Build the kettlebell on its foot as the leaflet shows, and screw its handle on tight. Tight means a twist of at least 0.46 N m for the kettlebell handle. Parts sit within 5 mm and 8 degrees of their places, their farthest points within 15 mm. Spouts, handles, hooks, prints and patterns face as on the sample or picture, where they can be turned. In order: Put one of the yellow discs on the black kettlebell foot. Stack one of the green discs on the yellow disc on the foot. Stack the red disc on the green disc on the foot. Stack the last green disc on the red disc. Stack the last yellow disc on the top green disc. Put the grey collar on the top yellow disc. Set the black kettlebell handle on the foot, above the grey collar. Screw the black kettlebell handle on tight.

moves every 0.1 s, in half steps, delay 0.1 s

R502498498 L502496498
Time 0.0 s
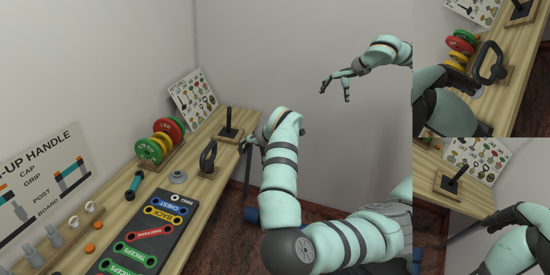C533 R615589450500600500445500583081t513490603i518589604m503590605e698564451 L533616391500600500555500417081t513510603i518411604m503410605e530597303

R505488497 L505488497e498498502
R507470495502500502500e506472489 L505472495502500502500e502480500
R507454493e511452481 L505454495e502464498
R507446493e507444479 L507446495e499460504
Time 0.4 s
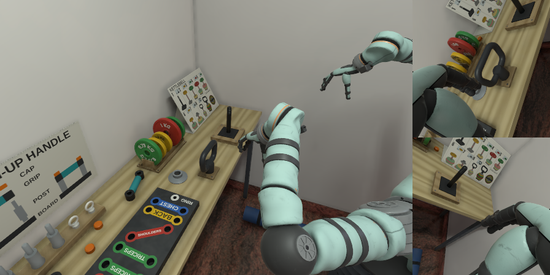C533 R616583449499600500445499583081t513490603i518589604m503590605e700558448 L533610391499600501555501417081t513510603i518411604m503410605e531592302

R504450499e503448482 L505448497e499462510
R499458504e500454486 L500456502e499464508
R497472508e499460492 L497470506e499464506
R499490508498500498500e500474498 L499488506498500498500e500474502
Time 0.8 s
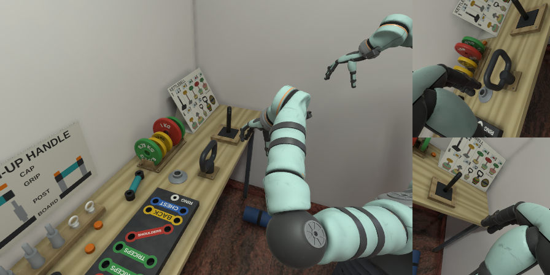C533 R615574449500600500445499583081t513490603i518589604m503590605e701547444 L533601391499600500555501417081t513510603i518411604m503410605e531583303

R501500504 L502498502e500488502
hold
hold
hold
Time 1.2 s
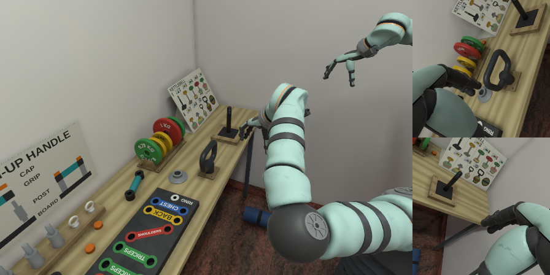C533 R615575450501600500445501583081t513490603i518589604m503590605e700546444 L533602391501600500555499417081t513510603i518411604m503410605e532581303

hold
B503502501
B509505505
B517510509
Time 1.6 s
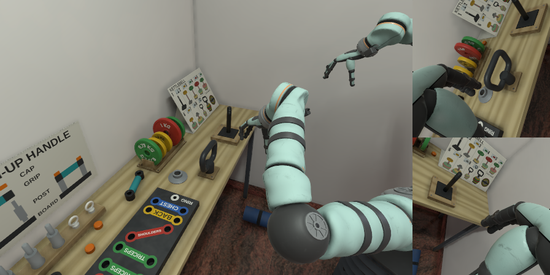C533 R614574450500600500444500583081t513490603i518589604m503590605e698546445 L532601391500600500556500417081t513510603i518411604m503410605e530581303

L493502503 B525515513
B533520517
R492498499500500500500 B540524521
B545527524
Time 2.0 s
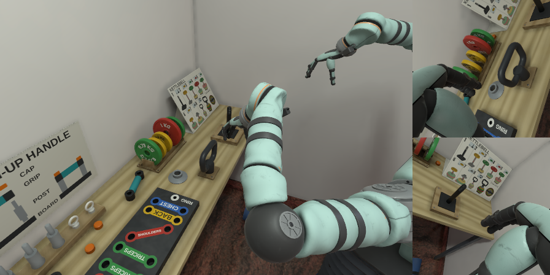C533 R597575454500600500441500581081t513490603i518589604m503590605e684546451 L517601392500600500559500420081t513510603i518411604m503410605e521582303

B549530526
B553533528
B556535530
B557535531
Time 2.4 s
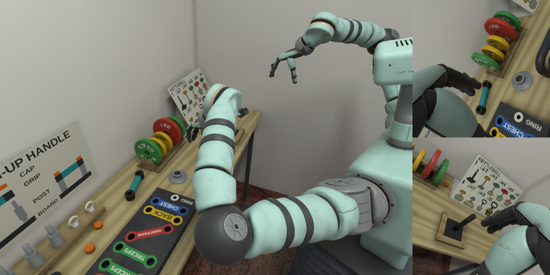C533 R563574459500600500434500575081t513490603i518589604m503590605e652546463 L489601390500600500566500425081t513510603i518411604m503410605e502582302

B558535531
B557535530
B554534529
B550531527
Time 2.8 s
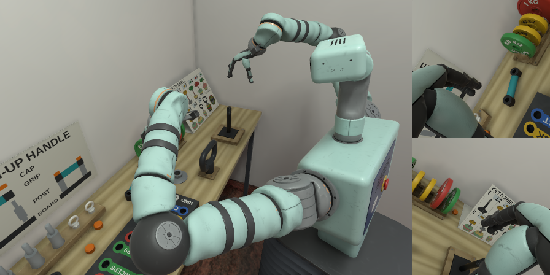C533 R524575461500600500428501569081t513490603i518589604m503590605e613546473 L456602386501600500573499431081t513510603i518411604m503410605e479581299

B547528525
B542525522
B535521518
B528517514
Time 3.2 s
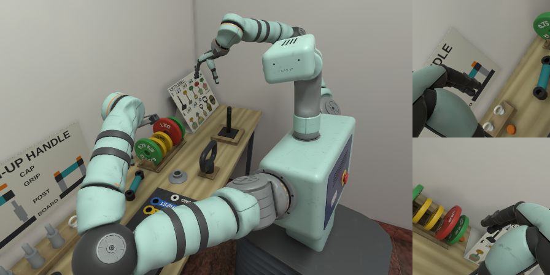C533 R494575460500600500423500563081t513490603i518589604m503590605e581546479 L432602380501600500578499437081t513510603i518411604m503410605e460581295

B520512511
B512507507
hold
hold
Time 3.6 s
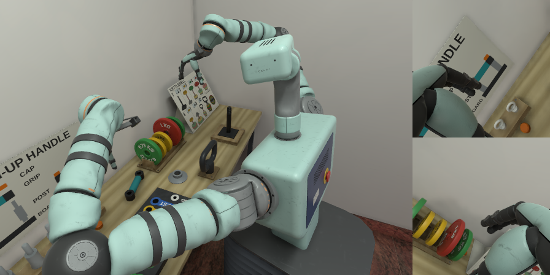C533 R482574458500600500421500561081t513490603i518589604m503590605e566546481 L423602377501600500579499439081t513510603i518411604m503410605e452581292

hold
hold
hold
hold
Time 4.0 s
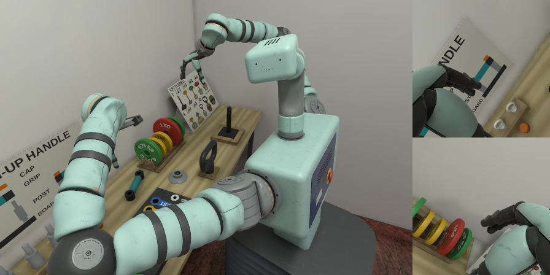C533 R484574459500600500421500561081t513490603i518589604m503590605e566546481 L424601377500600500579500439081t513510603i518411604m503410605e451581292

hold
hold
hold
R503500505500504502500
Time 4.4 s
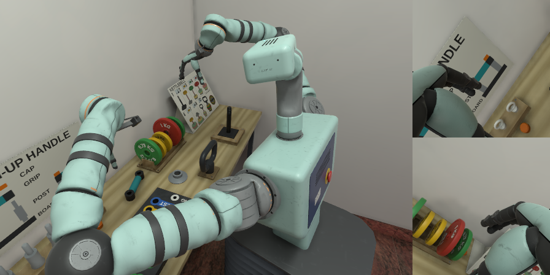C533 R483574459500600500421500561081t513490603i518589604m503590605e566546481 L424601377500600500579500439081t513510603i518411604m503410605e451581292

R501510518497516504500
R504524543493538507500e507506507
R508538568490560513500e513506508
R515550589491578519500e517508511
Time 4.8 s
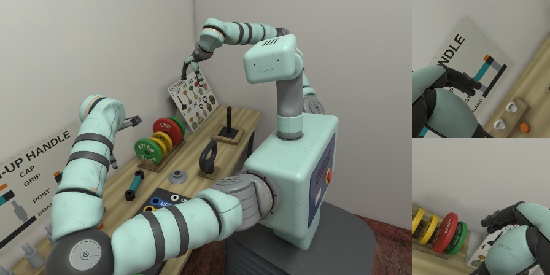C533 R483580467494600496441500581081t513490603i518589604m503590605e568547483 L424602377501600500579500439081t513510603i518411604m503410605e451582293

R525558605492590525500e520510515 L504496501
R534562610493594531500e522512515
R545560608497590534500e524512514
R548554598502580531500e520512513
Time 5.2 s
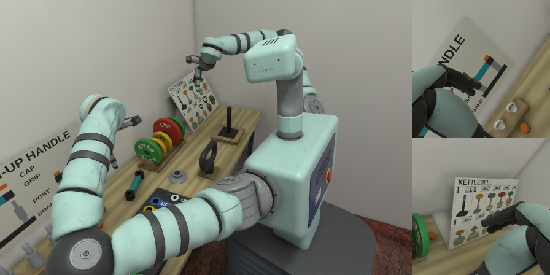C533 R488592488473596500497499600081t513490603i518589604m503590605e572549485 L424602377501600500579500439081t513510603i518411604m503410605e451581292

R545542579504566527500e515510510
R537528554505546519500e509506505
R522514528504526511500
R509502507
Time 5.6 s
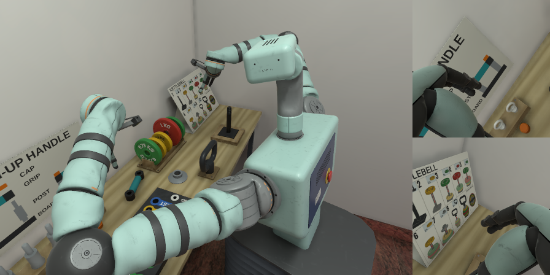C533 R495600504460590517540500592081t513490603i518589604m503590605e576551487 L424601377500600500579500439081t513510603i518411604m503410605e451581292

hold
R502498498
hold
hold
hold
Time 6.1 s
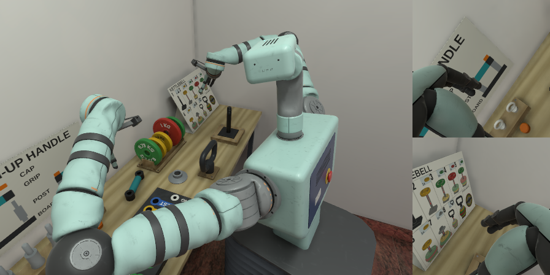C533 R496601504460590518541500591081t513490603i518589604m503590605e576551487 L424601377500600500579500439081t513510603i518411604m503410605e451581292

R504496499
R504494499
hold
hold
R495506491t500501500i500499500m500499500 L498496488500496500500
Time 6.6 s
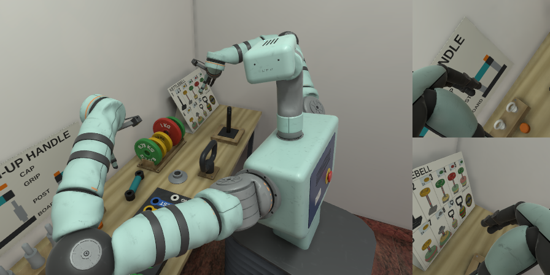C533 R496600504460590518541500591081t513490603i518589604m503590605e577551487 L424601377500600500579500439081t513510603i518411604m503410605e451581293

R483518479t500506501i500494501m500493500 L490496470500492500500
R465534464t500512501i500489501m500488500 L481498449500486500500
R451546450t500515501i500486501m500488500 L474498429500482500500
R442554443t500512500i500488500m500488500 L468496416500478500500
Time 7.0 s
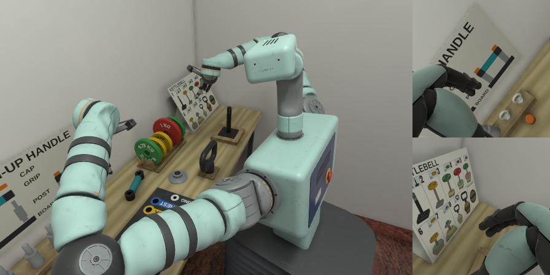C533 R488608497460590519541500591065t513501605i518578606m503579605e566552486 L419601367501600500585499447081t513510603i518411604m503410605e460576285

R440558441t500511500i500489500m500488500 L466496414500476500500
R442560441t500506500i500490500m500488500 L468496414500476502500
R442560441t500512499i500494499m500497499 L470496417500476502500
R440558443t500501500i500499500m500499500 L471496421500478500500
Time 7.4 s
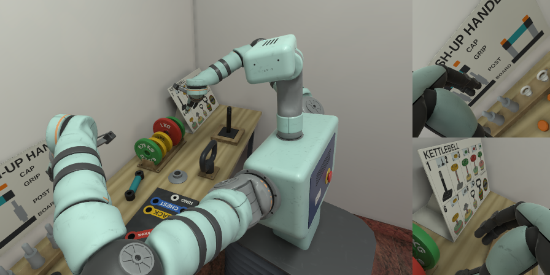C533 R476620485460590519542500591043t513511605i518566606m503566605e551556482 L412601350500600501592500461081t513510603i518411604m503410605e472568279

R440556443t500501500i500499500m500499500 L474496429498480500500
R437554446t501514497i500488498m500493499 L483496449498486500500e513498494
R432550456t500501500i500498500m500498500 L491496468500492500500
R425538473t500508499i500496500m500497500 L498496488500496502500
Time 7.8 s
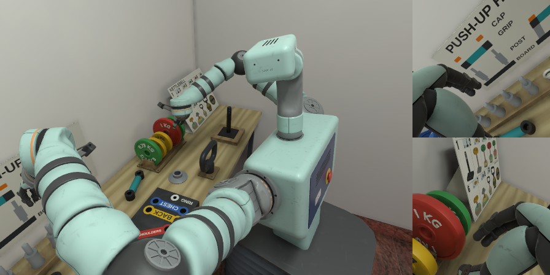C533 R461633473460590519542500591028t513520604i518559604m504563605e532564474 L407601336501600501596499473081t513510603i518411604m503410605e481564276

R419524490t499494501i500505501m500501501 L502496498
R418512506 L504496501
R423506515t500495501
R441510516
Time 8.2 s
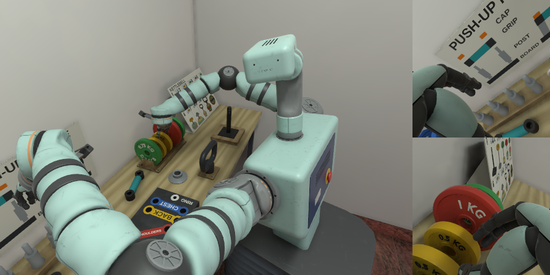C533 R441640472461590518542500591035t512516604i518563605m503563605e517578460 L406601335500600500597500475081t513510603i518411604m503410605e481564276

R464518513i500501500
R483518508
R497512504
R504502503
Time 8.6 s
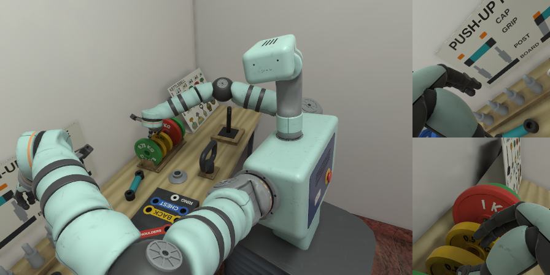C533 R435644473460590518542500591036t513515605i518563605m503563605e513584457 L406601335500600500597500475081t513510603i518411604m503410605e481564276

hold
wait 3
L504496501
L506494501
R504496503
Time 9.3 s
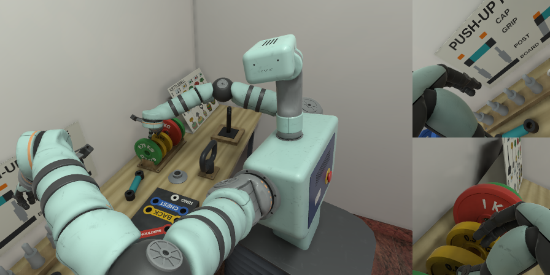C533 R435644473460590518541500591036t513515605i518564605m503563605e513584457 L407601335500600500597500475081t513510603i518411604m503410605e481564276

hold
L504496501
hold
R504498501t500503500i500497500m500497500
R504508501t500506500i500495500m500495500 L504496501
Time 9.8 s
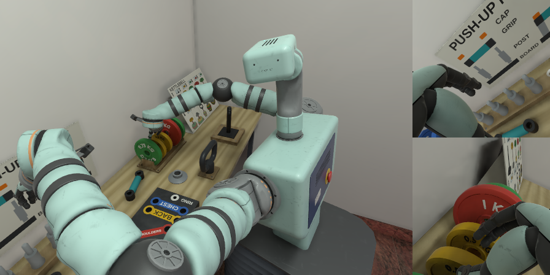C533 R435644473460590518541500591036t513515605i518563605m503563606e514584457 L407601335500600500597500475081t513510603i518411604m503410605e482564276

R504520501t500506500i500495500m500494500
R504530501t500506500i500494500m500494500
R504532501t500505500i500494500m500494500
R504528501t500505500i500494500m500494500
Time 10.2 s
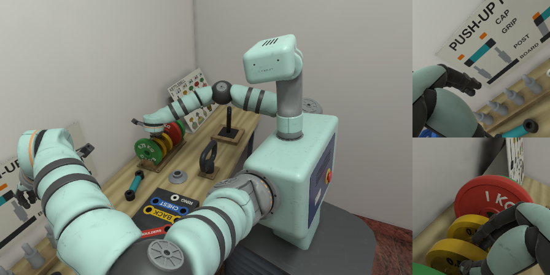C533 R435651473460590518541500591020t513523605i518556606m504555606e513588457 L407601336500600500597500475081t513510603i518411604m503410605e482564276

R504522501t500505500i500494500m500494500
R502514498t500507498i500496499m500497499
R502508498t502523491i499486494m500493496
Rt504537481i499477489m500488494
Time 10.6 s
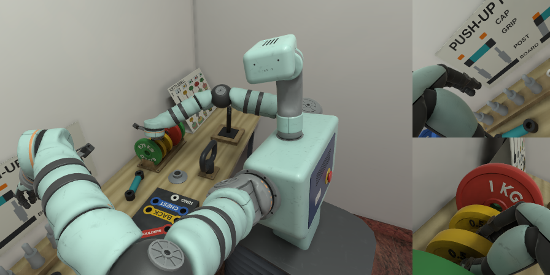C533 R435654473460590519541500591017t513524605i518553606m503553606e512591457 L407601335500600500597500475081t513510603i518411604m503410605e482564276

Rt505540477i499474487m501486493
R504502501t505540477i500473487m501485493
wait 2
Ri500473486
R502494500
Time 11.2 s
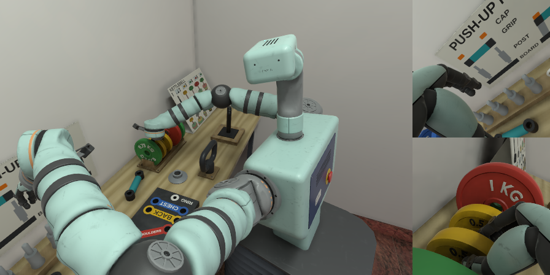C533 R435654473459589519541500591014t513526604i517553605m504553605e512591457 L407601335500600500597500475081t513510603i518411604m503410605e481564276

R504482501
R504458499
R511434496
R530422488 L507494497500500500500
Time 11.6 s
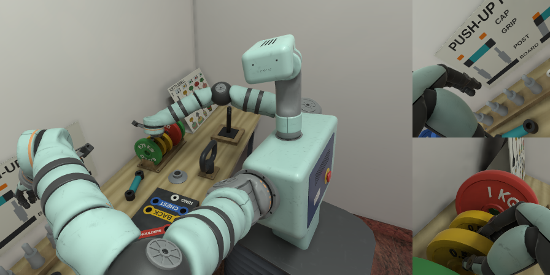C533 R435649473460590518541500591014t512526604i517553605m504553605e513588457 L407601336500600500597500475081t513510603i518411604m503410605e482564276

R552420477e528434526
R569424472
R579432469
R588438481493502503500
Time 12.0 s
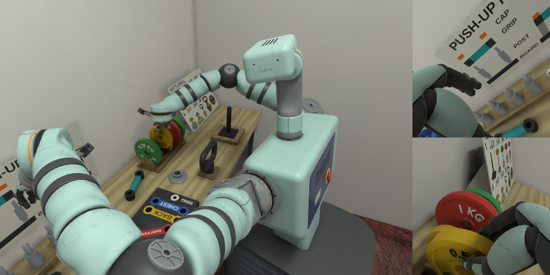C533 R447633468459589518541500591014t512526604i517553605m504553605e520573463 L407601335500600500597500475081t513510603i518411604m503410605e482564276

R591444497485502506500
R587460525476500509500
R578476548470500512500
R570486561466500513500
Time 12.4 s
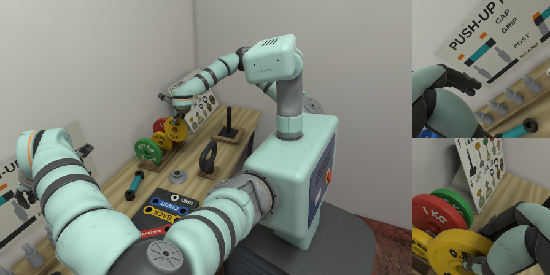C533 R467623471452588504540518590014t512526604i517553605m504553605e541561480 L407601335500600500597500475081t513510603i518411604m503410605e482564276

R563492564463500515500
R561494564465500515500
R560494561467500515500
R560492561465500515500
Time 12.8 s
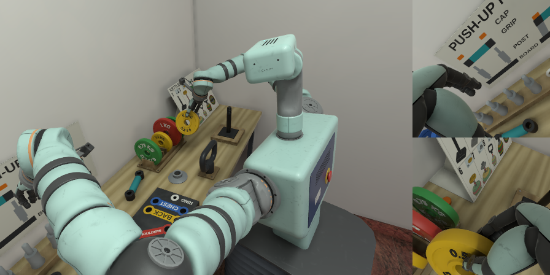C533 R478623483444581484537542583014t512526604i517553605m504553605e560566493 L407601336501600500597500475081t513510603i518411604m503410605e482564276

R559494563465500515500
R559496563467500515500
R560496561468500513500 L502498500
R558496561466500513500
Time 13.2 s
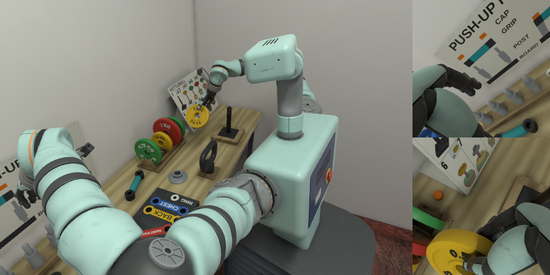C533 R492622498434566463530568567014t511526604i517552605m504554605e588575500 L407601336500600500597500475081t513510603i518411604m503410605e481564276

R558496561465500515500
R558496561467500515500
R558496559467500515500
R558496559465500515500
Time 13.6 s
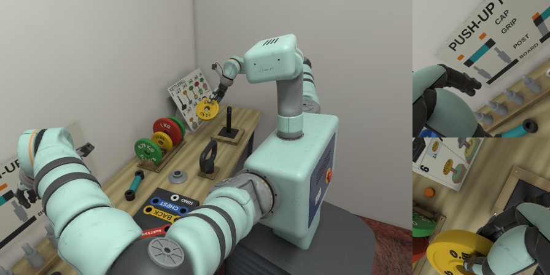C533 R504622511428546448521586547014t511526604i517552605m504554605e602579498 L407601336500600500597500475081t513510603i518411604m503410605e481564276

R558496559465500515500t508539477m500483492
R556498557465500515500
R557500555465500515500
R557508549467500517500
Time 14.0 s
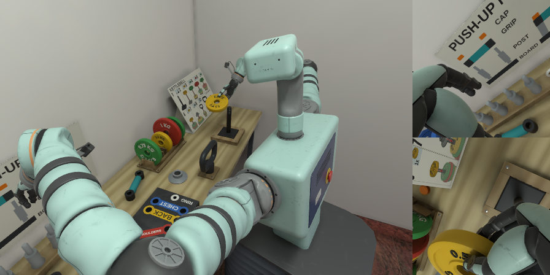C533 R515621523424525440512596525014t511526604i517552605m501553605e606581498 L407601336500600500597500475081t513510603i518411604m503410605e481564276

R559518541467500515500
R553526526472500514500
R545532513478500511500
R532526503485500508500m503485493
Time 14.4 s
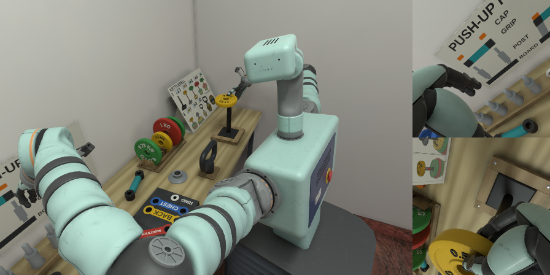C533 R527626531422502437501600503014t512526604i517552605m501553605e606586499 L407601336500600500597500475081t513510603i518411604m503410605e481564276

R518514499491500505500
R508504497496500501500
R503500496
hold
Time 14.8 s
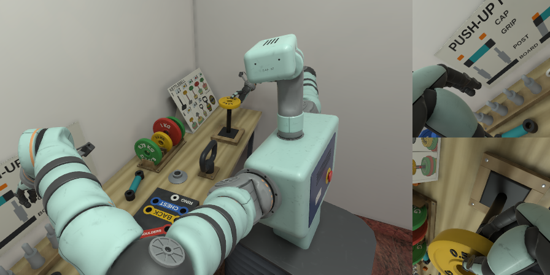C533 R530629532422496437498600497014t512526604i517552605m502553605e607589499 L407601336500600500597500475081t513510603i518411604m503410605e481564276

hold
hold
R503494496
R502496498
R502502500498500502500
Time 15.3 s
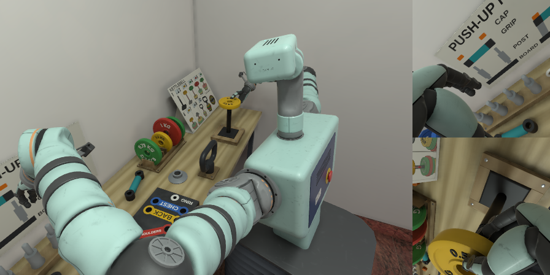C533 R531630532422497437498600497014t512526604i517552605m502553605e607589499 L407601336500600500597500475081t513510603i518411604m503410605e481564276

R500510502
R500514502
R502516500
R502520498
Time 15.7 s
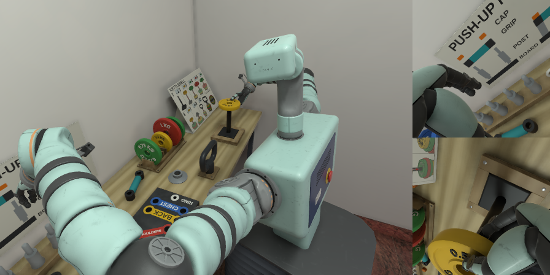C533 R530633533423496437498600496014t512526604i517552605m502553605e605591500 L407601336500600500597500475081t513510603i518411604m503410605e481564276

R501532496e487510506
R501552496
R500566498
R500572498
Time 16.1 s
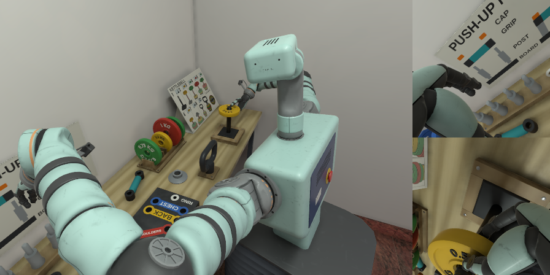C533 R530643532423496437498600496014t512526604i517552605m502553605e603593501 L407601336500600500597500475081t513510603i518411604m503410605e481564276

R502568498
R501560496
R501548496
R503528496
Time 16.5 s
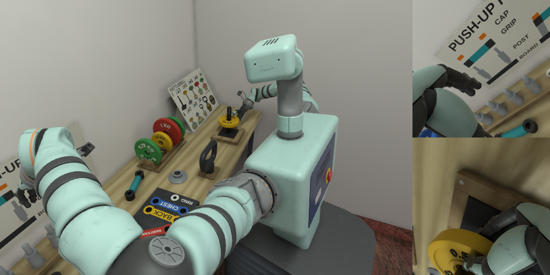C533 R530659533423496437498600496014t512526604i517552605m502553605e599602502 L407601336500600500597500475081t513510603i518411604m503410605e481564276

R503510496
R500500498
hold
hold
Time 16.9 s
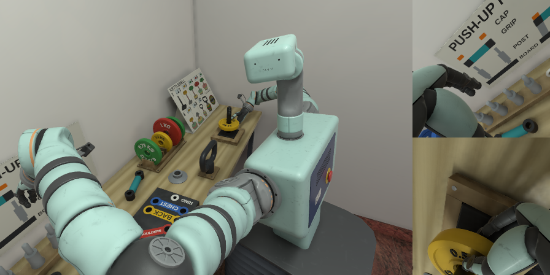C533 R531662533423496437498600496014t512526604i517552605m502553605e598605503 L407601336500600500597500475081t513510603i518411604m503410605e481564276

hold
R501494496
R501496496502500498500t503524490i500484494m501491496
R502500498511500492500t500502500i500498500m500499500
R502502500518500485500t500499500i500501500m500501500
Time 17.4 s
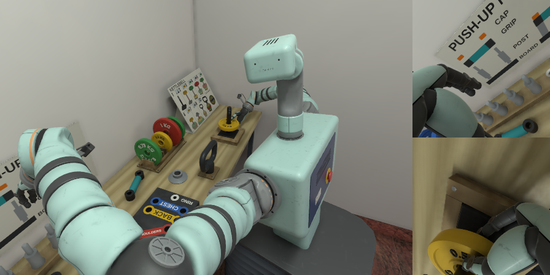C533 R531663533423501437501600500016t512525605i517553605m502554605e599604502 L407601336500600500597500475081t513510603i518411604m503410605e481564276

R504500503520500477500t501499500i500502500m500501500
R503498505522500473500t501499499i500501499m500501499
R503498507524500471500t500498499i500501499m500501499
R505500509522500471500t500492500i500507500m500506500
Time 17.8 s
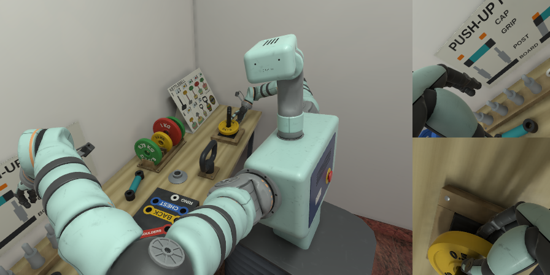C533 R531665534425526439520596517021t512523604i517557605m502557605e600597502 L407601336500600500597500475081t513510603i518411604m503410605e481564276

R504498511522500471500t500491500i500511499m501510499
R504496511522500473500i500510499m501509499e488472500
R506498513522500473500i500507499m502505498
R506498515522500475500t501499500i500500501m502501499
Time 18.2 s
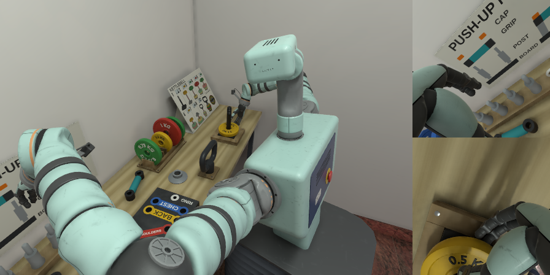C533 R532666537432548445537588530040t512515604i517568604m502569605e599593502 L407601336500600500597500475081t513510603i518411604m503410605e481564276

R504500513519500479500i500496501m502499500
R504488515515500480500i500495501m500496501
R499460518513500482500m499495501
R487440516518498487500
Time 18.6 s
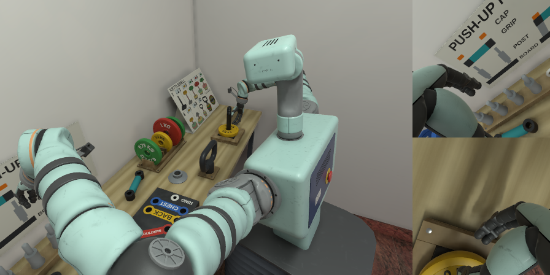C533 R533664541442566453551575542039t513515604i517565606m504566605e596590502 L407601336500600500597500475081t513510603i518411604m503410605e481564276

R471432506525494494500
R460436494530490500500
R453444487534488503500
R450452483534488505500
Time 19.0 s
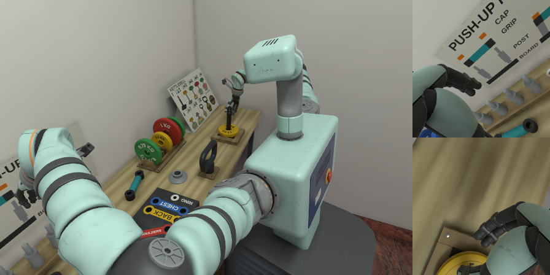C533 R526651542446576464551563558037t513515604i517564606m503564605e596583501 L407601336500600500597500475081t513510603i518411604m503410605e481564276

R448454480534488505500
R445454474534488505500
R439456463534488505500
R435462448530490502500
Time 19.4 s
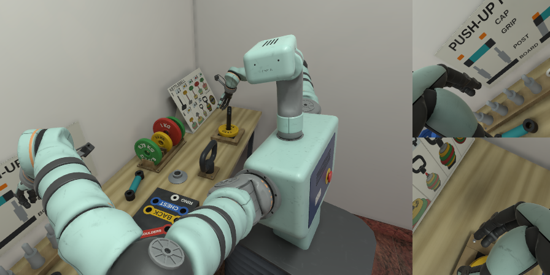C533 R512641537446582482542544579037t513515604i517564606m503564605e595578500 L407601336500600500597500475081t513510603i518411604m503410605e481564276

R435470432524492500500e458478500
R435480420519496497500
R438488414515498496500
R440492412511500496500
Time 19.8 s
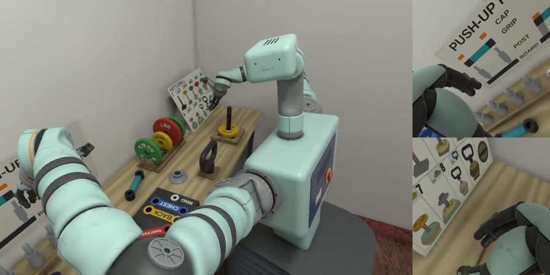C533 R497637520448585494539530587037t513515604i517564606m503564605e583574500 L407601336500600500597500475081t513510603i518411604m503410605e481564276

R440492412509500495500
R442492413511500496500
R442492413511500496500
R442492413511500496500
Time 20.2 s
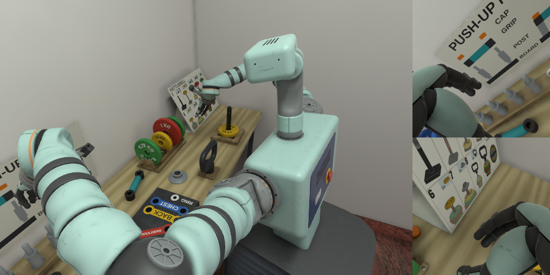C533 R486636504451587500540522589037t513515604i517564606m503564605e569572498 L407601336500600500597500475081t513510603i518411604m503410605e481564276

R442490413511500496500
R442490413511500496500
R442492413509500495500
R442492415509500495500
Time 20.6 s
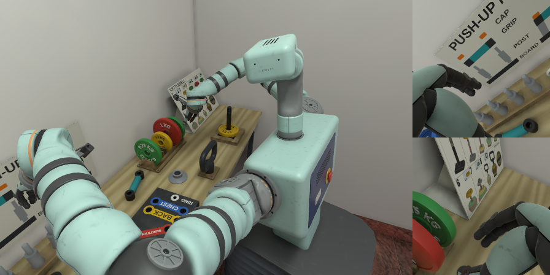C533 R472634484454589508541513590037t513515604i517564606m503564605e548568489 L407601336500600500597500475081t513510603i518411604m503410605e481564276

R442492415511498496500
R440492416511498496500
R436492424511500496500
R430494439508500497500
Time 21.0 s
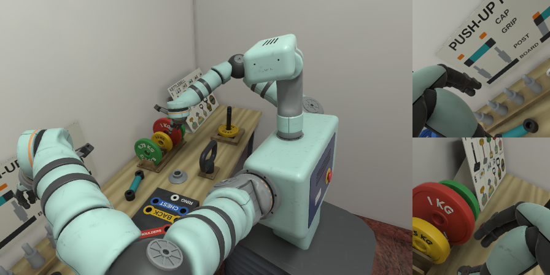C533 R458633466458590515542504591037t513515604i517564606m503564605e529567472 L407601335500600500597500475081t513510603i518411604m503410605e481564276

R422496464 L504496501
R417498488502498500500
R418502508502498500500
R431506516
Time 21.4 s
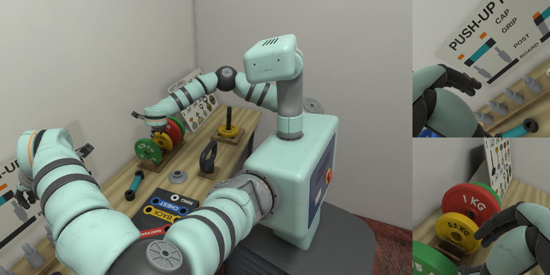C533 R438634459461590518542500591037t513515604i517564606m503564605e514576452 L407601335500600500597500475081t513510603i518411604m503410605e481564276

R451518515
R472522510
R491518507
R501510506
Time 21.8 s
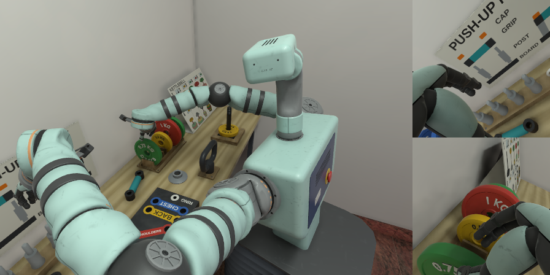C533 R430638461460590518541500591037t513515604i517564606m503564605e510584445 L407601335500600500597500475081t513510603i518411604m503410605e481564276

hold
hold
hold
R504512501t500501500i501497500m500498500
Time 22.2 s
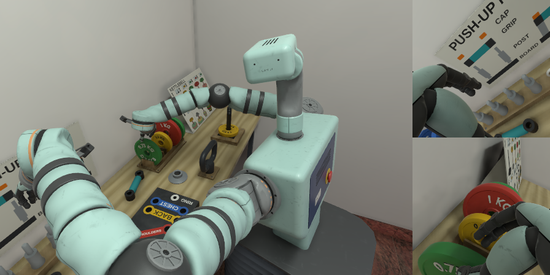C533 R430639461460590518541500591037t513515604i517564606m503564605e509585445 L407601336500600500597500475081t513510603i518411604m503410605e481564276

R504526501t500504500i501494500m500495500
R504534501i500494500m500495500
R506536501t500504500i500494500m500495500
R506532501t500504500i500494500m500495500
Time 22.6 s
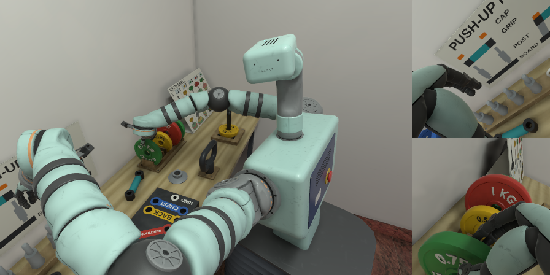C533 R430645461460590518541500591028t513518604i518558606m503559605e509589445 L407601336500600500597500475081t513510603i518411604m503410605e481564276

R504524501i500494500m500495500
R504514501t500503500i500493500m500495500
R504508501t500504500i500498499m500495500
R504502501t500499500m500495500
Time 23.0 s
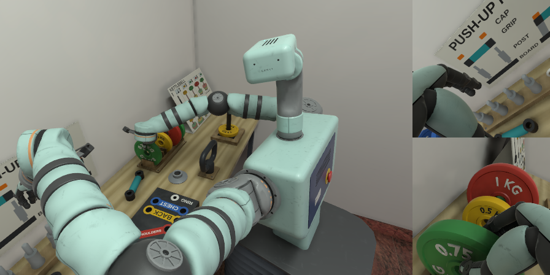C533 R430651461460590518541500591019t513521604i518552606m503553605e509592445 L407601336500600500597500475081t513510603i518411604m503410605e481564276

Rt500501500i500497499m500499500
Rt501516495i499486496m500495497
Rt503532487i498477491m501490495
Rt505541478i498472485m501486493
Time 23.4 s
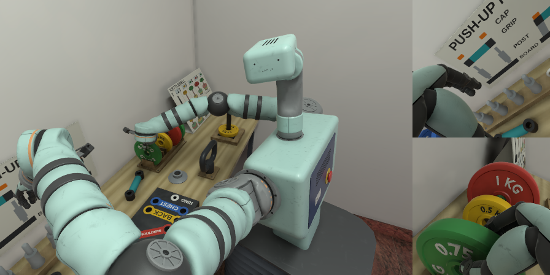C533 R430651461460590518541500591015t513523604i519550605m503551605e508593445 L407601336500600500597500475081t513510603i518411604m503410605e481564276

R504494499
R504486499i497472484m500486493
R504474499
R506450499
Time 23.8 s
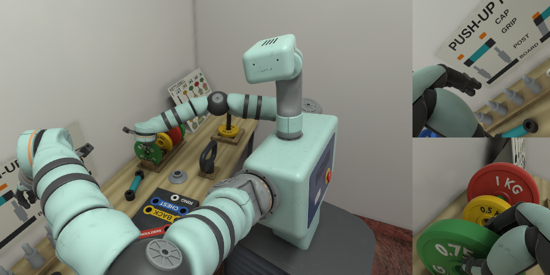C533 R429649461460590518541500591015t512523604i518550605m502551605e509592445 L407601336501600500597500475081t513510603i518411604m503410605e482564276

R515432496
R534418487
R556418476
R573424470e533420535
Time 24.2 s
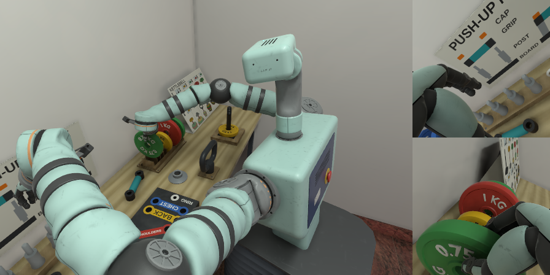C533 R434636459459589519541500591014t512523604i518550605m502551605e511582448 L407601335501600500597500475081t513510603i518411604m503410605e482564276

R581430470e537430534
R589438485492502503500e553436552
R594448506483502506500e568448575
R590464535474500510500e579470595
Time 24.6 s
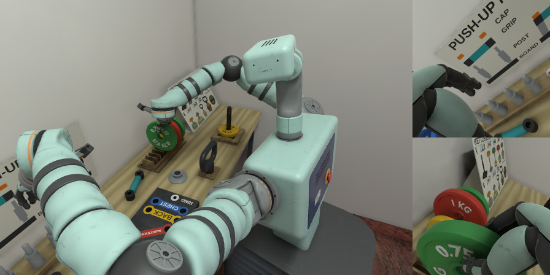C533 R452623454457589515541504591014t512523604i518550605m502551605e521565458 L407601335501600500597500475081t513510603i518411604m503410605e482564276

R580480560468500513500
R572490573466502513500
R568496577465502515500
R566498574465500515500
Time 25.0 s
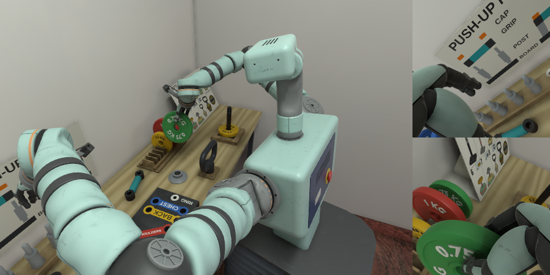C533 R469620469447584492539533586014t511523604i518550605m502551605e547564486 L407601336501600500597500475081t513510603i518411604m503410605e481564276

R566496572465500515500
R566496572465500515500t508540478
R566496572465500515500
R566498574465500515500
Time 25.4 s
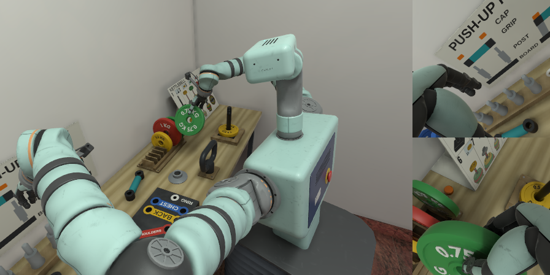C533 R481620482439574473534556576015t511523604i518550605m502551605e567570497 L407601336501600500597500475081t513510603i518411604m503410605e482564276

R564498574465500515500
R564498574465500515500
R564498572467500515500
R562500570467500515500
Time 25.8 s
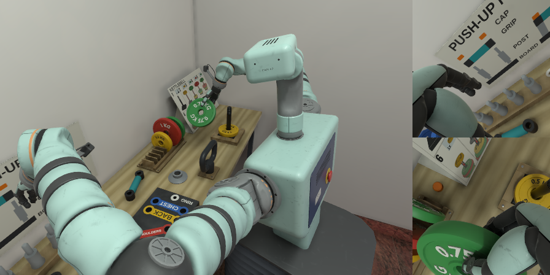C533 R495620498431557455526577558015t511523604i518550605m502551605e591577500 L407601336500600500597500475081t513510603i518411604m503410605e481564276

R562500570465500515500
R562500570465500515500
R562498570465500515500
R561500568465500515500
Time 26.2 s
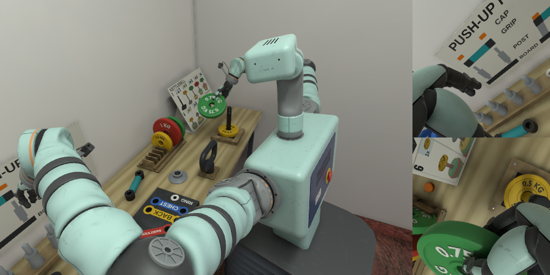C533 R508621514426536443516592536015t511524604i518550605m502551605e604581498 L407601336500600500597500475081t513510603i518411604m503410605e481564276

R561502566465500517500
R560512557465500515500
R560520545467500515500
R554528528474500514500
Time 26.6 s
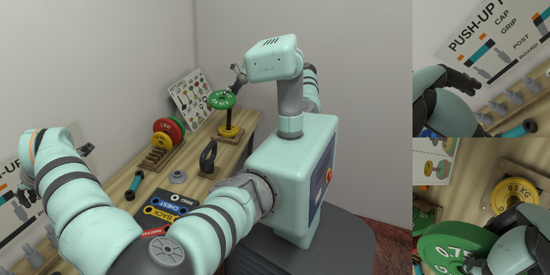C533 R521623528423511437505599511015t511524604i518550605m502551605e606585499 L407601336500600500597500475081t513510603i518411604m503410605e481564276

R545532513478500511500t509540478
R530524502485498508500
R518514499491498505500
R508504497496500501500
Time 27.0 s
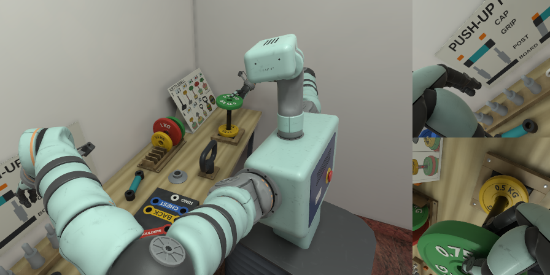C533 R530629532423496437497600496015t512524604i518550605m502551605e606590500 L407601336500600500597500475081t513510603i518411604m503410605e481564276

hold
hold
hold
hold
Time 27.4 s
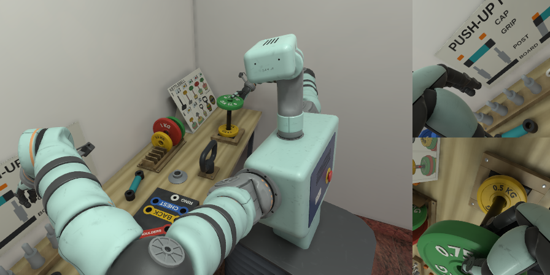C533 R531630532423495437497600495015t512524604i518550605m502551605e606591500 L407601336500600500597500475081t513510603i518411604m503410605e481564276

R501494494
R499492492
R499492492
hold
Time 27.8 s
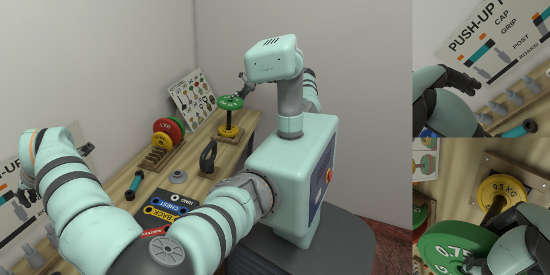C533 R530630531423495437498600495015t512524604i518550605m502551605e607590499 L407601336500600500597500475081t513510603i518411604m503410605e481564276

hold
R500496498498500500500
R498500498496500499500
R498506498494500497500e483504506 Le496502501
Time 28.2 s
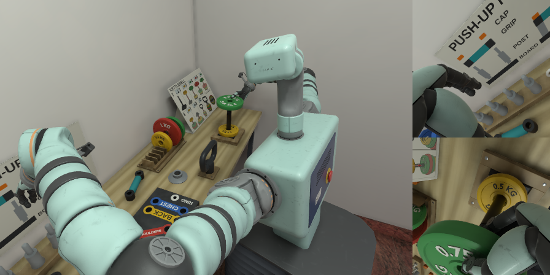C533 R530630531423495437498600495015t512524604i518550605m502551605e607591499 L407601336500600500597500475081t513510603i518411604m503410605e481564276

R498514498494500497500
R499518496496500497500
R501526496
R502534498498500500500t509540477m502485492
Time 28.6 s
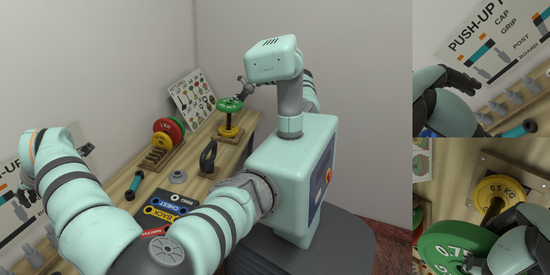C533 R530636532423495437500600492015t512524604i518550605m502551605e604593501 L407601336500600500597500475081t513510603i518411604m503410605e481564276

R502552498
R501568496
R501572496
R501564496
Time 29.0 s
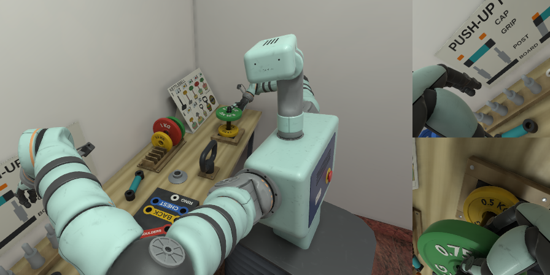C533 R530651532423495437500600491015t513523604i518550605m504551605e601600502 L407601336500600500597500475081t513510603i518411604m503410605e481564276

R501540496
R501518496
R501502496
hold
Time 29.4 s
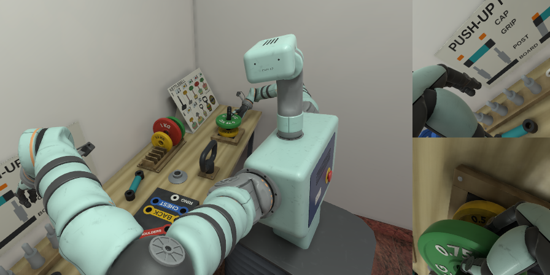C533 R530658532423495437500600491015t513523604i518550605m504551605e599604502 L407601336500600500597500475081t513510603i518411604m503410605e481564276

hold
R500498498512500498500t504522492i499485494m500492497
R502500498525500492500t499500500i500499500m500499500
R502500500527500482500t500499500i500501500m500501500
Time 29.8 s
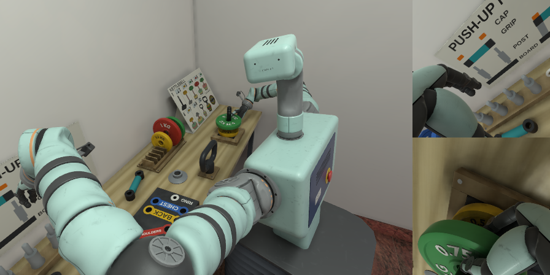C533 R530658532423501437502600499016t513523604i518550606m503552605e600603502 L407601336500600500597500475081t513510603i518411604m503410605e481564276

R504498503524500475500t501499500i500501500m500501500
R503498507522500473500t501498499i500501499m500501499
R503496508522500473500t500497500i500501499m500501499e494472499
R505498509522500471500t500493500i499508499m500507499e490472501
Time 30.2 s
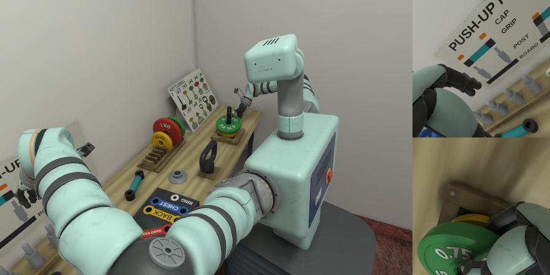C533 R530660533425527439521596517022t513521604i518555606m503556606e602597502 L407601336500600500597500475081t513510603i518411604m503410605e481564276

R506502511522500471500t500493501i499511499m500510499
R506506513522500473500t500496501i499510499m500509499
R506510515522500475500
R510506526520500477500i500501500m501504500
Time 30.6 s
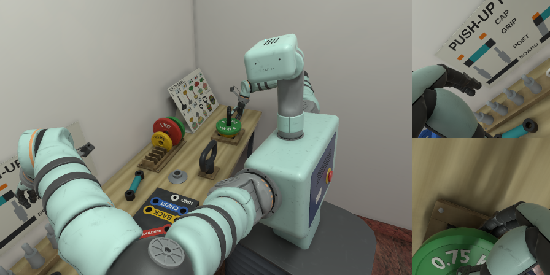C533 R532662537434552446540586533040t512515605i517567605m503566605e600592502 L407601336500600500597500475081t513510603i518411604m503410605e481564276

R511494534517500478500i500498500m501501500
R506468531517500482500i500497500m500498500
R495444521516500486500i500497500m500495500
R479436507522496491500
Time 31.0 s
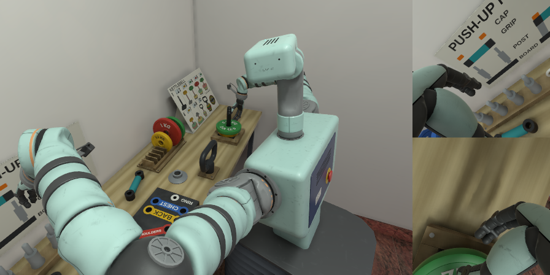C533 R533659544443567454552574543040t512515605i517566605m504568605e597590502 L407601336500600500597500475081t513510603i518411604m503410605e481564276

R462440494529492496500
R454448485532490501500
R449456478534488505500
R447460476533488507500
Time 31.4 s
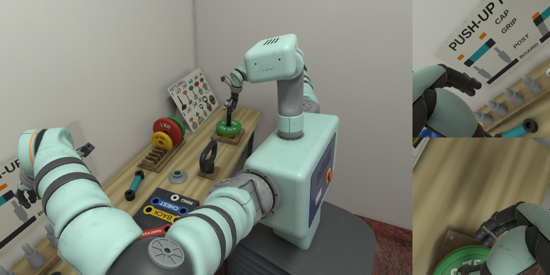C533 R524648543447578467550561561037t512515605i517564605m504564605e596584501 L407601336500600500597500475081t513510603i518411604m503410605e481564276

R447460474534488505500
R442460465534488503500
R436462456532488503500
R432466443530492500500e455482501
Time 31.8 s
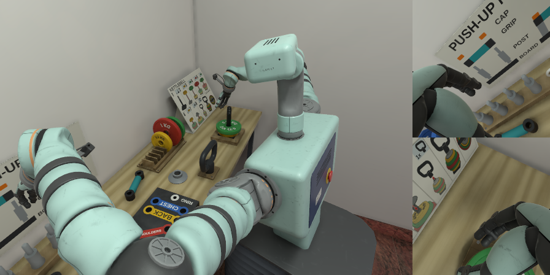C533 R511640537447583483542544580037t512515605i517564605m504564605e595581500 L407601336500600500597500475081t513510603i518411604m503410605e481564276

R429470431527494496500
R428474425523496493500
R430478423519500493500
R433480421517502492500
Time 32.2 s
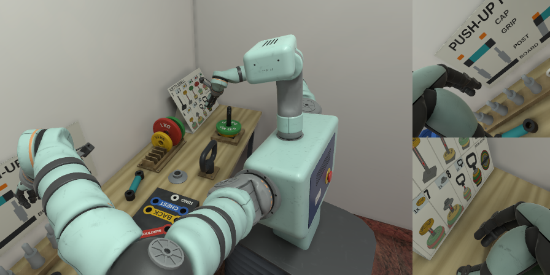C533 R493634520450587499540524588037t512515605i517564605m504564605e579576500 L407601336500600500597500475081t513510603i518411604m503410605e481564276

R433480421517500492500
R431480421517500492500
R430482423518500490500
R427484433515500492500
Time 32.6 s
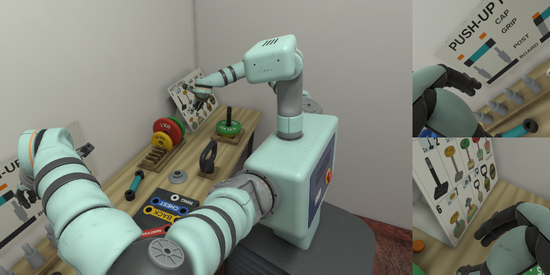C533 R480630505455589510541511590037t512515605i517564605m504564605e563572496 L407601336500600500597500475081t513510603i518411604m503410605e481564276

R421486446513500494500
R420490470509500495500
R419494490506498499500
R420500506
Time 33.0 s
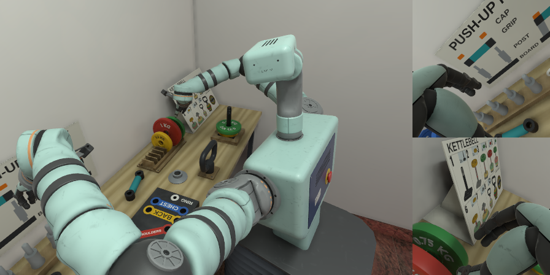C533 R461628496460590518542500591037t512515605i517564605m504564605e541570485 L407601335500600500597500475081t513510603i518411604m503410605e481564276

R427506516
R449518515500500502500
R473528508
R491524505
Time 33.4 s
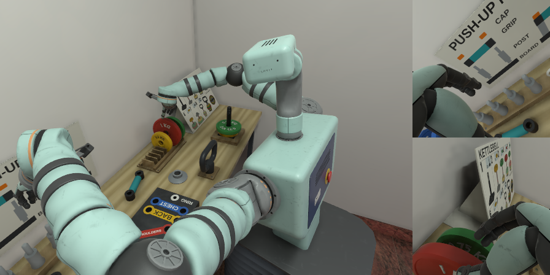C533 R447632498460590519542500591037t512515605i517564605m504564605e528577477 L407601336500600500597500475081t513510603i518411604m503410605e481564276

R501514504
R504506503
hold
hold
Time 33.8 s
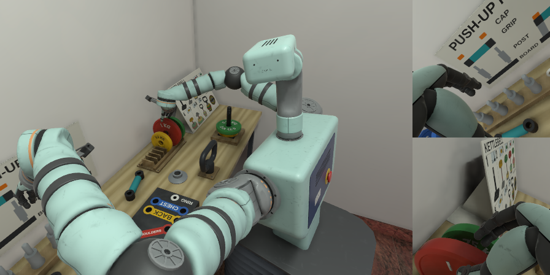C533 R446635498460590519541500591037t512515605i517564605m504564605e527580476 L407601336500600500597500475081t513510603i518411604m503410605e482564276

hold
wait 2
R506498503
R507498505
hold
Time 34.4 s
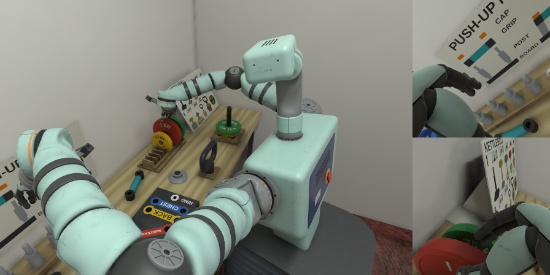C533 R447635498460590519541500591037t512515605i517564605m504564605e527580477 L407601336500600500597500475081t513510603i518411604m503410605e482564276

hold
hold
R502512500t500506499i500496500m500496500
R504528501
R504536501i500496500m500496500
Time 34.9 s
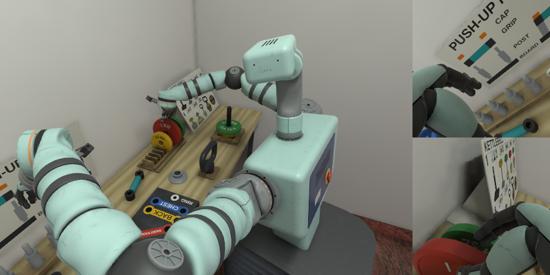C533 R447637499460590519541500591035t513516605i517563605m504563605e527581477 L407601335500600500597500475081t513510603i518411604m503410605e482564276

R504540501t500504500i500496500m500496500
R502536500m500496500
R502528498t500503500i500496500m500496500
R504518499t500504500i501496500m500496500
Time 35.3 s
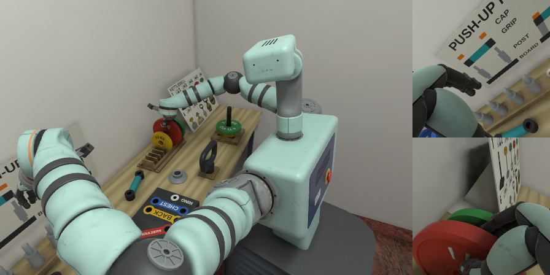C533 R447645499460590518542500591024t513522604i517558605m504558605e526586477 L407601336500600500597500475081t513510603i518411604m503410605e482564276

R504508501t500504500i501496500m500496500
Rt500499500i500496500m499496500
Rt500501500i499500500m500501500
Rt501517495i499491497m500496498
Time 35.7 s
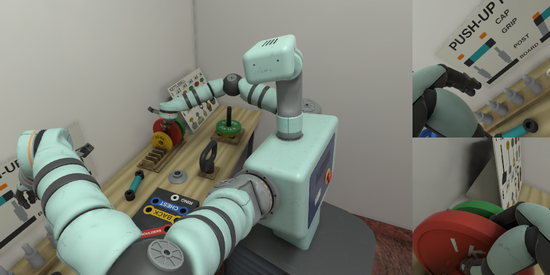C533 R447648499460590519541500591019t513522605i518554605m503554605e525588477 L407601335500600500597500475081t513510603i518411604m503410605e482564276

Rt504532486i499482493m500491496
R504498501t505540477i499475488m500487494
R504496501t505538478
R504488501i499474487m501485493
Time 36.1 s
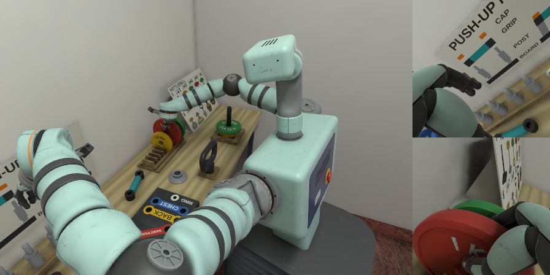C533 R447648499460590519541500591014t513527604i518553605m503554605e525588477 L407601335500600500597500475081t513510603i518411604m503410605e482564276

R504474501
R506450499
R513428496
R535416485
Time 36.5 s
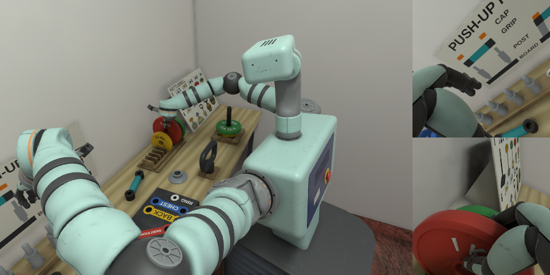C533 R447643499460590518541500591014t512527604i518553605m503554605e527582478 L406601336501600500597499475081t513510603i518411604m503410605e482564276

R556414474
R571422468
R581430470498500500500
R588440481489500504500e573464537
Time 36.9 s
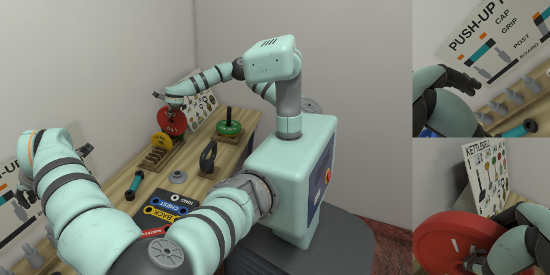C533 R457628494459589519541500591014t512527604i518553605m503554605e535570481 L407601336500600500597500475081t513510603i518411604m503410605e482564276

R590450495480500509500e590480548
R581464516472500512500
R568480530466500513500
R559490537465500515500
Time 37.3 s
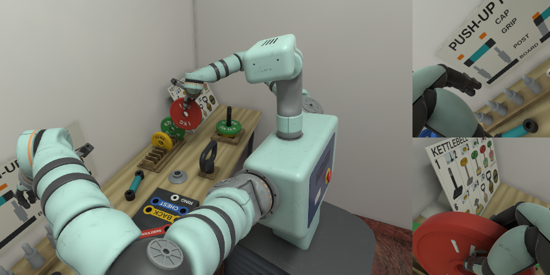C533 R475618492453588507541515590014t511527604i518553605m503554605e555565490 L407601336500600500597500475081t513510603i518411604m503410605e482564276

R553494540465500515500
R549496540465500515500
R549498538465500515500
R551498538465500515500t509537478
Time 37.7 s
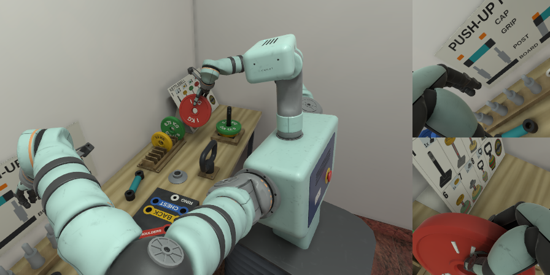C533 R485618500444581484537542583015t510527604i518553605m503555605e575571498 L407601336501600500597500475081t513510603i518411604m503410605e482564276

R551498540467500515500
R549498540467500517500
R549500540465500515500
R547500537465500515500
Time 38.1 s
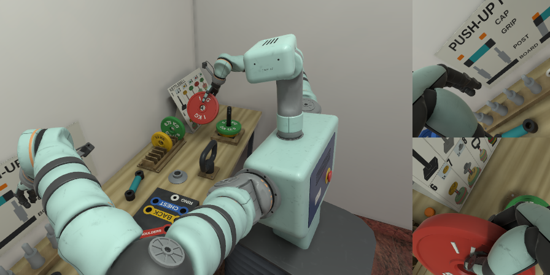C533 R495619509435567465531566569015t511527604i518553605m504555605e591577500 L407601336500600500597500475081t513510603i518411604m503410605e482564276

R547500537465500515500
R549500538465500515500
R547498535465500517500
R547500535465500517500
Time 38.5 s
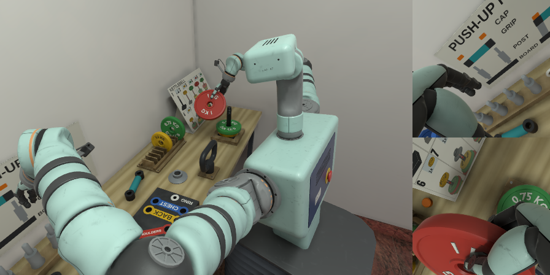C533 R505620517428548449522584549015t511527604i518553605m504555605e601580499 L407601336500600500597500475081t513510603i518411604m503410605e481564276

R547500535465500515500
R546502533465500515500
R546506531465500515500
R550512530465500517500t510537478m500483492
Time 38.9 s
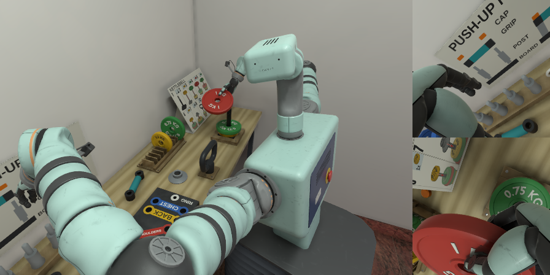C533 R515621525424524440511596525015t511527604i518553605m504555605e605583498 L407601336500600500597500475081t513510603i518411604m503410605e481564276

R551518526467500515500
R548528515472500514500
R544532506476500511500
R530524502483500508500
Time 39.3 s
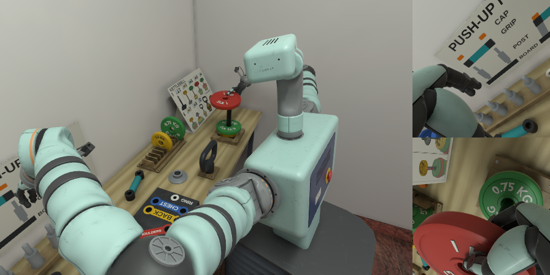C533 R526625531422501437500600501015t512527604i518553605m502554604e606588499 L407601336500600500597500475081t513510603i518411604m503410605e481564276

R518512499489500504500
R509502495
hold
hold
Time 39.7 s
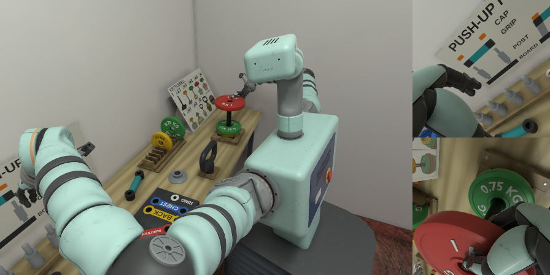C533 R531630532422492437496600493015t513526604i518553605m502554604e606591500 L407601336500600500597500475081t513510603i518411604m503410605e481564276

hold
hold
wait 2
R497492492
hold
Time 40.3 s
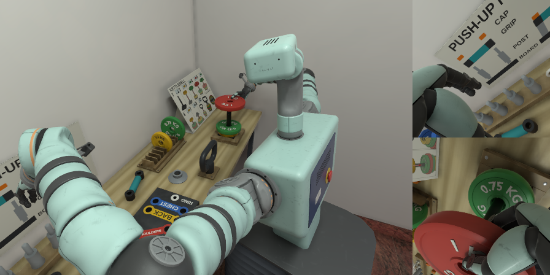C533 R531630532422493437497600493015t513526604i518553605m502554604e606591500 L407601336500600500597500475081t513510603i518411604m503410605e481564276

hold
hold
R500500498498500502500
R500506500
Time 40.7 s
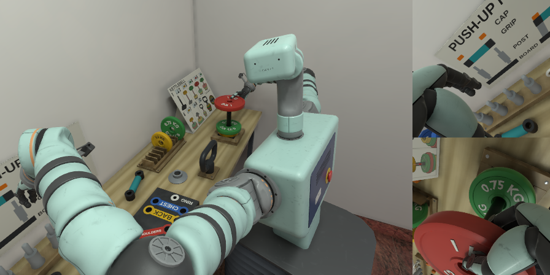C533 R530630531423493437497600493015t513526604i518553605m502554604e607591500 L407601336500600500597500475081t513510603i518411604m503410605e481564276

R500512498
R501520496498500502500
R501536496e485518508
R501550496e480522509
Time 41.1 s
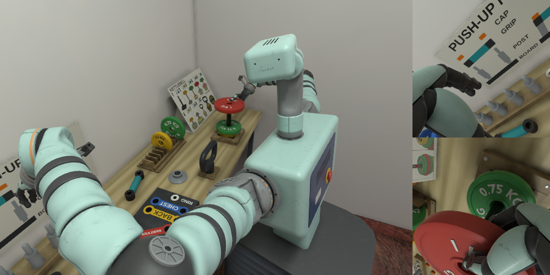C533 R530634532423492437496600492015t513526604i518553605m502554604e605593500 L407601336500600500597500475081t513510603i518411604m503410605e481564276

R499560496
R501560496
R503542496
R501518496
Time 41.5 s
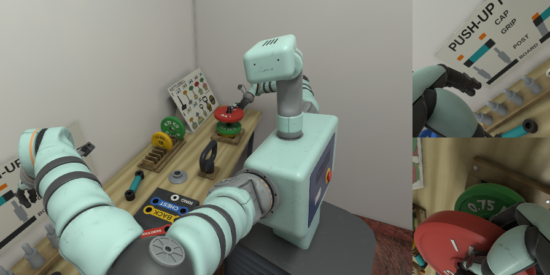C533 R530650532423492437496600492015t513526604i518553605m502554604e601600502 L407601336500600500597500475081t513510603i518411604m503410605e481564276

R501502494
hold
Rt506537478i499473486
hold
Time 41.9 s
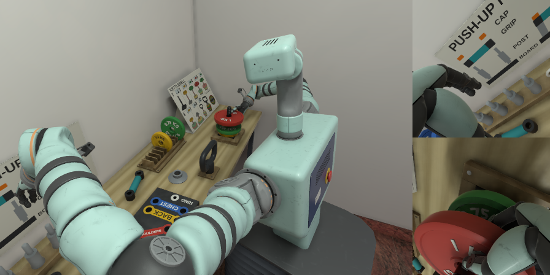C533 R530652532423492437496600492015t513526604i518553605m502554604e601601502 L407601336500600500597500475081t513510603i518411604m503410605e482564276

R500496498500500498500t505530486i499479491m502488495
R500498498511500492500t502511497i501493498m501496499
R502500498523500483500t501500500i501500500m500501500
R504498501526500477500t501499500i500502500
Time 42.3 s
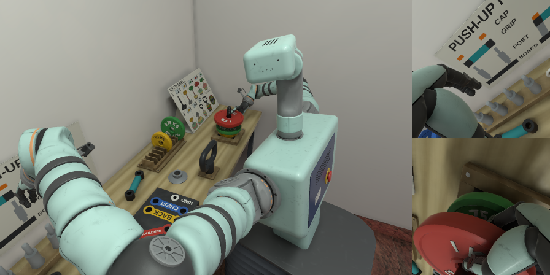C533 R530652532422497437499600496016t512526604i518553605m502555604e602600502 L407601336500600500597500475081t513510603i518411604m503410605e481564276

R504498503524500475500t501499500i500501500m499501500
R503500507522500473500t501498499i500501499m500501499
R505500509522500471500t500493500i500503500m500504499
R506498511522500471500t500490500i499508500m501509499
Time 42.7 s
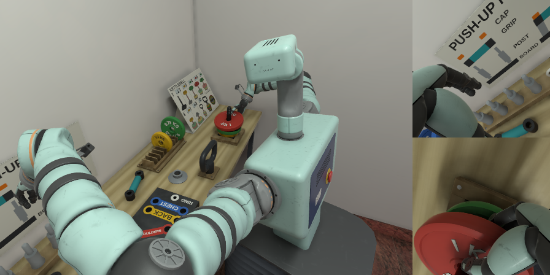C533 R530654533425527439521596517023t513524604i518559605m501559605e603592501 L407601336500600500597500475081t513510603i518411604m503410605e481564276

R506498513522500473500i499508499m501508499
R511508520522500473500i499506499m502506499
R514518530522500473500m502506500
R517516539520500477500i500498500m502508500
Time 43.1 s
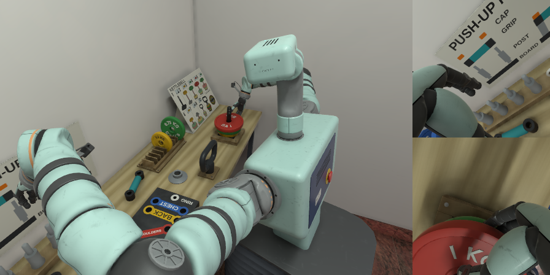C533 R532655536432549445538587531037t513515604i518567605m502563604e602590501 L407601335500600500597500475081t513510603i518411604m503410605e481564276

R517504539517500480500i500498501m502507501
R507470533517498482500i500496501m501501501
R497442522516498484500m500496501e480472499 Le498500500
R475436502524496491500t500501500m499493500
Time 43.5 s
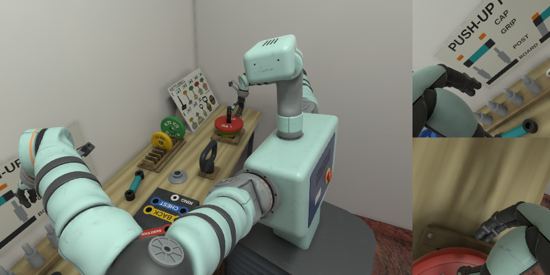C533 R535654546443568454552573543041t513514604i517564605m505571605e597587502 L407601336500600500597500475081t513510603i518411604m503410605e481564276

R455444487531492498500m499494500
R446458480534488503500
R443468473534488505500
R442472471534488505500
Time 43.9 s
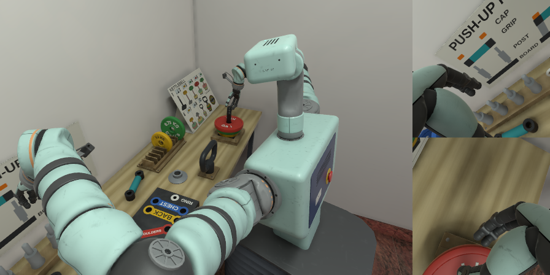C533 R526645545446577465550562560036t513515604i517563606m504564605e597583501 L407601336500600500597500475081t513510603i518411604m503410605e481564276

R440472469536486505500
R433472462536488503500
R424472456534490501500
R417476449531492498500
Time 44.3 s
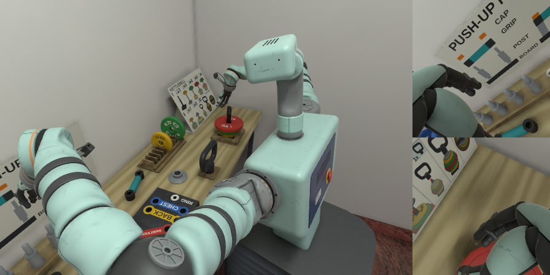C533 R512639538447583482542544579036t513515604i517563606m504564605e595581501 L407601336500600500597500475081t513510603i518411604m503410605e481564276

R411482444527496494500
R409484442524498491500e402482496
R410484440522500491500e391482488
R412484439524500491500
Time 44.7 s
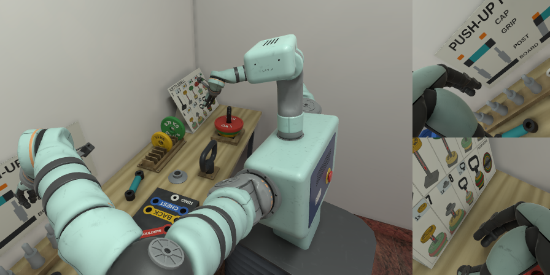C533 R492636527451587498540525588036t513515604i517563606m504564605e578578501 L407601336500600500597500475081t513510603i518411604m503410605e481564276

R412486439522500491500
R411488446520500491500
R412490455517500492500
R414494469513500496500
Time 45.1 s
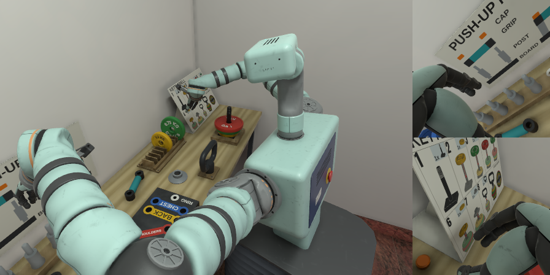C533 R472633515457590513541507591036t513515604i517563606m504564605e553575494 L407601336500600500597500475081t513510603i518411604m503410605e481564276

R419502484508500499500
R438514495
R464524501
R485522504
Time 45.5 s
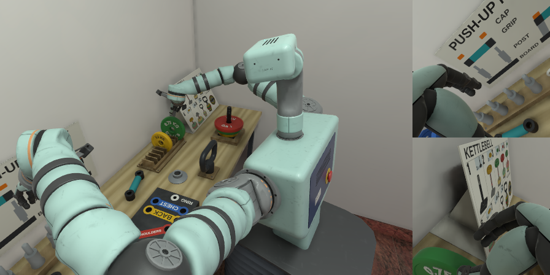C533 R454634510460590519542500591036t513515604i517563606m504564605e535579484 L407601335500600500597500475081t513510603i518411604m503410605e481564276

R500514502
R504506501
R504500501500500500500
hold
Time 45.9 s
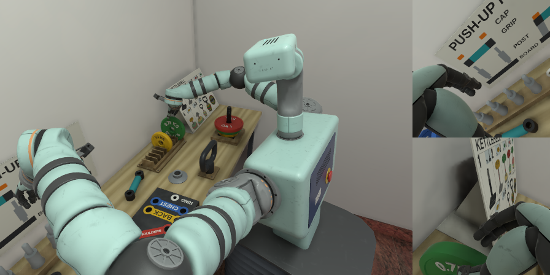C533 R452638510459589519541500591036t513515604i517563606m504564605e533582483 L407601336500600500597500475081t513510603i518411604m503410605e482564276

hold
hold
hold
R504496503
R505498505
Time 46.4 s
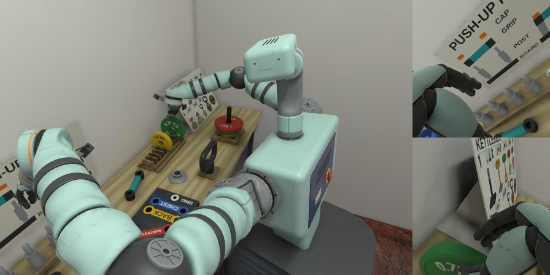C533 R452638510459589519541500591036t513515604i517563606m504564605e533582483 L407601336500600500597500475081t513510603i518411604m503410605e481564276

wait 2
R504496501
hold
R504500501t500502500i500496500m500497500
R504512501t500504500i500494500m500495500
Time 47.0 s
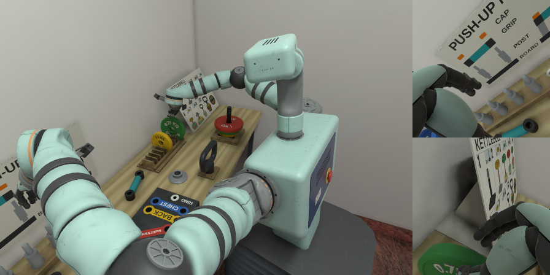C533 R452639511459589519541500591036t513515604i517563606m504564605e533582483 L407601336500600500597500475081t513510603i518411604m503410605e481564276

R502524498i500494500m500495500
R502532498t500504500i500494500m500495500
R504538501t500503500i500494500m500495500
R504534501500498500500t500503500i500494500m500495500
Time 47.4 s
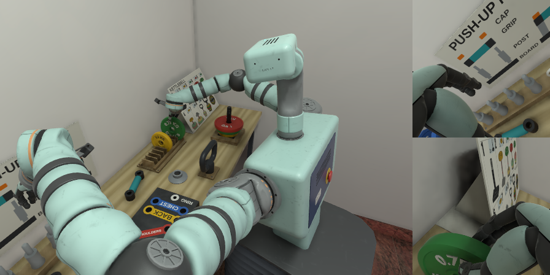C533 R452645511460590519542500591025t513519604i517556606m504558605e532585483 L407601336500600500597500475081t513510603i518411604m503410605e481564276

R504526501t500504501i500494500m500495500
R504514499i500499500m500495500
R502506498t500499500m500495500
Rt500509498i500492498m500497499
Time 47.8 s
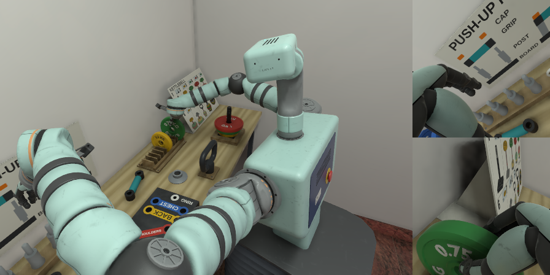C533 R452650511459590519541499591019t513521605i517553606m504552606e532589484 L407601336500600500597500475081t513510603i518411604m503410605e481564276

R502500500t502526491i499481493m500493496
Rt504539481i499473487m500488494
Rt506542477i499471484m501486493
hold
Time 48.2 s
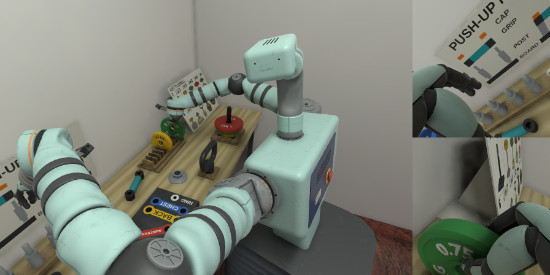C533 R452651511460590519541499591014t513524604i517551606m504551605e532589484 L407601336500600500597500475081t513510603i518411604m503410605e481564276

hold
R502488500t505540477m499486493
R502474500
R504452499
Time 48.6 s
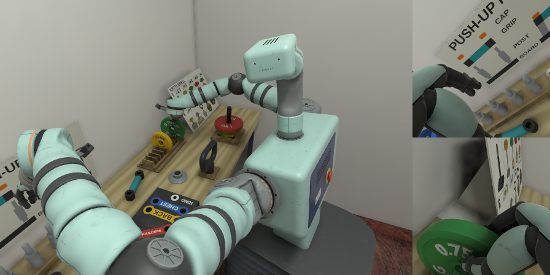C533 R452650511460590518541500591014t513524605i518550606m504551605e532589484 L407601336501600500597500475081t513510603i518411604m503410605e481564276

R513432494
R535418485
R554418478
R569426472
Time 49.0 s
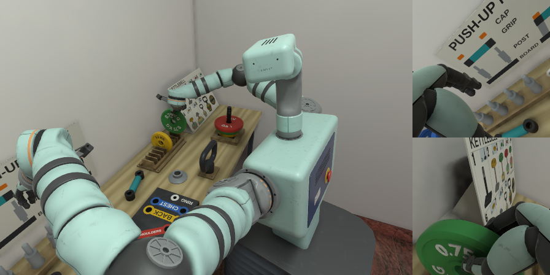C533 R456636509459589519541500591014t512524604i518550606m504552605e536580485 L407601336501600500597500475081t513510603i518411604m503410605e482564276

R579434469498500502500
R584440478489502504500
R586448490479502507500
R578464505472500510500
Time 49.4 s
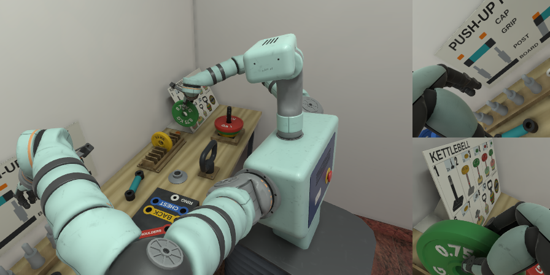C533 R473623503457589514541506591014t512524604i518550606m504552605e551568490 L407601336501600500597500475081t513510603i518411604m503410605e482564276

R566478518468500513500
R557488527465500515500
R548492529465500515500
R546494529465500515500
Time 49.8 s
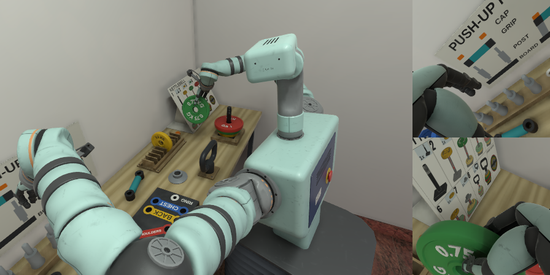C533 R486620507448585493539531587014t511524604i518550606m504552605e572569497 L407601336500600500597500475081t513510603i518411604m503410605e481564276

R544496529467500515500
R544496529467500515500t509540477
R544496529465500515500
R544498529465500515500
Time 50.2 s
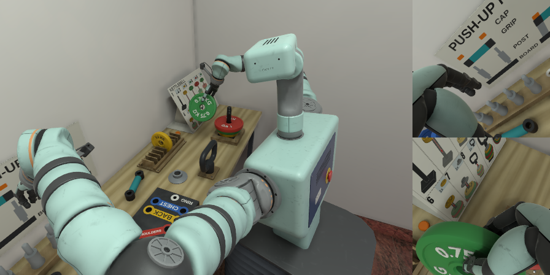C533 R496620513437572470533560573015t511525604i518551606m504552605e590575500 L407601336500600500597500475081t513510603i518411604m503410605e481564276

R544498529467500515500
R544498529467500515500
R543498526465500515500
R543498526465500515500
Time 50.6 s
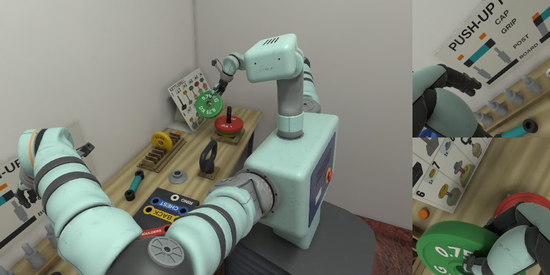C533 R504620519431557455526577558015t511525604i518551606m504552605e598577499 L407601336500600500597500475081t513510603i518411604m503410605e481564276

R543500526465500515500
R543500525467500515500
R543500525467500515500
R541502524465500515500
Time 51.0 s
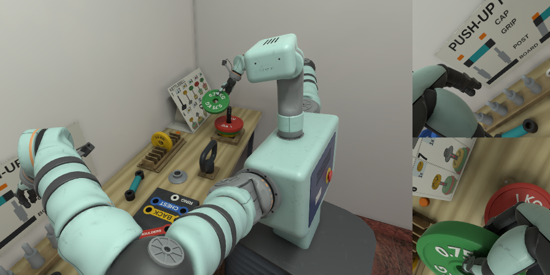C533 R513621525426535443516592536015t511525604i518551606m504552605e604580498 L407601336500600500597500475081t513510603i518411604m503410605e481564276

R543504523465500515500
R545512521465500515500
R548520519467500515500
R547526513472500514500
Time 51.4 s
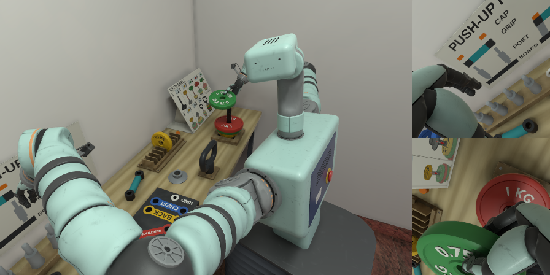C533 R522623530423511437505599511015t511525604i518551606m504552605e605584499 L407601336500600500597500475081t513510603i518411604m503410605e481564276

R542532506476500511500t510540477m500484492
R530524500483500508500
R518512499491500505500
R508502497
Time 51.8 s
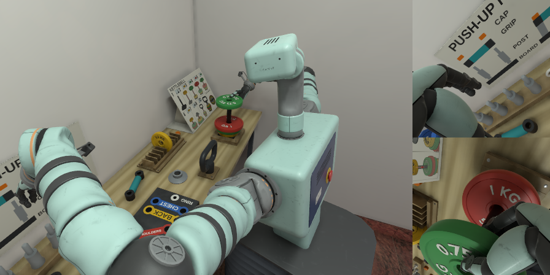C533 R530629532422495437497600496014t514524605i517551606m501551605e606589500 L407601336500600500597500475081t513510603i518411604m503410605e481564276

R503498496498500500500i499470483m503487494
R501494496
hold
hold
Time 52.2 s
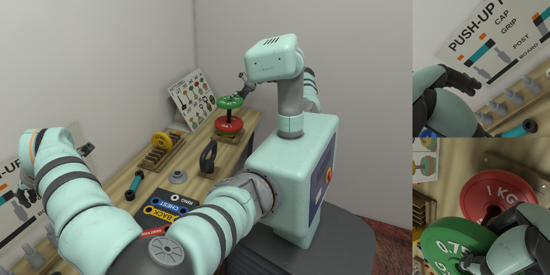C533 R531630532422495437497600495014t516524605i517551606m503550605e606590500 L407601336500600500597500475081t513510603i518411604m503410605e481564276

Rt504540476
R499494494
R497492492
hold
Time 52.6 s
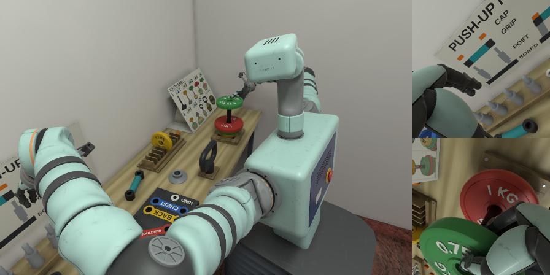C533 R530630532422495437498600495014t514524604i517551606m503551605e606589500 L407601336500600500597500475081t513510603i518411604m503410605e481564276

hold
hold
R503500496501500504500
R502508498505500509500
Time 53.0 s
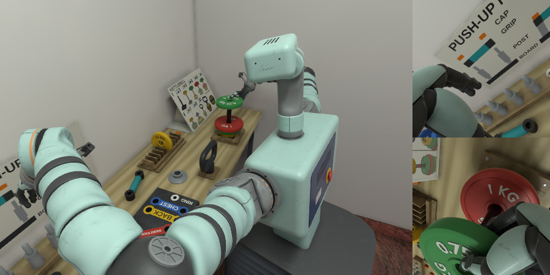C533 R530630532423495437497600495014t514524604i517551606m503551605e606589499 L407601336500600500597500475081t513510603i518411604m503410605e481564276

R502514498
R501518496501500504500t505540477
R501522496501500504500
R501530496
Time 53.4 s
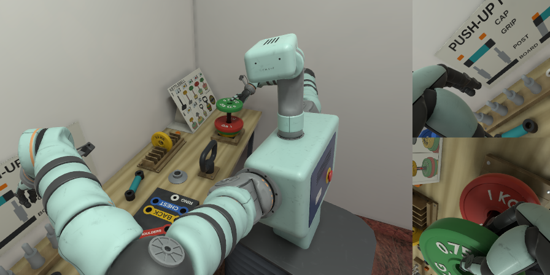C533 R530635532423493437493600498014t514524604i517551606m503551605e606591500 L407601336500600500597500475081t513510603i518411604m503410605e481564276

R501542496
R500550498
R500536498
R501518496
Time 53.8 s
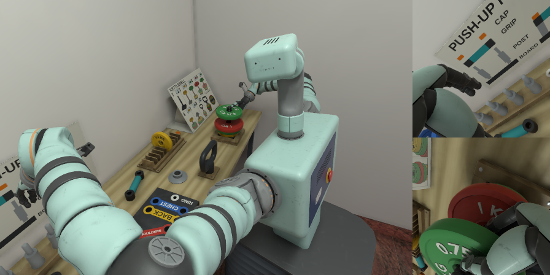C533 R530645532423493437492600498014t514524604i517551606m503551605e604596501 L407601336500600500597500475081t513510603i518411604m503410605e481564276

hold
Rt505539477m501486493
hold
hold
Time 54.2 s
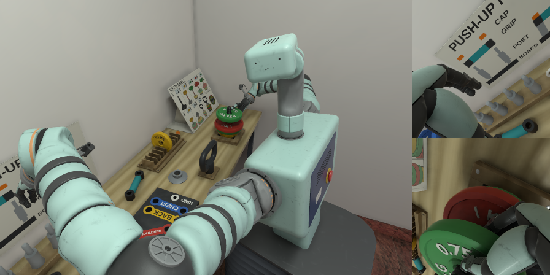C533 R530647532423493437492600499014t513524604i517551606m502551605e604597501 L407601336500600500597500475081t513510603i518411604m503410605e481564276

R502498498506500489500t504532486i499477489m502489495
R502498500512500475500t502512497i500492497m501496498
R502496500516500472500t501499500i500501500m500499500
R504494503520500471500t502499500m499500500
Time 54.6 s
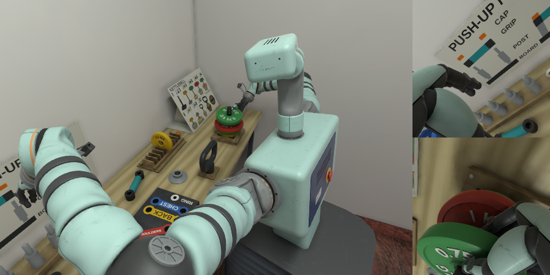C533 R530648532423510437507600507017t511523605i518552606m502554606e604594501 L407601336500600500597500475081t513510603i518411604m503410605e481564276

R505496507522500471500t502498500i499501500m499500500
R507500509522500473500t501498500i499501500m500501499
R506500511522500473500t500495500i500505499m500504499
R506498511522500473500t500492500i500510499m501510499
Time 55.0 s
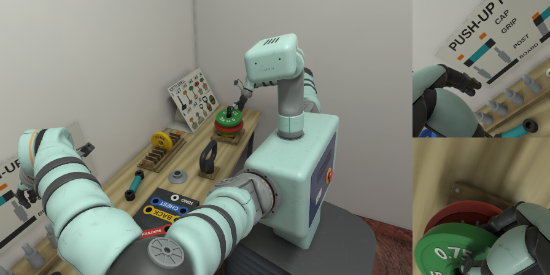C533 R531649534427533440526594521023t513521605i517556607m502557606e604590500 L407601336500600500597500475081t513510603i518411604m503410605e481564276

R506496511522500473500i501510498m501510499e486478498
R508498513522500473500t500496500m502507498e486482500
R513508524520500475500t500499500m502506499
R515512535517500480500i500499500m502505499
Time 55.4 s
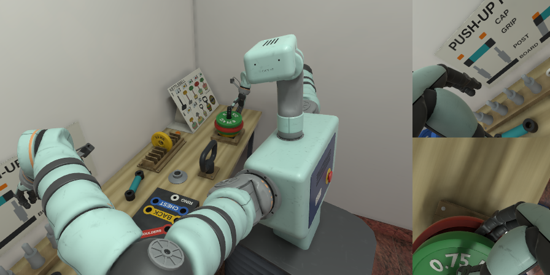C533 R533651539438559449546581538040t513515605i518567605m503567604e601586500 L407601335500600500597500475081t513510603i518411604m503410605e481564276

R509486532514500484500i500497501
R495452523516500486500m500500501
R475440508524496491500m499495501
R459448492531492496500i500499500
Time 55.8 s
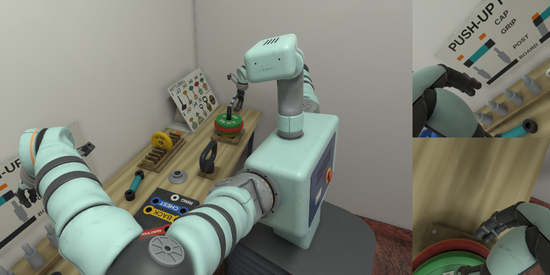C533 R533646545444570456553571546040t513515605i518565605m504569605e599585501 L407601336500600500597500475081t513510603i518411604m503410605e481564276

R450460483534488501500
R444470480534488505500m500498500
R441476477533488507500
R439478473536488505500
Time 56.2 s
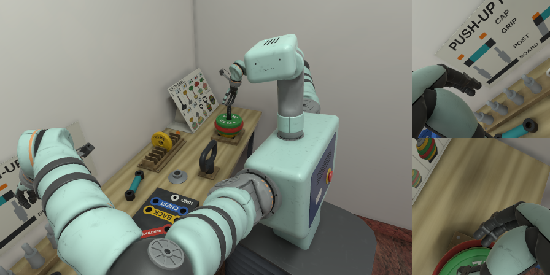C533 R522639542446579471547557567037t513515605i518564605m503564605e598581500 L407601336500600500597500475081t513510603i518411604m503410605e481564276

R435478464536488503500
R426480453534488503500
R422488440528492500500
R421494430521496497500e427488503
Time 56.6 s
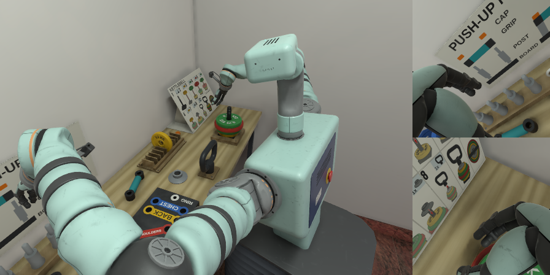C533 R506635533447584488540538584037t513515605i518564605m504564605e593579500 L407601336500600500597500475081t513510603i518411604m503410605e481564276

R422498426517498494500
R422500426515500494500
R424502424515502494500
R426502424515500494500
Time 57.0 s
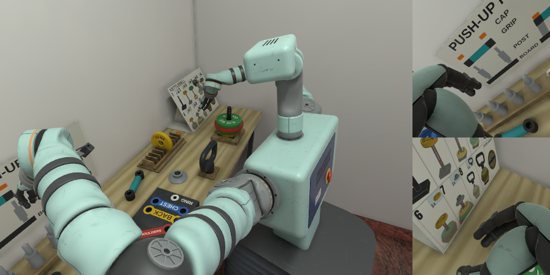C533 R486636515451587500541523589037t513515605i518564605m504564605e570577500 L407601336500600500597500475081t513510603i518411604m503410605e481564276

R426500424515500494500
R424502424513500494500
R424502424513500494500
R426502426515500494500
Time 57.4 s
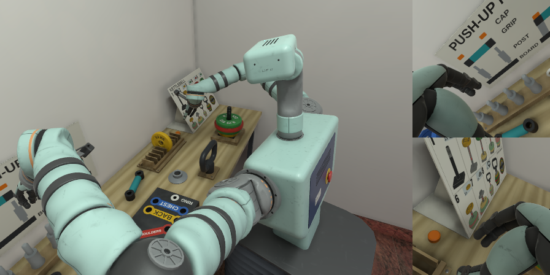C533 R469637499456589510542511590037t513515605i518564605m504564605e547575491 L407601336500600500597500475081t513510603i518411604m503410605e481564276

R423502432515500494500
R422502440511500496500
R421502460507500497500
R424506481504498499500
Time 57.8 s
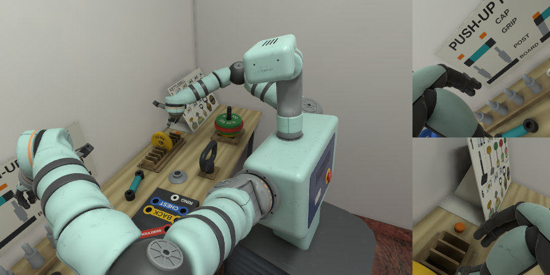C533 R450638486460590518542501591037t513515605i518564605m504564605e527578476 L407601335500600500597500475081t513510603i518411604m503410605e481564276

R442518494
R463524503
R483520506
R498514502
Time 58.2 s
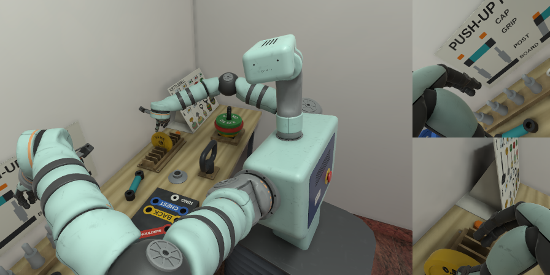C533 R441642486460590518541500591037t513515605i518564605m504564605e520583469 L407601336500600500597500475081t513510603i518411604m503410605e481564276

R504506501
hold
hold
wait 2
R506498503
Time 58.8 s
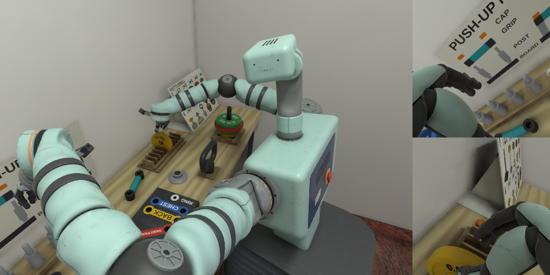C533 R441644486460590518541500591037t513515605i518564605m504564605e519585469 L407601335500600500597500475081t513510603i518411604m503410605e482564276

R507498505
R505498505
hold
hold
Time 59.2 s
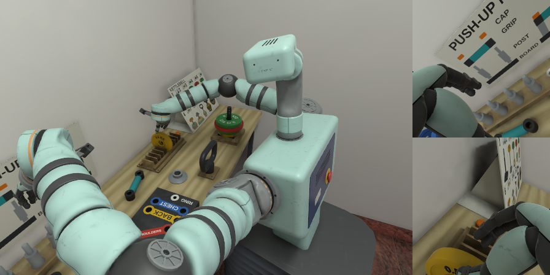C533 R441644486460590518541500591037t513515605i518564605m504564605e520585469 L407601336500600500597500475081t513510603i518411604m503410605e481564276

R502510498t500503500i500497500m500498500
R505522497502502500500t500505500i500495500m500496500
R504530499i500495500m500496500
R502532498t500505500i500495500m500496500
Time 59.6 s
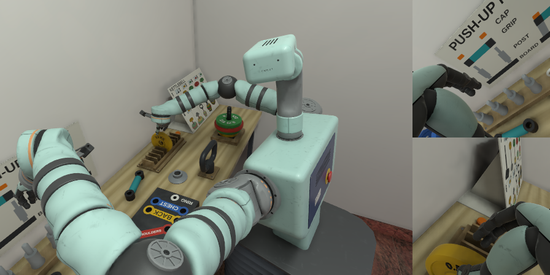C533 R441648486460590519542499591031t513518605i518560605m504561605e519588469 L407601335500600500597500475081t513510603i518411604m503410605e481564276

R504530501t500504500i500495500m500496500
R504522501t500504500i500495500m500496500
R504514501t500505500i500494500m500496500
R504506501t500505500i500494500m500496500
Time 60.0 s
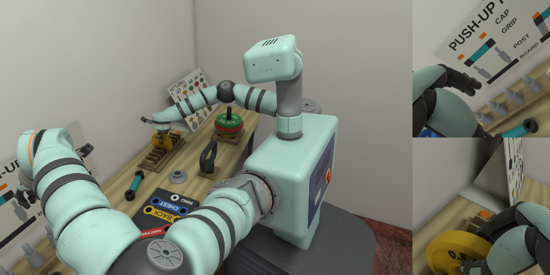C533 R441654486460590519542499591022t513522605i518555606m504557605e518591468 L407601336500600500597500475081t513510603i518411604m503410605e481564276

Rt499500500i500499500m500496501
R502498498t500499499i500500499m500496500
Rt501517495i499487496m500496498
Rt504533486i499478491m500492495
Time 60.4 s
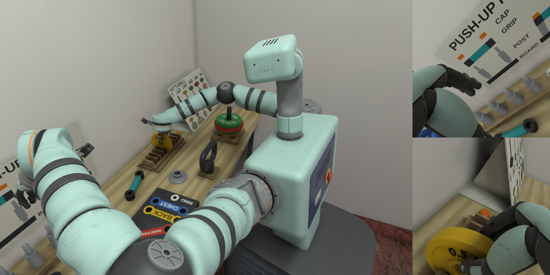C533 R441655486460589519542499591019t513522605i518553606m504553606e518592468 L407601335500600500597500475081t513510603i518411604m503410605e481564276

Rt506543476i498472485m500488493
Rt506541477i500471485m501487494
R504488501t506540477
R504476501
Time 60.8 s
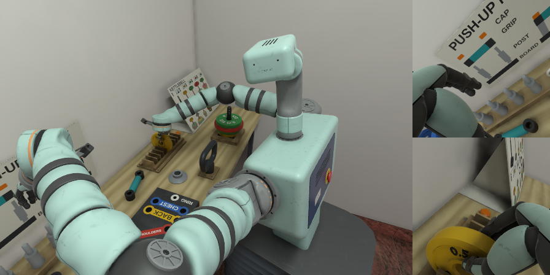C533 R441655486460590519542499591014t513525604i517552605m503553605e518592468 L407601336500600500597500475081t513510603i518411604m503410605e481564276

R504454499500500502500
R510436498
R525420492496500501500
R543416484492500503500e538446532
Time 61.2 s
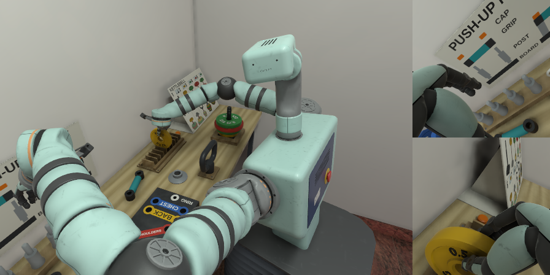C533 R441647486459589519542500591014t512526604i518552606m505553605e520586469 L407601336501600500597500475081t513510603i518411604m503410605e482564276

R563422485487500506500e556448549
R576432493480500509500e572448557
R579448510474500512500t508540477i498472485m499486493e585468567
R579462528470500514500
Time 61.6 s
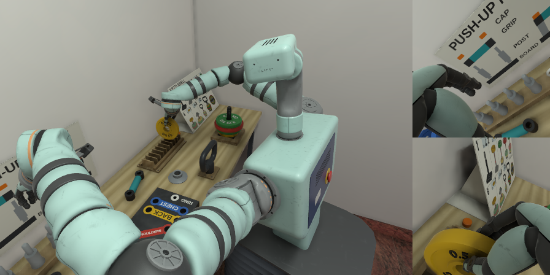C533 R453631483455589510541511590014t511525604i518551606m505553605e532574479 L407601335501600500597500475081t513510603i518411604m503410605e482564276

R575478541466500513500
R570486549466500513500
R567490550467500515500
R567492550467500515500
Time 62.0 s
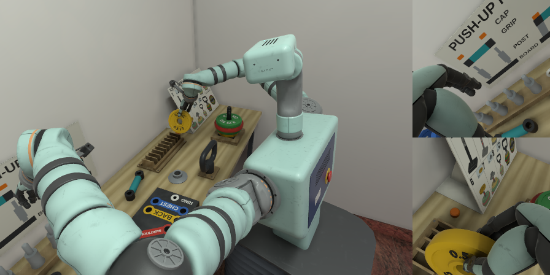C533 R469626490446583489539536585015t511525604i518551606m503553605e554574494 L407601336501600500597500475081t513510603i518411604m503410605e482564276

R567492550465500515500
R565490550465500515500t510540477
R566492548468500513500
R566494548468500513500
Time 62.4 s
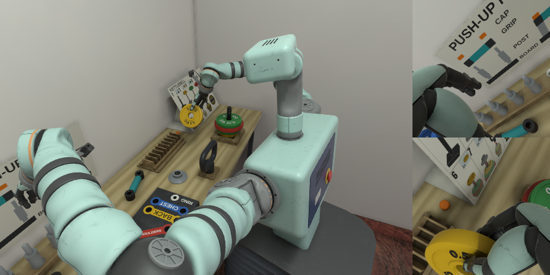C533 R482625500437571469533561572015t511525604i518551606m503553605e577580501 L407601336500600500597500475081t513510603i518411604m503410605e482564276

R566492548467500515500
R566492548467500515500
R566494548467500515500
R564494548467500515500
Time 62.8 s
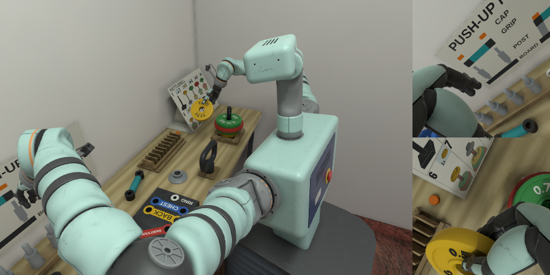C533 R498623512429551452524582552015t513525604i518551606m503553605e598584501 L407601336500600500597500475081t513510603i518411604m503410605e481564276

R564492546467500515500
R564492544467500515500
R562494544467498515500
R563498542467498515500
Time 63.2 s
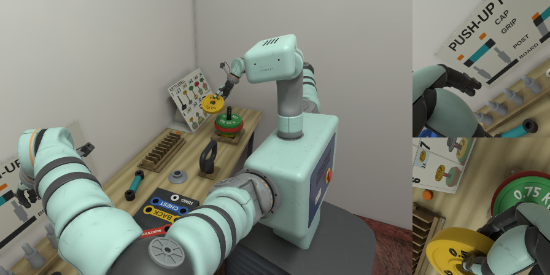C533 R510622521424532443515593533015t513525604i518551606m503553605e604585499 L407601336500600500597500475081t513510603i518411604m503410605e481564276

R563506538467500515500
R562516531468500513500
R554528520474500512500
R543532508480500511500
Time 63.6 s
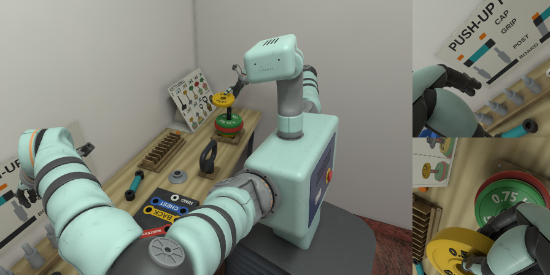C533 R524624530422509438504600509015t513525604i518551606m503553605e607588499 L407601336500600500597500475081t513510603i518411604m503410605e481564276

R530524500485498506500
R518514499492498503500
R507504497496500501500
hold
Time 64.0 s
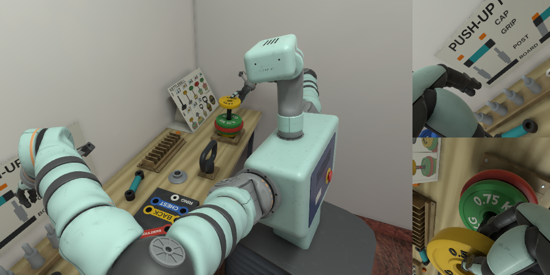C533 R531630532422497437498600497015t513525604i518551606m503553604e608592499 L407601336500600500597500475081t513510603i518411604m503410605e481564276

hold
hold
hold
hold
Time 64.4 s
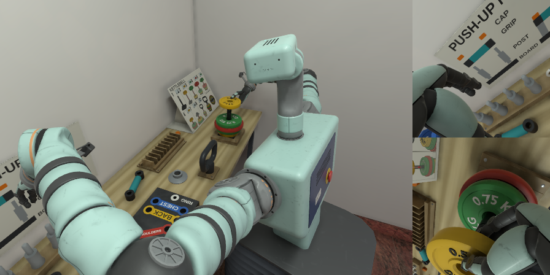C533 R531630531422497437498600497015t513525604i518551606m503553604e608592499 L407601336500600500597500475081t513510603i518411604m503410605e481564276

R501494496
R499494494
hold
hold
R500502498496500499500
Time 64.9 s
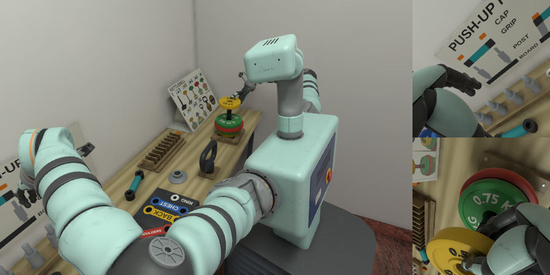C533 R530630531422497437498600497015t513525604i518551606m503553604e608592499 L407601336500600500597500475081t513510603i518411604m503410605e481564276

R500510498494500497500
R500516498
R500520498498500500500
R500530498
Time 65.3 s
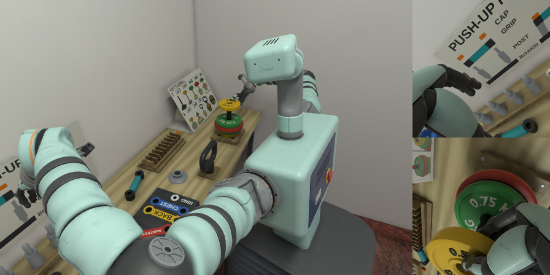C533 R530634531422496437500600494015t513525604i518551606m503553604e607594500 L407601336500600500597500475081t513510603i518411604m503410605e481564276

R500536498
R501528496
R501516496
R503504496
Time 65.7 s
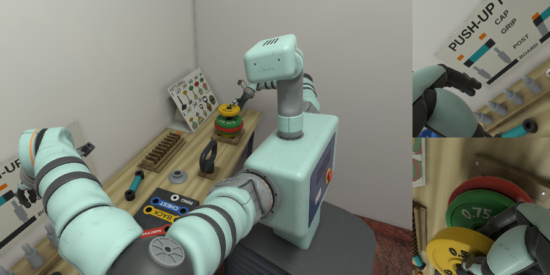C533 R530641531422496437500600494015t513525604i518551606m503553604e606597501 L407601336500600500597500475081t513510603i518411604m503410605e481564276

R503498496
hold
R500494498
R500496498502500500500t505532485i499478490m500490495
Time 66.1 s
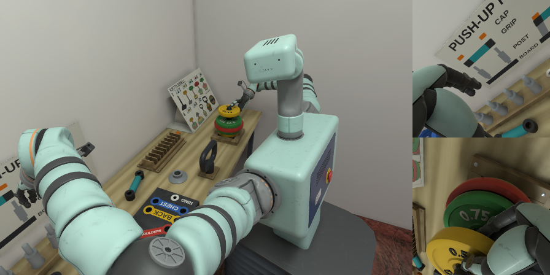C533 R530642531422496437500600494015t513525604i518551606m503553604e606597501 L407601336500600500597500475081t513510603i518411604m503410605e481564276

R500498498511500496500t502512497i499492498m500496499e498484500
R502500498518500490500t500499500i501500500m500501500
R504498501523500483500t500499500i502501500
R504498503524500475500t500499500i501501500m500502500
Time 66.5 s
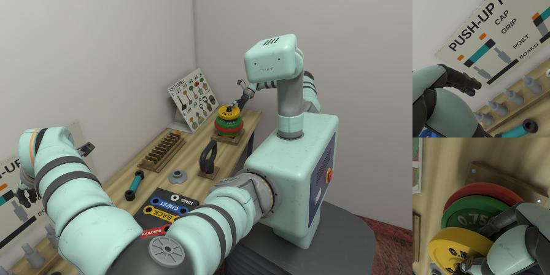C533 R530643532423507437505600504018t513523605i518553606m503554605e606594500 L407601336500600500597500475081t513510603i518411604m503410605e481564276

R503500507522500473500t500498499i500501499m500502499
R503500508522500473500t500494499i500504499m500505499
R504498511522500471500t500491500i499510499m501512500
R506496511522500471500t500487501i499516499m501518500
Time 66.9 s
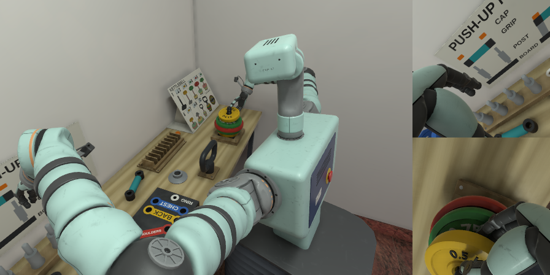C533 R531644534428537441528593523031t513518604i518561606m503562605e606589500 L407601336500600500597500475081t513510603i518411604m503410605e481564276

R506498511522500473500t500485500i499521498m501523499
R508504513522500475500t500486500i500515499m501526498
R508512517520502477500t500491500i500506500m501526497
R506514517517500478500t500496500m500521497
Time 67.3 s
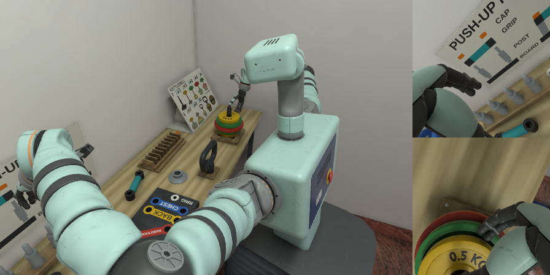C533 R532644536436557449544582536059t513503605i517575605m504574604e604587500 L407601335500600500597500475081t513510603i518411604m503410605e481564276

R507490519515500482500i501505500m500522497
R506452517513498484500i501500500m500505500
R501424504517494482500m499488503
R490416484523488481500m499484503
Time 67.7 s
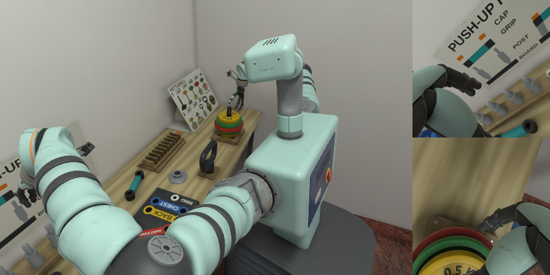C533 R533637541447573457555568548070t513501605i518578605m504590603e601584500 L407601336500600500597500475081t513510603i518411604m503410605e481564276

R473424462525484481500
R460440444523482481500
R448464428518484485500
R440482416516486488500
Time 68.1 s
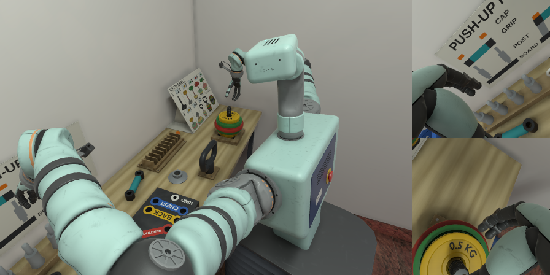C533 R525625530463586466557550565065t513501605i518578605m503578605e597578499 L407601336500600500597500475081t513510603i518411604m503410605e481564276

R438492412513488492500
R438496412511490492500
R438496410509490491500
R438496410509490491500
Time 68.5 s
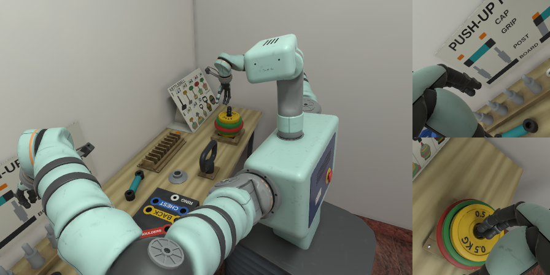C533 R513624513471591471554540574065t513501605i518578605m503578605e589577500 L407601336500600500597500475081t513510603i518411604m503410605e481564276

R438496412511490492500
R438498412511490492500
R440498412509490491500
R440496412509490491500
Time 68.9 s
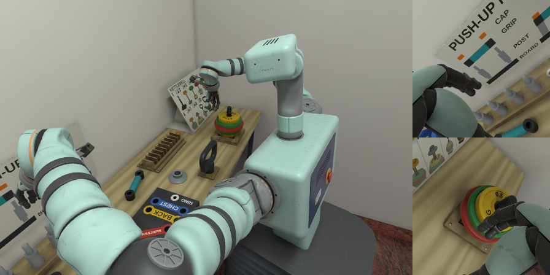C533 R499625493480595478551530581065t513501605i518578605m503578605e572574499 L407601336500600500597500475081t513510603i518411604m503410605e481564276

R440496412511490494500
R440498412511490494500
R440498414511490492500
R440500414511490492500
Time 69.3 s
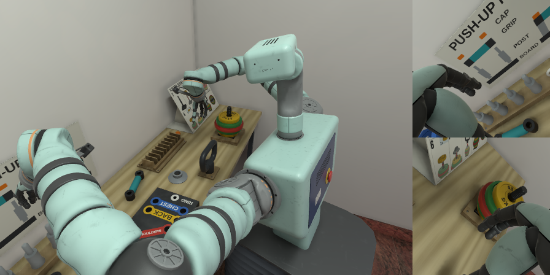C533 R485625474487598485546519587065t513501605i518578605m503578605e550571491 L407601336500600500597500475081t513510603i518411604m503410605e481564276

R442510417511490494500
R443524419511490494500
R450546428509492493500
R458566439509492495500
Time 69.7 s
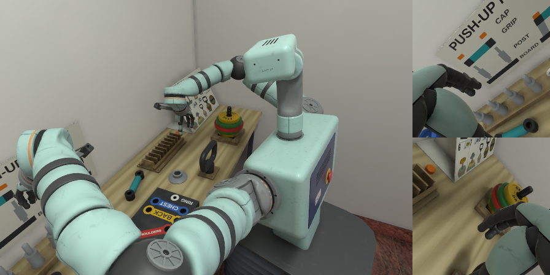C533 R471631454496600495540507591065t513501605i518578605m503578605e526571471 L407601335500600500597500475081t513510603i518411604m503410605e481564276

R467582453507494497500e444564453
R473592462504496499500e455574463
R479594467504496499500e463576464
R482592471504496499500
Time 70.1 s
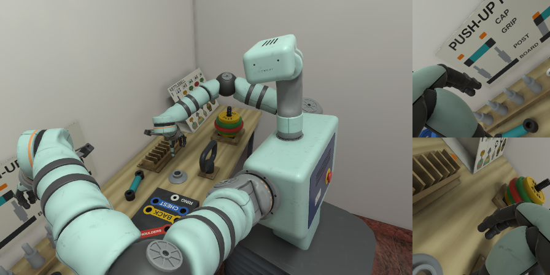C533 R464651444499600499537501593065t513501605i518578605m503578605e515586461 L407601336500600500597500475081t513510603i518411604m503410605e481564276

R488580482502496500500
R495566491
R500544498
R504524501
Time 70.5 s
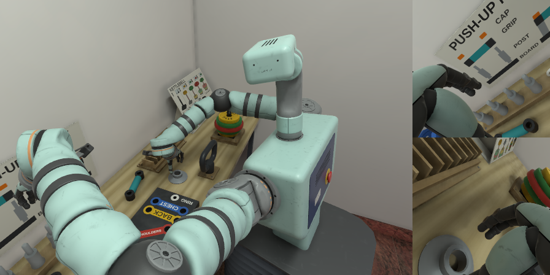C533 R462665441500600501535499594065t513501605i518578605m503578605e512595457 L407601335500600500597500475081t513510603i518411604m503410605e481564276

R504508501500500500500
hold
hold
hold
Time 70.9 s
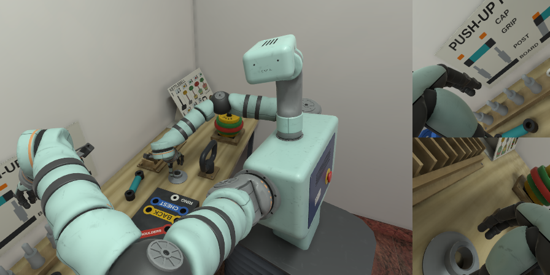C533 R462667441500600501535499594065t513501605i518578605m503578605e512597456 L407601335500600500597500475081t513510603i518411604m503410605e481564276

hold
R504498503
R505498505
hold
hold
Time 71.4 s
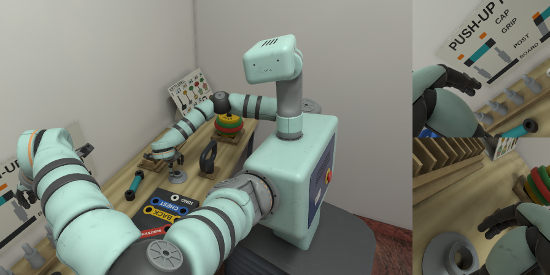C533 R462668442500600501535499594065t513501605i518578605m503578605e512597457 L407601336500600500597500475081t513510603i518411604m503410605e481564276

hold
R502510500t500504500i500493500m500495500
R502522500
R502526500t500504500i500494500m500495500
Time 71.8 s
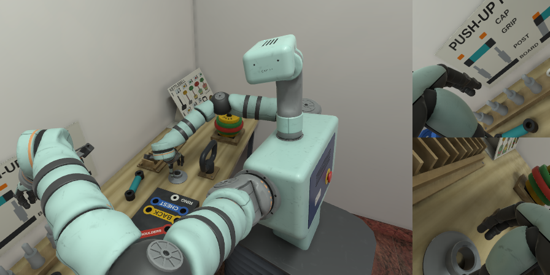C533 R462670442500600501535499594060t513503605i518574605m503576605e512598457 L407601335500600500597500475081t513510603i518411604m503410605e481564276

R504524501t500504500i500494500m500495500
R504518503t500504500i500494500m500495500
R502510502t500504500i500495500m500495500
Rt500504500i500495500m500495500
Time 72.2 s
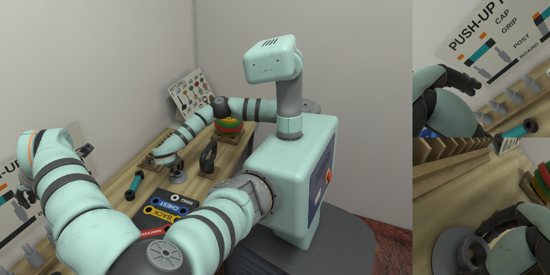C533 R462675442500600501535499594047t513508605i518566605m503569605e512603456 L407601336500600500597500475081t513510603i518411604m503410605e481564276

R504498499t500504500i500495500m500495500
Rt500504500i500496500m500495500
Rt500504500i500496500m500495500
Rt500501500i500498500m500495500
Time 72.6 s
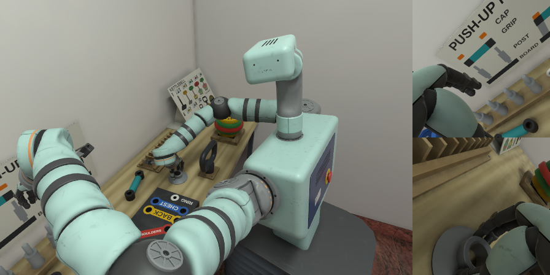C533 R462675442500600501535499594039t513511605i518562605m503564605e512603456 L407601335500600500597500475081t513510603i518411604m503410605e481564276

R502494500t500499500i500501500m500495500
R502486500t500508499i500496499m500498499
R502474500t502527494i499485496m501494498
R504454501t504541486i499476492m501489496
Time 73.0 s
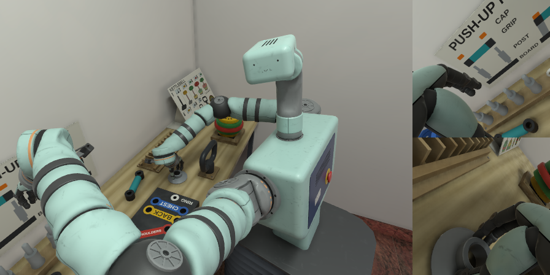C533 R462673442500600501535499594037t513512605i518560605m503562605e512602456 L407601336500600500597500475081t513510603i518411604m503410605e481564276

R504432501t504542483i499474490m501485495
R506414503500496500500t504542482i499472489m500483494e508446511
R508400503500494500500
R510392503500492500500t505542482
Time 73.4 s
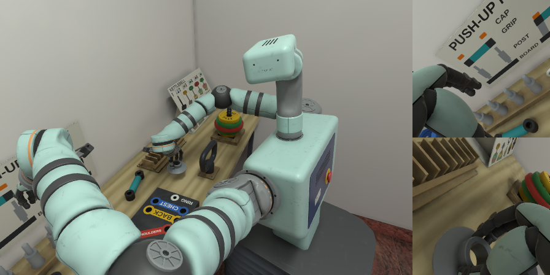C533 R462655442499600501533500594034t512515604i514560605m502562605e514588459 L407601335500600500597500475081t513510603i518411604m503410605e481564276

R511388506500492498500i502471489
R511390508500492498500
R517394511500492500500e527432506
R533408523500490500500
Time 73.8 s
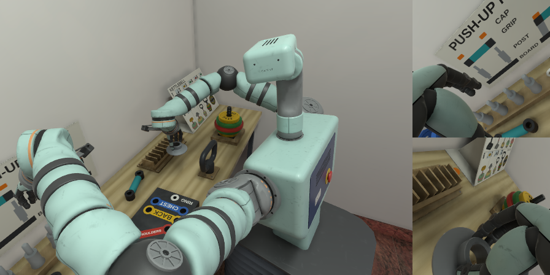C533 R465631444499600501527500596033t514514605i519558605m502561605e519570461 L407601335500600500597500475081t513510603i518411604m503410605e481564276

R551428538500488500500
R563456550500488500500
R571480555500490498500
R572496557500492498500
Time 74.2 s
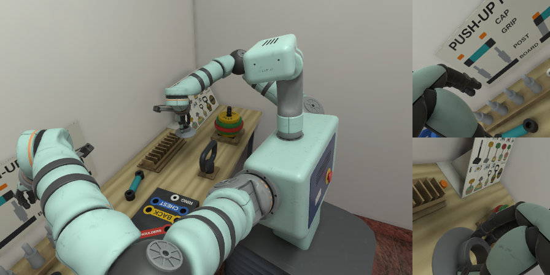C533 R477621454499600501518500598033t513514605i520558605m502561605e533561472 L407601336500600500597500475081t513510603i518411604m503410605e481564276

R572502557500492498500e566502562
R572502557500492498500
R570502557500492498500
R567502552500492498500
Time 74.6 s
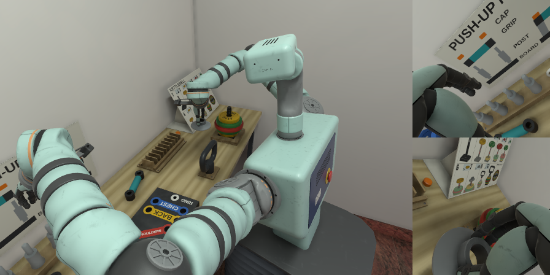C533 R491621465499600501512499599033t513514605i520558605m502561605e545561483 L407601336501600500597500475081t513510603i518411604m503410605e481564276

R562502546500492500500
R546500533500494500500
R527498520
R513498510
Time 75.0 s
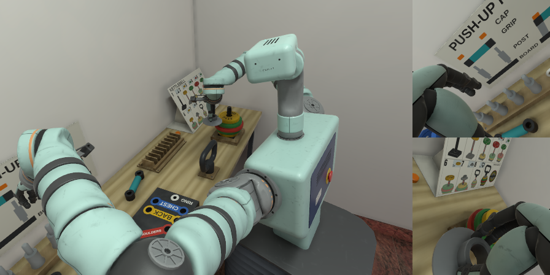C533 R502622474499600501507500600033t513514605i520558605m502561605e560561490 L407601336500600500597500475081t513510603i518411604m503410605e481564276

R504498503500500498500
hold
hold
hold
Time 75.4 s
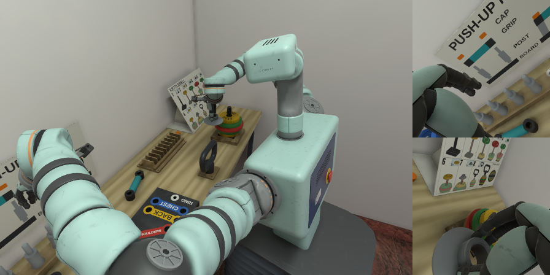C533 R502622475500600501506499600033t513514605i520558605m502561605e561561491 L407601336500600500597500475081t513510603i518411604m503410605e481564276

B500494502
R504498501 B499484506
B499472511
B499462514
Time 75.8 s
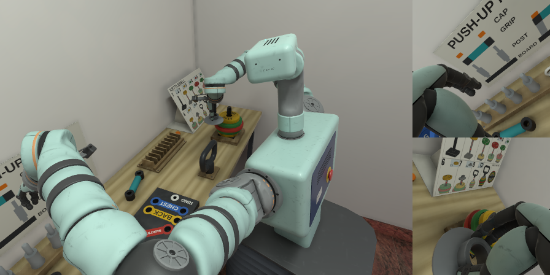C533 R503622476501600501505499600033t513514605i520558605m502561605e563561493 L409602336501600501597499476081t513510603i518411604m503410605e484564278

B499453517
B498446520
B498440523
B498437524
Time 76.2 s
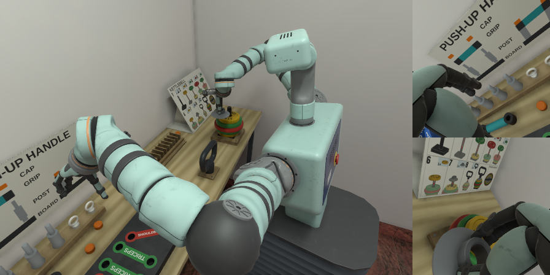C533 R512622491500600501500499600033t513514605i520558605m502561605e569561509 L426601346500600500598500481081t513510603i518411604m503410605e501564289

B499436524
B499436523
B498439522
B498444521
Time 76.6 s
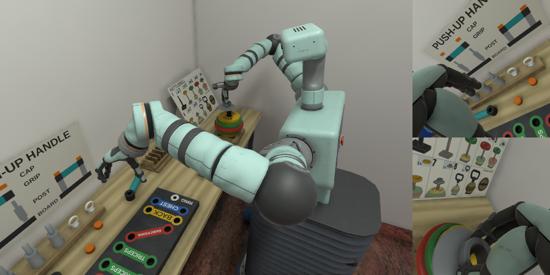C533 R522622512500600500491500600033t513514605i520558605m502561605e577561536 L448601360500600500599500489081t513510603i518411604m503410605e530564312

B499451519
B499460515
B499470511
B499481507
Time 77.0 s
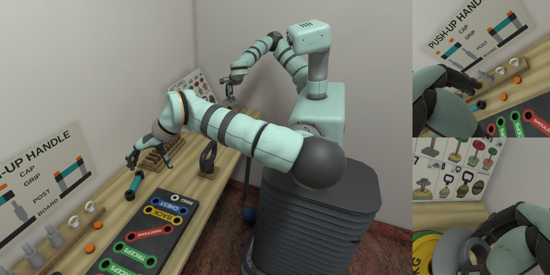C533 R526622524500600500487500599033t513514605i520558605m502561605e580561549 L460600369500600500600500494081t513510603i518411604m503410605e542564322

B500492503
hold
hold
hold
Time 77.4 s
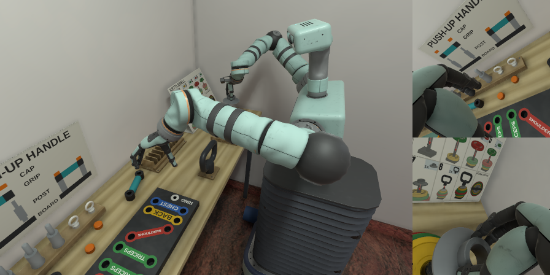C533 R527622525500600501486499599033t513514605i520558605m502561605e581561553 L461601369500600500600500495081t513510603i518411604m503410605e546564326

hold
hold
hold
hold
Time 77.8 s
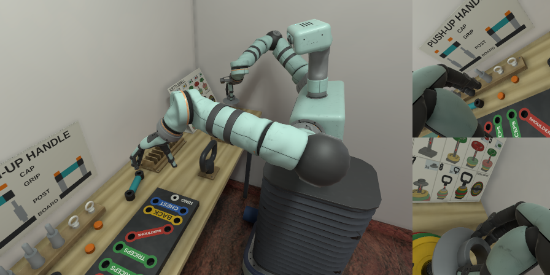C533 R527622525500600501486499599033t513514605i520558605m502561605e581561553 L461601369500600500600500495081t513510603i518411604m503410605e546564326

hold
R500504498
R500512498
R498518500502500500500
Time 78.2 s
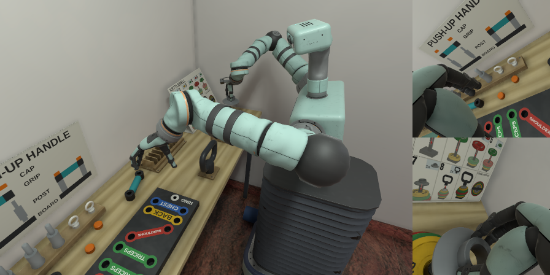C533 R526623525500600501486499599033t513514605i520558605m502561605e581561553 L461601369500600500600500495081t513510603i518411604m503410605e546564326

R496520499
R496522497502500502500
R498524498t503543481i497472488m502483494
R500522500
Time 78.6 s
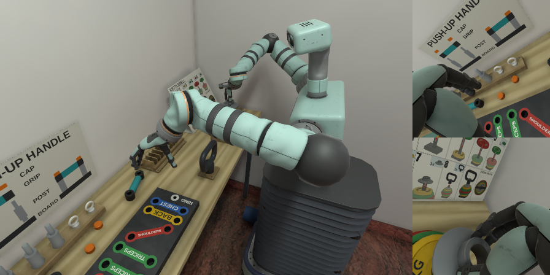C533 R525628524499600502486498599033t513514605i520558605m503561605e577564552 L461601369500600500600500495081t513510603i518411604m503410605e546564326

R502526500
R504544501500500500500
R504558501
R504546501t507542482i498473488
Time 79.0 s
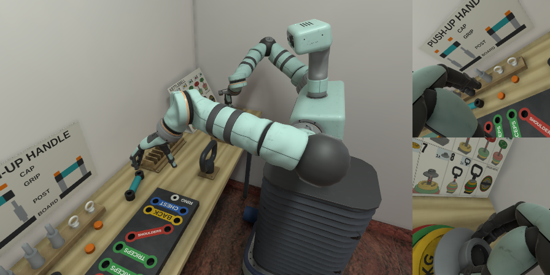C533 R525637524500600502486497599033t510514604i519558605m504562605e574568553 L461601369500600500600500495081t513510603i518411604m503410605e546564326

R504524501
R504508501
hold
Rt507543482
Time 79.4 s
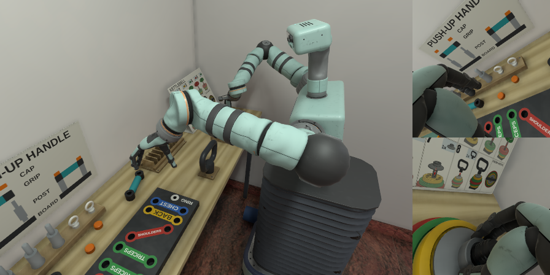C533 R525642524499600502486498599033t511514604i519558605m504562605e572572553 L461601369500600500600500495081t513510603i518411604m503410605e546564326

hold
Rt505534489i498479492m500487496
Rt501512498i499492498m500495499
Rt499500500i500501500m500501500
Rt500499500
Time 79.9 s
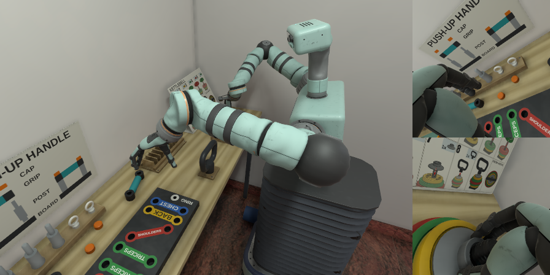C533 R525642524500600502486498599035t511513605i520558605m504562606e572572553 L461601369500600500600500495081t513510603i518411604m503410605e546564326

Rt500499500i500502500m500502500
Rt500499500i500502500m500502500
Rt500495499i500505500m500506500
Rt501493499i499511500m500510500
Ri498510500m500509500
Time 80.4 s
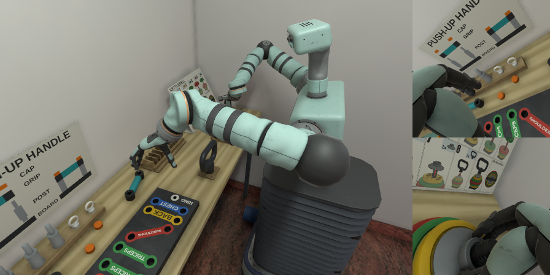C533 R525642524500600502486498599048t511507604i520566605m504569606e572572553 L461601369500600500600500495081t513510603i518411604m503410605e546564326

Rt501497500m499504499
Rt501500501i499503500m499500500
Rm500499500
Rm500499500
Rt500501500
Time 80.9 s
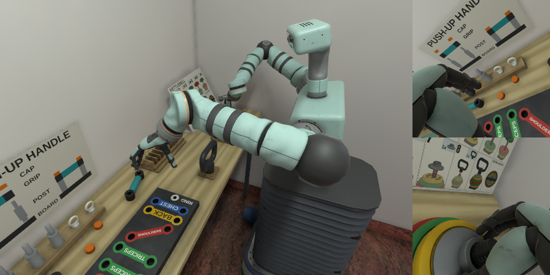C533 R525642524500600502486498599055t512505605i518573605m504573605e572572553 L461601369500600500600500495081t513510603i518411604m503410605e546564326

R502492500
R502474500
R502456500
R501442494500498500500
R497438481500492500500
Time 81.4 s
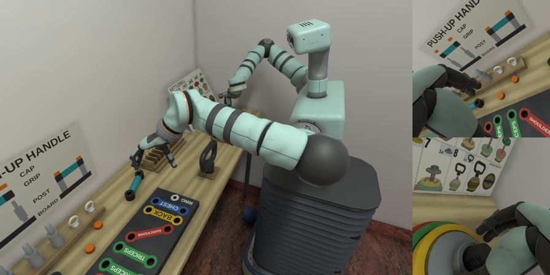C533 R525638524499600502486498599054t512506605i518573605m503573605e574569553 L461601369500600500600500495081t513510603i518411604m503410605e546564326

R485456451500480500500
R475478424500470500500e459492464
R469490410500466500500e448500456
R469494409498466500500e450504456
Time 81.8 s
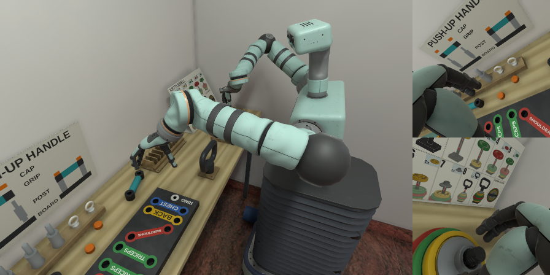C533 R521628514499600502472497596054t512506605i518573605m503573605e570563547 L461601369500600500600500495081t513510603i518411604m503410605e546564326

R469494410498466500500e452504453
R471494411498464500500e455504449
R471494409498464500500e457506447
R471494409498464500500e460508446
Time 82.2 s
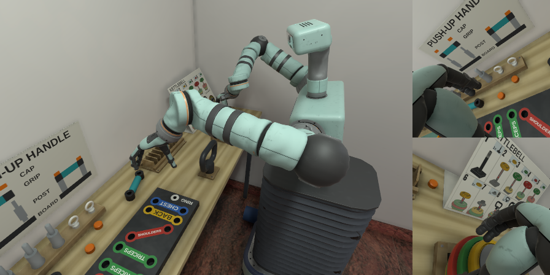C533 R514628493500600502448498585054t512506605i518573605m503573605e560563536 L461601369500600500600500495081t513510603i518411604m503410605e546564326

R469494409498464502500e463510446
R469494410498464502500e466512444
R469494410498464500500e468514443
R469494410498466500500e472514445
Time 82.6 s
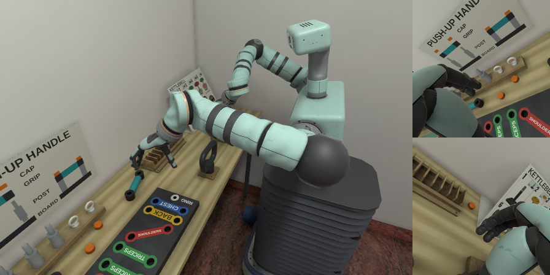C533 R506627470500600502425499566054t512506605i518573605m503573605e550565520 L461601369500600500600500495081t513510603i518411604m503410605e546564326

R472504415498468502500
R475514424498470502500
R482528445498476502500
R489538468498486502500
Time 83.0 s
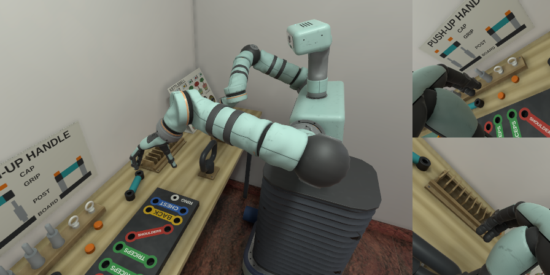C533 R500628453501600501412500548054t512506605i518573605m503573605e546568511 L461601369500600500600500495081t513510603i518411604m503410605e546564326

R494532485498492502500
R499520494
R502508498
hold
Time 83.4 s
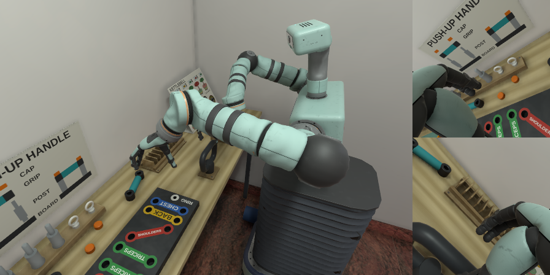C533 R498635448500600501409500542054t512506605i518573605m503573605e543573508 L461601369500600500600500495081t513510603i518411604m503410605e546564326

hold
hold
R502506500t500502500i500498500m500497500
R502514500t500504500i500495500m500495500
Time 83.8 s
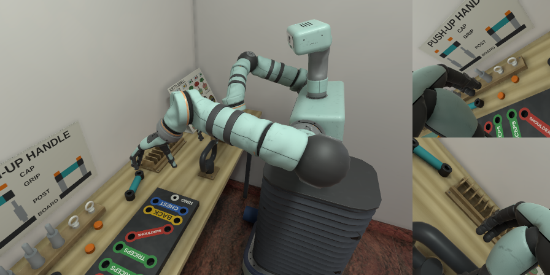C533 R498636448500600500409500542054t512506605i518573605m503573605e543574508 L461601369500600500600500495081t513510603i518411604m503410605e546564326

R502520502t500504500m500495500
R502522502t500504500i500495500m500495500
R504524501t500504500i500495500m500495500
R504522501t500504500i500495500m500495500
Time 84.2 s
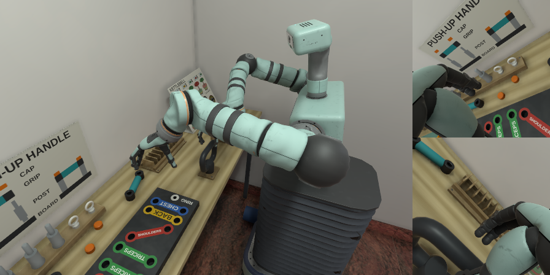C533 R498640448500600500409500542045t513510605i518568605m503567605e542576507 L461601369500600500600500495081t513510603i518411604m503410605e546564326

R502516500t500504500i500495500m500495500e494522499
R502512502t500504500i500495500m500495500
R504508503t500504500i500494500m500495500
R504502501t500505500i500494500m500495500
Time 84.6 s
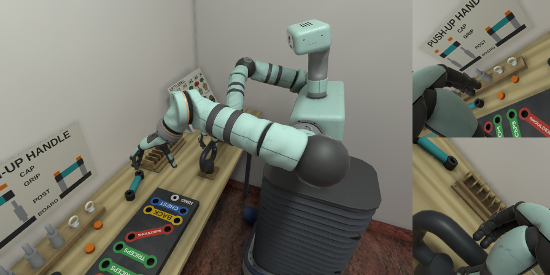C533 R498645448500600500409500542034t513514605i518561605m504561605e541580507 L461601369500600500600500495081t513510603i518411604m503410605e546564326

Rt500505500i500494500m500495500
Rt500505500i500494500m500495500
Rt500505500i500494500m500495500
Rt500501500i500499500
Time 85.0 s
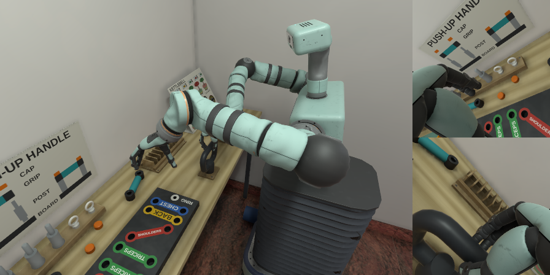C533 R498646448500600500409500542023t513519605i518555606m504555606e541580507 L461601369500600500600500495081t513510603i518411604m503410605e546564326

Rt501517495i499489496m500495497
Rt503532487i499480491m500491495
Rt505542478i499473486m501486493
hold
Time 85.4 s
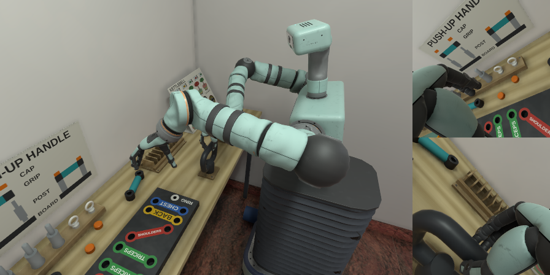C533 R498646448500600500409500542019t513522604i519552605m503553605e541580507 L461601369500600500600500495081t513510603i518411604m503410605e546564326

R502488500t506541478i498472485m500484493
R502476500t506540478
R504460501
R505444505
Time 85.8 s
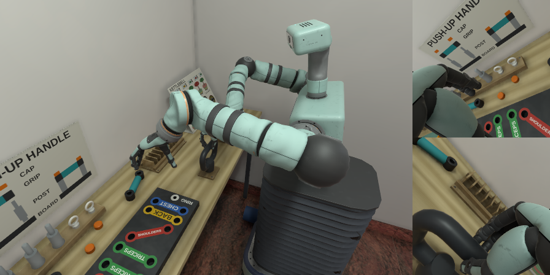C533 R498642448500600500409500542018t513522604i517552605m502552605e542577507 L461601369500600500600500495081t513510603i518411604m503410605e546564326

R509430520500496500500
R517424537500494500500
R524424556500494500500
R528426571500492500500e540468575
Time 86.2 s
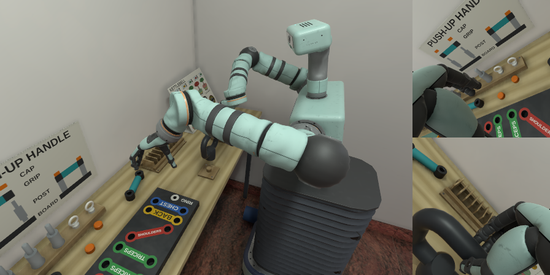C533 R500628454500600500408500539018t513522604i517552605m501552605e546570513 L461601369500600500600500495081t513510603i518411604m503410605e546564326

R531428575500490500500
R533428578500490498500
R533432578500490498500
R533436580502490500500
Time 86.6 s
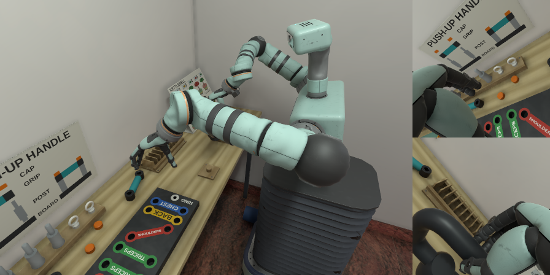C533 R507611473500600500405500531018t513522604i517552605m501552605e560561534 L461601369500600500600500495081t513510603i518411604m503410605e546564326

R534442586502488500500
R537450590500488498500
R539460595500488498500t504541478m503486493
R538466597500488500500
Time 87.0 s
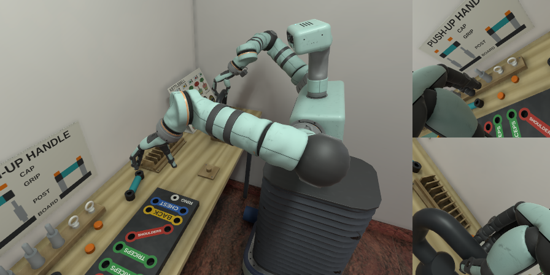C533 R513602489500600500403500523018t513522604i517552605m502552605e573560547 L461601369500600500600500495081t513510603i518411604m503410605e546564326

R538474597500488500500
R539480595502488498500
R536488588502490498500
R531496575500494500500
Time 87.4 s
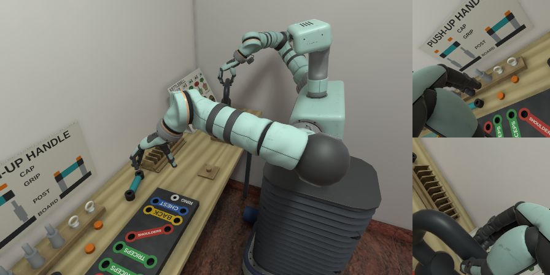C533 R521597510500600500401500514018t513522604i517552605m505553605e594563560 L461601369500600500600500495081t513510603i518411604m503410605e546564326

R524506558500496500500
R518510541
R512508526
R508504515
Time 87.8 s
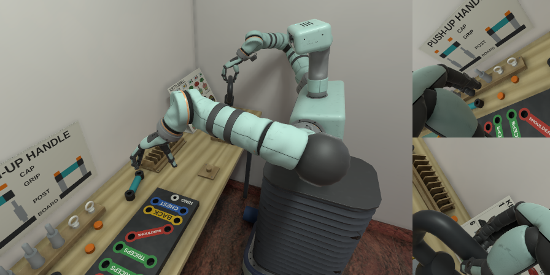C533 R526600523499600500401499511018t513522604i517552605m505553605e608568565 L461601369500600500600500495081t513510603i518411604m503410605e546564326

R505500507
hold
hold
hold
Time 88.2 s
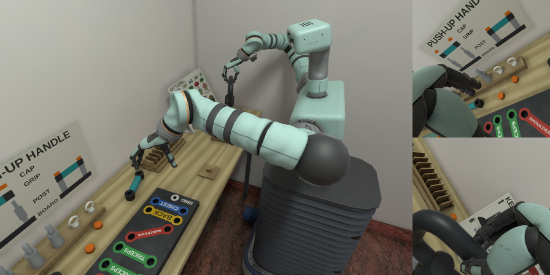C533 R526600524500600500401500511018t513522604i517552605m505553605e609569565 L461601369500600500600500495081t513510603i518411604m503410605e546564326

hold
hold
R502496498
hold
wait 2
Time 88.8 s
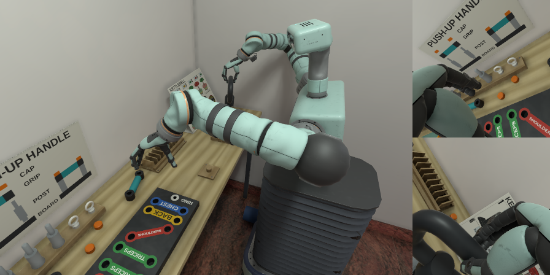C533 R526600523500600500401500511018t513522604i517552605m505553605e609569565 L461601369500600500600500495081t513510603i518411604m503410605e546564326

R502500500500502498500
R502504500501502496500
R500506500501502496500
R500506500501502496500
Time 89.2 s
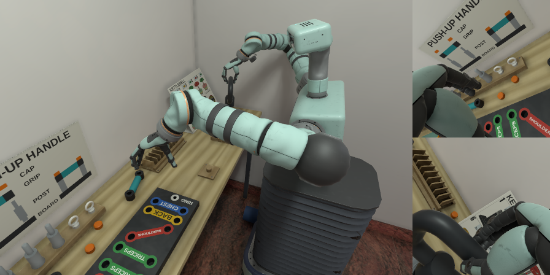C533 R526602523502600500401502512018t513522604i517552605m505553605e608569565 L461601369500600500600500495081t513510603i518411604m503410605e546564326

R500506500
R502506498
R504506499
R504506501
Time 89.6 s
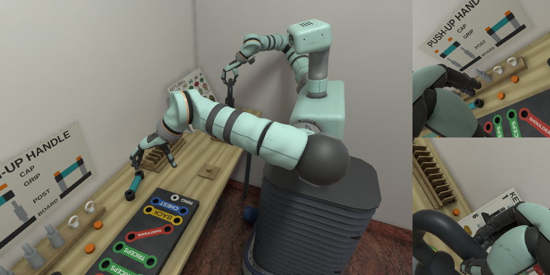C533 R526604523503600501401503513018t513522604i517552605m505553605e607569565 L461601369500600500600500495081t513510603i518411604m503410605e546564326

R502504500
R502504500
hold
R504500499
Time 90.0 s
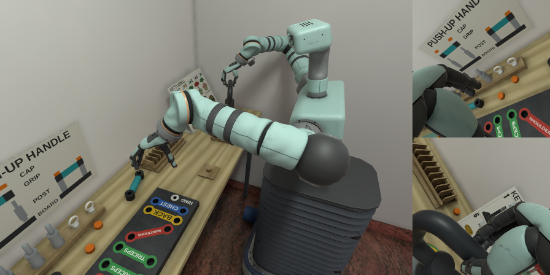C533 R526605524503600501401503513018t512522604i517552605m505553605e607570565 L461601369500600500600500495081t513510603i518411604m503410605e546564326

hold
hold
R504500499500510500500
R504500499500522500500
R502500500500530500500
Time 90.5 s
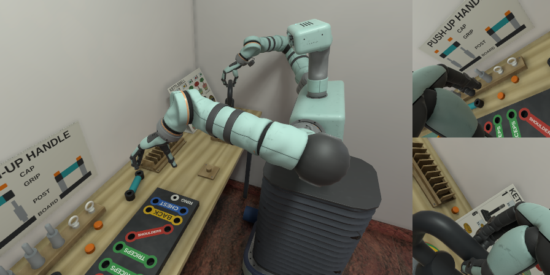C533 R526605523503600500402503518018t511523604i518552605m505554605e607569565 L461601369500600500600500495081t513510603i518411604m503410605e546564326

R502500500500534500500t508540478m499483493
R504498501500538500500
R504498503500538500500
R504498503500538500500
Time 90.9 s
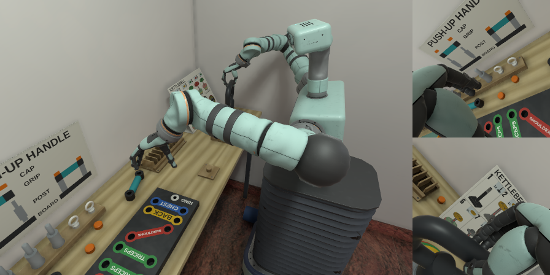C533 R526605523503600500410503543018t509523604i518552605m503554606e603567564 L461601369500600500600500495081t513510603i518411604m503410605e546564326

R506496501500538500500
R506494501500532500500t510540478m501483492
R506492501500524500500
R506492501500516500500
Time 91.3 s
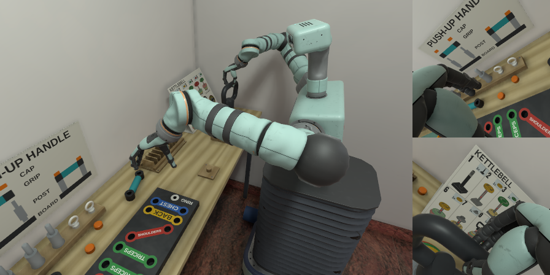C533 R525605524503600499424503564018t511522604i517552605m502554606e598564561 L461601369500600500600500495081t513510603i518411604m503410605e546564326

R506490499500508500500
R506490499500504500500m503485493
hold
hold
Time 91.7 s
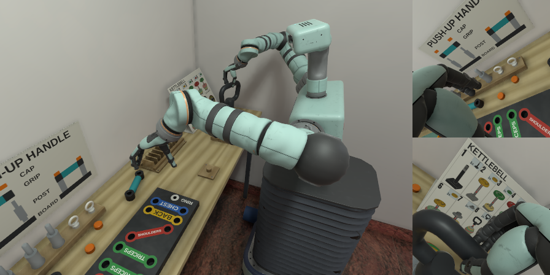C533 R526605524503600498428503569018t513522604i517553605m503553606e596563560 L461601369500600500600500495081t513510603i518411604m503410605e546564326

R505492497500504500500t505532486i499478490m500488494
R505492495500510500500t501512497i500492498m499496499
R505492495496516497500t500499500i499500500m499500500
R505492497493520495500i498501500m500501500
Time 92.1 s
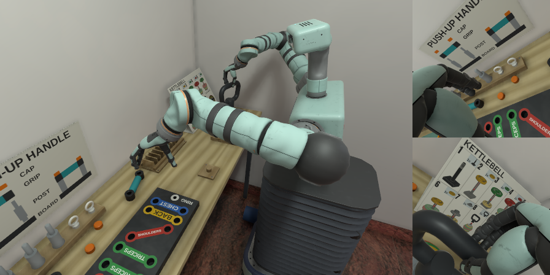C533 R526605524503600498432504573020t513522604i519554606m504555606e595563560 L461601370500600500600500495081t513510603i518411604m503410605e546564326

R504490501487522490500t501498500i499501499m500500499
R503490507484524487500t500497500i499501499m500500499
R506492513480520487500t500495499i499504499m500502498
R510492518478516487500t500492500i500510500m500508499
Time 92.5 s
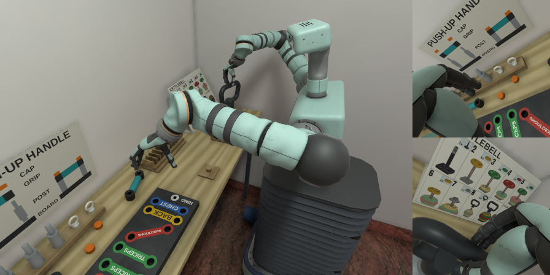C533 R526604524510599487445517582026t513520604i517557605m504559606e593562558 L461601369500600500600500495081t513510603i518411604m503410605e546564326

R515490520478516487500t500488500i500514500m500515498
R519490521477516489500t500486500i501516500m500517499
R528492514481518491500t500484500i500516500m500516500
R538492504485520494500t500484500i500513500m500513500
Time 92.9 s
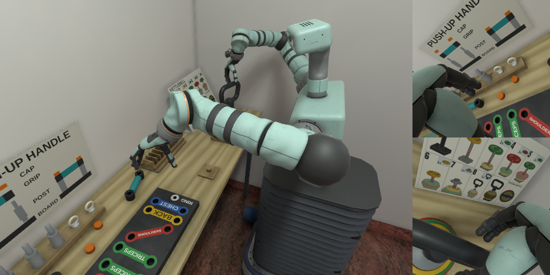C533 R529602528516593468458536584056t513506604i517573606m504575605e595563560 L461601369500600500600500495081t513510603i518411604m503410605e546564326

R545494482492516497500i500509500
R546496460498512500500t500495500m500504500
R536496433500510500500
R517498412500510498500
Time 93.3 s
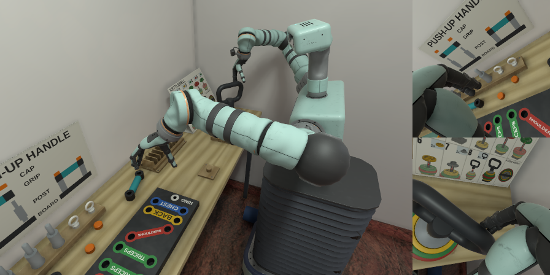C533 R539601519513592462470540586081t513493604i517588605m504587605e599563561 L461601369500600500600500495081t513510603i518411604m503410605e546564326

R479498412498510498500
R444496425498510500500i502497501
R422498456500510500500
R414498493500510502500i502498500
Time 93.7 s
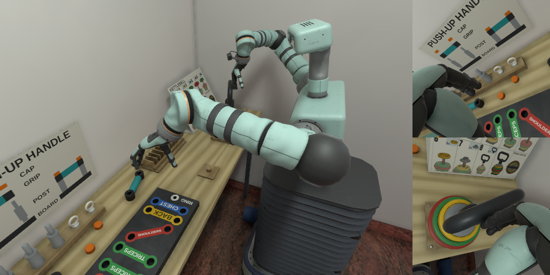C533 R531601505511591461477540588080t513493604i517585606m504586605e586561555 L461601369500600500600500495081t513510603i518411604m503410605e546564326

R428498534500510502500
R452498566500510502500i500501500
R488498583499510504500i499502500m501503500
R524500584500510502500m501504500
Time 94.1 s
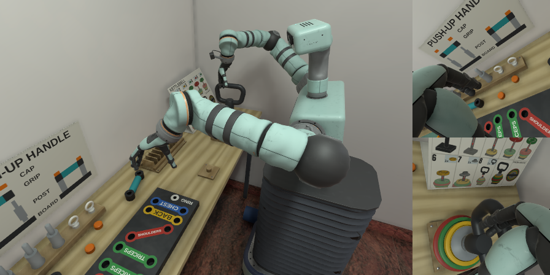C533 R517601513508591460484541590079t513493604i518585605m503583606e578561551 L461601369500600500600500495081t513510603i518411604m503410605e546564326

R557502563500510500500
R580500534500510500500
R584498494500510500500m498503499
R575498458500510500500
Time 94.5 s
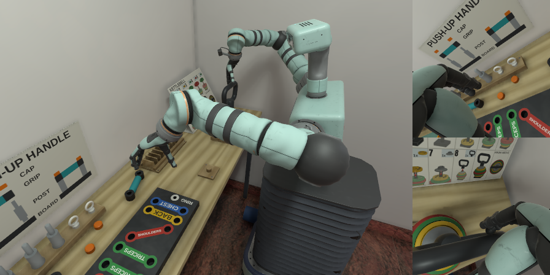C533 R529602524504591459491541591081t513493604i517586605m505587605e592562558 L461601369500600500600500495081t513510603i518411604m503410605e546564326

R545498430500510500500m498499500
R511498415500512498500e446498482
R472500419500512498500m500498500
R439500436498510498500i500497501m500498500
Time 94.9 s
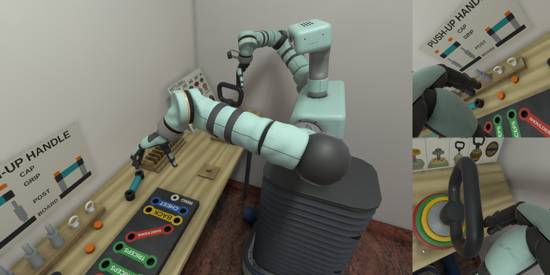C533 R536602509500592460498540592081t513493604i517588605m503587605e590562557 L461601369500600500600500495081t513510603i518411604m503410605e546564326

R420498470498510500500i501496501
R416498508500510502500
R432500547500510502500
R454500576500510502500i501502499
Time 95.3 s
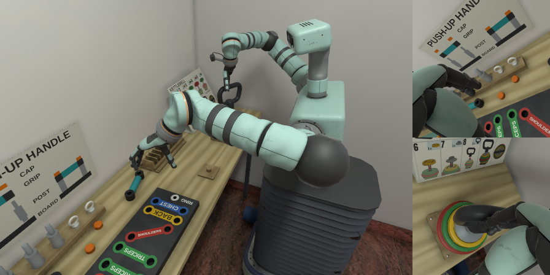C533 R518603505498592460506540591078t513493604i517583606m502584605e575561549 L461601369500600500600500495081t513510603i518411604m503410605e546564326

R491500588500510502500
R528500585500510502500m502503500
R562500560500510502500i500501500m501504500
R583498528500510502500
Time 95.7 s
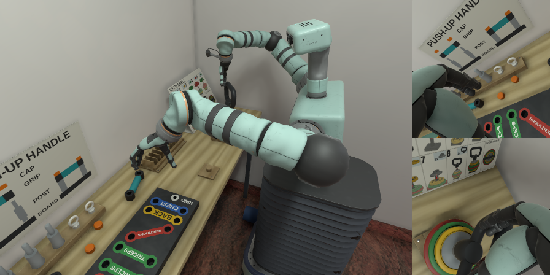C533 R518603523494591459513541590079t513493604i518585605m504584605e581562553 L461601369500600500600500495081t513510603i518411604m503410605e546564326

R585498488502510500500
R572498452500510498500m499502499
R539498427500510498500m498500500
R504498416500510498500
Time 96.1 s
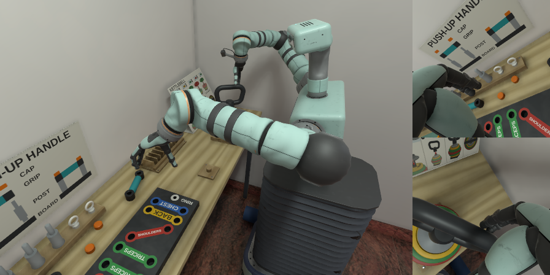C533 R534603516490591461521540589081t513493604i518587605m504589605e590562558 L462601369500600500600500495081t513510603i518411604m503410605e546564326

R465500422498512498500m499498500e420502464
R436500442498512500500m500498500e414506455
R418498478498510500500i500496502
R417498516498510502500i501496501
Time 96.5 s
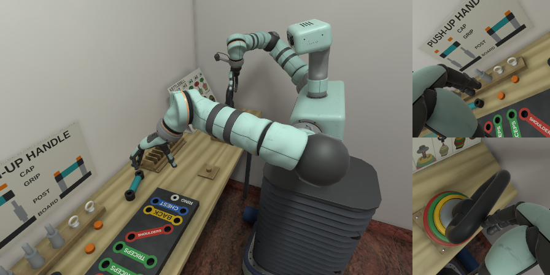C533 R524604503488592462528540587081t513493604i517587605m503586605e577562551 L461601369500600500600500495081t513510603i518411604m503410605e546564326

R434498553500510502500i501497501
R460500579500510502500
R499500589500510502500i501502500
R534500584502508502500i500502500
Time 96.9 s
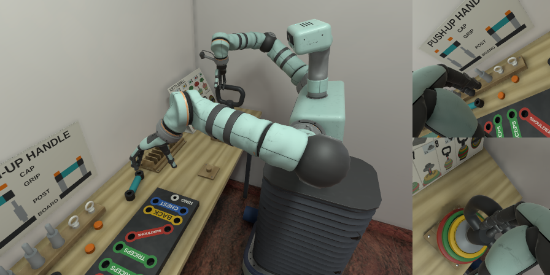C533 R511604515485591462535541584078t513493604i518584606m503583606e573562548 L461601369500600500600500495081t513510603i518411604m503410605e546564326

R560500557502504502500m501504500
R571498527
R564496503
R550498489502500498500m499502499
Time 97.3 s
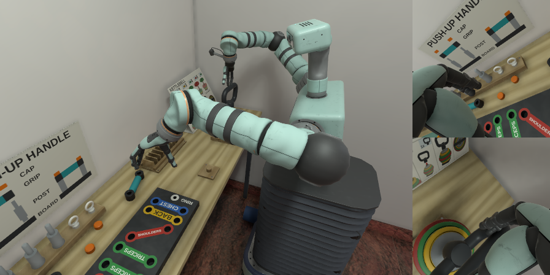C533 R523604526483591463537541583080t513493604i518584606m505586606e586562556 L461601369500600500600500495081t513510603i518411604m503410605e546564326

R524504487513502492500
R503510492526502486500
R493514495533500485500m499500500
R493514495533500485500m499499500
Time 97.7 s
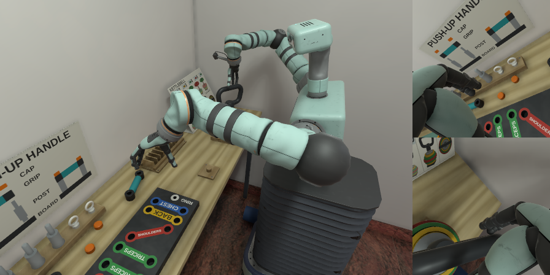C533 R528607524489596476540526588081t513493604i518584606m504587605e586560555 L461601369500600500600500495081t513510603i518411604m503410605e546564326

R496514497533500485500
R498514500530500486500m500498500
R500506500519500493500
R502500500
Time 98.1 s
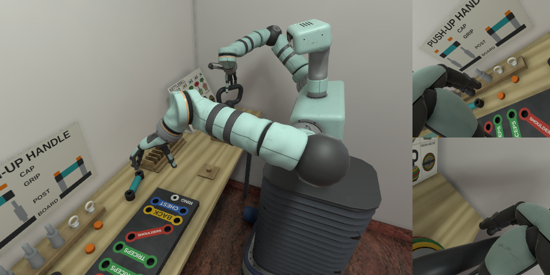C533 R526610524500600500541500591080t513493604i518584606m503586605e576553544 L461601369500600500600500495081t513510603i518411604m503410605e546564326

hold
hold
hold
hold
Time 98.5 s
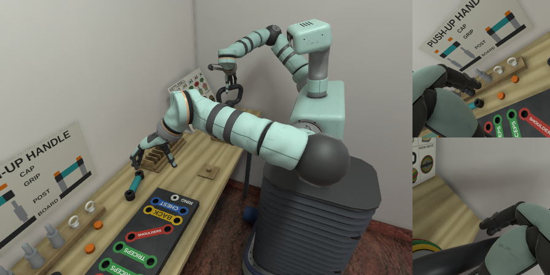C533 R526610525500600500541500591080t513493604i518584606m503585605e576553544 L461601369500600500600500495081t513510603i518411604m503410605e546564326

R502498500500528500500e490494486
R504498501500556500500e481490475
R502498500500566500500e479492475
R502496500500566500500e483494479
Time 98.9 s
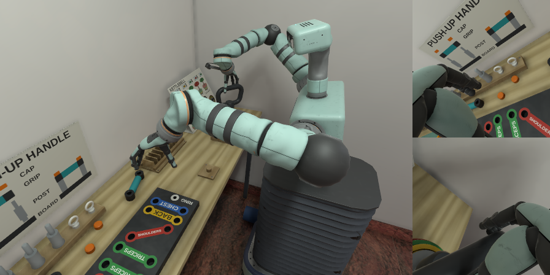C533 R526610525500600500565500576080t513493604i518584606m504586605e575552541 L461601369500600500600500495081t513510603i518411604m503410605e546564326

R504496501500566500500e484500486
R504498501500566500500m500499501
R504498501500566500500e492510501
R504498501500564500500m499499501
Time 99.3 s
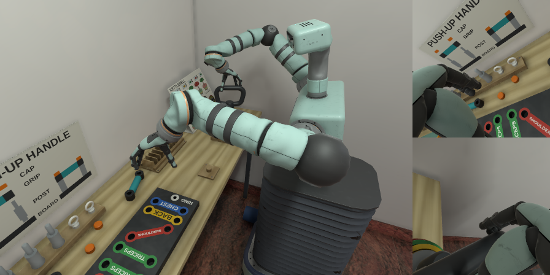C533 R526610525500600500594500535080t513493604i518584606m504586605e571552539 L461601369500600500600500495081t513510603i518411604m503410605e546564326

R504496501500552500500
R504498501500540500500
R504498501500536500500
R504498501500534500500m499498500
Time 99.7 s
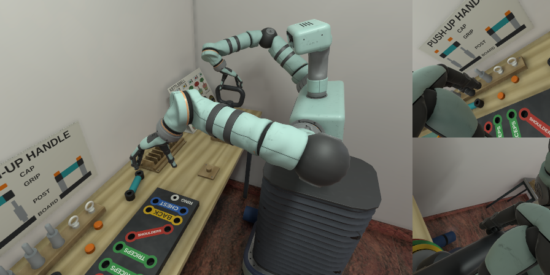C533 R526610525500600500600500494080t512493604i518584606m504587606e571557543 L461601369500600500600500495081t513510603i518411604m503410605e546564326

R504498501500534502500
R504498499500534502500
R504498499500526500500t504501501m497497500
R504496501500518500500
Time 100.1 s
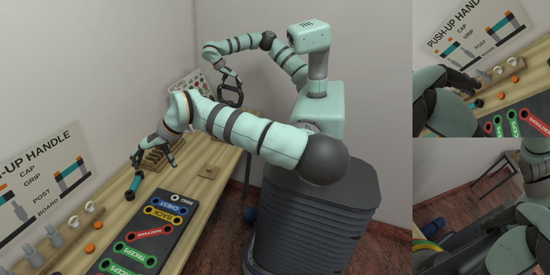C533 R527610525500600500596500473081t511492604i518584606m504586606e573560546 L461601369500600500600500495081t513510603i518411604m503410605e546564326

R502498500500514500500t503502501
R502498500498512500500t502506502i500499500
R504498499498512500500t502514503i500494501m499495500
R504498499500514500500t502522503i500490502m499492500
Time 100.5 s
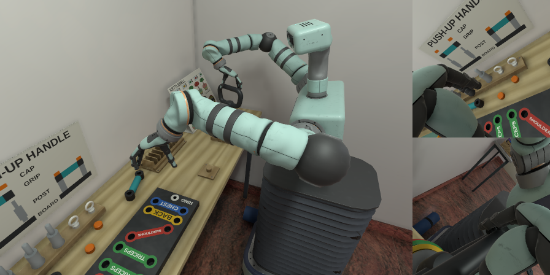C533 R527610525500600500593500463077t510494604i517580607m505586605e574562548 L461601369500600500600500495081t513510603i518411604m503410605e546564326

R504496501500514500500i500493501
R504496501500514500500t504513502i500499500m498494500
R504498499500514500500t506505501i500505499m498495500
R504498499498514500500t506501501i500509499m497496501
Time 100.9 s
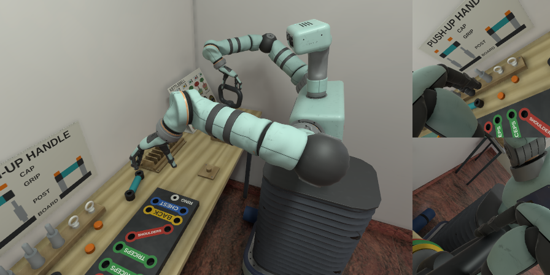C533 R527610525500600501590501456064t506502606i517571608m507586605e574563550 L461601369500600500600500495081t513510603i518411604m503410605e546564326

R504496501498516500500t506499500i500510498m497497500
R504496501500518500500t507499500i500509498m496498500
R504498499500524500500t507498500
R502496498500532500500t508498501i501506499
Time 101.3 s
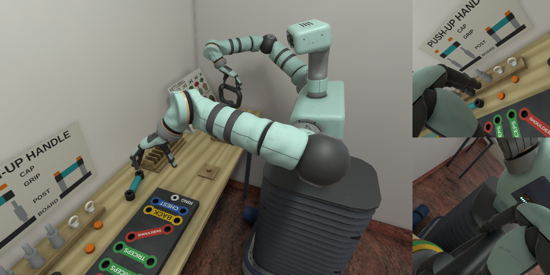C533 R527610525500600500585500447071t505499604i517578607m508586605e575565551 L461601369500600500600500495081t513510603i518411604m503410605e546564326

R502496500500530500500t508498501m496499501
R502496500498522500500t509498501
R502498498500494500500t511498501i500503499
Rm494499500
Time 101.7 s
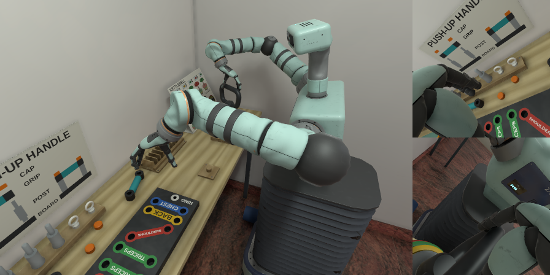C533 R527610524500600500580500440075t503496604i518582606m508586606e577567553 L461601369500600500600500495081t513510603i518411604m503410605e546564326

hold
hold
hold
R502498502500510500500
R502496502500516500500
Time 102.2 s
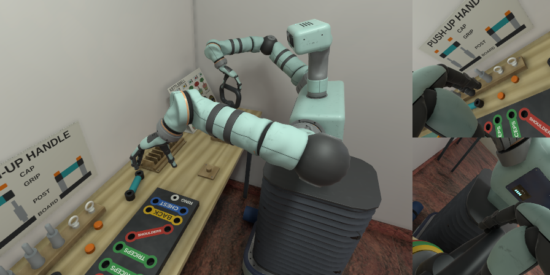C533 R527610524500600501581500441077t505496604i518584606m508585605e576566553 L461601369500600500600500495081t513510603i518411604m503410605e546564326

R502496500500520500500
R502498500500518502500t510498501
R502498500500500500500i499501500
hold
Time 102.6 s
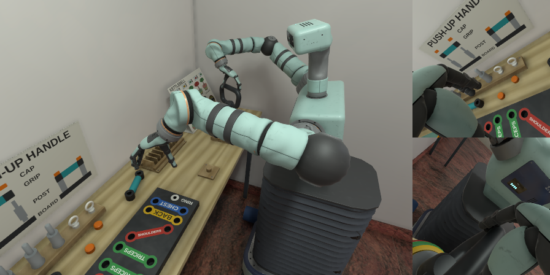C533 R527610524500600501575501434077t501496603i519584606m510586605e578568554 L461601369500600500600500495081t513510603i518411604m503410605e546564326

hold
hold
hold
R502498500500504500500m497499500
R502498500500492500500m496500500
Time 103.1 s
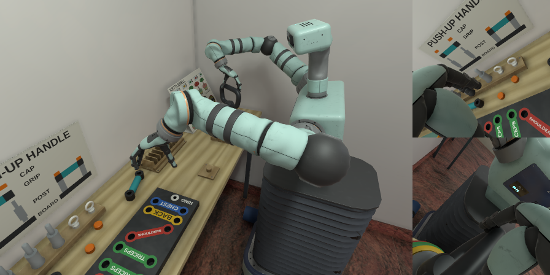C533 R527610524501600501578500438078t503495604i518585606m508586605e577567554 L461601369500600500600500495081t513510603i518411604m503410605e546564326

R502496502500480500500t510497500i500502499m496502500
R502494502500474500500t508495500i500504499m497504500
R504486503500472500500t506495499
R504464501500478500500t503496499m498502500
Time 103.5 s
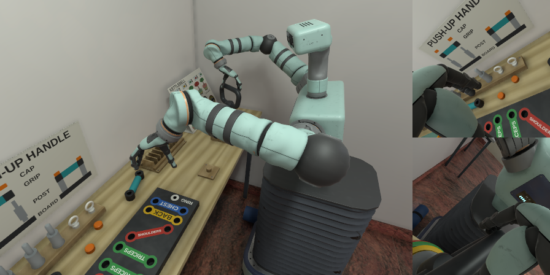C533 R527610524501600501588500452081t511492604i518586605m505588605e575563550 L461601369500600500600500495081t513510603i518411604m503410605e546564326

R506442499500488502500t501498500i500503499m499501500
R519434493500494500500e514448472
R534436487500496500500e526446476
R543446480e535454483
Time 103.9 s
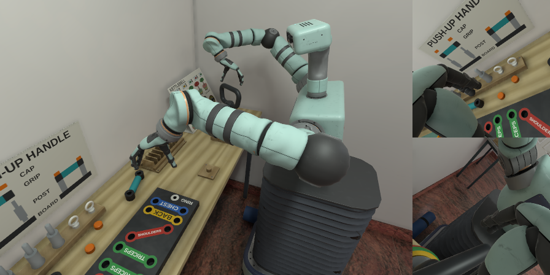C533 R529600524500600501592500460081t513489603i518589604m504590605e576555546 L461601369500600500600500495081t513510603i518411604m503410605e546564326

R548456477e535466493
R539470483
R525482492
R513492496
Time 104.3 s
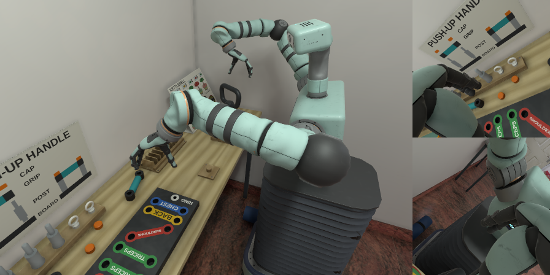C533 R537590519500600501592501461081t513489603i518589604m504590605e584548544 L461601369500600500600500495081t513510603i518411604m503410605e546564326

hold
hold
R504498501
hold
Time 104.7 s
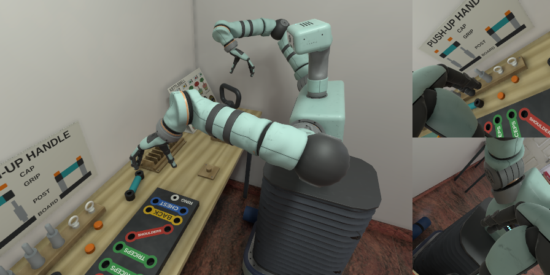C533 R538589519500600501592500461081t513489603i518589604m504590605e585547544 L461601369500600500600500495081t513510603i518411604m503410605e546564326

hold
hold
R504498503
hold
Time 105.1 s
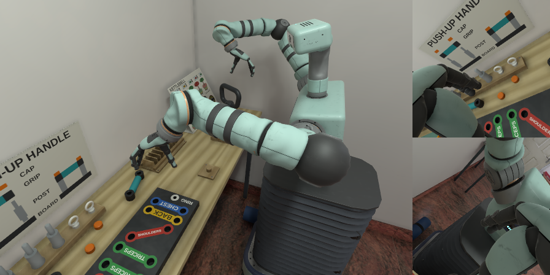C533 R539589519500600501592500461081t513489603i518589604m504590605e585547544 L461601369500600500600500495081t513510603i518411604m503410605e546564326

R504498501
hold
hold
hold
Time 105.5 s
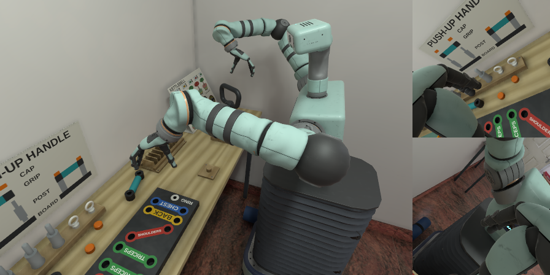C533 R539589519500600501592500461081t513489603i518589604m504590605e585547544 L461601369500600500600500495081t513510603i518411604m503410605e546564326

done
